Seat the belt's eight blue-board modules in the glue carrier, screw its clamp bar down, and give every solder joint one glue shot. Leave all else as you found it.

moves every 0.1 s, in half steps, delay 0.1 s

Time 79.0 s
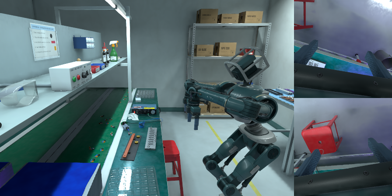C516 R579635604500600499510499401110e596591677 L566622518500600500511500401110e622578469

hold
R500496500 L500496500
R500482500e500482500 L500482500e500482500
R500466500e500464500 L500466500e500464500
R500454500e500456500 L500454500e500456500
R500448500e500454498 L500448500e500454502
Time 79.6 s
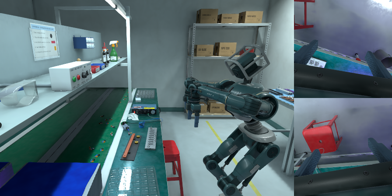C516 R579629604500600499510499401110e596587677 L566617518500600500511500401110e622574469

R500452500e500456500 L500452500e500458502
R500460500e500462500 L500462500e500462500
R500464500e500464500 L500466500e500464500
R500466500e500464500 L500466500e500464500
R500466500e500464500 L500464500e500464500
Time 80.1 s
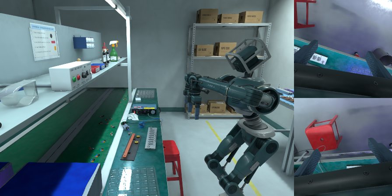C516 R579616604500600499510499401110e596574677 L566604518500600500511500401110e622560470

R500472500e500468502 L500472500e500466498
Re500480502 L500486500e500478498
hold
hold
hold
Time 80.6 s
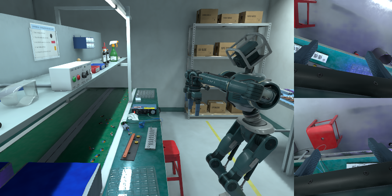C516 R579613604500600499510499401110e596569677 L566600518501600500510500401110e622555469

hold
R503500506500512500460 L509506493500506500460
R506504515500524500460 L522516484500514500460
R511510525500542500460 L540530470500526500460
R514514534500558500460 L553542460500534500460
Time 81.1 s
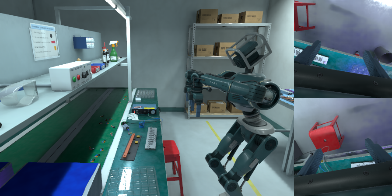C516 R580614607500600499491499400089e598570680 L571604514500600500499500400090e626558465

R516514538500564500460 L557546454500540500460
R518514540502566500460 L559546454500542500460
R518514538502568500460 L564548451500542500460
R516514538500566500468 L568552447498542500467
R516514538500566500500e532500534 L566552447498542500500
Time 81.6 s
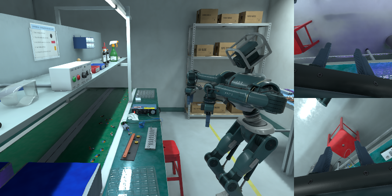C516 R584618618499600500434499425044e606572690 L588617501500600500461500408045e644567452

R518514538500566500500e533498530 L564552451500542498500
R518514538500566500500 L566552449500542498500
R518514538500568500500 L568554447500542500500
R518516540502568500500 L564550451500542500500
R516516540502566500500 L559546454500542500500
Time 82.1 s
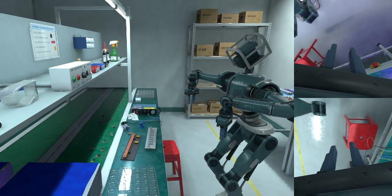C516 R589622627499600500404499473030e614573698 L604631489500600500431500428030e664574446

R518516540500566500500 L559546454498542500500
R518514540500566500500 L557544456498538500500
R518514538500566500500 L544532467500528500500
R516514538500568500500 L526520479500518500500
R516516540500568500500 L511510489
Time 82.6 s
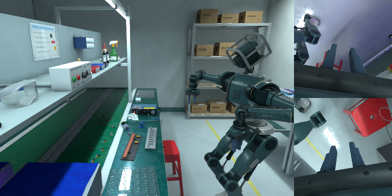C516 R593626638499600500406499535030e626575705 L619641478499600500411500454030e685578446

R518514540502566500500
R518514538502566500500 L500500500
R516514538500566500500
R516516538500566500500 L500500500500502500500
R518516538500566500500
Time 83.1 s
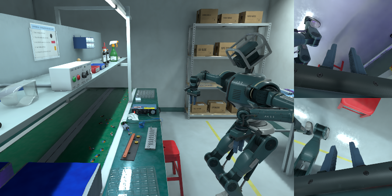C516 R598631650500600500452500587030e642577712 L619642477500600500410500457030e688578447

R518514538500566500500
R518514540500568500500
R518514540500568500500
R518514540502566500500
R516514538502566500500
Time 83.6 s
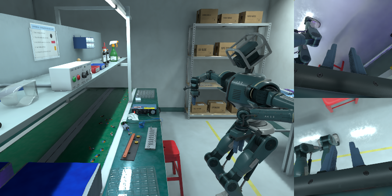C516 R603635661500600500513500599030e657576714 L619642477500600500410500457030e688578447

R516514538500566500500e544502503
R516516538500566500500e546504501
R516514538500568500500e546500501
R516514538500566500500e540500498
R516514538502566500500
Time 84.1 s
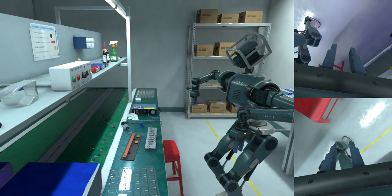C516 R607639672500600500570500571030e670576714 L619642477500600500410500457030e688577447

R518514538502566500500
R516514536500562500500
R511512527500548500500
R508508519500532500500
R503502508500516500500
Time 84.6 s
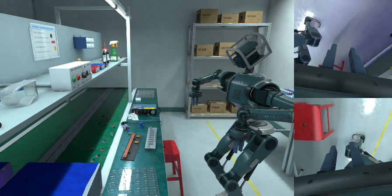C516 R611642680500600500595500531030e677575713 L619642477500600500410500457030e688578447

R502500502
R500500500
hold
E498500
E482496
E452490
E419483
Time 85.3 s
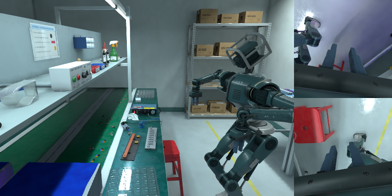C516 R611642681500600500596500527030e679575713 L619642477500600500410500457030e688578447

E395478
E387476
E398478
E427485
hold
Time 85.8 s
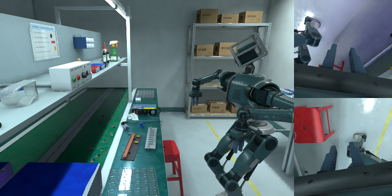C516 R611642681500600500596500527030e679575713 L619642477500600500410500457030e688578447

hold
hold
hold
hold
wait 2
B504502498
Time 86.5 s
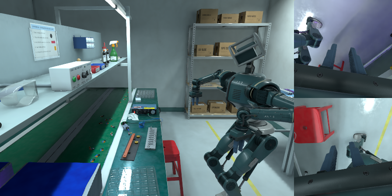C516 R611642681500600500596500527030e679575713 L619642477500600500410500457030e688578447

B514507492
B528513483
B540518476
B547521472
B548522471
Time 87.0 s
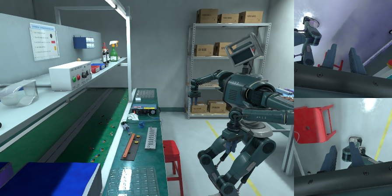C516 R604642677500600500598500522030e672575704 L601642473499600500408500462030e663578438

B544520473
B535516479
B521510487
B508504495
B507505500
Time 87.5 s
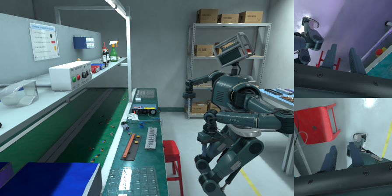C516 R593642673500600500599500514030e665575695 L574643469500600500405500469030e638578430

B517511501
B531519500
B542525500
B549529500
B552530500
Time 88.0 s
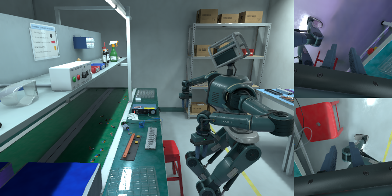C516 R582642666500600499599500514030e653575688 L563642462499600500405499469030e626578423

B552531500
B548529500
B542525500
B533519500
B522513500
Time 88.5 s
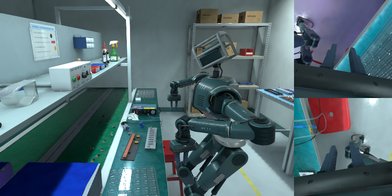C516 R552642649500600500599500514030e622575671 L533642446500600500405500469030e595578406

B510506500
hold
hold
hold
hold
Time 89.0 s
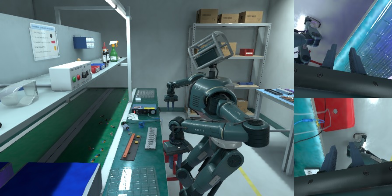C516 R548642647500600500599500514030e619575670 L529642444500600500405500469030e593578405

hold
hold
E505501
E526508
E558518
E590529
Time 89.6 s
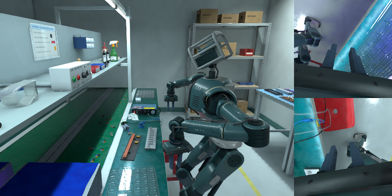C516 R548642647500600500599500514030e619575670 L529642444500600500405500469030e593578405

E610535
E612535
E594529
E560519
hold
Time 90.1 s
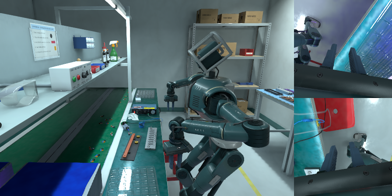C516 R548642647500600500599500514030e619575670 L529642444500600500405500469030e593578405

hold
hold
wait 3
B499499500
B492497500
B480492500
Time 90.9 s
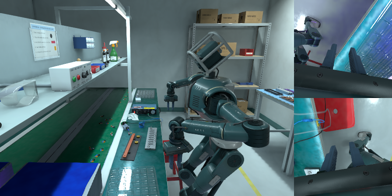C516 R548642647500600500599500514030e620575670 L530642444500600500405500469030e594578405

B466487500
B456482500
B450480500
B450480500
B454482500
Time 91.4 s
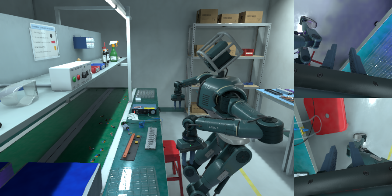C516 R567642654500600500599500514030e638575677 L548642451500600500405500469030e612578412

B463486500
B477491500
hold
B498497500
B496492501
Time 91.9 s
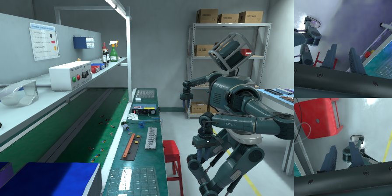C516 R585642660500600500599500514030e656575683 L566642457499600500405499469030e629578418

B491486501
B486481500
B482477500
B479472500
B477469501
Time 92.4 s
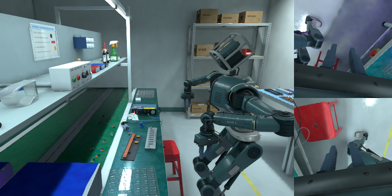C516 R590642668500600500599500514030e661575691 L571642465500600500405500469030e635578426

B476466501
B475465501
B474464500
B474464500
B474465501
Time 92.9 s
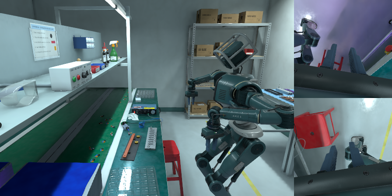C516 R605642688500600500599500514030e678575713 L587642485500600500405500469030e652578448

B476467501
B478469501
B480473500
B483477500
B486481500
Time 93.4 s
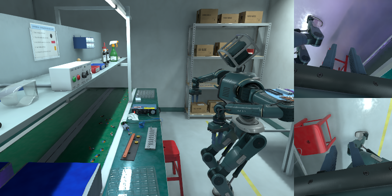C516 R617642704500600499599500515030e688575726 L599642500500600500405500468030e663578461

B490486501
B494491501
hold
B500498500
B500497499
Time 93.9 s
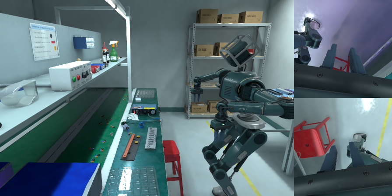C516 R622642710500600499599500515030e692575733 L604642507500600500405500468030e668578468

B500494499
B501491500
B501489500
B501487500
B501484500
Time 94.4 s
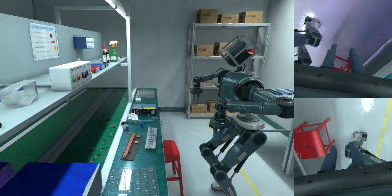C516 R621642714500600500599500515030e692575737 L604642510500600500405500468030e668578471

B502482500
B502480500
B502478500
B502475499
B503474499
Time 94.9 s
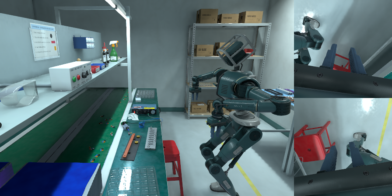C516 R621642724500600500599500515030e692575747 L603642520500600500405500468030e667578482

B503472500
B503470500
B503469499
B503468499
B503466500
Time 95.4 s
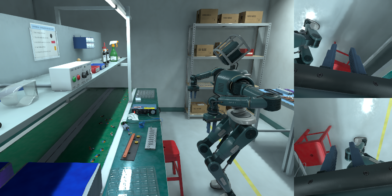C516 R620642742500600500599500514030e691575766 L602642538500600500405500469030e665578501

B504464500
B504463499
B504463499
B503462500
B504461500
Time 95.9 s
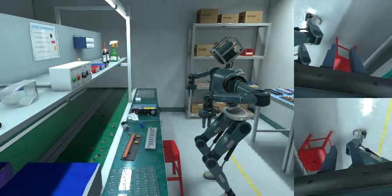C516 R618642762500600500599500514030e689575787 L600642558500600500405500469030e663578522

B504461499
B504461499
B504461499
B504460500
B504460500
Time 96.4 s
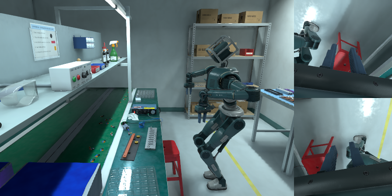C516 R617642781500600500599500514030e688575804 L598642578500600500405500469030e662578539

B503461499
B503462499
B504462499
B504463500
B504464500
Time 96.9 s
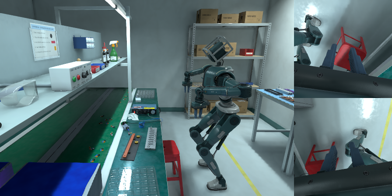C516 R616642805500600500599500514030e687575830 L597642602500600500405500469030e660578565

B503465500
B503465499
B503467499
B503469499
B503470500
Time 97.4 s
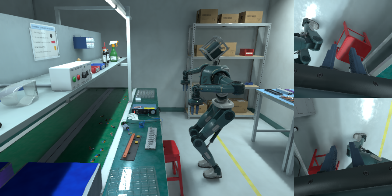C516 R615642823500600499599500514030e686575845 L595642620500600500405500469030e659578580

B503472500
B503474500
B503476499
B502477499
B502480500
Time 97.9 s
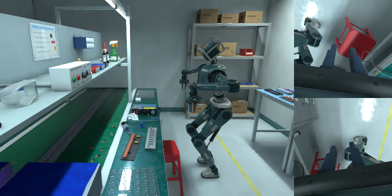C516 R614642839500600500599500513030e686575862 L594642636500600500405500470030e657578598

B502482500
B501484500
B501486500
B501489500
B501492500
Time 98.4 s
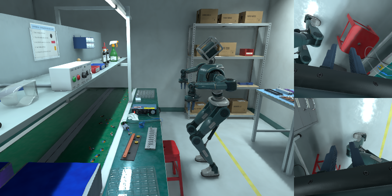C516 R614642848500600499599500513030e685575871 L594642645500600500405500470030e657578606

B501494500
B500496500
B500498500
B503496500
B507490500
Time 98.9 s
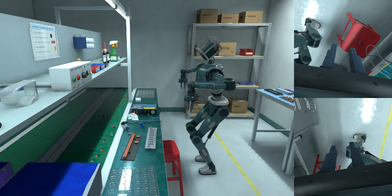C516 R614642851500600500599500513030e685575873 L594642648500600500405500470030e657578608

B512482500
B516476500
B519471500
B521468500
B522467500
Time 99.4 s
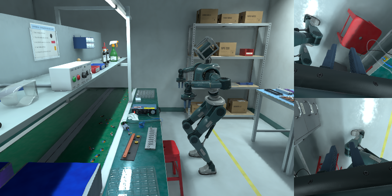C516 R607642861500600500599500513030e678575883 L587642658500600500405500470030e650578618

B522467500
B520469500
B518472500
B515477500
B512483500
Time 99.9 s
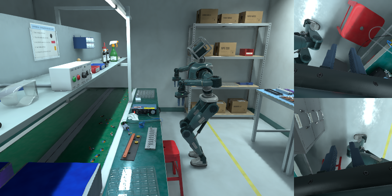C516 R596642879500600499599500513030e668575901 L576642676500600500405500470030e639578636

B507489500
hold
hold
hold
hold
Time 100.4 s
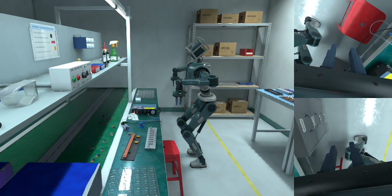C516 R593642884500600500599500513030e665575906 L573642681500600500405500470030e636578641

hold
B501500502
B507497512
B517493528
B527489545
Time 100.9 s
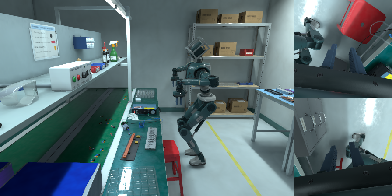C516 R589642883500600500599500516030e656575908 L574642680499600500406499467030e639578642

B533487556
B536486560
B533487556
B527490546
B517493530
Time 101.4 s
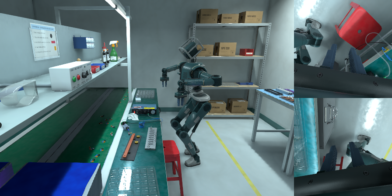C516 R550642876500600500593500536030e611575914 L577642673500600500414500449030e648578650

B507497513
B505496512
B512490526
B522483544
B529479556
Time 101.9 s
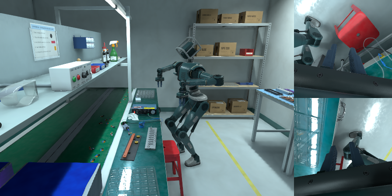C516 R535642871500600500590500544030e591575915 L580642672499600500419500441030e653578656

B531477561
B529478557
B523482547
B515489531
B506496513
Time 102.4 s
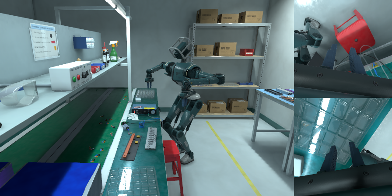C516 R503642858501600500580500560030e555575913 L585642672500600500432500427030e660578668

hold
hold
hold
hold
hold
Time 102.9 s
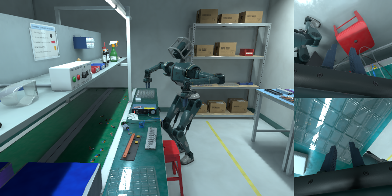C516 R500642856500600500578500562030e550575912 L587642671500600500434500425030e661578670

R486502492500504500500
R468506483500510500500
R444514469500516500500
R426518460500522500500
R416518454500526500500
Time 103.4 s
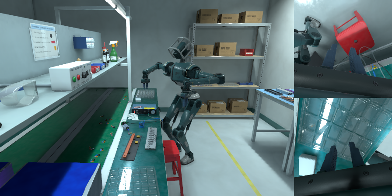C516 R489645850501600500585500553030e536576908 L587642671500600500434500425030e661578670

R410516451502528501500
R411514450502528501500
R411514450499526502500
R409510450499526502500
R410506451501526503500e430504437
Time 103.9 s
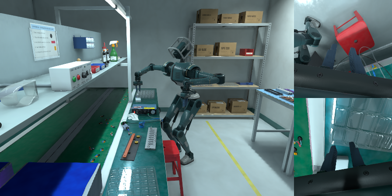C516 R464649836501600500596500529030e512579893 L587642671500600500434500425030e661578670

R409506450502528501500
R409506450499528502500
R412514452499526502500
R416522454502526501500
R419530456502526501500
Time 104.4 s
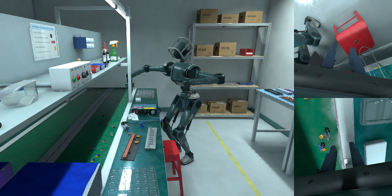C516 R443651824501600500600499506030e499581876 L587642671500600500434500425030e661578670

R424536459499526502500
R438540468499520502500
R453542477501514503500
R474534488
R492524498
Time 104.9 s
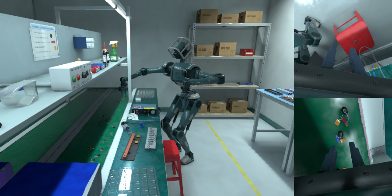C516 R426662814500600500599500487030e489588851 L587642671500600500434500425030e661578670

hold
R500504500500500500500
hold
hold
hold
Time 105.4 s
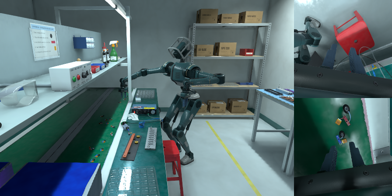C516 R426663814500600500599500487030e489589850 L587642671500600500434500425030e661578670

R501504503500496500500
R501508503500492500500
R499510502500490500500
R499508502500488500500
R501508503500488500500
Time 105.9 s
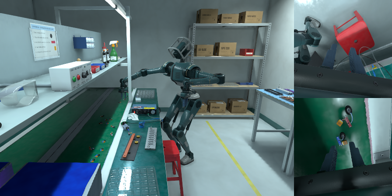C516 R426665815500600500600500493030e489590850 L587642671500600500434500425030e661578670

R501510503500490500500
R499510502
R500508500499498502500
R500508500
R499510502
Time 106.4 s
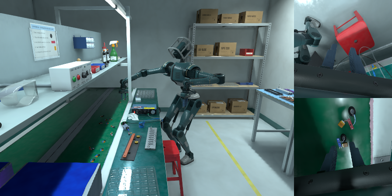C516 R426668815499600500600501500030e490591850 L587642671500600500434500425030e661578670

R500508500
R500506500
R500506500
R500506500
R500506500
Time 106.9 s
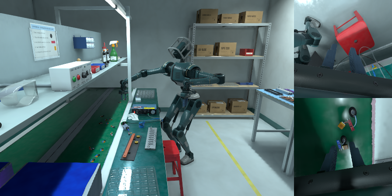C516 R426670815500600500600500500030e490592850 L587642671500600500434500425030e661578670

R500506500
R500500500
hold
hold
hold
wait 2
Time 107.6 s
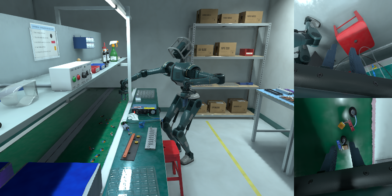C516 R426670815499600500600501500030e490592850 L587642671500600500434500425030e661578670

R500500500500500500497
hold
hold
R500500500501500498497
hold
R501500498500500500497
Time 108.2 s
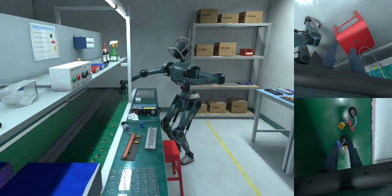C516 R426670816500600500600500500024e490592849 L587642671500600500434500425030e661578670

hold
R499500502500500500497
hold
hold
R501500498500500500496
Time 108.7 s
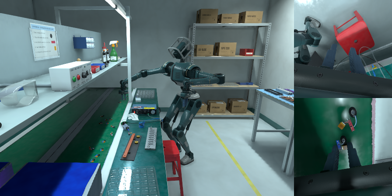C516 R426670815500600500600500500021e490592849 L587642671500600500434500425030e661578670

R501500498500500500509
R500500500
hold
hold
hold
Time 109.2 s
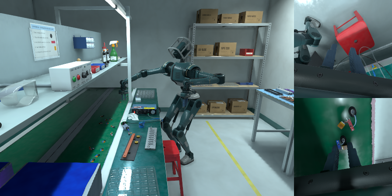C516 R426670815500600500600500500021e490592849 L587642671500600500434500425030e661578670

hold
R500490500
R504476502
R514458508500496500500
R529448518500492500500
R550444529500486500500
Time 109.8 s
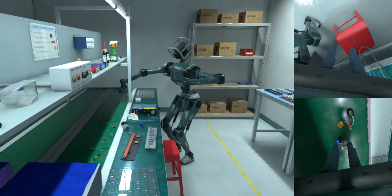C516 R427664816500600500600500501021e490589853 L587642671500600500434500425030e661578670

R569448537500480500500
R577454542499478497500
R581462544499478497500
R587476545499476497500
R591486550501476498500
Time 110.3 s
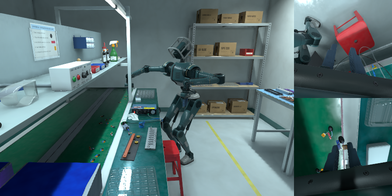C516 R447650827499600500598501520021e502581882 L587642671500600500434500425030e661578670

R593492551501476498500
R595494552499476497500
R595492552499476497500
R593490551501478498500
R593486551501478498500
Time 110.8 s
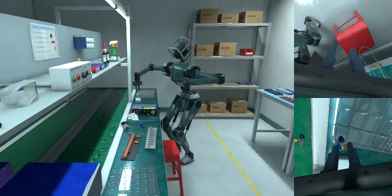C516 R473648841499600500591501541021e522577900 L587642671500600500434500425030e661578670

R591482550499476497500
R590480549498476499500e597488544
R584480546500478500500e599492536
R565484535501484498500e580494525
R542490523501488498500
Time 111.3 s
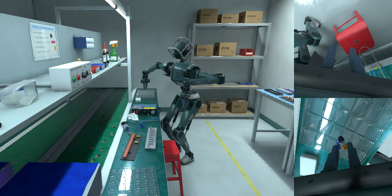C516 R495643853499600500581501558021e543575910 L587642671500600500434500425030e661578670

R519496510
hold
hold
hold
B497502496
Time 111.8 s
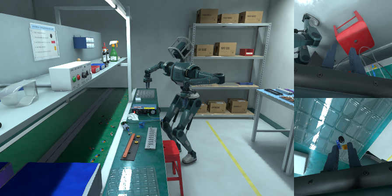C516 R500642856500600500578500562021e550574912 L587642671500600500434500425030e661577670

B490507485
R502498501 B479515471
B469524457
B462530446
B458533439
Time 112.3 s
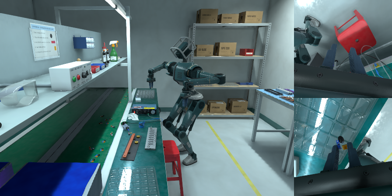C516 R516642863500600500583500556021e570574914 L587642672500600500428500431030e661577664

B458534438
B460532441
B464528447
B471522458
B480515472
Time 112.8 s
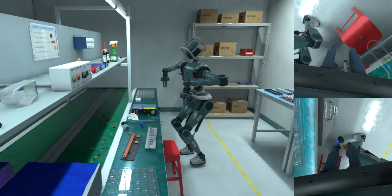C516 R566642874499600500594501534021e633574910 L589642672500600500413500450030e658577645

B491507486
B496505492
B495510486
B489519474
B485526464
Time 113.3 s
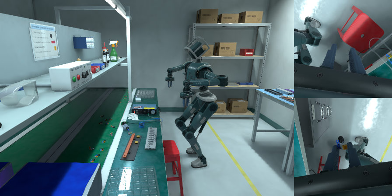C516 R578642875500600500596500528021e648574906 L587642671500600500410500456030e655577639

B483528462
B485525465
B488519473
B493511485
B497506496
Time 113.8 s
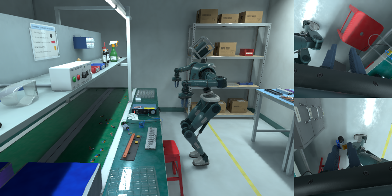C516 R599642870500600500599500516021e670574893 L584642666500600500405500467030e648577628

B494508500
B488515501
B484521500
B484521500
B489516500
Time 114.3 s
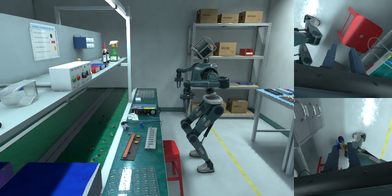C516 R604642864500600500599500516021e674574888 L588642660500600500405500468030e652577622

B495507500
B499502500
B500502500
B500506500
B499510500
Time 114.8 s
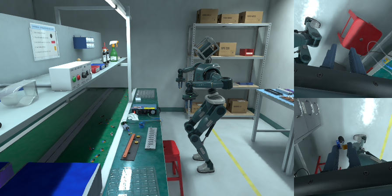C516 R607642859500600500599500516021e678574882 L591642655500600500405500468030e655577617

B498513500
B498515500
B497517500
B497520500
B497522500
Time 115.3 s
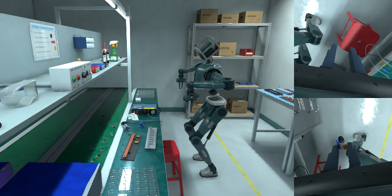C516 R608642851500600500599500516021e679574873 L592642647500600500405500468030e656577608

B497524499
B496526499
B496528500
B495530500
B495532500
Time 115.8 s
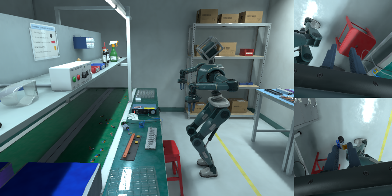C516 R610642837500600500599500516021e681574859 L594642633500600500405500468030e658577593

B495533500
B495534500
B495535500
B495537500
B495538500
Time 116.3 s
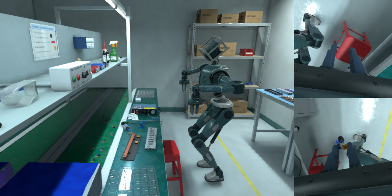C516 R612642818500600500599500516021e683574839 L596642614500600500405500468030e660577574

B494539500
B494539500
B494540500
B495539500
B495539499
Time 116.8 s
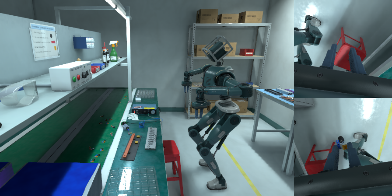C516 R615642796500600500599500516021e686574818 L599642593500600500405500468030e663577552

B494539499
B494539500
B494538500
B495538500
B495537500
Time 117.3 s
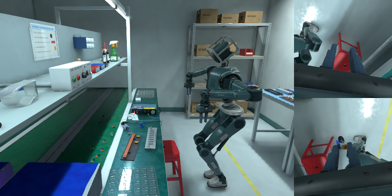C516 R618642775500600500599500515021e689574796 L601642571500600500405500468030e666577531

B495535500
B495534500
B495533500
B495531500
B496529500
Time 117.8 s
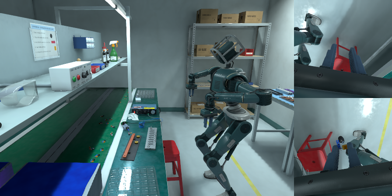C516 R620642756500600500599500516021e691574778 L604642552500600500405500468030e668577512

B496527500
B497525500
B497523500
B497521500
B497519499
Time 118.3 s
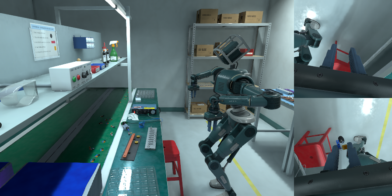C516 R622642743500600500599500516021e692574766 L605642539500600500405500468030e669577501

B497516499
B498514500
B499511501
B499509500
B499506500
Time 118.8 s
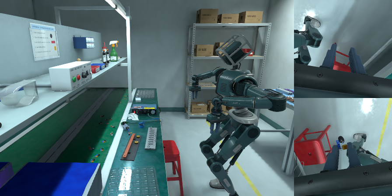C516 R623642734500600500599500516021e694574757 L606642530500600500405500468030e670577492

hold
B500502500
B501504500
B502508500
B504513500
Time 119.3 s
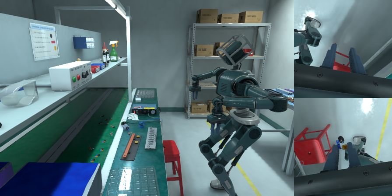C516 R623642732500600500599500515021e694574755 L606642529500600500405500468030e670577490

B506518499
B507523499
B507526500
B508529500
B509532500
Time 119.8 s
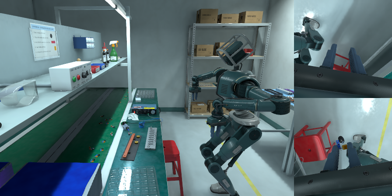C516 R619642720500600500599500515021e690574742 L603642517500600500405500468030e666577477

B510534500
B511535500
B511536499
B511537499
B511537500
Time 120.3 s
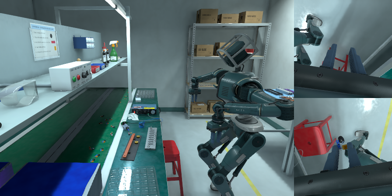C516 R613642701500600500599500515021e684574722 L596642498500600500405500468030e659577457

B511536500
B510534500
B510532499
B509530499
B508527500
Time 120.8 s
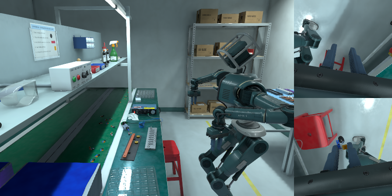C516 R607642682500600500599500515021e678574704 L590642479500600500405500468030e653577439

B507523500
B505519500
B504515500
B503510500
B502506500
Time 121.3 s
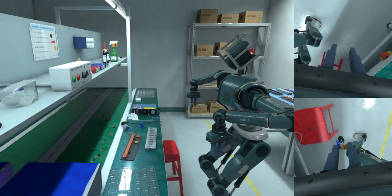C516 R604642672500600500599500515021e675574695 L587642469500600500405500468030e650577430

B504503500
B513504500
B524507500
B527509500
B519506500
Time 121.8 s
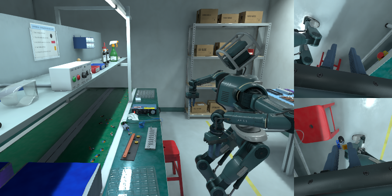C516 R597642669500600500599500515021e666574691 L579642465500600500405500468030e642577426

hold
hold
hold
hold
hold
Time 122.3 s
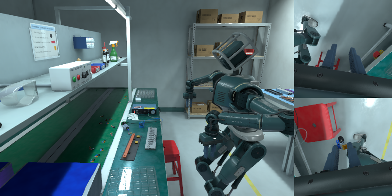C516 R594642668500600500599500515021e665574691 L576642465500600500405500468030e640577426

hold
R488502490500494500500
R471504477500488500500
R451508461500478500500
R437512448500470500500
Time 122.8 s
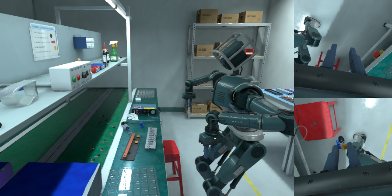C516 R589642664500600500598500521021e656574694 L576642465500600500405500468030e640577426

R426514438500466500500
R424514436500464500500
R422514436500464502500
R420514434498464502500
R422512436498466500500
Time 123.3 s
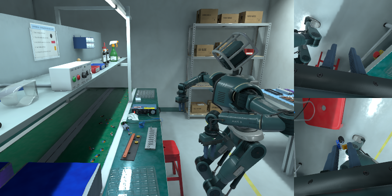C516 R571646649500600501587500549021e629578695 L576642465500600500405500468030e640577426

R422512436500466500500e391508467
R422510436500464502500
R422506434500464502500
R424504434498464500500
R422502434498464500500
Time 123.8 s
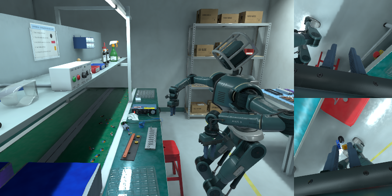C516 R550649631500600500566500575021e600581685 L576642465500600500405500468030e640577426

R420502434500466502500
R420502436500466502500
R422508436500464502500
R424518438498464502500
R426524440498464500500
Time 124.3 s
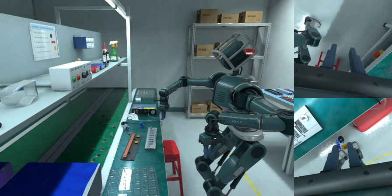C516 R526650610500600500533500594021e576584663 L576642465500600500405500468030e640577426

R431528444500466500500
R443534453500472502500
R455538465500480502500
R476532483500490502500
R492522496
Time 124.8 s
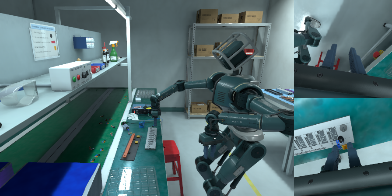C516 R511659597501600500508500600021e567589645 L576642465500600500405500468030e640577426

R500512502
hold
hold
hold
R492504486500502500500
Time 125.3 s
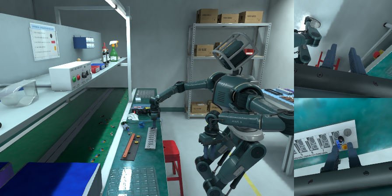C516 R511661597500600500508500600021e567590645 L576642465500600500405500468030e640577426

R485508472
R491506478500502500500
hold
hold
hold
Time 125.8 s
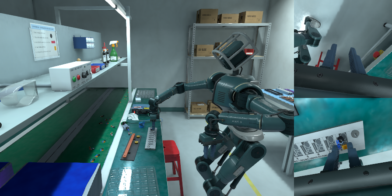C516 R509662594500600500509500600021e566591641 L576642465500600500405500468030e640577426

R500504500
R500508502
R500512502
R502514500
R502512500
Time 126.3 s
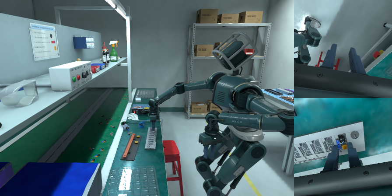C516 R509664594500600500509500600021e566592640 L576642465500600500405500468030e640577426

R500508500
hold
hold
hold
R500496500
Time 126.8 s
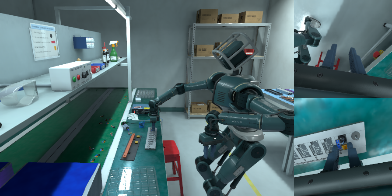C516 R509666594500600500509500600021e566593640 L576642465500600500405500468030e640577426

hold
R500500500
R500504500
hold
hold
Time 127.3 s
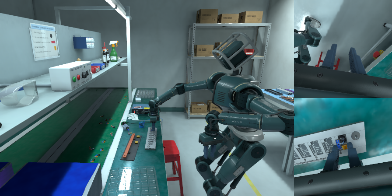C516 R509666594500600500509500600021e566593640 L576642465500600500405500468030e640577426

hold
R500500500500500500510
R500500500500500500504
R500494500
R500484500
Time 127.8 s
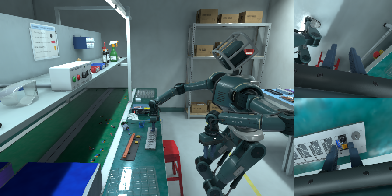C516 R509665594500600500509500600025e566593640 L576642465500600500405500468030e640577426

R508468506500502500500
R520454517500508500500e507470538
R537450533500518500500e515468558
R555454549500528498500e530470577
R568462560500534498500
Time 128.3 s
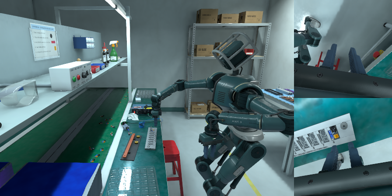C516 R517654600500600500522500598025e570586653 L576642464500600500405500468030e640577426

R576470566500536500500
R578480568500536500500
R582488570500536498500
R584496570500536498500
R584500572502536498500
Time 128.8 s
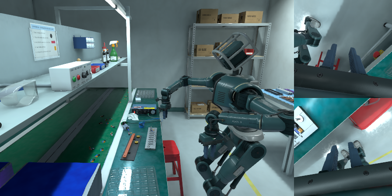C516 R536649617499600500550501586025e583582672 L576642465500600500405500468030e640577426

R582500572502536498500
R582498570500536498500
R582494570500536498500
R580492570500536498500
R580488570500536498500
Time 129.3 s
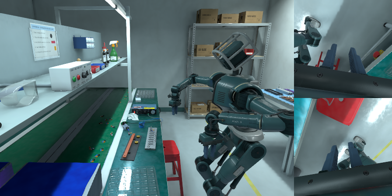C516 R558648637500600500576500565025e608581689 L576642465500600500405500468030e640577426

R582486572500536498500
R580486570502534500500
R580486570502536500500
R580484568500536498500
R578484566500534498500e620488487
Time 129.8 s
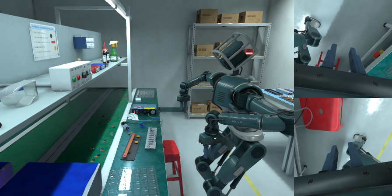C516 R582643658500600500595500532025e647575695 L576642465500600500405500468030e640577426

R565488556500528498500e602498481
R547492541500522498500e572498482
R527496523500512500500
R510498510502504500500
hold
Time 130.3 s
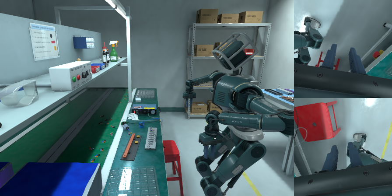C516 R593641668500600500599500515025e664574691 L576642465500600500405500468030e640577426

hold
hold
B504502500
B514506500
B529512500
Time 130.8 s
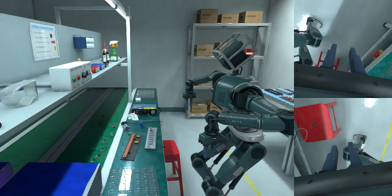C516 R593641668500600500599500515025e664574691 L575642464499600500405499468030e639577426

B541518500
B548521500
B547520500
B541517500
B529513500
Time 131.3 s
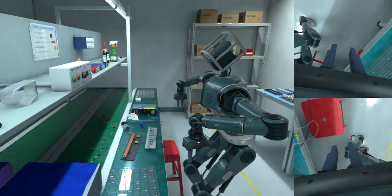C516 R567641657500600500599500515025e638574681 L549642454500600500405500468030e613577415

B514506500
B508501500
B515500500
B529501500
B543502500
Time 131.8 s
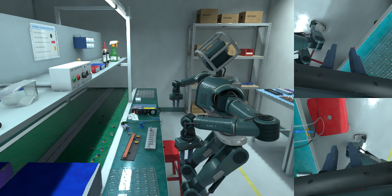C516 R557641656500600500599500515025e628574679 L540642452499600500405499468030e603577414

B554503500
B559504500
B558503500
B554503501
B547503501
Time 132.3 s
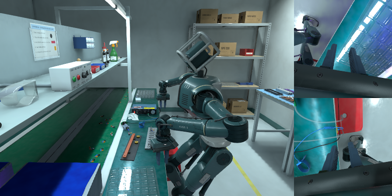C516 R526641655500600500599500515025e597574678 L509642451500600500405500468030e573577413

B536502500
B522501500
hold
hold
hold
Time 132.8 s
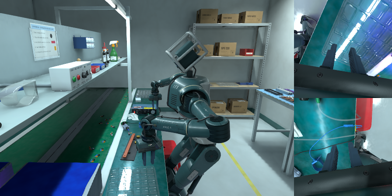C516 R515641654500600500599500515025e586574678 L498642451500600500405500468030e562577412

hold
hold
hold
L498500502
L488502512
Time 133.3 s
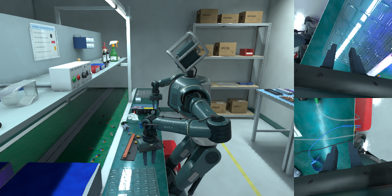C516 R516641654500600500599500515025e586574678 L499642451500600500405500468030e562577412

L475506525500502500500
L455510545
L439512561500502500500
L432514572500504500500
L430514574500504500500
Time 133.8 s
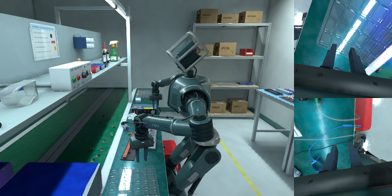C516 R515641654500600500599500515025e586574678 L485645464500600500405500470030e540576414

L428514574500504500500
L428514574502504500500e395498546
L428510576502504502500
L426508576500504502500
L428506574500504500500
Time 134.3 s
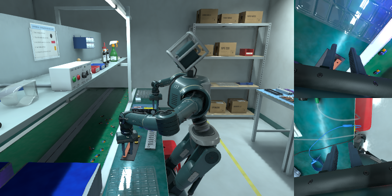C516 R516641654500600500599500515025e586574678 L465649485500600500403500474030e511577428

L428504574500504500500
L428500574500504502500
L428500574
L428502574502504500500e444502579
L426504574
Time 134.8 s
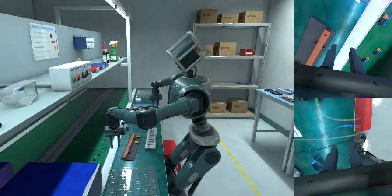C516 R516641654500600501599500515025e586574678 L445649505501600500403501477030e492579449

L428510572500504502500
L432520570500504502500
L433530566500504502500
L439538561500504502500
L449542549
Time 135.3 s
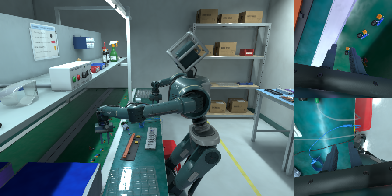C516 R515641654500600500599500515025e586574678 L427656524501600500402501480030e482585476

L461542537500502502500
L476534519
L492524504
L498512496
hold
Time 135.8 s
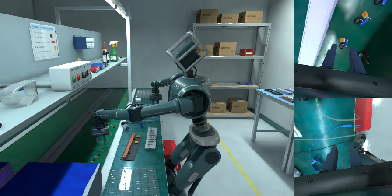C516 R515641654500600500599500516025e586574678 L421663529500600500402500481030e482590488

hold
hold
L500508494500496500500
L502518490500490498500
L502522486500486498500
L502518488500488500500
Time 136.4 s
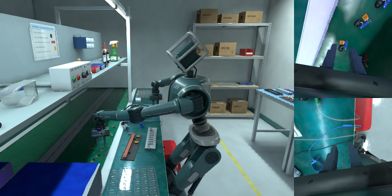C516 R515641654500600500599500515025e586574678 L422666527501600500403501477030e482592488

L500510492
L500504498500498500500
L500500500
hold
hold
hold
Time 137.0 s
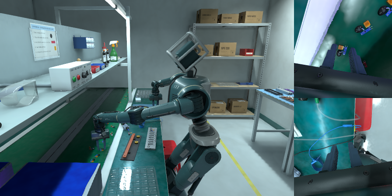C516 R515641654500600500599500515025e586574678 L422668526500600500404500472030e482593487

L500502500
L500504500
L500506500
L500506500
L500506500
L500506500
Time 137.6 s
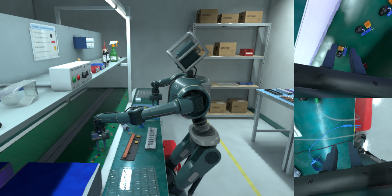C516 R515641654500600500599500515025e586574678 L422669526500600500404500472030e483593488

L500506500
L500506500
L500506500
L500506500
L500506500
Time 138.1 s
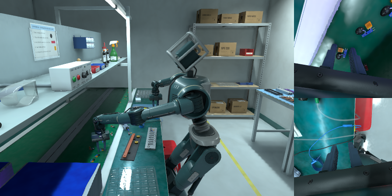C516 R516641654500600500599500515025e586574678 L422670526500600500404500472029e483594488

L500508500
L500500500
hold
hold
hold
hold
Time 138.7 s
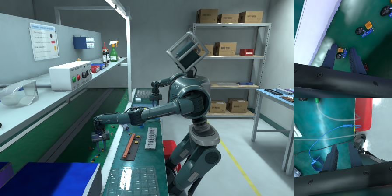C516 R515641654500600500599500515025e586574678 L422670526500600500404500472030e483594488

hold
L502500502500500500497
hold
L500500500500500500496
hold
L500500500500500500497
hold
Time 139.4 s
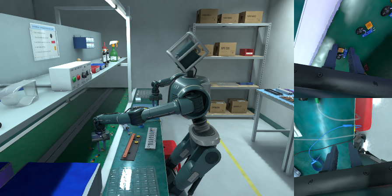C516 R515641654500600500599500515025e586574678 L422670526500600500404500472022e483594488

L500500500500500500497
hold
hold
hold
hold
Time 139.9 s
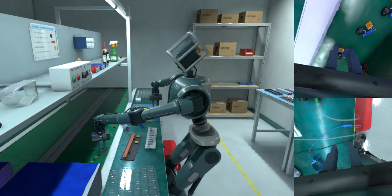C516 R515641654500600500599500515025e586574678 L422670526500600500404500472021e483594488

L500500500500500500496
L500500500500500500509
hold
hold
hold
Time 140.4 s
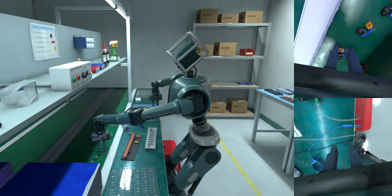C516 R515641654500600500599500515025e586574678 L422670526500600500404500472021e483594488

hold
L500490500
L502478502
L514460510500494500500
L532446521500486500500
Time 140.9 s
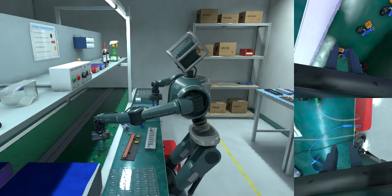C516 R515641654500600500599500515025e586574678 L422667527500600500404500472021e482592485

L549442533500478500500
L561444541500472500500
L565450547500470498500e498468484
L569460548500470498500
L577472554500468498500
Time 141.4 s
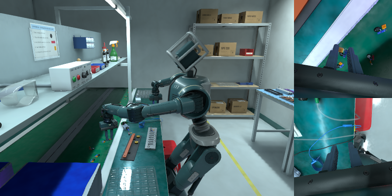C516 R515641654500600500599500515025e586574678 L437652537499600500413499450021e482583478

L585482558500468498500
L587492560500468498500
L585498560500468500500e497500526
L583502560502468500500e497498530
L583502560502468498500e497500538
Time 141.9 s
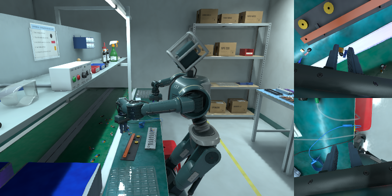C516 R516641654500600500599500515025e586574678 L458649551499600499430499429021e481583482

L585500558500470498500
L585500558500470498500
L585502558500468500500
L583504558500468500500
L581512558500468500500
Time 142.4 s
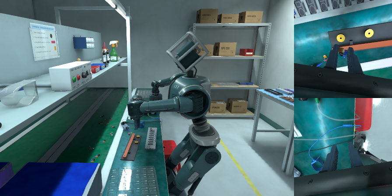C516 R515641654500600500599500516025e586574678 L481649568500600500454499411021e481584494

L579522556502468500500
L577530554502468500500e515522562
L571534550500470498500e519522562
L559538543500476498500
L547540533502482500500
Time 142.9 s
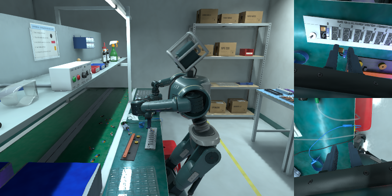C516 R515641654500600500599500515025e586574678 L504657584500600499484499401021e486591514

L524532517502490500500
L508520506
L500510500500500500500
L500504500
hold
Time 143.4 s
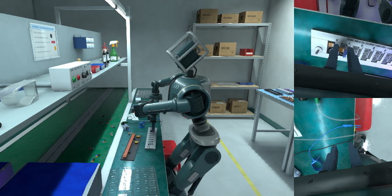C516 R515641654500600500599500515025e586574678 L509663588500600500490500400021e488595517

hold
L500502496
L500506494
L498512492
L498514494500498500500
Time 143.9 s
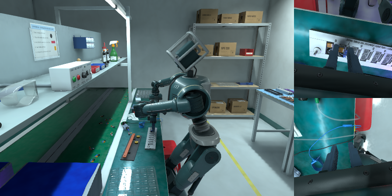C516 R515641654500600500599500515025e586574678 L509665587500600500490500400021e488596516

L498512496
L500510498
L500506500
hold
hold
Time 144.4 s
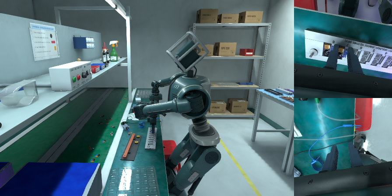C516 R515641654500600500599500515025e586574678 L508667586500600500491500400021e488597516

hold
hold
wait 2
L500500500500500500510
L500500500500500500504
L500494500
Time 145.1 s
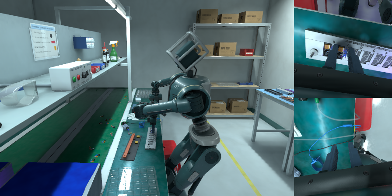C516 R515641654500600500599500515025e586574678 L508667586500600500491500400031e488597516

L500484500
L488468490500508500504
L467454473500524500500
L449450459500536500500
L437452449500546500500e477456443
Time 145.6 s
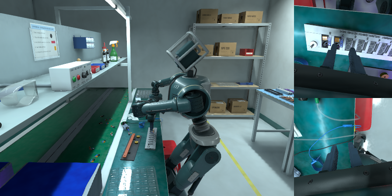C516 R515641654500600500599500515025e586574678 L502657581500600500475500403029e485591509

L429456444500552500500
L423464442500552500500
L419476438498552500500
L416488434498552502500
L416496434500552502500
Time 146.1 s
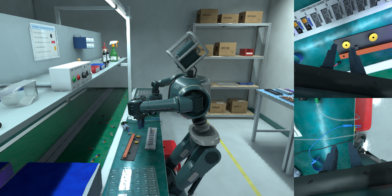C516 R515641654500600500599500515025e586574678 L481649564500600500433500426029e481583490

L417500436500552500500
L415500436498554500500e503486452
L414500434498554500500
L416500434500552502500
L418502434500552502500
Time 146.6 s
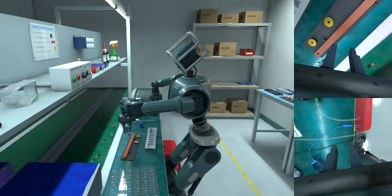C516 R515641654500600500599500515025e586574678 L458649546500600500406500467029e482581476

L414502434500554500500
L414504434500554500500
L417512436500552502500
L421522438498552502500
L425534444498554502500e498514512
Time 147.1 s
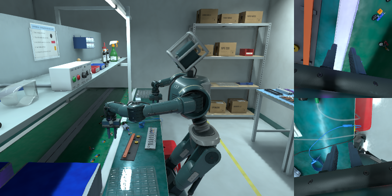C516 R515641654500600500599500515025e586574678 L437651530500600501401500511029e483582472

L431544448500554502500e496518520
L439548453500548502500
L449550461500536502500
L465546477500522502500
L484532492
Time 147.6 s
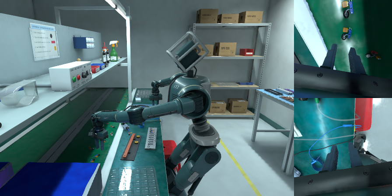C516 R515641654500600500599500515025e586574678 L421663516500600500413500550029e483588478

L496518500
L500508502
L500502502498502500500
hold
L500500500500500500500
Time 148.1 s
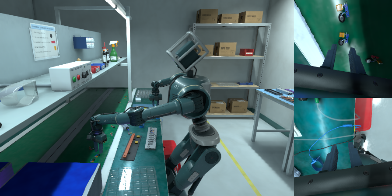C516 R515641654500600500599500515025e586574678 L420666516500600500415500553029e483591481

L498500496500498500500
L496502490500494500500
L494504484500492500500
L489506476500488500500
L487506474502488500500
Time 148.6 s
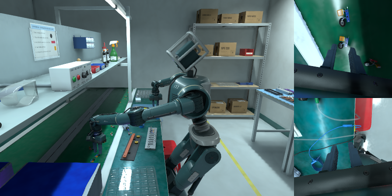C516 R515641654500600500599500515025e586574678 L418667513500600500412500547029e483592481

L490504480500490500500
L496502488500494500500
hold
L500500498
hold
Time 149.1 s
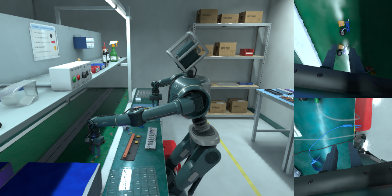C516 R515641654500600500599500515025e586574678 L417668510500600500410500543029e483593480

hold
L500502500
L500506500
L500510500
L498510500
L498508500
L500506502
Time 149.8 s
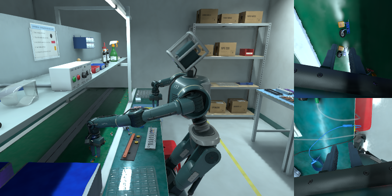C516 R515641654500600500599500515025e586574678 L417670509500600500410500543029e483594482

L500506502
L500506500
L500506500500498500500
L500508500
L500500500500500500500
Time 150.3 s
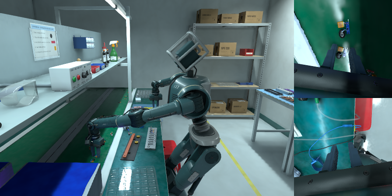C516 R516641654500600500599500515025e586574678 L417670510500600500409500542029e483594482

hold
hold
hold
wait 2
L500500500500500500497
L500500500500500500496
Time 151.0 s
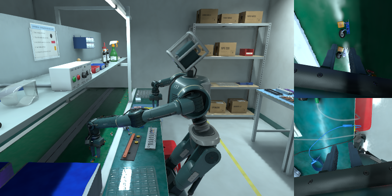C516 R515641654500600500599500515025e586574678 L417670510500600500409500542029e483594482

hold
L500500500500500500497
hold
L500500500500500500497
hold
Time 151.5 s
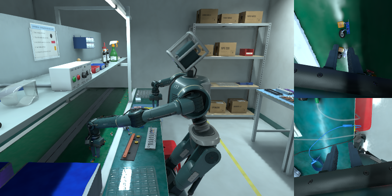C516 R515641654500600500599500515025e586574678 L417670510500600500409500542021e483594482

hold
hold
hold
L500490500500500500496
L502476502500498500509
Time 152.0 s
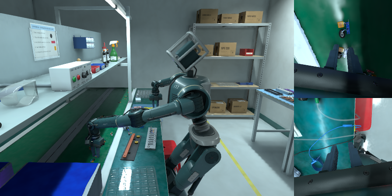C516 R515641654500600500599500515025e586574678 L417670510500600500409500542021e483594482

L516456512500488500500
L535442525500478500500
L553438539500466500500
L567442548500454498500
L573450552500450498500e501466474
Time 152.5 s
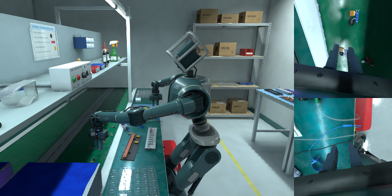C516 R515641654500600500599500515025e586574678 L423658515499600500404499527021e484587472

L575460556500450498500
L581476560500450498500
L587488564500450498500
L590496566502450498500
L588500566502450498500e494500520
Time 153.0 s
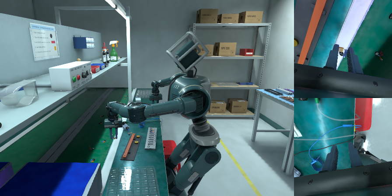C516 R515641654500600500599500515025e586574678 L447649533499600499403499476021e484582469

L588502566500450498500e493498528
L588500566500450498500
L585500564500450498500
L585500564502450498500
L588502566500450500500
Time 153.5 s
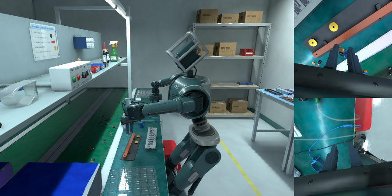C516 R515641654500600500599500515025e586574678 L471649551500600499425500434021e482584479

L588504566500450500500
L585510564502450498500
L581520562502450498500e504522566
L579530560500450500500e508524572
L573536554500450500500e514534568
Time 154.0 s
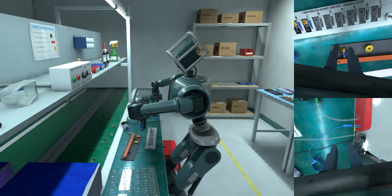C516 R515641654500600500599500515025e586574678 L494652569500600500463500407021e482589497

L563542549502458500500e517538560
L551544537502468500500e517534546
L530536521500482498500
L510524508
hold
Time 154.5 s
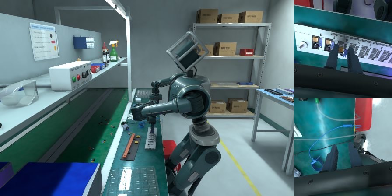C516 R516641655500600500599500515025e586574678 L508663578500600499491499400021e486597508

hold
hold
L500504500
L500508500
L500512500
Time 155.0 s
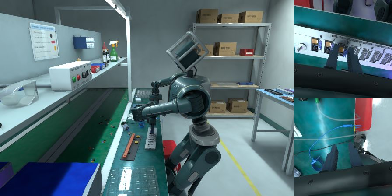C516 R515641654500600500599500515025e586574678 L507664578501600500491500400021e486597508

L500512500
L500510500
L500506500
hold
hold
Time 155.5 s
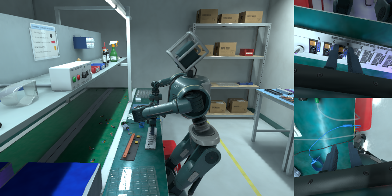C516 R515641654500600500599500515025e586574678 L507667578500600499491500400021e486599508

L500500500
hold
L500500500500500502510
L500500500500500502504
L500498500500500500500
L500490500
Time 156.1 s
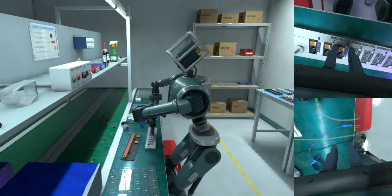C516 R515641654500600500599500515025e586574678 L508667578500600500491500400025e486599508

L496478496500502500504
L480462482500510500500
L461452467500520500500
L445450455500530500500
L435454445500536500500
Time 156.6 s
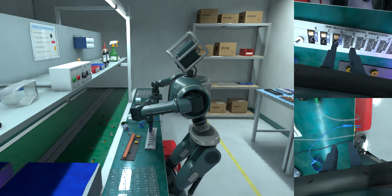C516 R515641654500600500599500515025e586574678 L500656572500600500477500403029e483592500

L429462442500538500500e486456428
L427470440500538500500e492460432
L425480438498538500500e499474436
L420492434498538500500
L418498434500538502500
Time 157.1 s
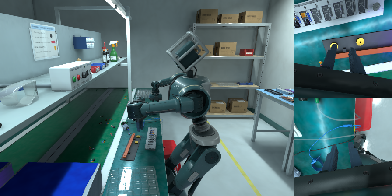C516 R516641654500600500599500515025e586574678 L482649557500600500447500415029e481584484

L418500434500538502500
L420500434498538500500
L420500434498538500500
L421500436500538502500
L418500434500538502500
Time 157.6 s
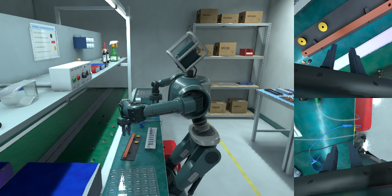C516 R515641654500600500599500515025e586574678 L457649537500600500418500442029e484582468

L418500434500538500500e507492476
L421502436500538500500e504490486
L418504434500540502500
L418508432498540502500
L423518438498538502500
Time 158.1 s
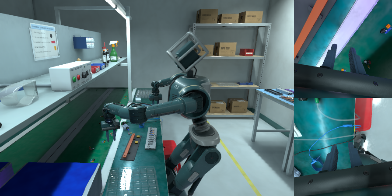C516 R515641654500600500599500515025e586574678 L435650518500600500403500475029e485582464

L427528442500538502500
L433538448500538500500
L437546449500538502500
L447550459500530502500
L459550469498520502500
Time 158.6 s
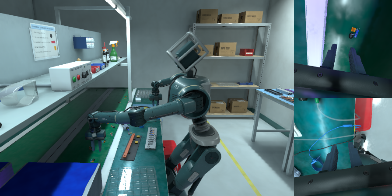C516 R515641654500600500599500515025e586574678 L419659504500600501400500506029e484587470

L476540485498510502500
L492526498
hold
L500504502
L500502500500500500500
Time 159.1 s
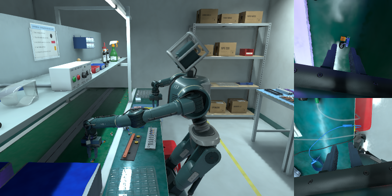C516 R515641654500600500599500515025e586574678 L414666501499600500401499513029e483592478

hold
hold
L500502492500498500500
L498504482500494500500
L495506476500492500500
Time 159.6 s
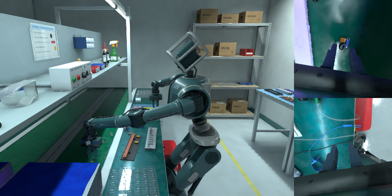C516 R516641654500600500599500515025e586574678 L414667500500600500401500512029e483593477

L497506478500494500500
L498502488500496500500
L500500496
L500500500
hold
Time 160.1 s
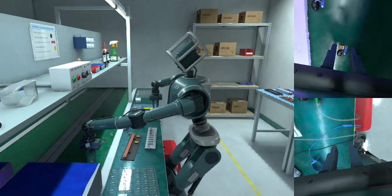C516 R515641654500600500599500515025e586574678 L414668496500600500400500507029e484593476

hold
hold
L500504500
L500508500
L500510500
L500508502
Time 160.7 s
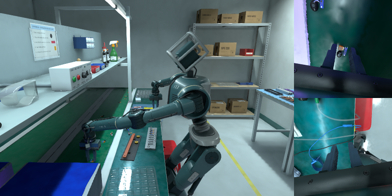C516 R515641654500600500599500515025e586574678 L414669496500600500400500507029e484594477

L500508500
L500508500
L500506500
L500504500
L500506500
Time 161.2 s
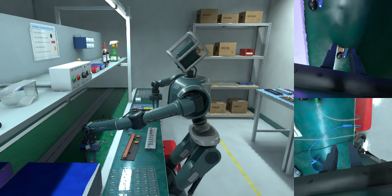C516 R516641654500600500599500515025e586574678 L414670496500600500400500507029e484595478

L500508500
L500500500
hold
hold
hold
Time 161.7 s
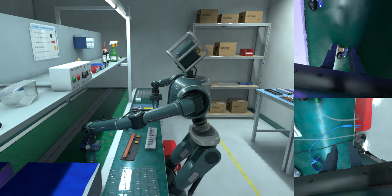C516 R516641654500600500599500515025e586574678 L414670496500600500400500507029e484595478

hold
hold
L500500500500500500497
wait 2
L500500500500500500497
hold
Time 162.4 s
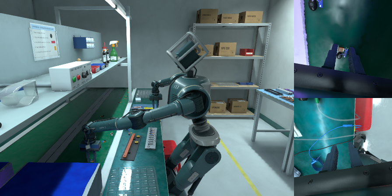C516 R515641654500600500599500515025e586574678 L414670496500600500400500507023e484595478

L500500500500500500497
hold
hold
hold
hold
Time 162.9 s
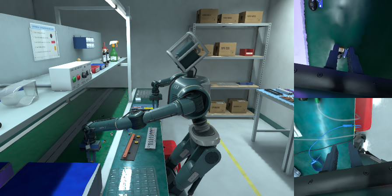C516 R515641654500600500599500515025e586574678 L414670496500600500400500507021e484595478

L500490500
L502476502
L514458512500492500500
L531446523500484500500
L547442535500474500500
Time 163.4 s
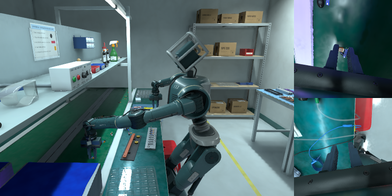C516 R515641654500600500599500515025e586574678 L416664498499600500400499503021e484592474

L559444545500466498500
L567450552500464498500e509468462
L569458554500464498500
L575472558500462498500
L581484564502462498500
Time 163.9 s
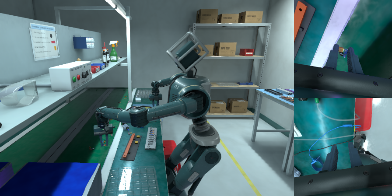C516 R516641654500600500599500515025e586574678 L435650513499600499405499469021e487584460

L584492566502462498500
L583498564500462498500
L584500566500464498500e492500518
L582500566500464498500e491500524
L581500564500462498500e491504526
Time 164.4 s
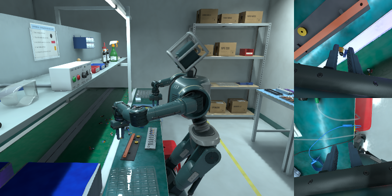C516 R515641654500600500599500515025e586574678 L455649529500600500419500441021e486584461

L581500564500462500500
L581502564500462500500
L581500564502462498500
L581502564502464498500
L581504564500464498500
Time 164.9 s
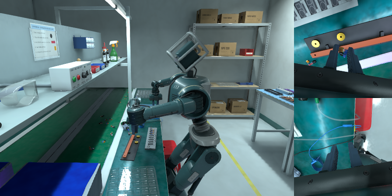C516 R515641654500600500599500515025e586574678 L480649549500600500448500415021e483587475

L579512562500462500500
L577522562502462500500e498522568
L571530558502462498500
L569536554500464498500
L557540545500470500500
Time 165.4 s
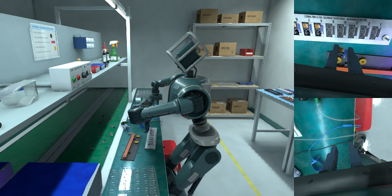C516 R515641654500600500599500515025e586574678 L501656565500600500481500402021e483595493

L545540535500478500500
L526532519502488500500
L510522508
L500512500
hold
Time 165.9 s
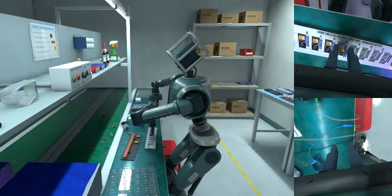C516 R515641654500600500599500516025e586574678 L507663570500600500491500400021e485600499

hold
hold
L500504502
L500508502
L500512502
L500512502
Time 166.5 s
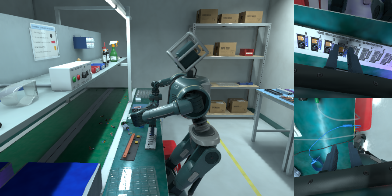C516 R515641654500600500599500515025e586574678 L507664571500600500491500400021e485601499

L500512500
L500508500
L500504500
hold
hold
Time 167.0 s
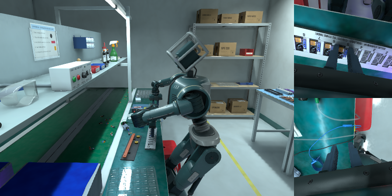C516 R515641654500600500599500515025e586574678 L507667571500600500491500400021e486602499

hold
L500500500500500500504
hold
L500498500
L500488500
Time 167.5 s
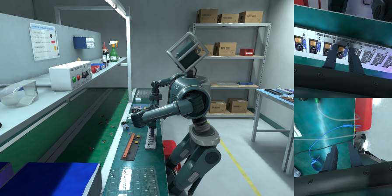C516 R515641654500600500599500515025e586574678 L507667571500600500491500400025e486602499

L496474496500502500504
L481460476500512500500
L465450455498524500500
L451448437498534500500e484450432
L442452429500538500500e490450420
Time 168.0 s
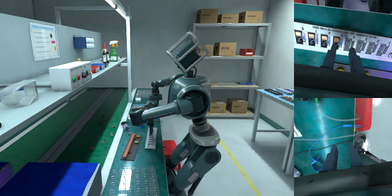C516 R515641654500600500599500515025e586574678 L502657564500600500478500402029e483594489

L438462423500540500500e498458412
L436474419500540500500e506464412
L434484417498540500500
L432494416498540500500
L430500416500540500500
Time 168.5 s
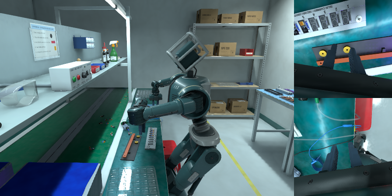C516 R515641654500600500599500515025e586574678 L484649542500600500444500417029e485585465

L430500416500540500500
L430500414498540500500
L430500416498540500500
L432500416500540502500
L432500416500540502500e527486455
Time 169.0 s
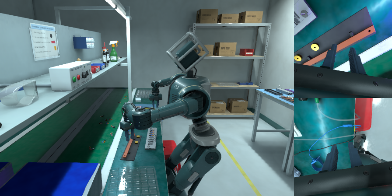C516 R515641654500600500599500515025e586574678 L465649519501600500417501444029e493583448

L430500414498540500500
L430500416498542500500
L432502416500542500500
L432506416500540502500
L434516417500540502500
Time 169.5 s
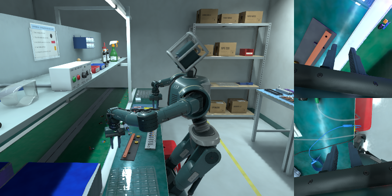C516 R515641654500600500599500515025e586574678 L448649497501600500403501475029e497581442

L436528421498540502500
L438540425498540500500e490512514
L444548433500540500500
L453552445500534502500
L463554457500524502500
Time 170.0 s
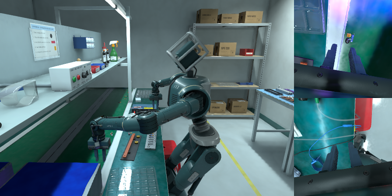C516 R515641654500600500599500515025e586574678 L431657476501600500401501512029e496585444

L479542476498512502500
L494528494
hold
L500504502
hold
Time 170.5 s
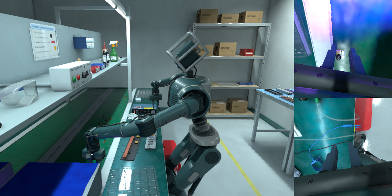C516 R516641654500600500599500515025e586574678 L426667469500600499403500523029e495590448

hold
L498502508500496500497
L496502514502488500496
L496502520502482500500
L495502522500478500497
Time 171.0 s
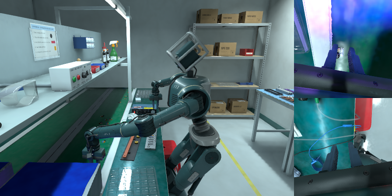C516 R515641654500600500599500515025e586574678 L426667472500600500401500515025e494590449

L494502520500480500500
L496502516500484500497
L498500508
L500500502500498500497
hold
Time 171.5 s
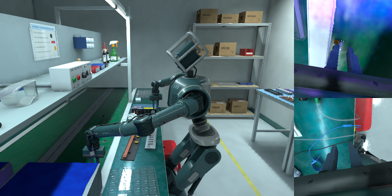C516 R515641654500600500599500515025e586574678 L425667476500600500400500504016e492591451

L500500500500500500497
hold
L500500500500500500497
hold
L500500500500500500497
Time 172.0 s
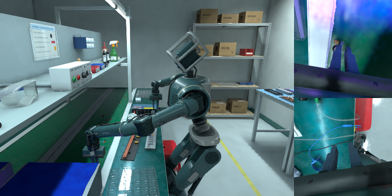C516 R515641654500600500599500515025e586574678 L425667476500600500400500503010e492591451

hold
L500500500500500500497
L498502500
L498504500
L500506500
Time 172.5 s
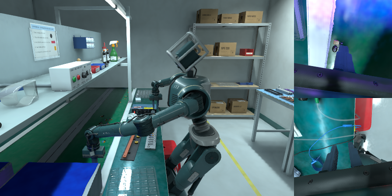C516 R515641654500600500599500515025e586574678 L425668476500600500400500503000e492591452

L500508500
L500506500
L500504500
L500504500
hold
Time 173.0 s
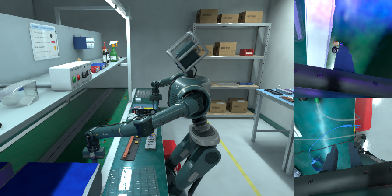C516 R515641654500600500599500515025e586574678 L425669476500600500400500503000e492592452

L500504500
hold
L500504500
L500500500
hold
hold
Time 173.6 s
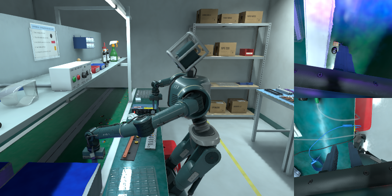C516 R516641654500600500599500515025e586574678 L425670476500600500400500503000e492592452

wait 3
L500502500
L500504500
L494504502
L488504504
L486504504
L486504506
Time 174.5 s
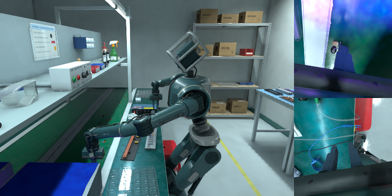C516 R516641654500600500599500515025e586574678 L423670476500600500400500503000e491593455

L490504504
hold
L498496502
L502488500500500500529
L514484498
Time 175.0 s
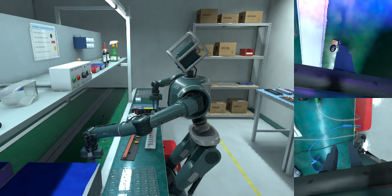C516 R515641654500600500599500515025e586574678 L422669477500600500400500503000e490593456

L526486495
L520494496
hold
hold
hold
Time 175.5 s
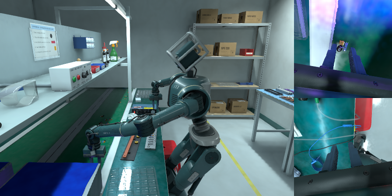C516 R515641654500600500599500515025e586574678 L426667476500600500400500503029e493591451

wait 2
L502502490502504500500
L502504482502506502500
L500502484500504502500
L500500496
hold
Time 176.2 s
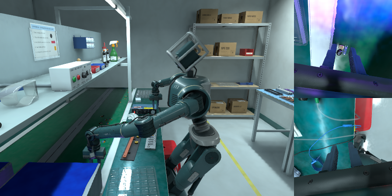C516 R516641654500600500599500515025e586574678 L426668473500600500400500506029e494591449

hold
L500502500
L500504500
L500508500500500498500
L500510500
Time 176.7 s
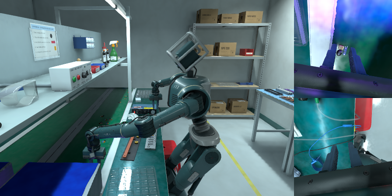C516 R516641654500600500599500515025e586574678 L426668473500600500400500506029e494592450

L500510500
L500508500
L500506500
L500506500
L500506498
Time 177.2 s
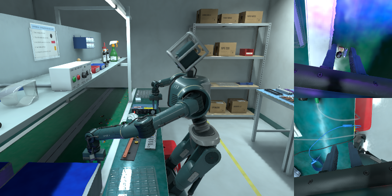C516 R515641654500600500599500515025e586574678 L426670473500600500400500506029e493593451

L500506500
L500500500
hold
hold
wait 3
L500500498500500500497
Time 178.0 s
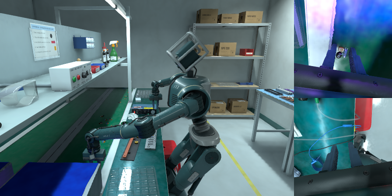C516 R515641654500600500599500515025e586574678 L426671473500600500400500506029e493593451

L500500498500500500496
hold
L500500500500500500497
hold
L500500500500500500497
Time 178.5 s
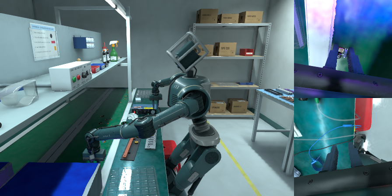C516 R515641654500600500599500515025e586574678 L426671473500600500400500506022e493593451

hold
hold
hold
hold
L500490500500500500496
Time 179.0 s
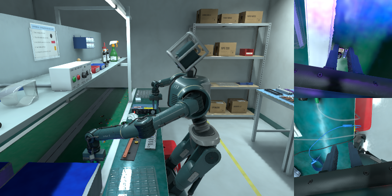C516 R515641654500600500599500515025e586574678 L426671473500600500400500506021e493593451

L502476502500500500509
L514458516500492500500
L527446531500484500500
L541440545500476500500
L551444557500468500500
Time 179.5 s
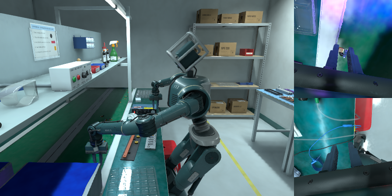C516 R515641654500600500599500515025e586574678 L430661478500600500400500498021e495589447

L557450563500464498500
L560460565500462498500e506480490
L566472571500462498500e500486498
L570486576502464498500e496496504
L572494578502464498500e490500512
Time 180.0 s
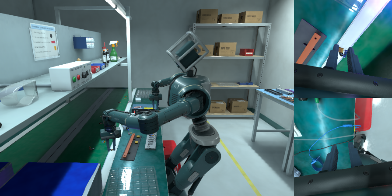C516 R516641654500600500599500515025e586574678 L448649498500600500408500461021e497584443

L572498578500464498500
L572500578500462500500
L570502578502462500500
L570500578502464498500
L570500576500464498500
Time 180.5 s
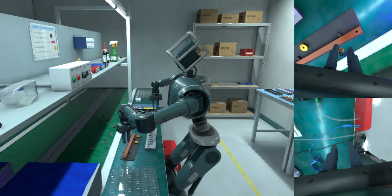C516 R515641654500600500599500515025e586574678 L468649520500600500427500432021e493586450

L570502576500462500500
L570502578502462500500e473512559
L572502578502464500500e473510565
L570504576500464498500
L570512574500462498500
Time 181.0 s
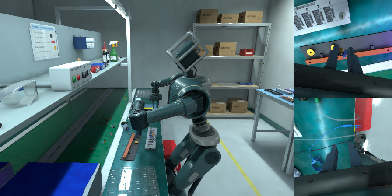C516 R515641654500600500599500515025e586574678 L487650541500600500454499411021e485590467

L568522574500462500500
L564530571502462500500
L560536567502464500500
L551540557502470500500
L541542543500478498500
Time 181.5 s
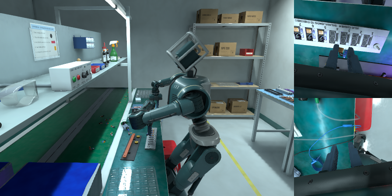C516 R515641654500600500599500515025e586574678 L504658560499600500486499401021e485600488

L521534524500488498500
L506524508
L500512500
hold
hold
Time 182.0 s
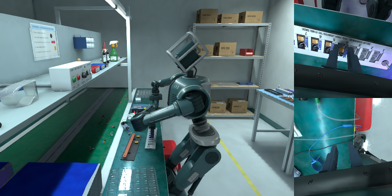C516 R515641654500600500599500516025e586574678 L506664563500600499491499400021e486604491

L502502500
L502506502
L502510502
L500512500
L500510500
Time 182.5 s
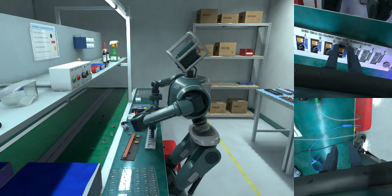C516 R515641654500600500599500515025e586574678 L507666563500600500491500400021e486605491

L500508500
hold
hold
hold
L498496500
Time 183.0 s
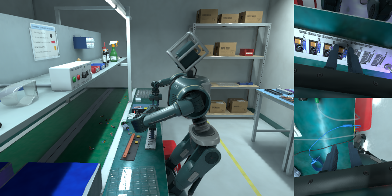C516 R515641654500600500599500515025e586574678 L507667563500600499491499400021e487606491

L498494500
L498498500
L500504500
hold
L500502500
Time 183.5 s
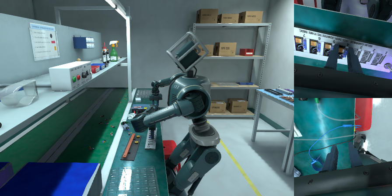C516 R515641654500600500599500515025e586574678 L507667563500600499491499400021e487606491

hold
hold
hold
L500500500500500500510
L500500500500500500504
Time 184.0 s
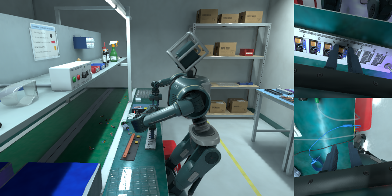C516 R515641654500600500599500515025e586574678 L506667563500600499491500400022e487606491

L500490500e494488500
L500472500
L500456500
L502446498
L502456498
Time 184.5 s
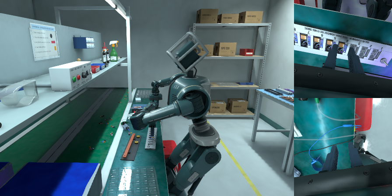C516 R515641654500600500599500515025e586574678 L507658563500600500491500400025e485601491

L500478500
hold
hold
hold
B504500500
B516499500
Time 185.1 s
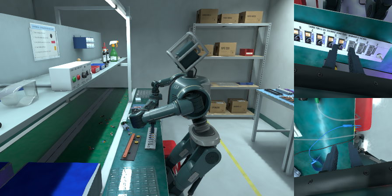C516 R515641654500600500599500515025e586574678 L507655563500600500491500400025e484600492

B530498500
L496502500500502500500 B537497500
B533498500
B518499500
hold
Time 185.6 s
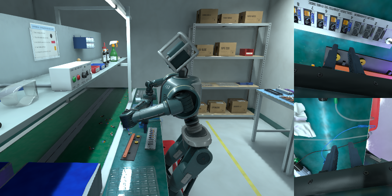C516 R500642656500600500599500516025e570574679 L491655564500600500490500400025e468600493

hold
hold
hold
hold
hold
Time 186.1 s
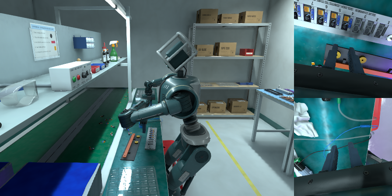C516 R500641656500600500599500515025e571574679 L491655564500600500490500400025e469600493

R482504496500498500504 L500490500
R462508493 L500478496
R436514487500496500500 L498466482500504500500
R412518482500492500500 L497464460500510500500
R399520478500492500500 L494474434500520500500
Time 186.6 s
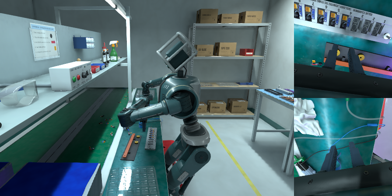C516 R490644654500600500598500518029e554576683 L491650561500600500488500401025e468596489

R395520476500492500500 L492486412500528500500
R395518476500492502500 L492492400500530500500
R395516478500492502500 L494494396498530500500
R395512478500492502500e397506478 L492496396498532500500
R393506478500492500500 L488496394498532500500
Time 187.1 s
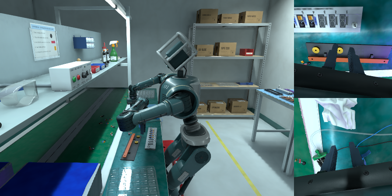C516 R461649647501600500597499526029e524579680 L489646536500600500462500407025e474592460

R391500478500492502500 L484494394498532500500e559466385
R395504478500492502500 L482494396498530500500
R395512478500492502500 L480494396500530500500
R397524478500492502500 L480496396500532500500
R406534480500492502500 L482494396498532500500
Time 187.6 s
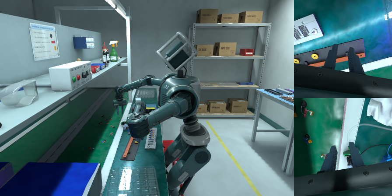C516 R432651641501600500594500533029e498582667 L485645507500600501437500422025e496584430

R414540484500492500500 L488494396498530500500
R426546488 L496494394498530500500
R444546489502496502500 L502494394498530500500
R468538495 L504494394498530500500
R490526500 L504496394498532500500
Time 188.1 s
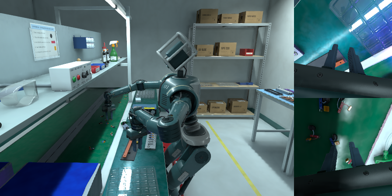C516 R413661637501600500593499538029e484588652 L483643481500600500419500441025e520579417

R498512502500500502500 L502496396498532500500
L500494404498530500500
L498494426498524500500
L499498450500516500500
L499500476500508500500
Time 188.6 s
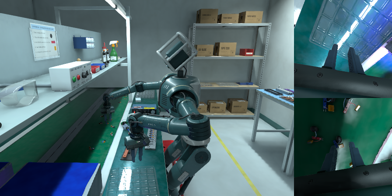C516 R411664636500600500592500538029e483590650 L483641454500600500406500466025e546575414

L500500494
hold
hold
R498504496500496500500 L500500500
R494510492500490500500
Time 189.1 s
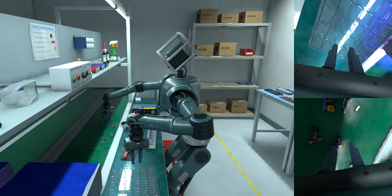C516 R411665636500600500592500539029e483590650 L483641452500600500405500468025e547575414

R492512488500488500500
R492510488498490500500
R494506492
hold
R500500500
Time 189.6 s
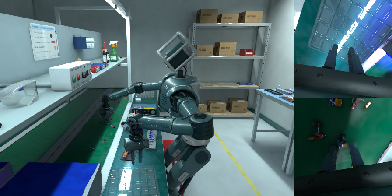C516 R410667634500600499589500546029e481592647 L483641452500600500405500468025e547575414

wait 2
R500502500
R500506500
R500508500502498500500
R500506500
R500506500500500500500
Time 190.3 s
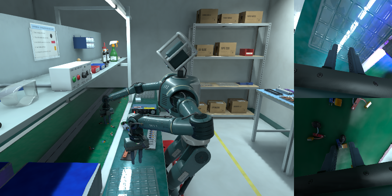C516 R410668634500600500589500546029e481592646 L483641452500600500405500468025e547575414

R500506500
R500506500
R500506500
R500506500
R500506500
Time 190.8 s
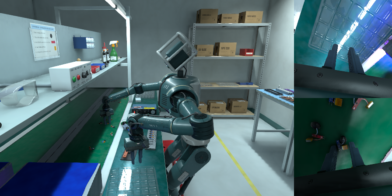C516 R410670634500600500589500546029e481593646 L483641452500600500405500468025e547575414

R500500500
hold
hold
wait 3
R500500500500500500497
hold
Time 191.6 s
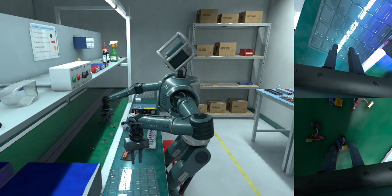C516 R410669634500600500589500546027e481593646 L483641452500600500405500468025e547575414

hold
R500500500500500500497
hold
R500500500500500500497
hold
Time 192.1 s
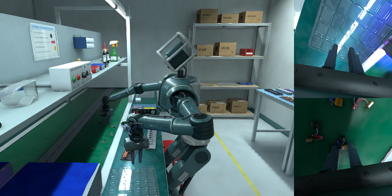C516 R410669634500600500589500546021e481593646 L483641452500600500405500468025e547575414

hold
hold
hold
hold
R500490500
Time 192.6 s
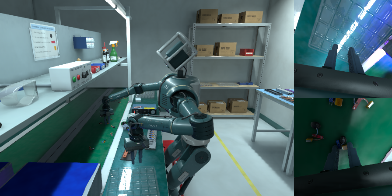C516 R410670634500600500589500546021e481593646 L483641452500600500405500468025e547575414

R504476498
R516458488500496500500
R531446473500490500500
R549442459500482500500
R563446449500478500500
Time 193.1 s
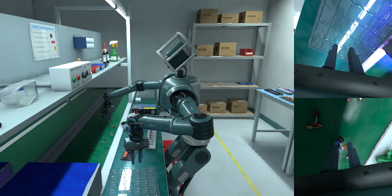C516 R416658629500600500585500553021e486587654 L483641452500600500405500468025e547575414

R571452444500476500500
R571462442500476498500
R577476436500476498500
R582488430498476498500
R582494432498476498500
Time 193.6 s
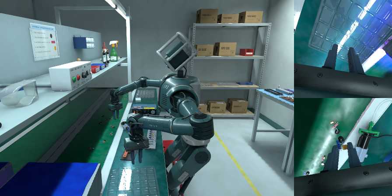C516 R437649612499600500571500570021e492582662 L483641452500600500405500468025e547575414

R582498430500476498500
R580502432500478498500e494498494
R580502432500478498500
R582500432498476500500
R582500432498476500500
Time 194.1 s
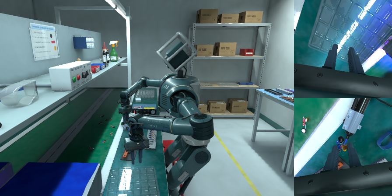C516 R457649595500600501556500583021e492582662 L483641452500600500405500468025e547575414

R580500432500476498500
R580502432500476498500
R582502432500476498500e463510455
R580502432500476500500e459510445
R580508432500476500500e456516431
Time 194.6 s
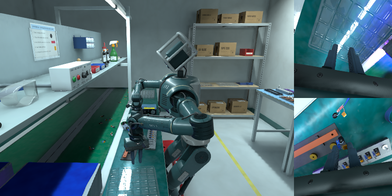C516 R482649574500600500533500594021e482585649 L483641452500600500405500468025e547575414

R579516434500478500500e458524423
R575524438500478498500e464532419
R571530440498478498500e472534417
R561536449498480500500e482538424
R549538459500484500500
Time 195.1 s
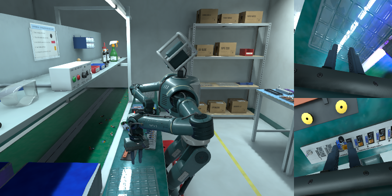C516 R500656559500600500514500599021e474592631 L483641452500600500405500468025e547575414

R527532477
R508522494
R500512500
hold
hold
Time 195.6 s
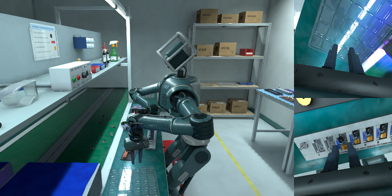C516 R506662555500600501509499600021e473598622 L483641452500600500405500468025e547575414

hold
R500504500
R502508500
R502514500
R502516500500498500500
R502514500
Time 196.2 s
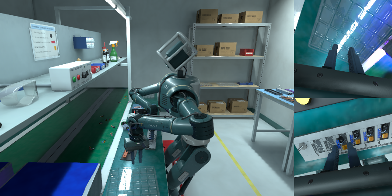C516 R506664555500600500509500600021e473600622 L483641452500600500405500468025e547575414

R500510500
hold
hold
hold
R500498500
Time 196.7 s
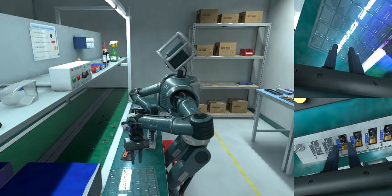C516 R506666555500600500509500600021e474601622 L483641452500600500405500468025e547575414

R500496502500502500500
R498500502
R498504500
hold
hold
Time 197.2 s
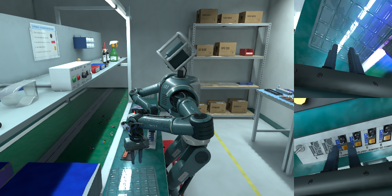C516 R506666555500600500510500600021e474601622 L483641452500600500405500468025e547575414

hold
R502498500
R502496500
hold
R500502500
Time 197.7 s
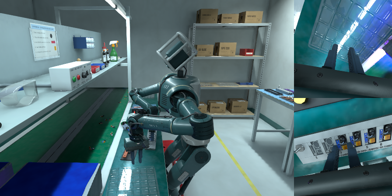C516 R506666555500600500509500600021e474601622 L483641452500600500405500468025e547575414

R500504500
hold
hold
hold
R500500500500498500504
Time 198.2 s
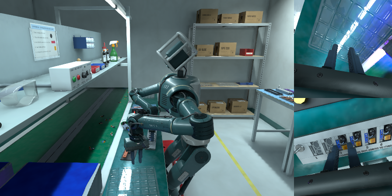C516 R506666555500600500509500600021e474601622 L483641452500600500405500468025e547575414

hold
R500494500
R500484500
R486470498500508500504
R460458497500522500500
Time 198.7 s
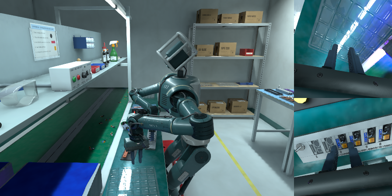C516 R506664555500600500509500600029e473599623 L483641452500600500405500468025e547575414

R434452498500534500500
R418452498500542500500e497462526
R410458496500546500500
R406468496500548500500
R400478496500548500500
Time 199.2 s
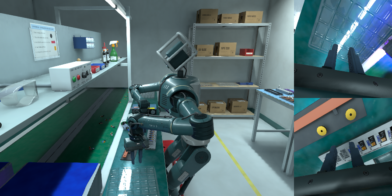C516 R485651554500600500544500590029e473591629 L483641452500600500405500468025e547575414

R396488494500548502500
R396496494500548502500
R396500496500548500500
R396502496500548500500
R396506494500548502500
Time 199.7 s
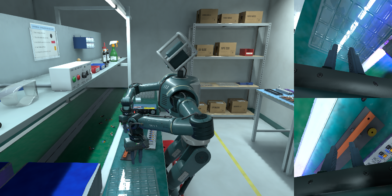C516 R457649553501600500580499560029e472590626 L483641452500600500405500468025e547575414

R398514494500548502500
R400524494500548502500
R406534494500548502500
R412542494500548502500
R422548496500542502500
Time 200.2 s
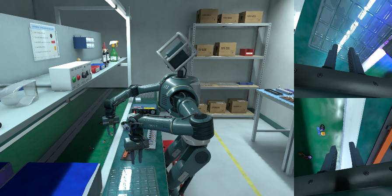C516 R432654552501600500597499523029e470592617 L483641452500600500405500468025e547575414

R438552495500532502500
R458546497500518502500
R482532498500506502500
R496518498
hold
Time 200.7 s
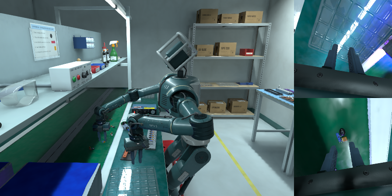C516 R418665551501600499600499498029e471597603 L483641452500600500405500468025e547575414

hold
hold
hold
R502502506500494502500
R504504510502488502500
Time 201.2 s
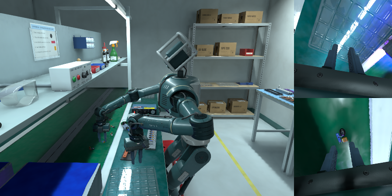C516 R418666551500600499600500500029e471597604 L483641452500600500405500468025e547575414

R504506512502486500500
R504504510500488500500
R502502508500492500500
hold
hold
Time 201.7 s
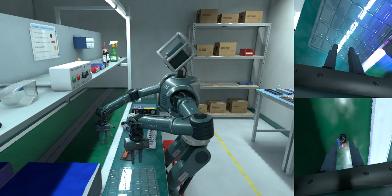C516 R419667554499600500600500509029e471597607 L483641452500600500405500468025e547575414

hold
R500502500
R500506500
R500508500
R500510500
R500508500
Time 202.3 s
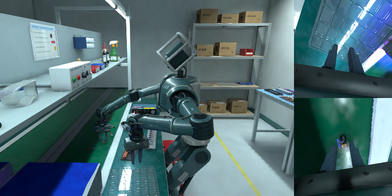C516 R419668554500600500600500509029e471598606 L483641452500600500405500468025e547575414

R500506500
R498506500
R500506500
R500500500
hold
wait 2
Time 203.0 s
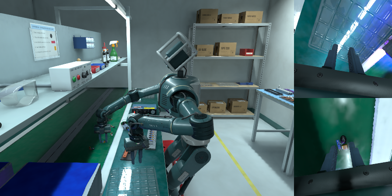C516 R419670554499600500600500509029e471599606 L483641452500600500405500468025e547575414

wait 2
R500500500500500500497
hold
R500500500500500498497
hold
R500500500500500500497
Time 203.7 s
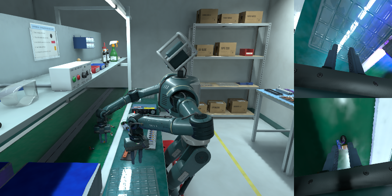C516 R419669554500600500600500509023e471599605 L483641452500600500405500468025e547575414

hold
hold
hold
R500490500
R504476500
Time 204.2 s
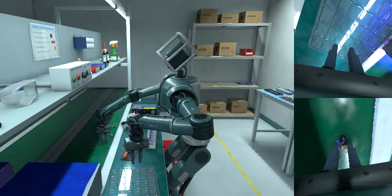C516 R419669554500600500600500509021e471598606 L483641452500600500405500468025e547575414

R520458500500492500500
R540448497500480500500
R562444495500468500500
R578446494500458500500
R586454494500454498500
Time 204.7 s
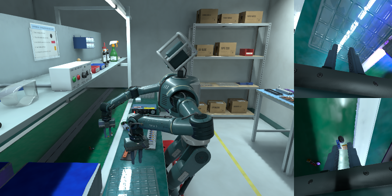C516 R429657553499600500596501526021e470594614 L483641452500600500405500468025e547575414

R592462494500454498500
R598474492500454498500
R604486492500454498500
R606496492500454498500
R606500492500454498500
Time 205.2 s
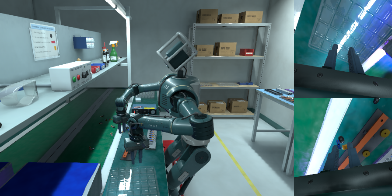C516 R455649551499600500576501565021e471590624 L483641452500600500405500468025e547575414

R606502492500454498500
R606504492500456498500
R604512492500456498500
R600520492500454498500
R596528492500454498500e497516468
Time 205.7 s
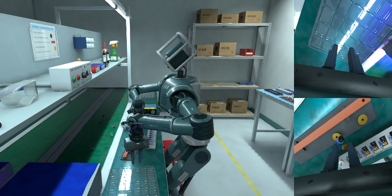C516 R484651549499600500542500591021e472592624 L483641452500600500405500468025e547575414

R590536492500456500500e497518464
R578540494500464500500
R562540495500472498500
R534532495
R510522498500496500500
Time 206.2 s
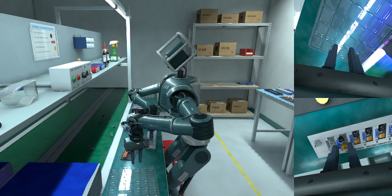C516 R505662547500600500509500600021e472600615 L483641452500600500405500468025e547575414

R500512500
hold
hold
hold
R502504502
R502508502
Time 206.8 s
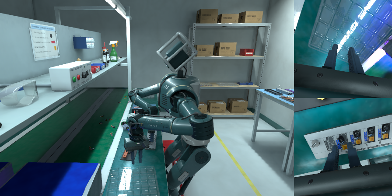C516 R505663547500600500509500600021e472601615 L483641452500600500405500468025e547575414

R502510502
R500510500
R500510500
R500508500
hold
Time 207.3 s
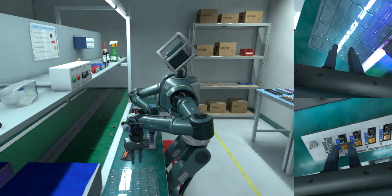C516 R505666547500600500509500600021e473602615 L483641452500600500405500468025e547575414

R500500500
hold
hold
R500500500500500500504
hold
R500494500
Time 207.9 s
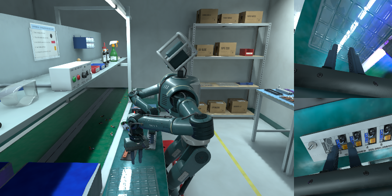C516 R505666547500600500509500600025e473602615 L483641452500600500405500468025e547575414

R500482500
R488466510500506502497
R471448529502514504500
R453440545502520508496
R441438555502524510500
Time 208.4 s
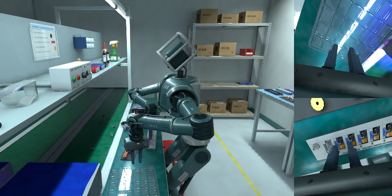C516 R499655553496600501518500598020e472595622 L483641452500600500405500468025e547575414

R435444564502526510497
R432454568504528510500e518450578
R428468572504528510497
R424484574504528510500
R422494578506528510500
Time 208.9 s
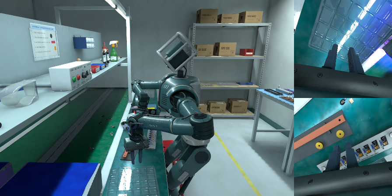C516 R480644572488599505543500590014e478584644 L483641452500600500405500468025e547575414

R420498578506526510500
R422500578506526510500
R422500580508528510500
R422500580508528508500
R422500578508528508500e523488527
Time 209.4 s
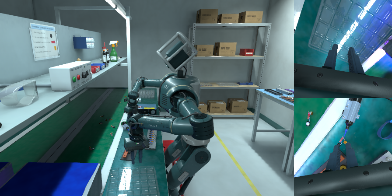C516 R460644591483597515563500578014e486582656 L483641452500600500405500468025e547575414

R422500580508528508500e516484520
R422500580508526508500
R422498580508526508500
R424498578510528508500
R424500580510528508500
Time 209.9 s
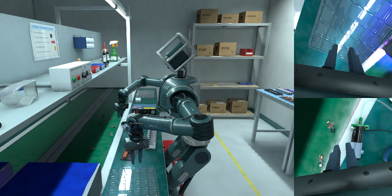C516 R436644616482594528583499556014e491579661 L483641452500600500405500468025e547576414

R424502580510526506500
R426510578510526506500
R428522574510528506500
R432534570512528506500
R435546566512526504500
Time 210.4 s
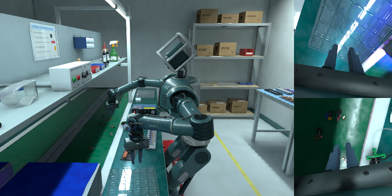C516 R418647635486591539594499535014e487581657 L483641452500600500405500468025e547576414

R441556561510526504500
R449558553510524504500
R461550539508518504500
R478538519
R492524504
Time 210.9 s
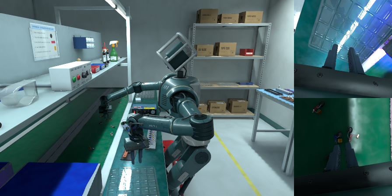C516 R405660650494587549599499514014e478590643 L483641452500600500405500468025e547576414

hold
R498502498
hold
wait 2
R496502504498496500500
R492502512496490498500
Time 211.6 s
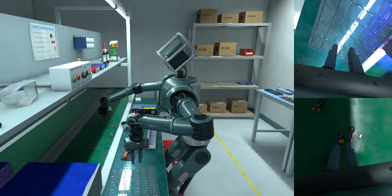C516 R404662650493587549599500515014e478592641 L483641452500600500405500468025e547576414

R489502526494480496500
R483502534490472496500
R481502538488470498500
R481504536488470498500
R483508530490474496500
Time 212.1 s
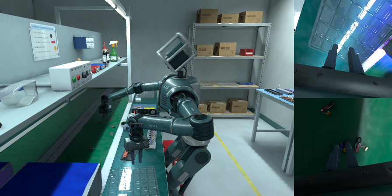C516 R400663658485591539593499536014e480592645 L483641452500600500405500468025e547576414

R487514524492480496500
R492516514496488498500
R496514504
R500508500
hold
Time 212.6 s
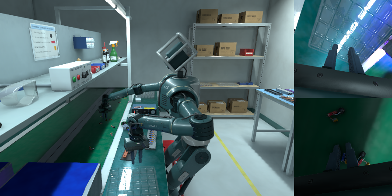C516 R398666663483593533588499548014e479594643 L483641452500600500405500468025e547576414

hold
hold
R500502500
R500506500500500502500
R500508500
R500508502
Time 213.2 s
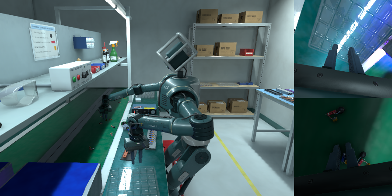C516 R398667662482593533588500548014e480595643 L483641452500600500405500468025e547576414

R500506502
R500506500
hold
R500500500
hold
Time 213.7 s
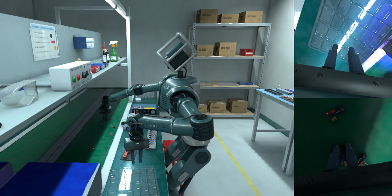C516 R398669663482593533588500548014e480595643 L483641452500600500405500468025e547576414

hold
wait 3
R502500492
R508500484
R513500474
R519500466498500498500
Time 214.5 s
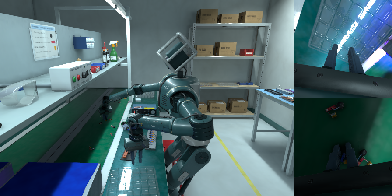C516 R399668660482592533588500548014e481594645 L483641452500600500405500468025e547576414

R523500457
R525500457
R523500457
R521498462500500500500
R513484478
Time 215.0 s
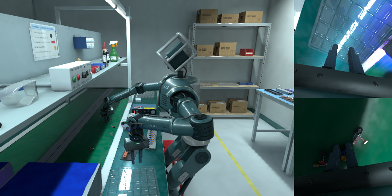C516 R405668649482593532588500548014e483593650 L483641452500600500405500468025e547576414

R504474494498502500515
R502480492488514496500
R504492482478528493500
R507500474472534491500
R509502472470536491500
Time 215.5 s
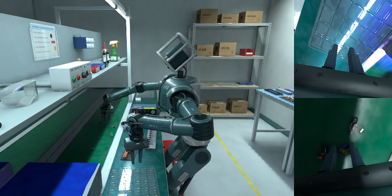C516 R406664645489597524594502535029e483591650 L483641452500600500405500468025e547576414

R507502472472536493500
R505502472474534493500
R503502478478526495500
R504502488486516496500
R502500494494508498500
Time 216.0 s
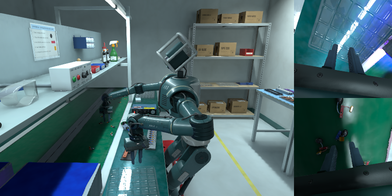C516 R408665638500600501600500505029e482594647 L483641452500600500405500468025e547576414

hold
hold
R500500500
R500500500500502500500
R498498502500508500500
R496496502500520500500
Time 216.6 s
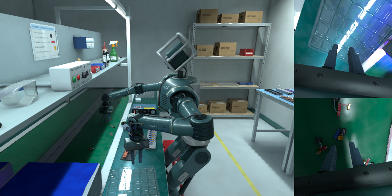C516 R408665638500600500600500502029e482594647 L483641452500600500405500468025e547576414

R492498502500540500500
R488502504500558500500
R488506506500566500500
R488506506500564500500
R490504504500550500500
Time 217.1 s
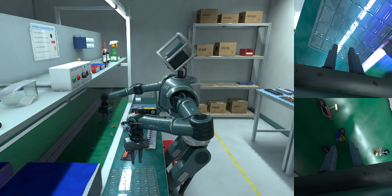C516 R406665639500600499590500457029e480594643 L483641452500600500405500468025e547576414

R492502502502532500500
R496500500502516500500
hold
R500500500
hold
hold
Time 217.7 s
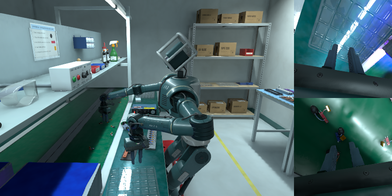C516 R405665639500600500579500439029e478594640 L483641452500600500405500468025e547576414

R504502504
R508506510
R508506512
R508506510
hold
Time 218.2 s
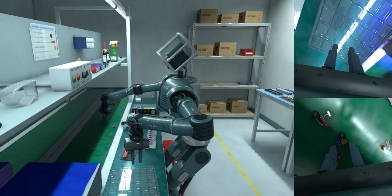C516 R406667641500600500579500439029e480595643 L483641452500600500405500468025e547576414

hold
R500500502
hold
hold
R500504500
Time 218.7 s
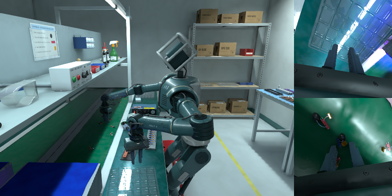C516 R406667642500600500579500439029e480595643 L483641452500600500405500468025e547576414

R500508500
R500510500
R500508500
R500506498
R500506498
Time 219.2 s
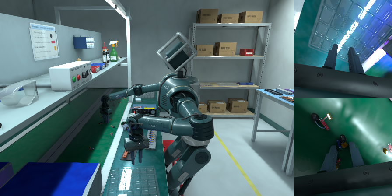C516 R406669642500600500579500439029e480596642 L483641452500600500405500468025e547576414

R500506500
R500506500
R500506500
R500500500
hold
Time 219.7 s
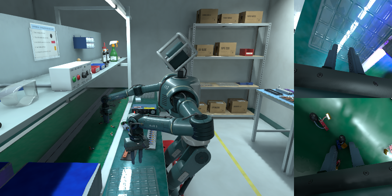C516 R407670642500600500579500439029e480596642 L483641452500600500405500468025e547576414

hold
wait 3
R500500500500500500497
hold
R500500500500502500497
hold
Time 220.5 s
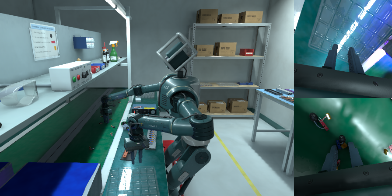C516 R406670642500600500579500439023e480596642 L483641452500600500405500468025e547576414

R500500500500500500497
hold
hold
hold
hold
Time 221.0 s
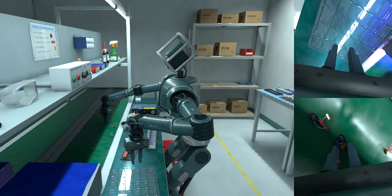C516 R407670642500600500579500439021e480596642 L483641452500600500405500468025e547576414

hold
R500488500
R502474498500498500500
R516458484500488500500
R531446467498478500500
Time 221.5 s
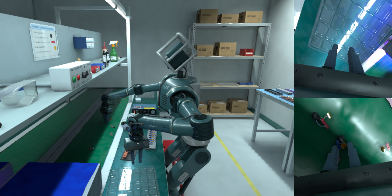C516 R408664640500600500581500442021e481594646 L483642452500600500405500468025e547576414

R549440451498466500500
R561444441500458500500
R566452432500456498500
R570462428500454498500
R572478426500454498500
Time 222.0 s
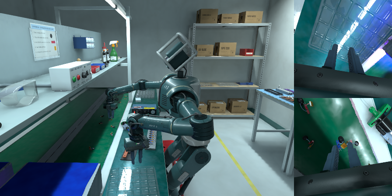C516 R424650623499600500597501476021e490588659 L483641452500600500405500468025e547576414

R574490422498454498500
R576496418498452498500
R578500420500452498500
R578500420500454498500
R576500420498454498500
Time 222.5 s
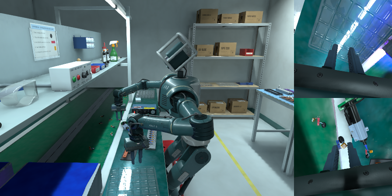C516 R445649602500600500598500520021e492588661 L483641452500600500405500468025e547576414

R576500420498454500500
R576502420500454500500e475502473
R576500420500454498500e469502465
R574500420498454498500e467506459
R576500420498454500500
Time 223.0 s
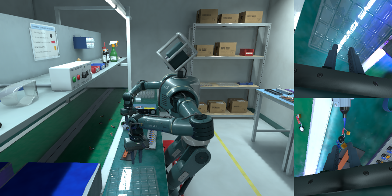C516 R464649582500600500583500556021e487589655 L483641452500600500405500468025e547576414

R574500422500454500500
R574500422500454498500
R576502420500454498500
R574508422500454500500
R572516424498454500500
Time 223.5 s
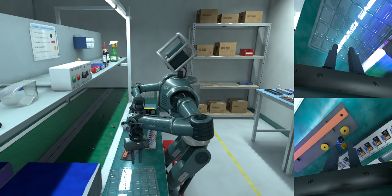C516 R485649560500600500551500586021e476592638 L483641452500600500405500468025e547576414

R570526426498456498500
R566534428500456500500
R559540437500462500500
R545540451498472500500e500520434
R527536473498484500500
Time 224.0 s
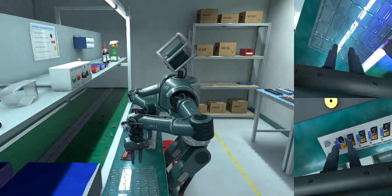C516 R503659540500600500511500599021e472600609 L483641452500600500405500468025e547576414

R508524492
R500512500
hold
hold
hold
R500504500
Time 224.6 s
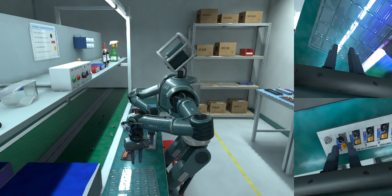C516 R504662539500600500509500600021e472602608 L483641452500600500405500468025e547576414

R502508500
R502512500
R500514500
R500512500
R500508500
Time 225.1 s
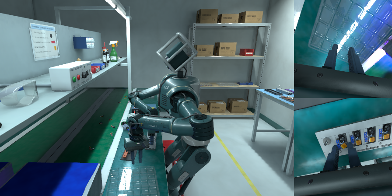C516 R505665539500600500509500600021e473604608 L483641452500600500405500468025e547576414

hold
hold
hold
R500500500500500498503
hold
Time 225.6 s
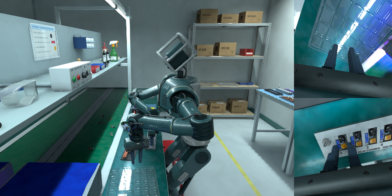C516 R505666539500600500509501600021e473604608 L483641452500600500405500468025e547576414

R500492500500500500500
R504476500
R508464500
R514458500
R514466500
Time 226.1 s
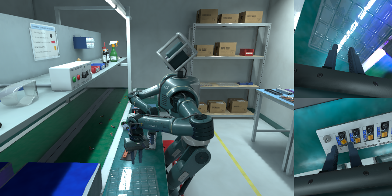C516 R506660539500600499509501600024e472601607 L483641452500600500405500468025e547576414

R510484500
hold
hold
hold
R496504500500494500497
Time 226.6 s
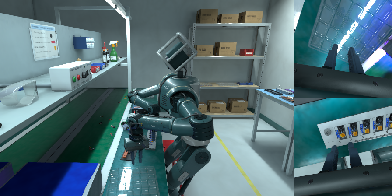C516 R508657539500600499509500600024e471600606 L483641452500600500405500468025e547576414

R494508502500488500496
R490512504500482500500
R486516504500476500497
R486520504500476500500
R490522504502480500497
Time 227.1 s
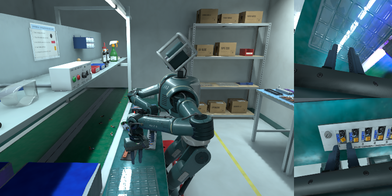C516 R505660540500600500494500600017e471600608 L483641452500600500405500468025e547576414

R494518502500488500500
R498512500500496500497
hold
R500502500500500500497
R500500500
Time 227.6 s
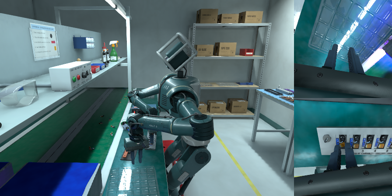C516 R504664541500600500486500599007e472601608 L483641452500600500405500468025e547576414

R500500500500500500497
hold
hold
R500502500
R500504500
R500506500
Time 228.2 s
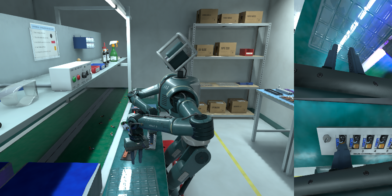C516 R504664541500600500486500599000e472601608 L483641452500600500405500468025e547576414

R500506500
R500506500
hold
R500504500
hold
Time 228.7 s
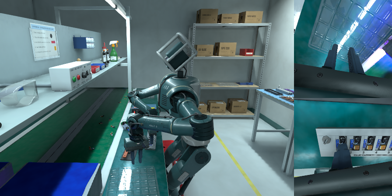C516 R504665541500600500486500599000e472601608 L483641452500600500405500468025e547576414

R500500500
hold
hold
hold
hold
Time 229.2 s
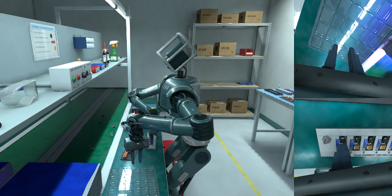C516 R504665541500600500486500599000e472601608 L483641452500600500405500468025e547576414

hold
R500500502
R500502502500502500500
R500502500500514500500
R502502500500524500500
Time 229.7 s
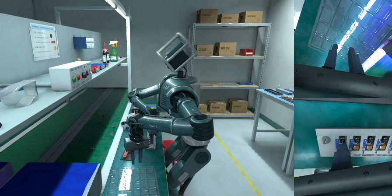C516 R504665541500600500486500599000e472602608 L483641452500600500405500468025e547576414

R502502500500528500500
R502500500500530500500
R502500500500530500500
R502500500500530500500
R502500500500530500500
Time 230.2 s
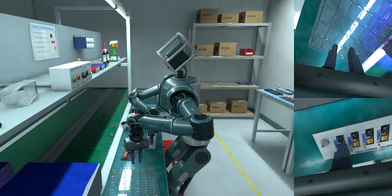C516 R505665541500600500515500599000e473605609 L483641452500600500405500468025e547576414

R502500500500528500500
R502500500500518500500
hold
R500492500
R500486500
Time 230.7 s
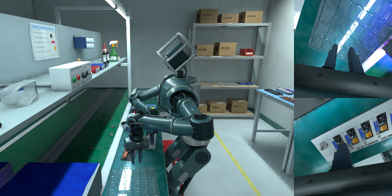C516 R505665541501600500532500595000e474607610 L483641452500600500405500468025e547576414

R500490500
hold
hold
R500490500
R500482502502498500500
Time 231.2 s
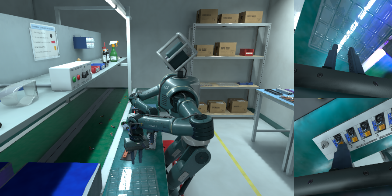C516 R505663541501600500531500595000e474606610 L483641452500600500405500468025e547576414

R500480514508492500500
R501482528514484498500
R499490542520478496500
R499498548522476495500
R499508540520478498500
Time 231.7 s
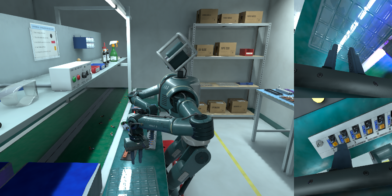C516 R505659548502599512518488598000e472601610 L483641452500600500405500468025e547576414

R499516528514484498500
R500520516508492498500
R500518506
R500512500
hold
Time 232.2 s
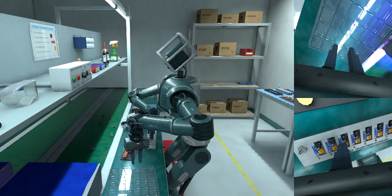C516 R505663553502598521509479597000e472602610 L483641452500600500405500468025e547576414

hold
hold
R500502500
R502506500
R502508500
R500506500
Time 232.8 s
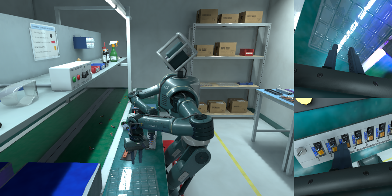C516 R505665553502598521509479597000e472603610 L483641452500600500405500468025e547576414

R500504500
R500504500
R500504500
R500504500
hold
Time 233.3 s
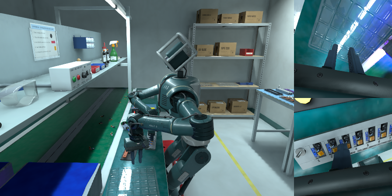C516 R505666553502598521509479597000e473603610 L483641452500600500405500468025e547576414

R500500500
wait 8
R500500496
R500500492
hold
R500498498
R500494500
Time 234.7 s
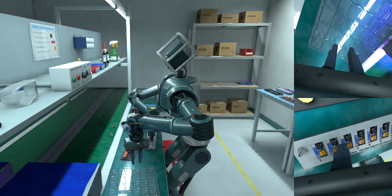C516 R505666552502598521509479597000e473603609 L483641452500600500405500468025e547576414

R500490502
hold
hold
hold
R500492498500500500529
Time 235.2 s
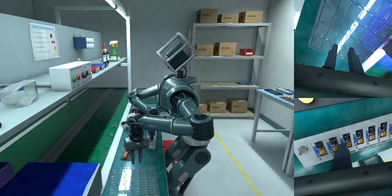C516 R505664552502598521509479597000e472603609 L483641452500600500405500468025e547576414

R502482496496500500500
R508480486484500500500
R513484476472500503500
R513488476472500503500
R510492482480502500500
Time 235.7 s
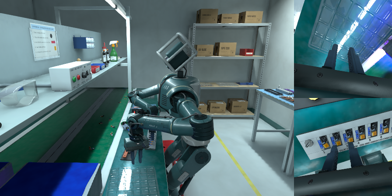C516 R507660549501600509509491599029e472602611 L483641452500600500405500468025e547576414

R506496490490500500500
hold
hold
hold
R494502498500500504497
R486502494500500510496
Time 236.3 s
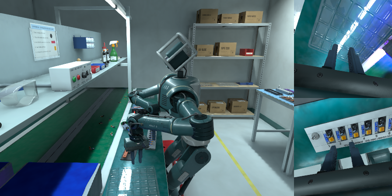C516 R508659547500600500509500600029e473603613 L483641452500600500405500468025e547576414

R474504491500502518500
R466508487503502524497
R470510487503500522500
R478514491502498518497
R486514496500500510500
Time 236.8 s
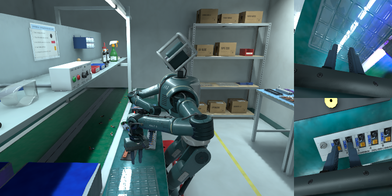C516 R501661544482598502509500600019e472601607 L483641452500600500405500468025e547576414

R496512498500500504497
hold
R502502500500500500497
hold
R500500500500500498497
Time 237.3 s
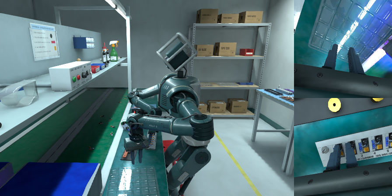C516 R500663543479598502509500600013e472602606 L483641452500600500405500468025e547576414

hold
R500500500500500500497
hold
R500500500500500500497
R500504500
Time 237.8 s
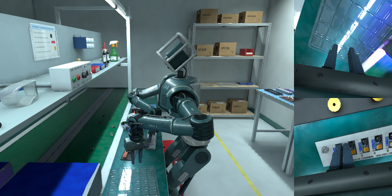C516 R500663543480598502509500600000e472602607 L483641452500600500405500468025e547576414

R500508500
R500508500
R498506500
R498504500
R500504500
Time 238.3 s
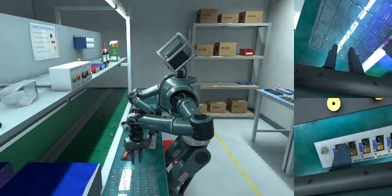C516 R500665543480598502509500600000e472603607 L483641452500600500405500468025e547576414

R500500500
hold
hold
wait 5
R504500500
R506500500
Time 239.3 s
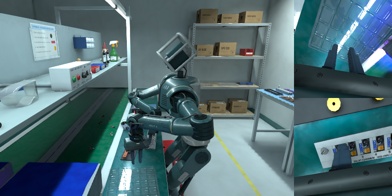C516 R500665543480598502509500600000e472603607 L483641452500600500405500468025e547576414

R506500500
R506500500
hold
hold
R498494500
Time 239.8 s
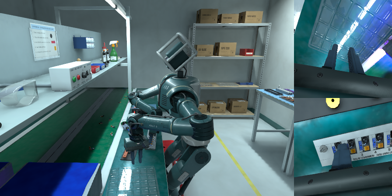C516 R501665543480598502509500600000e473603606 L483641452500600500405500468025e547576414

R496490500
R498492500
hold
hold
hold
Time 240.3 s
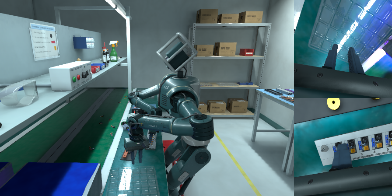C516 R501663543480598502509500600000e472603606 L483641452500600500405500468025e547576414

R502494498500500498529
R508486494500500496500
R520482488498500484500
R530484481497500474500
R528488481497500474500
R520492486498500482500
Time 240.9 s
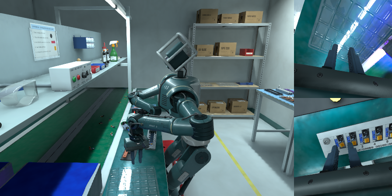C516 R505660540493600500509500600029e473604606 L483641452500600500405500468025e547576414

R510496494500500490500
R504500498
hold
R500500500
R500498500
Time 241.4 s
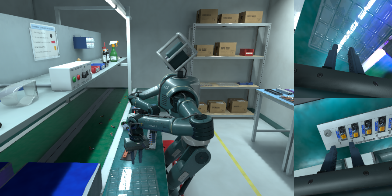C516 R508659539500600500509500600029e473605606 L483641452500600500405500468025e547576414

R500486500
R500474500
R498480500
hold
hold
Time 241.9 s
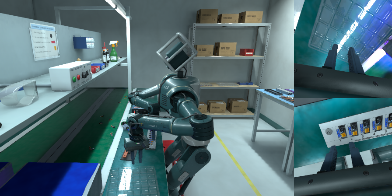C516 R507655539500600500509500600029e472603606 L483641452500600500405500468025e547576414

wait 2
B498500500
B495499500
B493499500
B491499500
B491499500
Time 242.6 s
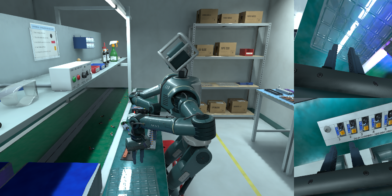C516 R510655539500600500509500600029e475603606 L486641453500600500405500468025e550576414

B491499500
B492499500
B494499500
B496499500
hold
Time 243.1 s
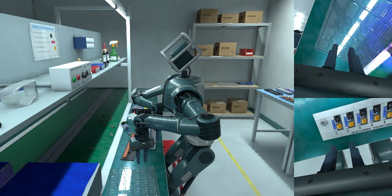C516 R514655540500600500509500600029e479603606 L490641453500600500405500468025e554576414

hold
hold
B499500500
hold
B498500500
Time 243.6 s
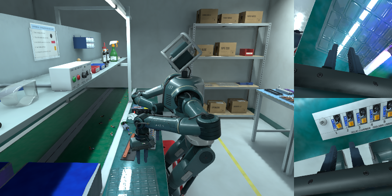C516 R514655540500600500509500600029e479603606 L490641453500600500405500468025e554576414

B498500500
B497500500
B497500500
B497500500
B497499500
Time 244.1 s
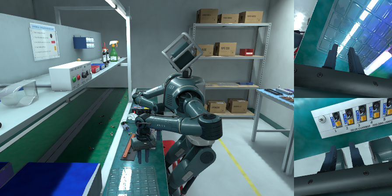C516 R516655540500600500509500600029e481603606 L492641453500600500405500468025e555576414

B497499500
B496500500
B496500500
B496499500
B496499500
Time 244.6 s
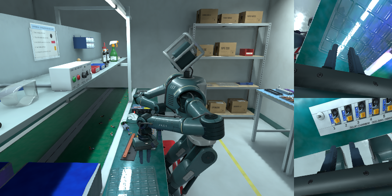C516 R518655540500600500509500600029e483603607 L494642453500600500405500468025e557576415

B495499500
B495500500
B495500500
B495499500
B495499500
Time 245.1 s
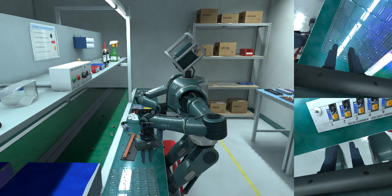C516 R521655540500600500509500600029e486603607 L496642454500600500405500468025e560576415

B495499500
B495500500
B494500501
B494499501
B495499500
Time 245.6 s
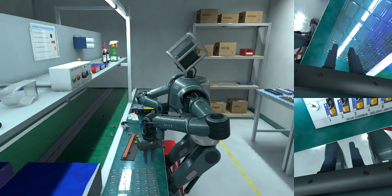C516 R524655540500600500509500600029e488603607 L500641454500600500405500468025e563576415

B495499499
B501500500
hold
hold
hold
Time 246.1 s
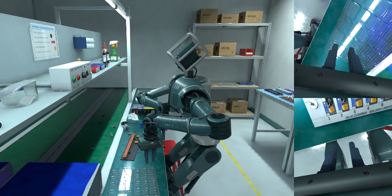C516 R524655541500600500509500600029e489603607 L500642454500600500405500468025e563576415

hold
hold
hold
hold
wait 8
B502500500
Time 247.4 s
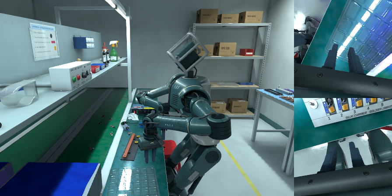C516 R524655541500600500509500600029e489603607 L500641454500600500405500468025e563576415

B504500500
B505501500
B505501500
B498500500
B491504500
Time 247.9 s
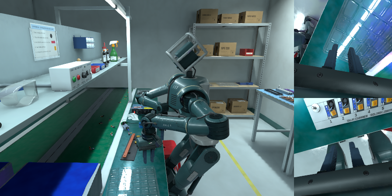C516 R522655540500600500509500600029e487603607 L498642454500600500405500468025e562576415

B485511500
B483515500
B485513500
hold
hold
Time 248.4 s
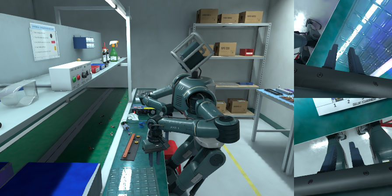C516 R530655534499600500509500600029e494603602 L506641448500600500405500468025e568576410

hold
hold
hold
hold
R498498500
R494492504
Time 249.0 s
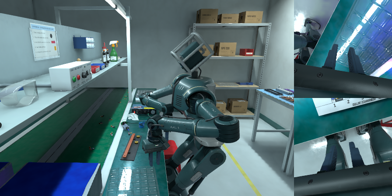C516 R529655535500600500509500600029e494603602 L505641448500600500405500468025e569576410

R486484510500500500505
R466486523500496500500
R449490535500490500500
R437494545500490500500
R429496550500490500500
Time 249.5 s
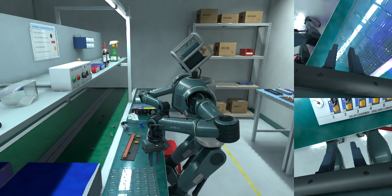C516 R520652541499600500505500600034e493598613 L505641448500600500405500468025e569576410

R421498554500488498500
R417498558500488500500
R417504558500488500500
R419512556500488500500
R423518552500490500500
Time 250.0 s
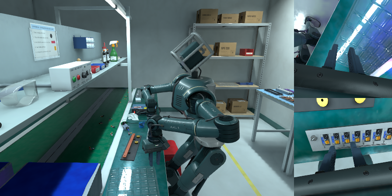C516 R500652555500600500495500600034e497594630 L505641448500600500405500468025e569576410

R431524548500490500500
R439530543500490500500
R449532537500492500500
R470528523
R490520508
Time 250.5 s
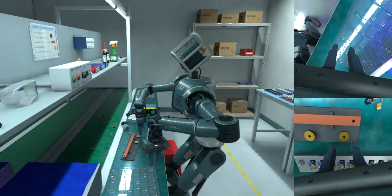C516 R481660568500600500485500599034e502594640 L505641448500600500405500468025e569576410

R498510500
hold
hold
hold
R498510496
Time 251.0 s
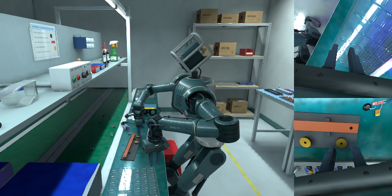C516 R481662568500600500485500599034e502595640 L505641448500600500405500468025e569576410

R496520492
R496524494
R498520498
R500512500
R500504500
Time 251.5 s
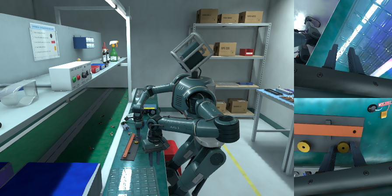C516 R480667567500600500485500599034e502597638 L505641448500600500405500468025e569576410

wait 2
R500502500
R500504500
R500504500
R500504500
R500506500
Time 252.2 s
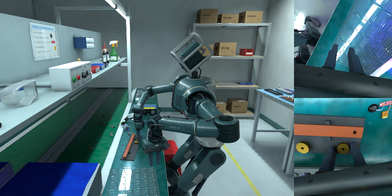C516 R480667567500600500485500599034e502598638 L505641448500600500405500468025e569576410

R500506500
R500506500
R500500500
hold
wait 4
R498496500
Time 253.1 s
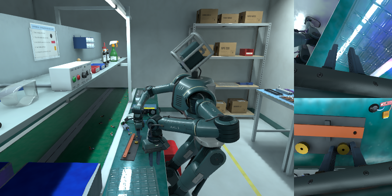C516 R480668567500600500485500599034e502598638 L505641448500600500405500468025e569576410

R498494500500498500466
R500494500
hold
hold
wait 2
R500480500
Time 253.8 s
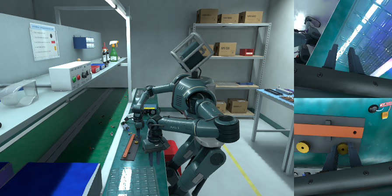C516 R480667567500600500485500599023e502597638 L505641448500600500405500468025e569576410

R500460500
R500448500
R500448500
R500466500
R500488500
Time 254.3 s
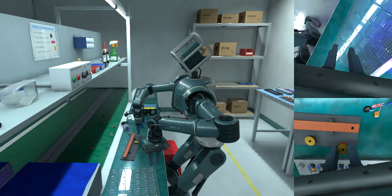C516 R480656567500600499485501599023e501592640 L505641448500600500405500468025e569576410

hold
hold
hold
B498503500
B497506500
B497507500
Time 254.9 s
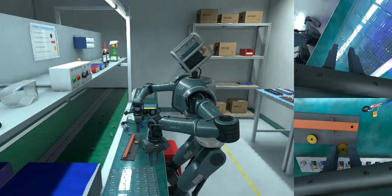C516 R480655566500600500485501599023e502592638 L505641448500600500405500468025e569576409

R500500500
hold
hold
R500490500 L490504516500502500503
R502478502500498500500 L479508532500506500500
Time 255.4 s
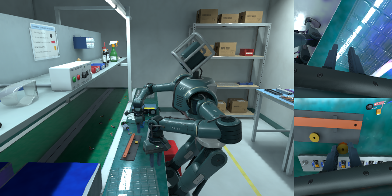C516 R481655565500600500485500599023e502592637 L506642446500600500405500468025e568576408

R504468514500490500500 L463514557500512500500
R511464528500476500500 L452518579500516500500
R517472542500450500500 L444520589500518500500
R523484552500426498500 L444522591500518500500
R525490559500416498500 L444522591500518500500
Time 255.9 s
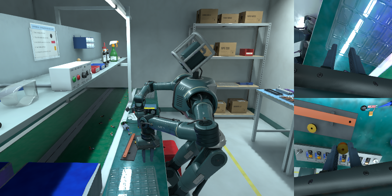C516 R484647572500600500457500590023e507587646 L494646465500600500402500481028e541582412

R525494563500416498500 L444520591500516500500e393522550
R527496565500416500500 L442520591500516502500e399516558
R528494569500414500500 L442522591502518502500
R528494569500414498500 L444522591502518500500
R529494567500414498500 L444520591500518500500
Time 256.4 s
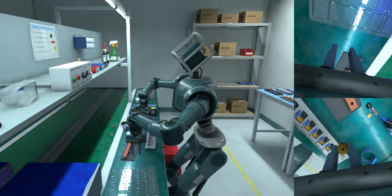C516 R491646590500600500405500532023e521583661 L478652490501600500400501497028e513588429

R529494567500414498500 L444520589500518502500
R528494569500414500500 L448520583500516502500
R528494569500414500500 L459516565500512502500
R529494567500414498500 L473510543500508502500
R529494567500414498500 L486504520502504500500
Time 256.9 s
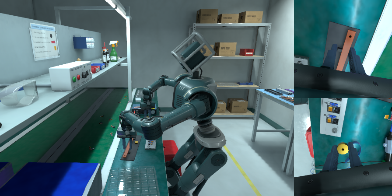C516 R498644608499600500408499460023e538581671 L465657511500600499401500511028e501592446

R527494567500414500500 L496500506502502500500
R527494567500414500500
R527494565500414498500 L500500498
R525494563500416498500
R525496559500422500500
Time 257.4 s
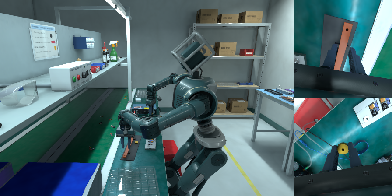C516 R506642628500600500473500404023e565577677 L464658513500600500401500513028e499592448

R519496548500438500500
R513498532500458500500e532500499
R506498516500480500500e516506500 Le498492500
hold
hold
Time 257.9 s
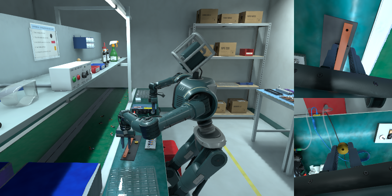C516 R510642637500600500514500401023e574577677 L464658513500600500401500513028e499591448

hold
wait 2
R500500498
L500500498
hold
hold
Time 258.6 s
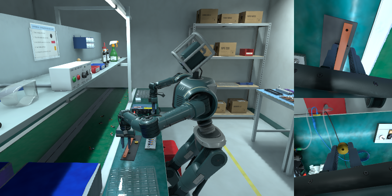C516 R510642637500600500514500401023e574577677 L464658513500600500401500513028e499591448

hold
L502502512
L505502528
L507504550
L507504568
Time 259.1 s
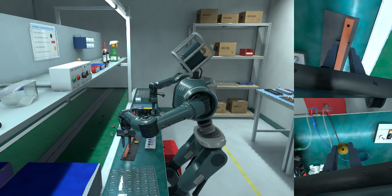C516 R510642637500600500514500401023e574577677 L465658519500600500401500513028e497592452

L510506576
L510506576
L509510566
L507516552
L505524528
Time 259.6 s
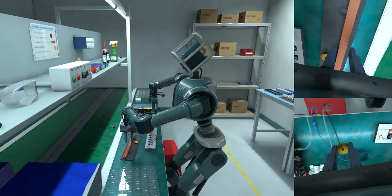C516 R510642637500600500514500401023e574577677 L467661537500600500401500513028e492596468

L502526510
L500520502
L500514500
hold
hold
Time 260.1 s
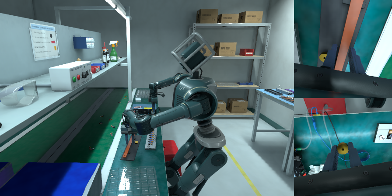C516 R510642637500600500514500401023e574577677 L467666539500600500401500513028e493598469

L498500500500500500496
hold
L500500500500500500496
hold
L500498500500500500496
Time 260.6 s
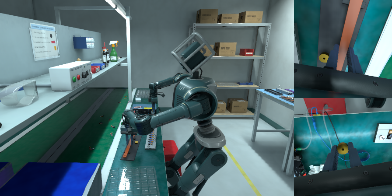C516 R510642637500600500514500401023e574577677 L467666539500600500401500513020e493598469

hold
L500500500500500500496
hold
L500500500
L500500500500500500505
hold
L500498500
L500490500
L502478502e496482498
L514466512
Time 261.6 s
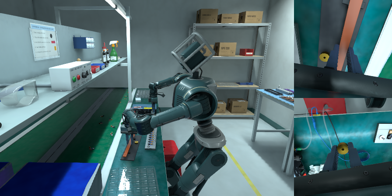C516 R510642637500600500514500401023e574577677 L467664539500600500401500513019e493598469

L531458523
L547460537500498500500
L561468547
L573482556500498500500
L581492564500498500500
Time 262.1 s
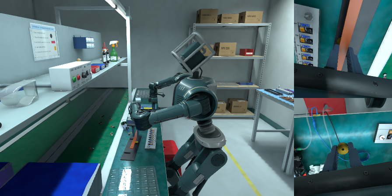C516 R510642637500600500514500401023e574577677 L481654550500600500401500511019e491594476

L583500566500498500500
L579506562500498498500
L569512555500498498500e503512556
L557516545e505510548
L535518527502498500500
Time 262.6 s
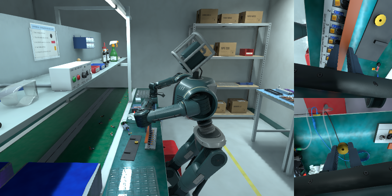C516 R510642637500600500514500401023e574577677 L501657566500600499400500510019e491598492

L512516510
L500510500
hold
hold
hold
L498502502
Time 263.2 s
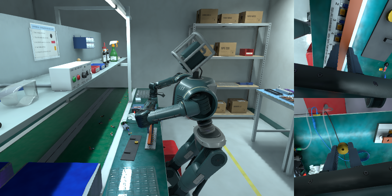C516 R510642637500600500514500401023e574577677 L502659567500600500400500509019e492599493

L496504504
L496506504
L496508502
L498508500
L500510500
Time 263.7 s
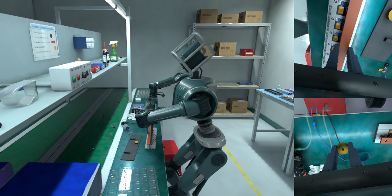C516 R510642637500600500514500401023e574577677 L501661567500600500400500509019e492600493

L500512500
L500512500
L500510500
L500510500
L500510500
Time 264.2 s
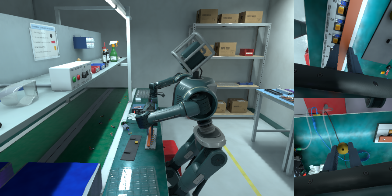C516 R510642637500600500514500401023e574577677 L501664567500600500400500509019e493602493

L500510500
L500508500
hold
L500500500
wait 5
L500500500500500500515
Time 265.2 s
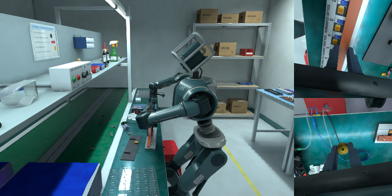C516 R510642637500600500514500401023e574577677 L501665567500600500400500509019e493602493

hold
hold
hold
R500500498
R498506486500492500500 L500492500
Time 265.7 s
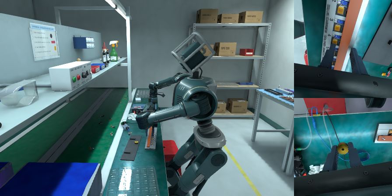C516 R510642637500600500514500401023e574577677 L501665567500600500400500509034e493602493

R495512468500484500500 L500480498
R491522440500472500500 L490462490500494500500
R486530416500460500500 L476450481500488500500
R484536404500452500500 L459450463500478500500
R484536402500452500500 L443458449500470500500
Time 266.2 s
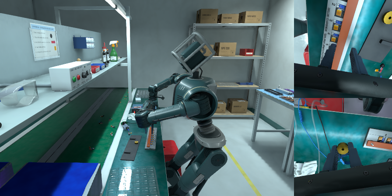C516 R508646625500600500534500406023e561578677 L499658565500600500400500505034e491599491

R484536408500454500500 L435484441500468500500
R486536420500460500500e403522464 L431510441500466500500
R493530450498476500500e441510475 L439534449500468498500
R498522482e482506492 L451546459498474500500
R500512498 L473540475498484500500
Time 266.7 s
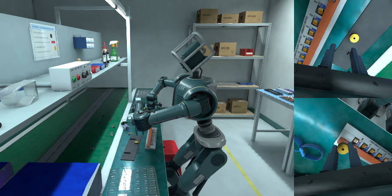C516 R505657602500600500567500425023e535584669 L481657549500600500404500472034e492598475

R500504500500500500500 L490526490
hold
L500504502
L502500502
hold
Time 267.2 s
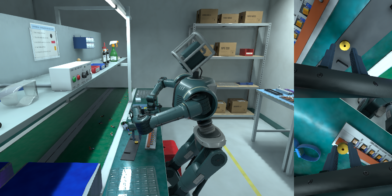C516 R505658602500600500567500426023e534585669 L478662547500600500405500468034e492600474

hold
hold
R500498502
R498498502
hold
hold
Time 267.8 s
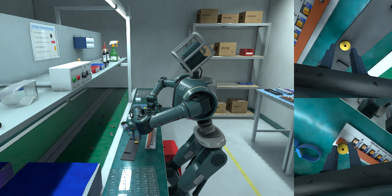C516 R504658602500600500567500425023e535585669 L479662547500600500405500468034e492600474

R500500500
hold
L498504498
L496514494
L494520492
L496522496
L498516498
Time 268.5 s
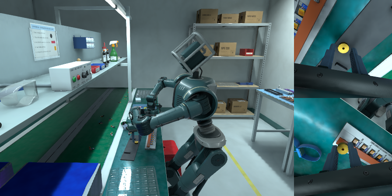C516 R504658602500600500567500425023e535585669 L478666546500600499405500468034e493602474

L500508500
hold
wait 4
L500500502
hold
hold
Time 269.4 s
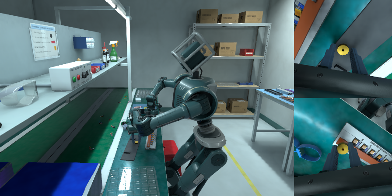C516 R504658602500600500567500425023e535585669 L478667546500600500405500468034e493602474

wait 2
L500504498
L500506498
L500506500
L500506500
L500506500
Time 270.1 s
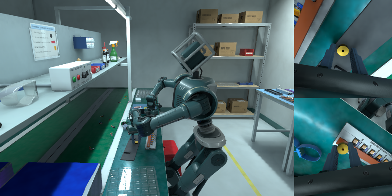C516 R504658602500600500567500425023e535585669 L478668546500600500405500468034e493603474

L500506500
L500504500
L500504500
L500506500
L500500500
hold
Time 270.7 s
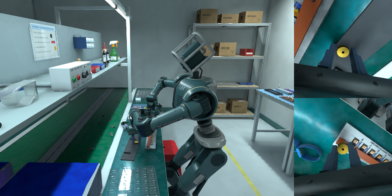C516 R504658602500600500567500425023e535585669 L478669546500600499405500468034e494603474

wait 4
L500496500
L500494500500500500466
L500494500
hold
hold
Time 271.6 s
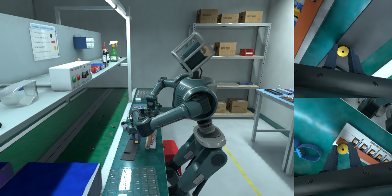C516 R504658602500600500567500425023e535585669 L478668546500600499405500468024e493603474

hold
hold
L500490500
L502478498500498500500
L508470494500484500500
L514470490500466500500
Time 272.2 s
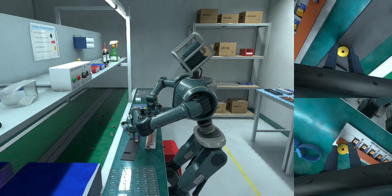C516 R504658602500600500567500425023e535585669 L479664546500600500407500463023e493601473

L518478488500444500500
L520486488502424500500
L522492486502416500500
L524494483500416498500e510512482
L526494483500416498500e510512482
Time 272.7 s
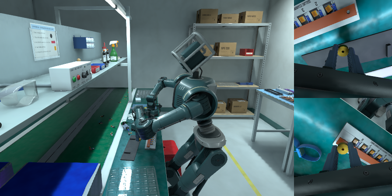C516 R504658602500600500567500425023e535584669 L484660542500600500451500413023e495604468

L528492483500416498500e512516482
L526492483500414500500e514520482
L524492483500414500500e514520484
L526494483500416498500e514522484
L526494481500416498500e516522484
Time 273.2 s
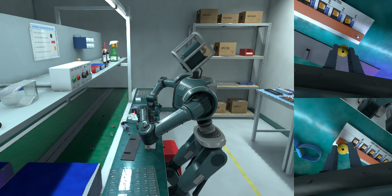C516 R504658602500600500567500425023e535585669 L491658537500600500528500404023e499609463

L524494483500414500500e518524486
L524496485500416500500e518522490
L522498486500424500500e518522490
L520502486500436500500e516520490
L514510492500462500500
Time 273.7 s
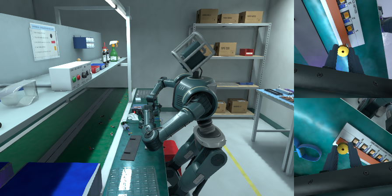C516 R504658602500600500567500425023e535585669 L498657533499600500585501448023e504616459

L506512498500486500500
L502508500
L500504500
hold
hold
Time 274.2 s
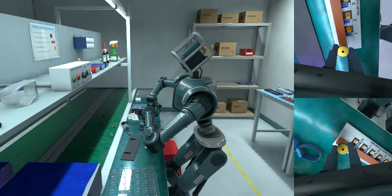C516 R504658602500600500567500425023e535585669 L499659533499600500588501453023e505617459

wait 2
R498502500 L502502500
R498506500 L502504500
R500508500 L502506500
R500508500 L500506500
R500508500 L500508500
R502508500 L500508500
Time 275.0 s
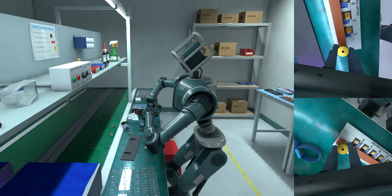C516 R504659602500600500567500425023e534585669 L499660533499600500588501453023e505618459

R502508500 L500508500
R500508500 L500508500
R500508500 L500506500
R500504500 L500504500
R500502500 L500504500
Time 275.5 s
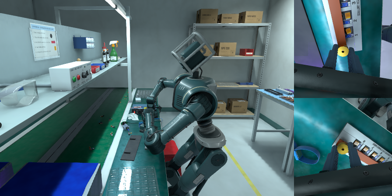C516 R504661602500600500567500425023e534586669 L499662533499600500588501453023e506618459

hold
hold
L500500500
hold
hold
hold
hold
hold
hold
L502498500
L502500500
L500500500
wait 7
R500498500
R502500500
R502502500
R500504500
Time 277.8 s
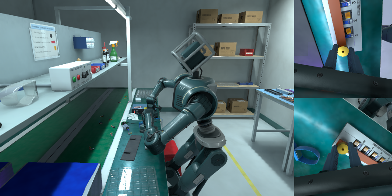C516 R504662602500600500567500425023e534586669 L499663533500600500588500453023e506618459

hold
R500500500
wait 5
R500500500500546500500 L500500500500546502500
R500500500502592500500 L500500500500592502500
R500500500502610500500 L500500500500608502500
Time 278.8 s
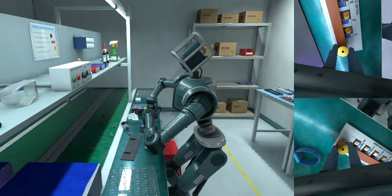C516 R504662602500600500547500412023e534587669 L499663533500600500575500434023e504616458

R500500500502610500500 L500500500500610502500
R500500500502610500500 L500500500498610502500e480464498
R500500500502610502500 L500500500498610502500
R500500500502612502500e500500500 L500500500498610502500
R500500500502610500500 L502500500498610500500
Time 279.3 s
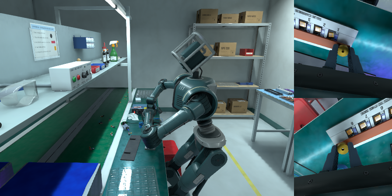C516 R504662602500600500447500415023e535589669 L499663533499600500481500402023e500607458

R500500500502610500500 L502500500498610500500
R500500500502612500500 L502500500498610500500
R500500500502610500500 L502500500498610502500
R500500500502610500500 L502500500498610502500e486468506
R500500500502612500500 L502500500498610502500
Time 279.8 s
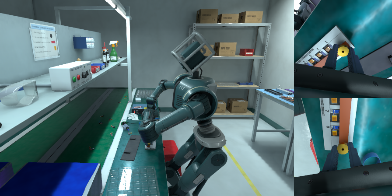C516 R504662602500600500400500492023e536591669 L499663532500600500410500457023e498602458

R498500500502610500500 L502500500498610502500
R498500500502610500500 L502500500498610502500
R498500500502610502500e500502500 L502500502498610502500
R498500500502610502500 L502500502498610502500
R498500500502610500500 L502500500498610500500
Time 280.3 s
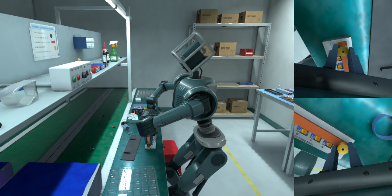C516 R504662602500600499452501588023e538593669 L499663532499600500423500564023e494593459

R498500500502612500500 L502500500498610500500
R498500500504612502500 L502500500498610500500
R498500500504612502500 L502500500498612500500e492474508
R498500502502604500500 L502500500498604500500
R500500502502580500500e500500500 L502500500498580500500
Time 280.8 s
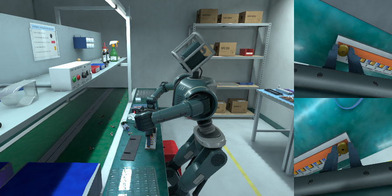C516 R504662602500600499552500585023e539596669 L499663533499600500517500599023e493587461

R500500502502552500500 L502500500500552500500
R500500502502540500500 L502500500500540500500
R500500502502536500500 L502500500498536500500
R500500502502536500500 L502500500498536500500
R500500502502542500500 L502500500498542500500
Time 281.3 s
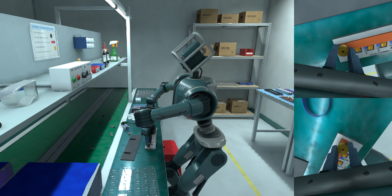C516 R504662602500600499584500555023e539596669 L499663533499600500557500582023e492585461

R500500502502568500500 L502500500498566500500
R500500502504586500500 L502500500498586500500
R500500502504560500500 L502500500498560500500
R500500502502522500500 L502500500500522500500
hold
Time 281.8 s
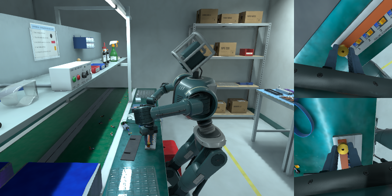C516 R504662602500600500600500500023e539598669 L499663533500600500592500538023e492582462

hold
R500500502500500500510 L502502500500500500510
R500500502500500500509 L502502500500500500509
hold
hold
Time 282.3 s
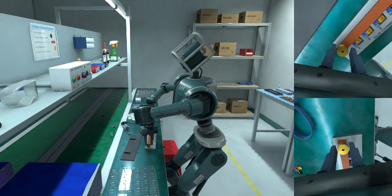C516 R504662602500600500600500499032e540598669 L499663533500600500593500537032e492583462

R500500500500492500500 L500498500500492500500
R500500500500454500500 L500498500500454500500e500500500
R500500500500412500500 L500500500500412500500
R500500500500392498500e492488500 L500500500500394500500
R500500500500390498500 L500500500500392500500
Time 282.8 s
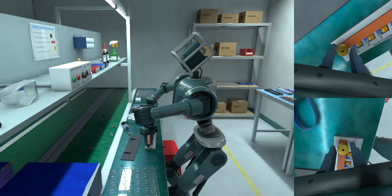C516 R504662602500600500590500543032e539596669 L499663533500600500568500574032e492585462

R500500498498390500500 L498500500500392500500
R500500498498390500500 L498500500502392500500
R500498500498390500500 L500500500502390500500
R502500500500390500500e494488502 L500500500500392500500e506520496
R500500502500390500500 L500500502500390498500
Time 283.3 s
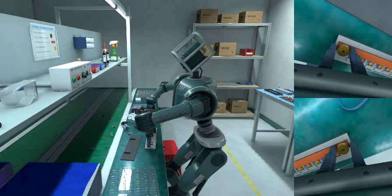C516 R504662602500600500508500600032e538594669 L499663533499600500471500596032e494591460

R500500500498390498500 L500500500500392498500
R500500500498390498500 L500500500500392500500e506518496
R500500500498390500500 L500500500500390500500
R500500500500390500500 L500500500500390500500
R500500500500390500500 L500502500500390500500
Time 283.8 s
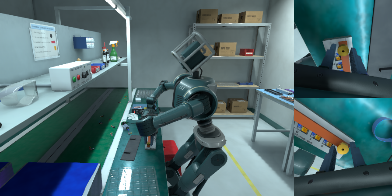C516 R504662602500600500418500557032e537592669 L499663533500600500403500524032e496597459

R500500500498390500500 L500500500502392500500
R500500500498390500500e494488500 L500500500502392500500e510522494
R500500500500390500500 L500500500500392500500
R500500500500388498500 L500500500500390498500
R500500500500390498500 L500500500500390498500
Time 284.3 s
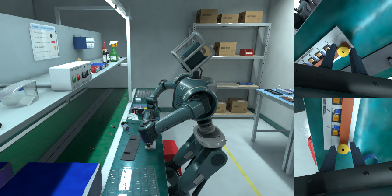C516 R504662602500600500410500457032e536590669 L499663533500600500430500429032e499605458

R500500500498390500500 L498500500500392500500e510524500
R500500500498388500500 L500500500502392500500
R500500500500390500500e494488500 L500500500502390500500
R500500498500390500500 L500500500500392500500
R500500500500390498500 L500500502500392500500
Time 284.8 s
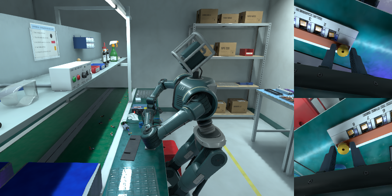C516 R504662602500600500482500402032e535588669 L499663532500600500515500401032e502611458

R500500500500390498500 L500500500500390500500e516528504
R500500500498398500500 L500500500502398500500
R500500500498436500500 L500500500500438500500
R500500500500478500500 L500502500500478500500
hold
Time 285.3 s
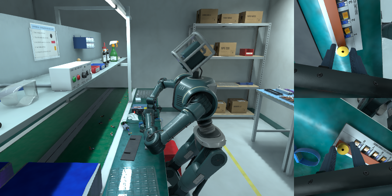C516 R504662602500600499566500425032e534587669 L499663533500600500586500449032e506618459

R500500500500500500468 L500500500500500500468
hold
hold
hold
hold
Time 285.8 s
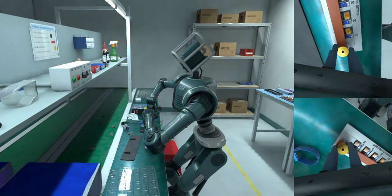C516 R504662602500600500567500426023e534587669 L499663533500600500587500451024e506618459

hold
R500500500500548500500 L500500500500548500500
R500500500502594500500 L500500500500594500500
R500500500502608500500e500504500 L500500500500608500500e480464494
R500500500502610500500 L500500500500608502500
R500500500502612500500 L500500500500608502500
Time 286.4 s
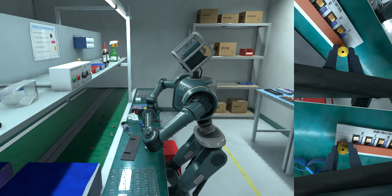C516 R504662602500600500508500400023e535588669 L499663533500600500539500408023e502612458

R500500500502610500500 L500500500498610502500
R500500500502610500500 L500500500498610502500
R500500500502610500500 L500500500500610500500e486470500
R500500500502610500500e498502498 L500500502500608500500
R500500500502610500500 L500500502498608502500
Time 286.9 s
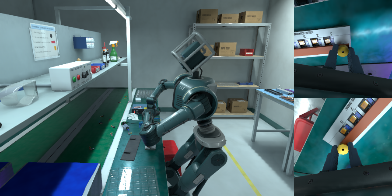C516 R504662602500600499417500444023e536590669 L499663532500600500441500419023e498604458

R500500500502610500500 L500500502498610500500
R500500500502610500500 L500500502500610500500
R500500500502610500500 L502500502500608502500e488470504
R500500500502612500500 L502500502500610502500
R500500500502612500500 L502500502500610500500
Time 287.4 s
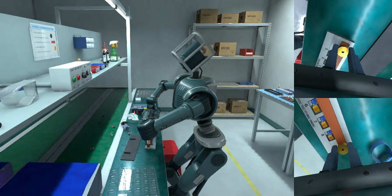C516 R504662602500600499410500543023e537593669 L499663532500600500400500509023e495596458

R500500500502610500500e498502498 L502500502500610500500
R500500500502610500500 L502500502500610502500
R500500500502610500500 L502500502500610502500
R500500500502612500500 L502500502500610500500
R500500500502610500500 L504500502500610500500e492474508
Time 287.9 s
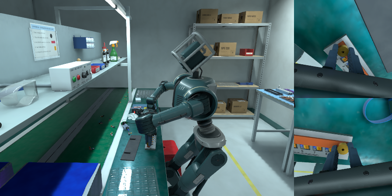C516 R504662602500600499482501598023e538594669 L499663532500600500448500586023e494592459

R500500500502610500500 L504500502500610500500
R500500500502610500500 L504500500500608500500
R500500500504610500500 L504500500500608500500
R500500500504610500500e498504500 L504500500500610502500
R500500500502610500500 L504500500500610502500
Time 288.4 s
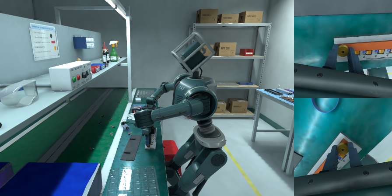C516 R504662602500600499583500556023e539596669 L499663533500600500556500583023e492584462

R500500500502604500500 L504502500498602500500
R500500500502564500500 L504502500498564500500
R500500500500522500500
hold
hold
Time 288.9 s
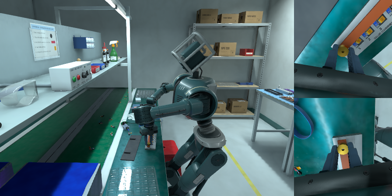C516 R504662602500600500600500500023e539598669 L499663533500600500593500537023e492582463

R500500500500500500510 L504500500500500500510
R500500500500500500509 L504500500500500500509
hold
hold
R500500500500474500500 L500502500500474500500
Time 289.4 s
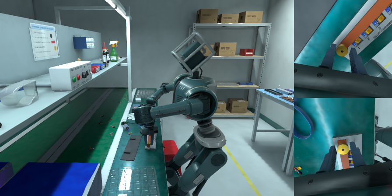C516 R504662602500600500600500500032e539598669 L499663533500600500593500537032e492582462

R500500500500430500500 L498500500500430500500e502508496
R500500500500400500500 L498500500500402500500
R500500500500392500500 L500500500500392500500
R500500500500390498500 L500500500500390498500
R500500500498390498500 L500500500500390500500e504518492
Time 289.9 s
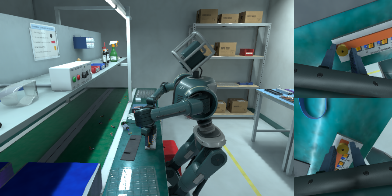C516 R504662602500600500573500569032e538596669 L499663533500600500542500591032e493587461

R500500500498390500500 L500500498500392500500
R500500500498388500500e494486502 L500500500502392500500
R500500500500390500500 L500500500500390500500
R500500502500390500500 L500500500500390500500e504516498
R500500500498390500500 L500500500500392500500
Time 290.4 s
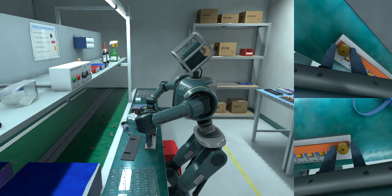C516 R504662602500600500477500597032e537593669 L499663532500600500444500583032e494592460

R500500500498388498500 L500500500500390500500
R500500500500388498500 L498500500500390498500
R500500500500390500500 L498500500502390500500
R500500500498390500500e496490500 L500500500502390500500
R500500500498390500500 L500500500500392500500
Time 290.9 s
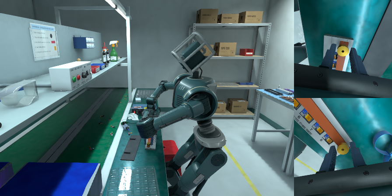C516 R504662602500600500404500528032e536592669 L499663532500600500400500494032e497600458

R500500500498390500500 L500500500500392498500e508520500
R500500500500390500500 L500500502500390500500
R500500500500390500500 L500500500500390500500
R500500500500390498500 L502502500502392500500
R500500500500388498500e494488500 L500500500502390500500e512526498
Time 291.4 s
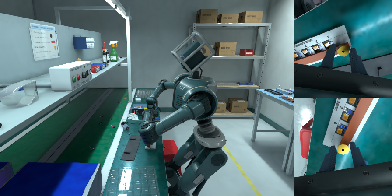C516 R504662602500600500420500440032e536590669 L499663533500600500445500416032e499605458

R500500500498390500500 L500500500500390500500
R500498500498390500500 L498500500500392500500
R500500500500390500500 L500500500502392500500
R500500500500390500500 L500500500502392500500e516528502
R500500500500390498500 L500500500502390498500
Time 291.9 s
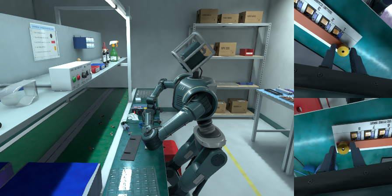C516 R504662602500600500523500403032e535588669 L499663533500600500553500415032e504615458

R500500500500414498500 L500500500500416498500
R500500500500458500500 L500502500500460500500
R500500500
L500500500
R500500500500500500468 L500500500500500500468
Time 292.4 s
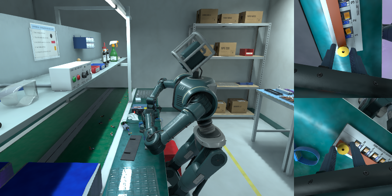C516 R504662602500600500567500426032e534587669 L499663533500600500587500450032e506618459

hold
hold
hold
hold
hold
R500500500500548500500e498498498 L500500500500546500500
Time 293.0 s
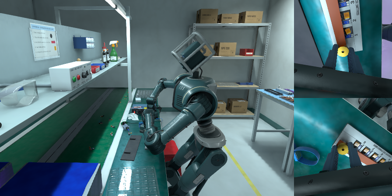C516 R504662602500600500567500426023e534587669 L499663533500600500587500450023e506618459

R500500500500594500500 L500500500500592500500
R500500500500610500500 L500500500498608502500e480466496
R500500500502610500500 L500500500498608502500
R500500500502610500500 L500500500500610500500
R500500500502610500500 L500500500500610500500
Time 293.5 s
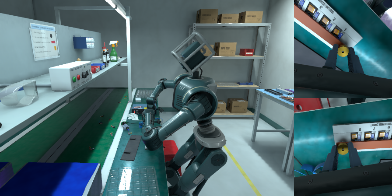C516 R504662602501600500486500401023e535589669 L499663533500600500519500402023e501610458

R500500500502610502500 L500500500500608500500e484466500
R500500500502610502500 L500500500500608502500
R500500500502610500500e500504500 L500500500500610502500
R500500502502610500500 L500500502498610500500
R500500502502612500500 L500500502498610500500
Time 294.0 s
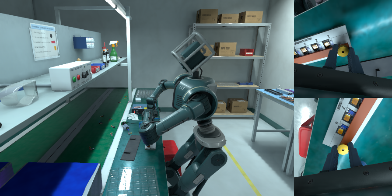C516 R504662602500600499408500462023e536591669 L499663532500600500426500433023e498602458

R500500502502610500500 L500500502500610502500
R500500502502610500500e500504498 L502500502500608502500e488470504
R500500502502612500500 L502500502500610502500
R500500502502610500500 L502500502500610502500
R500500502502610500500 L502500502500608502500
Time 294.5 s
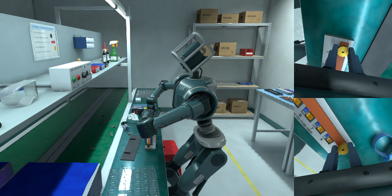C516 R504662602500600499421500561023e537593669 L499663532500600500405500530023e495595459

R500500502502610500500 L502500502500610502500
R500500502502610500500e500504498 L502500502500610502500
R500500502502612500500 L502500502500610502500
R500500500502610500500 L502500502500608500500
R500500500502610500500 L502500500500608500500
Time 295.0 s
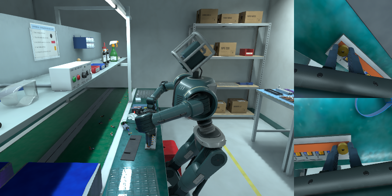C516 R504662602500600499514501599023e538595669 L499663532500600500477500597023e493589460

R500500500502612500500 L504500500500610500500e492472512
R500500500502610500500e498504498 L504500500500610502500
R500500500502610500500 L504500500500610502500
R500500500502610500500 L502500500498610500500
R500500500502604500500 L502500500498602500500
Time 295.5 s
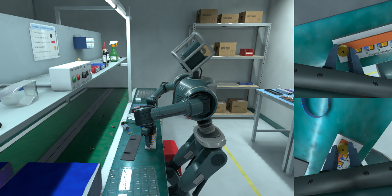C516 R504662602500600499588501547023e539596669 L499663533500600500564500577023e492583462

R500500500502564500500 L502500500500564500500
L502500500500522500500
R500500500500504500500
hold
hold
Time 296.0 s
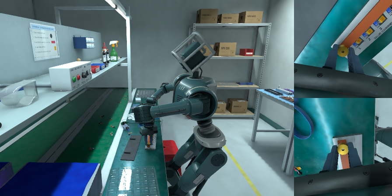C516 R504662602500600500600500499023e540598669 L499663533500600500593500537023e491581463

R500500500500500500510 L502500500500500500510
R500500500500500500509 L502500500500500500509
hold
hold
R500500500500492498500 L498500500500490500500
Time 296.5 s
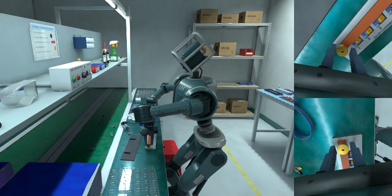C516 R504662602500600500600500499032e540598669 L499663533500600500593500537032e491581463

R500500500500452498500 L498500500500452500500
R500500500500412500500 L500500500500414500500
R500500500498394500500e496488502 L500500500500396500500
R500500500498390500500 L500500500500390500500
R500500500500390500500 L500500500500390500500
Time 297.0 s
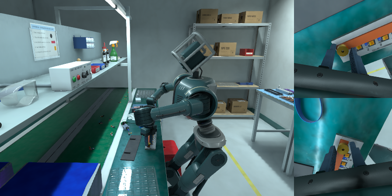C516 R504662602500600500585500552032e539597669 L499663533500600500560500580032e492584462

R500500500500390500500 L500500500500392500500e504516494
R500500500498388498500 L500502500500390500500
R500500500498388498500 L500500500500390500500
R500500500500390500500e494488502 L500500500500392500500
R500500500500390500500 L500500500502392500500
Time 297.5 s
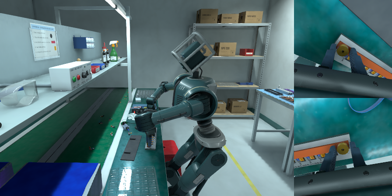C516 R504662602500600500487500599032e537594669 L499663533500600500452500588032e494592460

R500500500498390500500 L500500500502390500500
R500500500498390500500 L500500500500392498500e506518496
R500500500500390500500 L500500500500392498500
R500500500500390500500 L500500500500390500500
R500500500498390498500 L500500500500390500500
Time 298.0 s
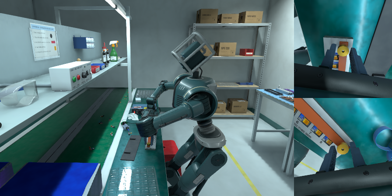C516 R504663602500600500408500538032e537592669 L499663533500600500400500504032e496598459

R500500500498390498500e494490498 L500500500500392500500
R500500500500390500500 L500500500502392500500
R500498500500390500500 L500500500502392500500e510522498
R500500500498390498500 L500500500500392500500
R500500500498390498500 L498500502500390500500
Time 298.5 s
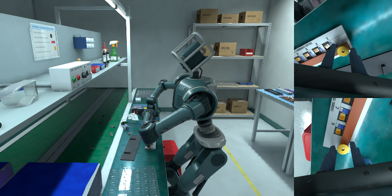C516 R504662602500600500421500439032e536590669 L499663532500600500445500416032e499605458

R500500500500390500500e494488500 L500502500502390498500
R500500500500390500500 L500500500502390498500
R500500500498390500500 L500500500500392500500
R500500500498390498500 L500500500500392500500e512526504
R500500500500390500500 L500500500500392500500
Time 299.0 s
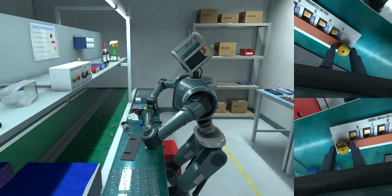C516 R504662602500600500502500400032e535588669 L499663533500600500535500406032e502612458

R500500500500398500500 L500500500500398500500
R500500500500436500500 L500500500500436500500
R500500500500478500500
hold
R500500500500500500468 L500502500500500500468
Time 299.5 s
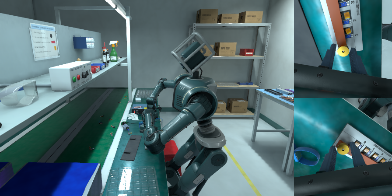C516 R504662602500600500567500426032e534587669 L499663533500600500587500450032e505618459

hold
L500500500
hold
hold
hold
R500500500500546500500e500498500 L500500500500546500500
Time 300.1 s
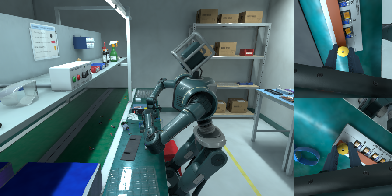C516 R504662602500600500567500426023e534587669 L499663533500600499587500451023e505618459

R500500500500594500500 L500500500500592500500
R500500500500610500500 L500500500500610500500e480464494
R500500500502610500500 L500500500500610502500
R500500500502610500500 L500500500500608502500
R500500500502610500500e502506500 L500500500500610500500
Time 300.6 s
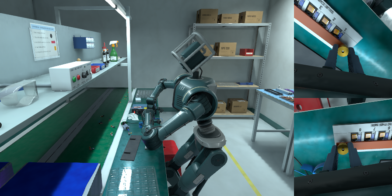C516 R504662602500600500487500401023e535589669 L499663533500600500519500402023e501610458

R500500500502610500500 L500500500500610500500
R500500500502610500500 L500500500500608502500
R500500502502612500500 L500500500500610502500e486468502
R500500502504610500500 L500500502498610500500
R500500502504612500500e498504498 L500500500498610500500
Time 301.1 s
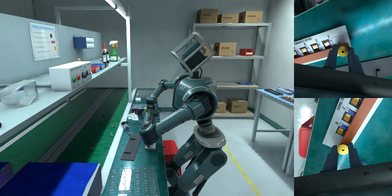C516 R504663602500600499407500462023e536591669 L499663532500600500425500434023e497602458

R500500502502610500500 L500500500500608502500
R500500502502610500500 L500500500500608502500
R500500502502610500500 L500500502500610502500
R500500502502610500500 L500500502498610502500
R500500502502610500500e500504500 L502500502500608502500e490472508
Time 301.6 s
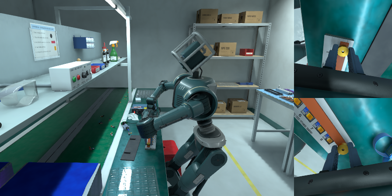C516 R504663602500600499421500561023e538593669 L499663532500600500405500530023e495595459

R500500502502612500500 L502500500500610502500
R500500502502612500500 L502500500500610502500
R500500502502610500500 L502500502500610500500
R500500502502610500500 L502500502500610500500
R500500500502610500500e498506496 L502500500500610502500
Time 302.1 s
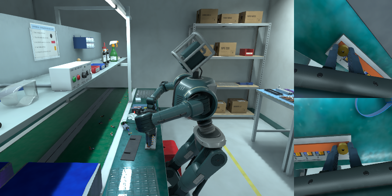C516 R504663602500600499503501600023e538595669 L499663532500600500467500595023e493590460

R500500500504610500500 L502500500500608502500
R500500500502610500500 L502500500500610500500
R500500500502610500500 L502500500500610500500e494474510
R500500500502612500500 L502500500498610500500
R500500500502602500500 L502500500498602500500
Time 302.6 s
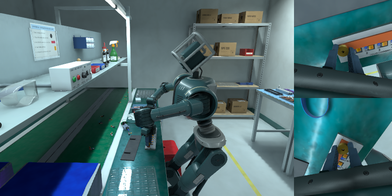C516 R504663602500600500588500547023e539597669 L499663533500600500565500576023e492584462

R500500500500564500500e500498500 L502500500500564500500
R500500500500522500500 L502500500500522500500
hold
hold
R500500500500500500510 L502500500500498500510
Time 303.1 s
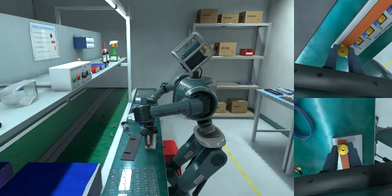C516 R504663602500600500600500500023e539597669 L499663533500600500593500536023e491581463

R500500500500500500509 L502500500500498500509
hold
hold
R500500500500492500500 L498500500500492500500
R500500500500454500500 L498500500500454500500
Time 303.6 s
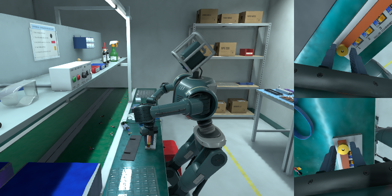C516 R504663602500600500600500500032e539597669 L499663533500600500593500537032e491581463

R500500500500412498500 L500500500500414500500
R500500500500394498500 L500500500500394500500
R500500500498390500500 L500500500500390500500
R500500500498390500500 L500500500500392500500e504518496
R500500500500390500500 L500500500500392500500
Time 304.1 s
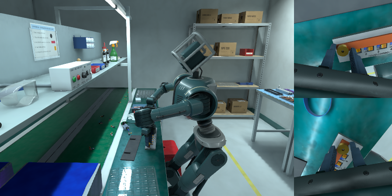C516 R504663602500600500565500576032e539596669 L499663533500600500533500594032e492587461

R500500500500390500500e492486500 L500500500500390500500
R500500500498388498500 L500500500500390500500
R500500500498390498500 L500500500500390500500
R500500500500390500500 L500500500502390500500e506518494
R500500500500390500500 L500502500502392500500
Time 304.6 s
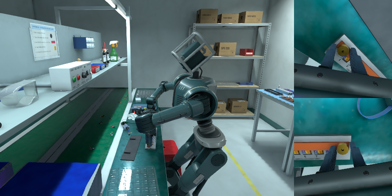C516 R504663602501600500467500594032e537593669 L499663533500600500435500576032e494593459

R500500500498390500500 L500500500500392500500
R500500500498390500500 L500500500500390498500
R500500500500390500500e494488500 L500500500500390498500
R500500500500388498500 L498500500500390500500
R500500500498390498500 L498500500500392500500
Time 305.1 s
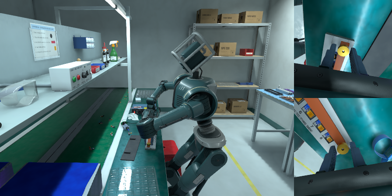C516 R504663602500600500404500529032e536592669 L499663533500600500400500494032e496598458

R500500500498390500500 L500500500502392500500e510522496
R500500500498390500500 L500500500502392500500
R500500500500390500500 L500500500500390500500
R500500500500390500500 L500502500500390498500
R500500498500390498500e492488498 L500500502500390500500e510526500
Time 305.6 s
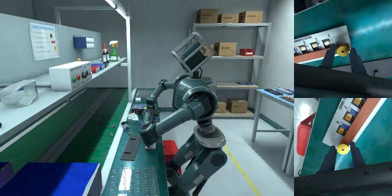C516 R504663602500600500435500424032e536590669 L499663532500600500464500407032e500607458

R500500498500388498500 L500500500500390500500
R500500500498388500500 L500500500502390500500
R502500502498390500500 L500500500502390500500
R500498500500390500500 L500500500500392500500e514526504
R500500500500398500500 L500500500500400500500
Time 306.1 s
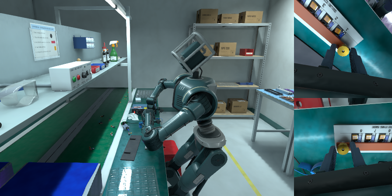C516 R504663602500600500523500403032e535588669 L499663533500600500554500416032e503614458

R500502500500436500500 L500500500500436500500
R500500500500478500500
hold
R498500500500500500468 L500500500500500500468
hold
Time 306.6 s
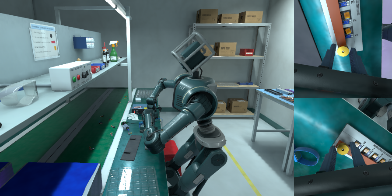C516 R504663602500600500567500426032e534587669 L499663533500600499587500451032e505617459

R500500500
hold
hold
hold
R500500500500546500500e498498498 L500500500500546500500
R500500500500594500500 L500500500500592500500
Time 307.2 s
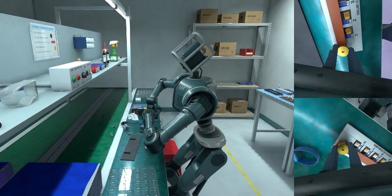C516 R504663602500600500567500426023e534587669 L499663533500600499587500451023e505617459

R500500500502610500500 L500500500500608500500
R500500500502610500500 L500500500500610500500e482466496
R500500500502610500500 L500500500500610502500
R500500500502610500500 L500500500500610502500
R500500500502610500500 L500500500500610500500
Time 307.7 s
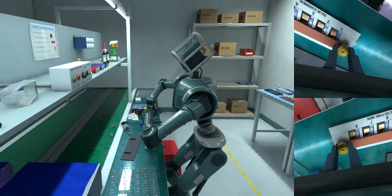C516 R504663602500600500476500403023e535589669 L499663533500600500509500400023e501609458

R500500500502612500500e500502500 L500502500500610500500
R500500500502612500500 L500502500498610500500
R500500500502610500500 L500502500498610502500e486470504
R500500500502610500500 L500502500500610502500
R500500500502612500500 L500502500500610500500
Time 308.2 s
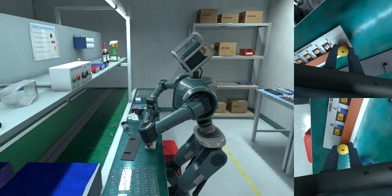C516 R504663602500600499402500482023e536591669 L499663532500600500413500450023e497600458

R500500500502610500500 L500502500498610502500
R500500500502610500500 L500502500498610502500e488472508
R500500500502612500500 L502502500500610502500
R500500500502610500500e498502498 L502502500500608500500
R500500500502610500500 L502502500498610500500
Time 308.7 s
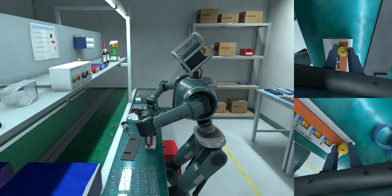C516 R504663602500600499436501577023e537593669 L499663532500600500413500549023e494593459

R500500500502606500500 L502502500498604502500
R500500500502582500500 L502502500500580500500
R500500500500470500500 L500500500500470500500
hold
L500500500500478500500
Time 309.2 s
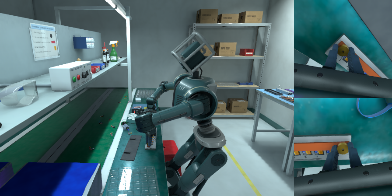C516 R504663602500600500469500595023e538594669 L499663533500600499438500578023e494592460

hold
hold
L500500500500544500500
L500500500500590500500
R500500500500500500500 L500500500500500500500
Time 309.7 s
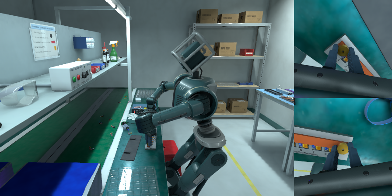C516 R504663602500600500468500595023e538594669 L499663533500600500464500593023e493590460

hold
hold
hold
hold
R500500500500500500511 L500500500500498500511
hold
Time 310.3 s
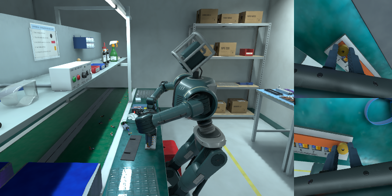C516 R504663602500600500468500595024e538594669 L499663533500600499447500585023e494592460

hold
hold
hold
R500492500 L500492500
R500482500500500500528 L500480500500500500466
R484468504496488504500 L496470506500514504500
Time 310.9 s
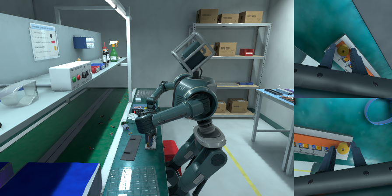C516 R504662602500600500468500595034e538594669 L499663533500600499447500585034e494592460

R460458509492468512500 L492464516500534510500
R436456513486448520500 L490464522500556518500
R420462518481430524500 L489472526501574524500
R412472520477422525500 L487478528499580526500e490466522
R412480520474424523500 L489482528499578524500e492466518
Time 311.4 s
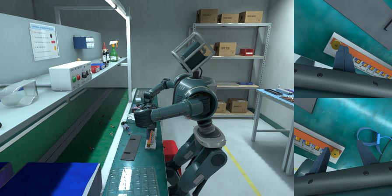C516 R489651606488598485430502571062e544587673 L496653538485599503492495600000e491583464

R414488518472428521500 L489484530501576524500e496472510
R416494518470432515500 L491486530502574522500e498474502
R420500520470434511500 L491486530504570520500
R430506518470436505500 L493490532508566518500
R440510515472440501500 L493490534510562516500
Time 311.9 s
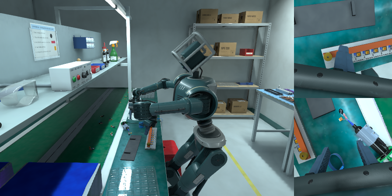C516 R466649611495588452401502513062e535591668 L493649546473594521559499581000e491576465

R448514513474444499500 L495494534512558512500
R460512513478452498500 L495496528512550508500
R472510511484464498500 L496498520510540506500
R478510508488470498500 L500498518510534504500
R478510508488470498500 L500500518510532504500
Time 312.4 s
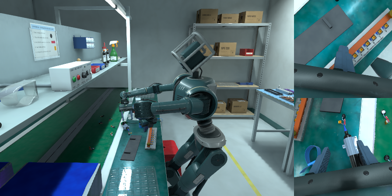C516 R455652614522576439405502469062e516598653 L492648554479588542589500545000e492575461

R476510511488470498500 L498500516510532504500
R482508508492478498500 L498500514508528502500
R492506502 L500498512506520500500e500486502
R496506502 L502498510504516500500e498478508
R496506504500500500500 L502500508504516500500e498476512
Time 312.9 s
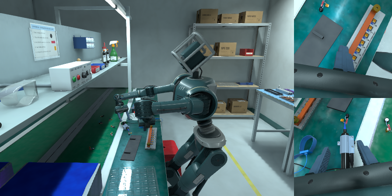C516 R451654615534571438412500452062e505599640 L492648558490585552598499521000e492572460

R496504502 L500500508504514500500e498478510
R498506502 L500502506504514500500e498480510
R498504500 L502500508504514500500
R498504500 L502500508504514500500e498480514
R496506502 L502500506504514500500e500478514
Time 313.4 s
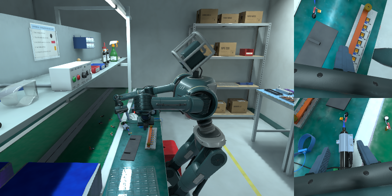C516 R451655616534571438413500452062e504598637 L492648560496583556600498509000e492568463

R496504502 L498498514506514502500e499466526
R496504500 L495498532510510506500e502410588
L498500520508512504500e525354651
R500504502 L504502494500520496500e539380631
R500502502 L502498490502526494500e521456560
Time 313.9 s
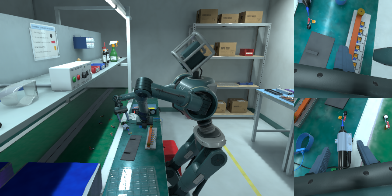C516 R450656616534570438413500452062e502599634 L492648564502579561600501495000e496543487

L508502496502532492500e503496524
L504502506504530494500e494512510
L504500512508528496500
R500500500 L502500510508526496500e492520506
L502498516510536496500e488530510
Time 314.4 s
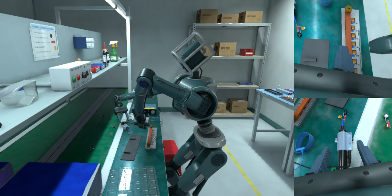C516 R450656616534571438412500452062e502599633 L493648565521576561595497470000e495544491

L505498526518560494500e478558514
L505498528520570492500e474580517
L502500518516556494500e480574514
L502500510510536496500e490548510
L502498504506516498500e494526504
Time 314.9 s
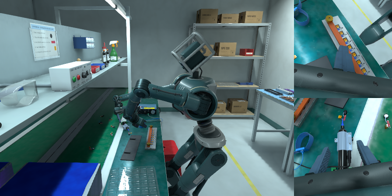C516 R450657616534571438412500452062e502599634 L494647570556565551568500426000e490561495

hold
L498500500500500500500
hold
hold
R502506498500506500500
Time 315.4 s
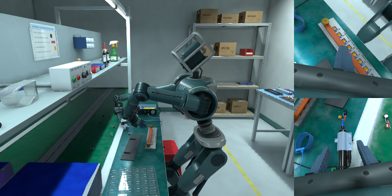C516 R450656616534571438412500452062e502599633 L494647571559564549564500423000e490562495

R504512494500514500500
R506520492500520500500
R504526490500522500500
R502532494500514500500
R502532498
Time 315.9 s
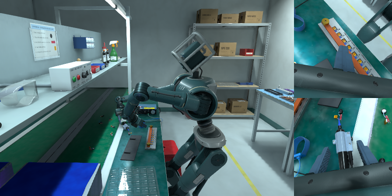C516 R451662614525571434406501465062e509603643 L494647571559564549564500423000e490562495

R500526498 L500500500
R500518500
hold
R500502500
R500500500500500500460
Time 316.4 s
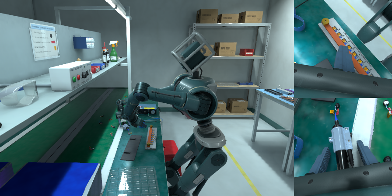C516 R451666614525571434406500465062e508604640 L494647571559564549564500424000e490562495

R500500500500500500460
R500500500500500500460
R500500500500500500460
R500500500500500500460
R500500500500500500490
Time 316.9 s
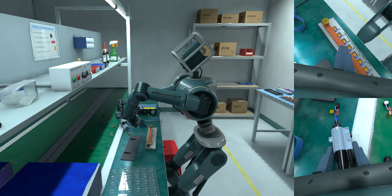C516 R451667614525571434406500465041e508604640 L494647571559564549564500424000e490562495

R500500500500500500490
R500500500500500500490
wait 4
R500492500
R502480500
R506460498
R512446498500502502500
R522444500510506504500
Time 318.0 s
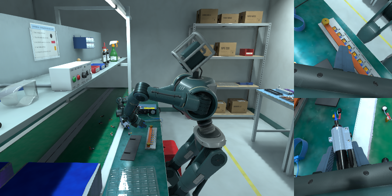C516 R452659614524571434406500466041e512602647 L494647571559564549564500423000e490562495

R532450499518510504500
R542450497522514506500
R552446495526516507500
R560444495528516507500
R564448495530516505500e559452545
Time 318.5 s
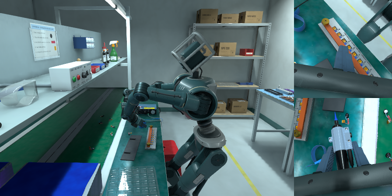C516 R464644613511586450402500479041e530591665 L494647571559564549564500423000e490562495

R572462494530516505500
R586478492530516503500
R596494490530518501500 L500500506
R598502490530518501500 L500500518
R596506492530516499500 L501502538e498524516
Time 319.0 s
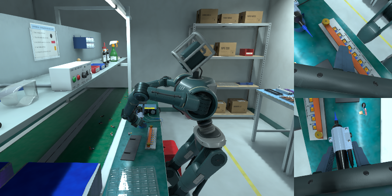C516 R487639611500597476400499496041e545583673 L494647572559564549564500423000e490563496

R592510494530516497500 L499504558e499538528
R580514494528516497500 L498504570e501546538
R572516496524514499500 L498504574e505548542
R552518497518510500500 L498504574
R524516497e494506496 L498504574e515552552
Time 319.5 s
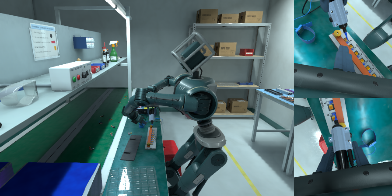C516 R508643610499600499400499509041e548583674 L493648591559564549564500423000e491574507

R506512498e496500498 L500506570e517554546
L505510558e519544542
L511510546e517536536
L515512534e513532524
L514512520e506522512
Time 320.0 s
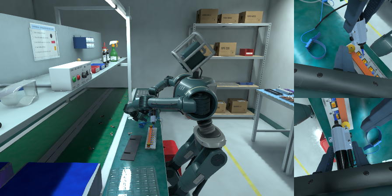C516 R509645610499600500400499509041e548583674 L495650605559564549564500423000e495585517

L512508512e502516506
L508504506
hold
hold
L498500500
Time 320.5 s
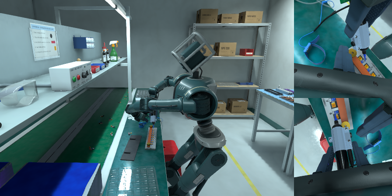C516 R509645610499600500400500509041e548584674 L497652607559564549564500423000e496588518

R500500500
hold
hold
hold
hold
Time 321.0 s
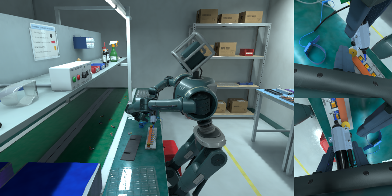C516 R509645610500600500400500509041e548584674 L497652607559564549564500423000e496588518

hold
R500506502 L504506500500502500500
R500514502500500498500 L508512500
R500516502 L508514500
R498512500 L504512500
R498508500 L502508500
R500506500 L502506500
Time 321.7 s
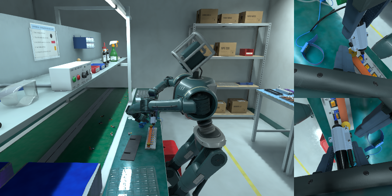C516 R508648610500600500400500509041e548585674 L498655607559564549564500423000e497590519

hold
hold
R500500500
hold
hold
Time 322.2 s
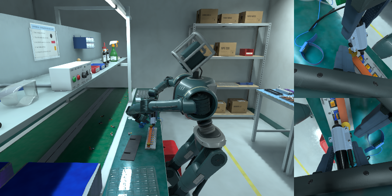C516 R508649610500600500400500509041e548585674 L498656607559564549564500423000e497591519

L504500500
L510500500
L510498498
R498500500 L508498498
hold
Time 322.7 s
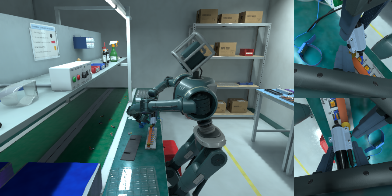C516 R509649610501600500400501509041e548585674 L500656607559565549564500423000e496590517

R498500502 L502500500
L496500500
L490500500
L492500500
R502498500
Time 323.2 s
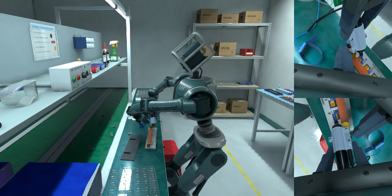C516 R508649610500600500400500509041e548585674 L499656607559564549564500423000e497590518

R502494500 L498494502
R500490498 L498490498
R498490484 L498490486
R497494470 L497494472
R495500466 L497500466
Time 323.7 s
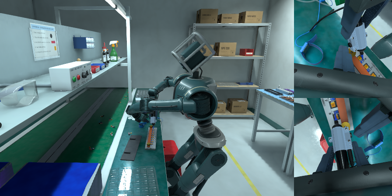C516 R508647609500600500400500510041e546585674 L498654606559564549564500423000e496589517

R495504468 L497506466
R498508480 L498510480
R500510494 L500510494
hold
L500502500
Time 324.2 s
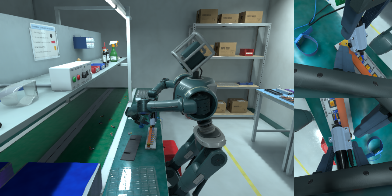C516 R508648603501600500400501509041e539588671 L498655599559564549564500423000e493588510

R500500500
hold
hold
hold
L502500500
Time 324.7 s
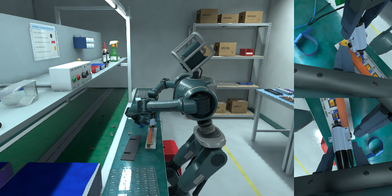C516 R508649603500600500400501509041e540588671 L498656599559564549564500423000e493589511

L506500500
L506500498
L506500498
R498500500
L500500500
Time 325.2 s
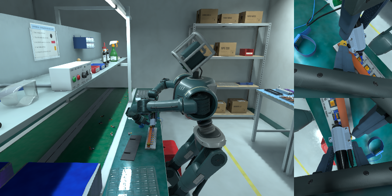C516 R508649603501600500400501509041e540588671 L499656599559564549564500423000e493588510

L494500502
R500500500 L492500502
L494500500
R502498500 L496498500
R500494500 L498494500
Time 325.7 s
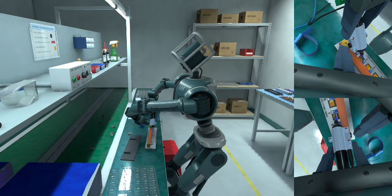C516 R508649603500600500400500509041e539588671 L498656599559564549564500423000e493589511

R500490498 L500490498
R500490486 L500490484
R499494472 L497494470
R497500464 L497500464
R495504466 L497504466
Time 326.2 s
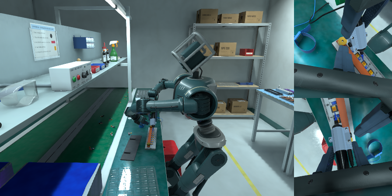C516 R507647599500600500400500509041e536589669 L497654595559564549564500423000e492587507

R498508480 L498508480
R500510492 L500510494
L500508500
hold
hold
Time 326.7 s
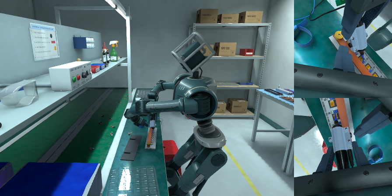C516 R507649595501600500400501509041e531591666 L497656592559564549564500423000e491587503

L502500500
hold
hold
hold
hold
L504500500
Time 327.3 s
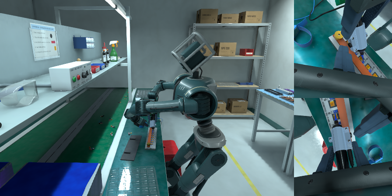C516 R507649595501600500400501509041e531591666 L497656592559564549564500423000e491587503

L510500500e500490496
L510500500e500490496
L508498500e500494496
L506498500e500496496
hold
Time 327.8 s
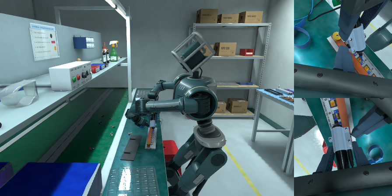C516 R507649595501600500400501509041e531591666 L499656591559565549564500423000e490586502

L496500502
L488500502
hold
L496498500
R502494500 L500494500
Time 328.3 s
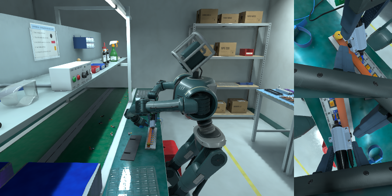C516 R507649595500600500400500509041e531591666 L497655592559564549564500423000e491587503

R502488498 L500490498
R500490486 L498490484
R497494472 L497494470
R495500464 L497500464
R497504466e465506477 L497504468
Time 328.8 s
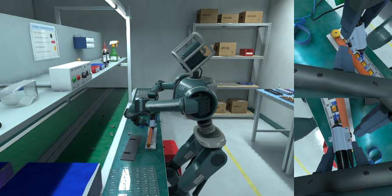C516 R507647590501600500400501509041e526592663 L497654586559564549564500423000e489584497

R500508480 L498508480
R498508494 L500510494
R500506500 L502508500
hold
hold
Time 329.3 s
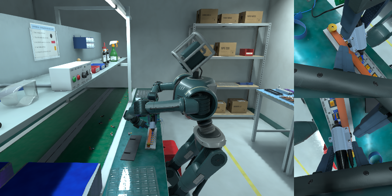C516 R506649587501600500400501509041e523593661 L497656584559564549564500423000e489585495

hold
hold
R500500500
hold
hold
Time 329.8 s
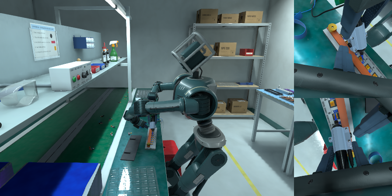C516 R507649587501600500400501509041e523593661 L497656584559564549564500423000e489585495

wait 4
L502500500
L504498500
L506498500
L506500498
R498500500
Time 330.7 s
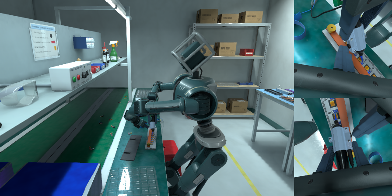C516 R507649587501600500400501509041e523593661 L498655584559564549564500423000e489585495

L500500500
L494500500
R500500500 L492500502
L494500500
R502498500
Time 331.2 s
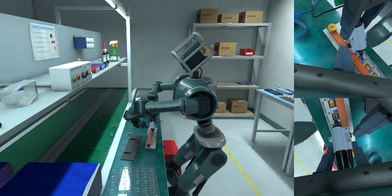C516 R506649587501600500400501510041e523593661 L497655584559564549564500423000e489585495

R502494500 L498494500
R500488498 L498490498
R498490486 L500490486
R497494472 L499494472
R497500464 L495500464e497488468
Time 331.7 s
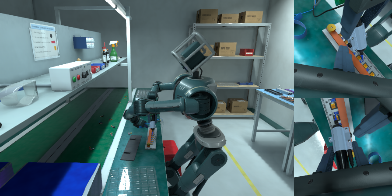C516 R506647584501600500400501509041e520593658 L496654581559564549564500423000e489584492

R499506466500500502500 L497506466e497494474
R500510480 L500510480e500502484
R500510494 L500510494500500500500e500504498
L500506500
hold
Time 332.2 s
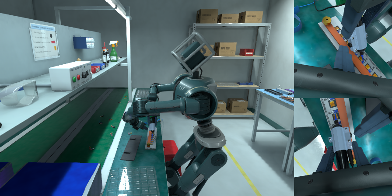C516 R506649579500600500400500509041e516595654 L496655576559564549564500423000e488583489

hold
hold
hold
hold
L506500500
L510500500
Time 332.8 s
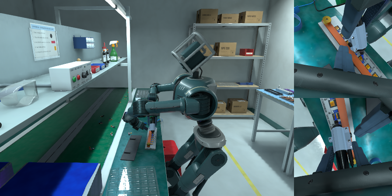C516 R506649579500600500400500509041e516596654 L496656576559564549564500423000e488583489

L510500498
R498500500 L508500498
hold
L502500500
L496500500
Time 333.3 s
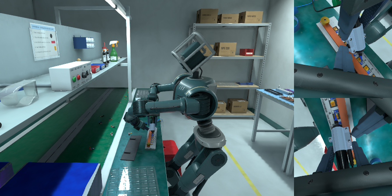C516 R506649579500600500400500509041e516596654 L498656576559564549564500423000e488583488

L490500502
R500500500 L492500502
L496500500
R502494500 L498494500
R500488498 L498490498
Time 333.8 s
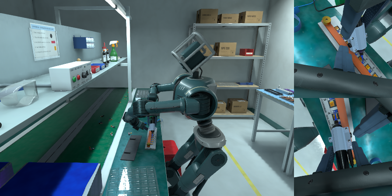C516 R506649579500600500400500510041e516595654 L496656576559564549564500423000e488583489

R498490484 L500490484
R497494470 L497494470
R497500464 L495500464
R497504468 L497506468
R500508482 L498508480
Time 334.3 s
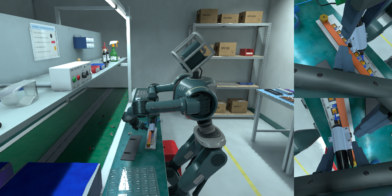C516 R506647573500600500400500509041e510597648 L495654570559564549564500423000e488582482

R500510494 L500510492
hold
R500502500 L500502502
hold
hold
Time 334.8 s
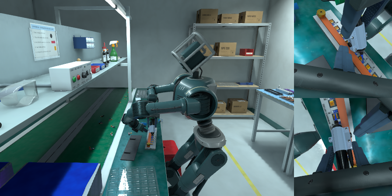C516 R505649571500600500400500509041e510598647 L495656568559564549564500423000e488583482

hold
hold
hold
hold
hold
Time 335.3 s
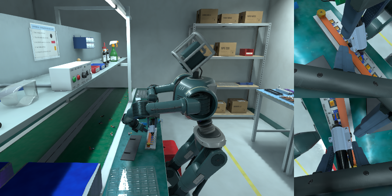C516 R505649571500600500400500509041e510598647 L495656568559564549564500423000e488583482

hold
hold
L504500500
L508500502
L508500500
L506500500
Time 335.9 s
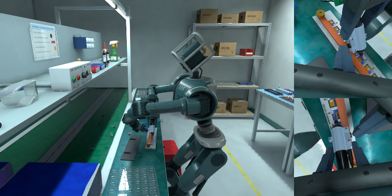C516 R505649572500600500400500509041e510598647 L496656569559564549564500423000e488582481

R498500500
hold
L496500500
L490500502
R500500500 L492500502
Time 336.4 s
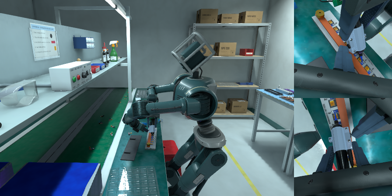C516 R505649571500600500400500509041e510598647 L496656568559564549564500423000e488583482

R502498500
R502494500 L500494500
R500488498 L500490496
R500490484 L498490484
R497494470 L495494470e501488474
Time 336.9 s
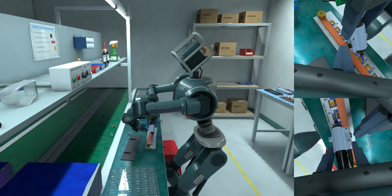C516 R505647571500600500400500510041e509597646 L495654568559564549564500423000e488582480

R497500464 L495500464e501490474
R497504466 L497504466e503494472
R498508478 L500508480e502502486
R500510492 L500512492e500504500
Le500504502
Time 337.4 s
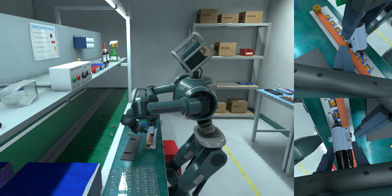C516 R505648563500600500400500509041e505599639 L495655561559564549564500423000e489581475

hold
hold
hold
hold
hold
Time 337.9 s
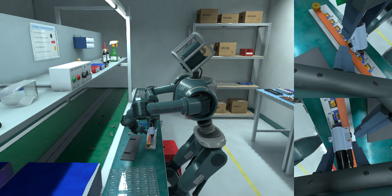C516 R505649563500600500400500509041e505599639 L495656561559564549564500423000e489581475

hold
hold
hold
hold
L506500500
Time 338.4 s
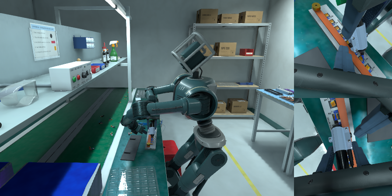C516 R505648563500600500400500509041e505599639 L495656561559564549564500423000e489581475

L510500498
L510500498
R498500500 L506500498
hold
hold
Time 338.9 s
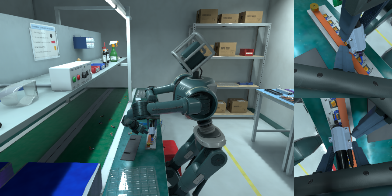C516 R505649563500600500400500509041e505599639 L496656560559564549564500423000e489581475

L496500500
R500500502 L490500502
R500500502 L492500502
L496498500
R500494500 L500494500
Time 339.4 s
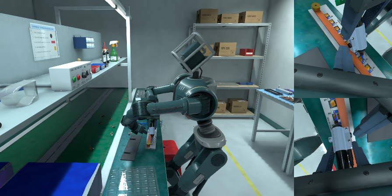C516 R505649564500600500400500510041e505599639 L495656561559564549564500423000e489581475

R500488498 L500490498
R500488484 L498490484
R497494470 L495494470
R495500464 L497500466
R497504468 L497504468
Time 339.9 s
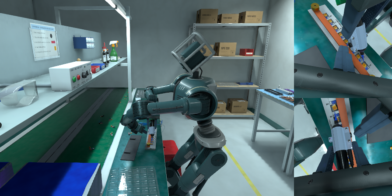C516 R504647559500600500400500509041e502599634 L494654556559564549564500423000e489579470

R500508480 L498508480
R500510494 L500510492
L500508500
hold
hold
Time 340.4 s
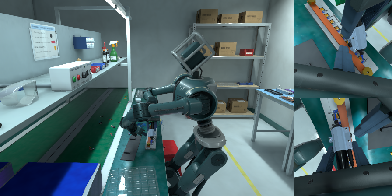C516 R504648556500600500400500509041e501600631 L494656553559564549564500423000e490581469

hold
R500500500
hold
hold
hold
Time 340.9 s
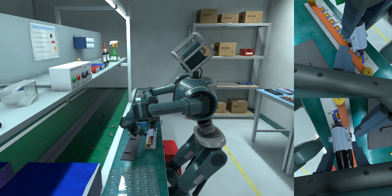C516 R504648556500600500400500509041e501600631 L494656553559564549564500423000e490581469

hold
L506500500
L510500500
L508500500
R498500500 L506500500
hold
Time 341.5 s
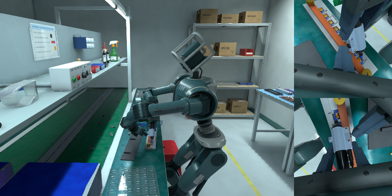C516 R504648556500600500400500509041e501600631 L495656553559564549564500423000e490580468

hold
L496500500
L490500502
R500500500 L492500502
R502498500
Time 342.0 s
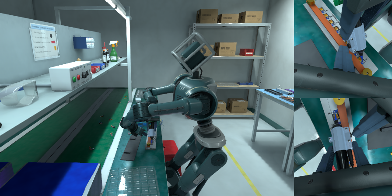C516 R504649556500600500400500509041e501600631 L495656553559564549564500423000e490581469

R502494500 L500494500
R500488500 L500488500e500488498
R500480500 L500480500e500480498
R500476500 L500478500
R500484500 L500484500
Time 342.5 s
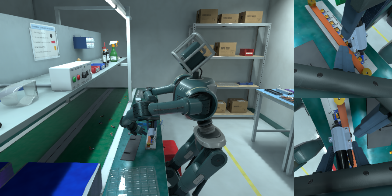C516 R504645556500600500400500509041e500598631 L494652553559564549564500423000e490577468

hold
hold
hold
hold
R500492498 L492492490
R500486500 L485484476500500502529
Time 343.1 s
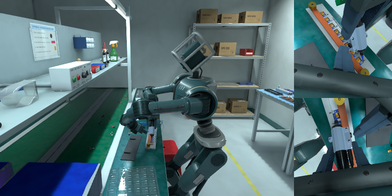C516 R504644556500600500400500509041e500598631 L494651552559564549564500423000e490577468

R496478504 L479478454498500504500
R490476512 L474478431494500506500
R475484527492496500500 L476484412490500512500e521456446
R459496541482490500500 L480492404486500516500e527450443
R449506555478488500500 L484496400484502518500e531462441
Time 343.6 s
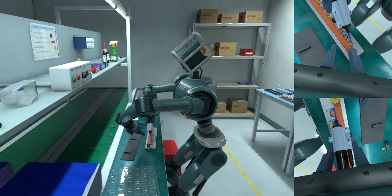C516 R499639561500600493400500506041e504595640 L488646533552573545564501423029e495567455

R441510563476486501500 L484498396484502518500e537480433
R435510569476486499500 L484498396484500518500e541494431
R434506571476486499500 L482498404484500518500e543492437
R434502571474486501500 L486500426486500514500e535500451
R434500571474486499500 L491500452492500508500e523510467
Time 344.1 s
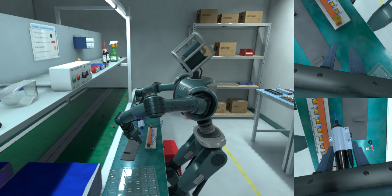C516 R481641580503595470400501493041e522594659 L483645507539585534564501423029e505565437

R436498571476486499500 L497500476496500504500
R435500569476486497500
R437512567476486497500
R441526565476484497500
R449540559476484495500 L498500500
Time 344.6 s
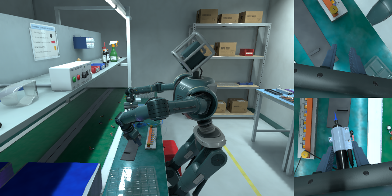C516 R464644599512586450402501479041e525596661 L483645504538587532564501423029e507565435

R451548553476486495500
R457554547478486494500
R461554543478488494500
R467552537482490496500
R473550531490494498500
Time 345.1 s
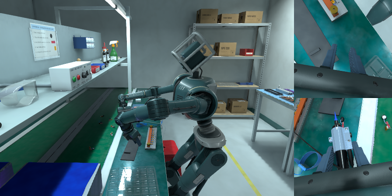C516 R453658612523572434406500467041e514604648 L483645504538587532564501423029e507565435

R484540518496496500500
R494532508500498500500
R498524504
R500514502
R500506502
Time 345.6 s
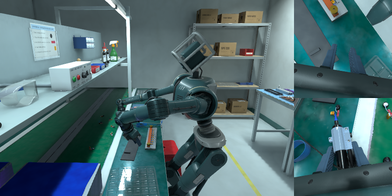C516 R451666614525571434406500465041e509606641 L483645504538587532564501423029e507565435

hold
hold
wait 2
R500500500
R500500500500500500517
hold
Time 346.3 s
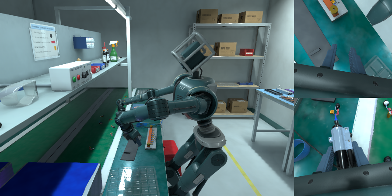C516 R451666614525571434406500466041e509606640 L483645504538587532564501423029e507565435

hold
hold
hold
R500492500
R500480500
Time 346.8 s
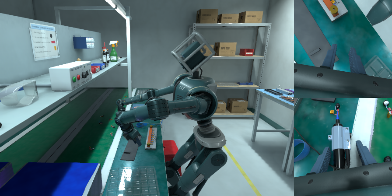C516 R451666614525571434406500465058e509606641 L483645504538587532564501423029e507565435

R502460500
R506442500
R520430500
R534424499
R534438499
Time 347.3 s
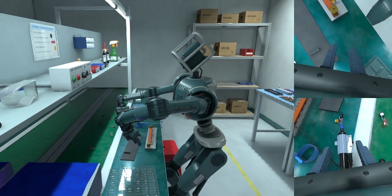C516 R454652614524571434406500466058e516601652 L483645504538587532564501423029e507565435

R524458499
R512478500
hold
hold
hold
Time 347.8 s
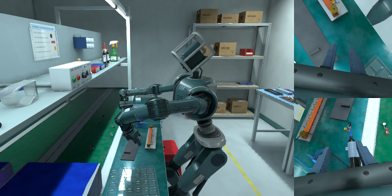C516 R458644614524571434406500466058e520599656 L483645504538587532564501423029e507565435

R508506504506492502460
R520512512514484508500
R532520521524472513500
R541528529532460517500
R547532533536454521500
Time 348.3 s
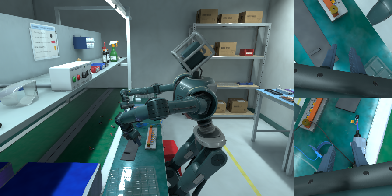C516 R465648618529583453415499447029e523597659 L483645504538587532564501423029e507565435

R549532535535454525500
R547532535531454529500
R545532533529454533500
R541528529525454535500
R535524525521458534500
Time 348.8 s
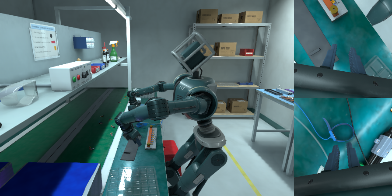C516 R477657627513599490446499416018e536593668 L483645504538587532564501423029e507565435

R526518519515468526500
R518512512510478516500
R508506504504490508500
hold
R500500500500500500500
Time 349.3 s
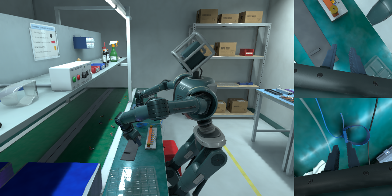C516 R481660630500600500462500407018e543591672 L483645504538587532564501423029e507565435

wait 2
R506502496500496500500
R512504490500490500500
R520506480500482500500
R523508475500476500500
R518514484500482500500
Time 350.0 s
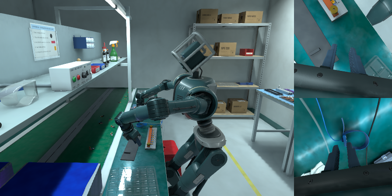C516 R484661627500600500472500404018e544592672 L483645504538587532564501423029e507565435

R508520492
R502518496
R500512500
hold
R500502500
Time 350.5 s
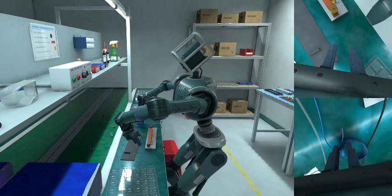C516 R486665625500600500477500403018e544593671 L483645504538587532564501423029e507565435

R500500500500500500497
hold
hold
R500500500500500500497
hold
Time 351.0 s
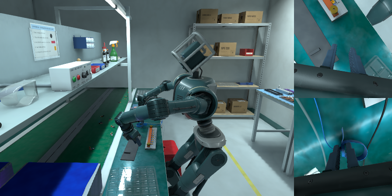C516 R486665625500600500477500403013e544593671 L483645504538587532564501423029e507565435

R500500500500500500497
hold
R500500500500500500497
hold
hold
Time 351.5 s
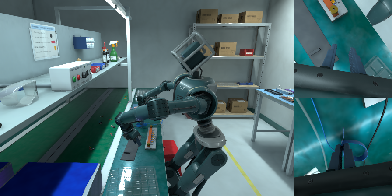C516 R486665625500600500477500403007e544593671 L483645504538587532564501423029e507565435

hold
hold
hold
hold
hold
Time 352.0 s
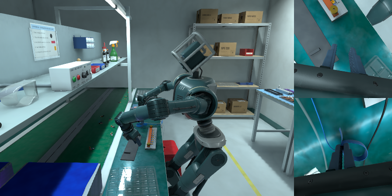C516 R486665625500600500477500403006e544593671 L483645504538587532564501423029e507565435

R500500500500496500500
R500500500500488500500
R498500500500480500500
R498500500500472498500e494492500
R500500500500468498500
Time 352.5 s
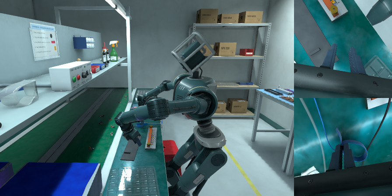C516 R486665626500600500485500401006e543593671 L483645504538587532564501423029e507565435

R500500500500466500500
R500500500498466500500
R498500500498468500500
R498500502500468500500
R500498502500468500500
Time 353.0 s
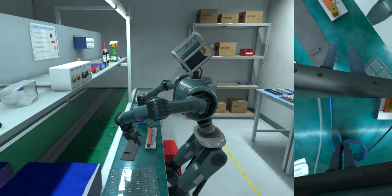C516 R486665626500600500520500402006e543592672 L483645504538587532564501423029e507565435

R500498500500466500500
R500500500500466500500
R498500500500468500500
R498500502500470500500
R500500500500478500500
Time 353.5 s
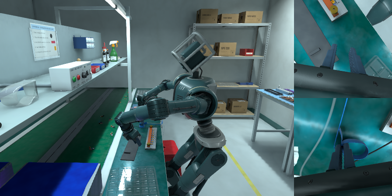C516 R485665626500600500549500413006e543591672 L483645504538587532564501423029e507565435

R500500500500486500500
hold
R500500500500498500500
R500500500
hold
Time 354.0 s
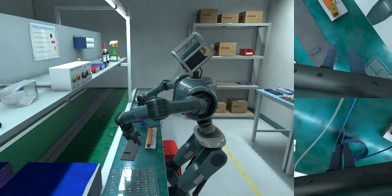C516 R485665626500600500557500418006e543591672 L483645504538587532564501423029e507565435

R500500500500500500512
hold
hold
hold
hold
R500492500
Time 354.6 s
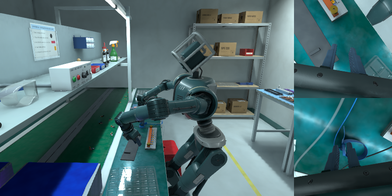C516 R485665626500600500557500418018e543591672 L483645504538587532564501423029e507565435

R500482500
R496466498
R490450494
R480436486
R474432481
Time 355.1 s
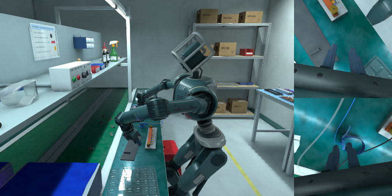C516 R484655625500600500557500418018e541589671 L483645504538587532564501423029e507565435

R476444485
R482462490
R492482494
hold
hold
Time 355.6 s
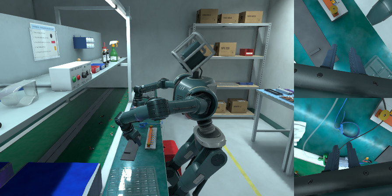C516 R479645622500600500557500418018e537588670 L483645504538587532564501423029e507565435

hold
hold
R500500500
hold
hold
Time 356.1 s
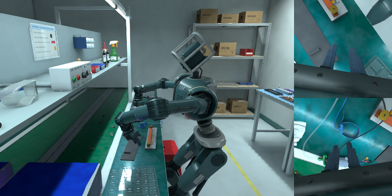C516 R479645622500600500557500418018e537588670 L483645504538587532564501423029e507565435

hold
hold
hold
hold
hold
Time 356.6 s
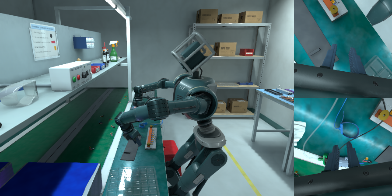C516 R479645622500600500557500418018e537588670 L483645504538587532564501423029e507565435

done
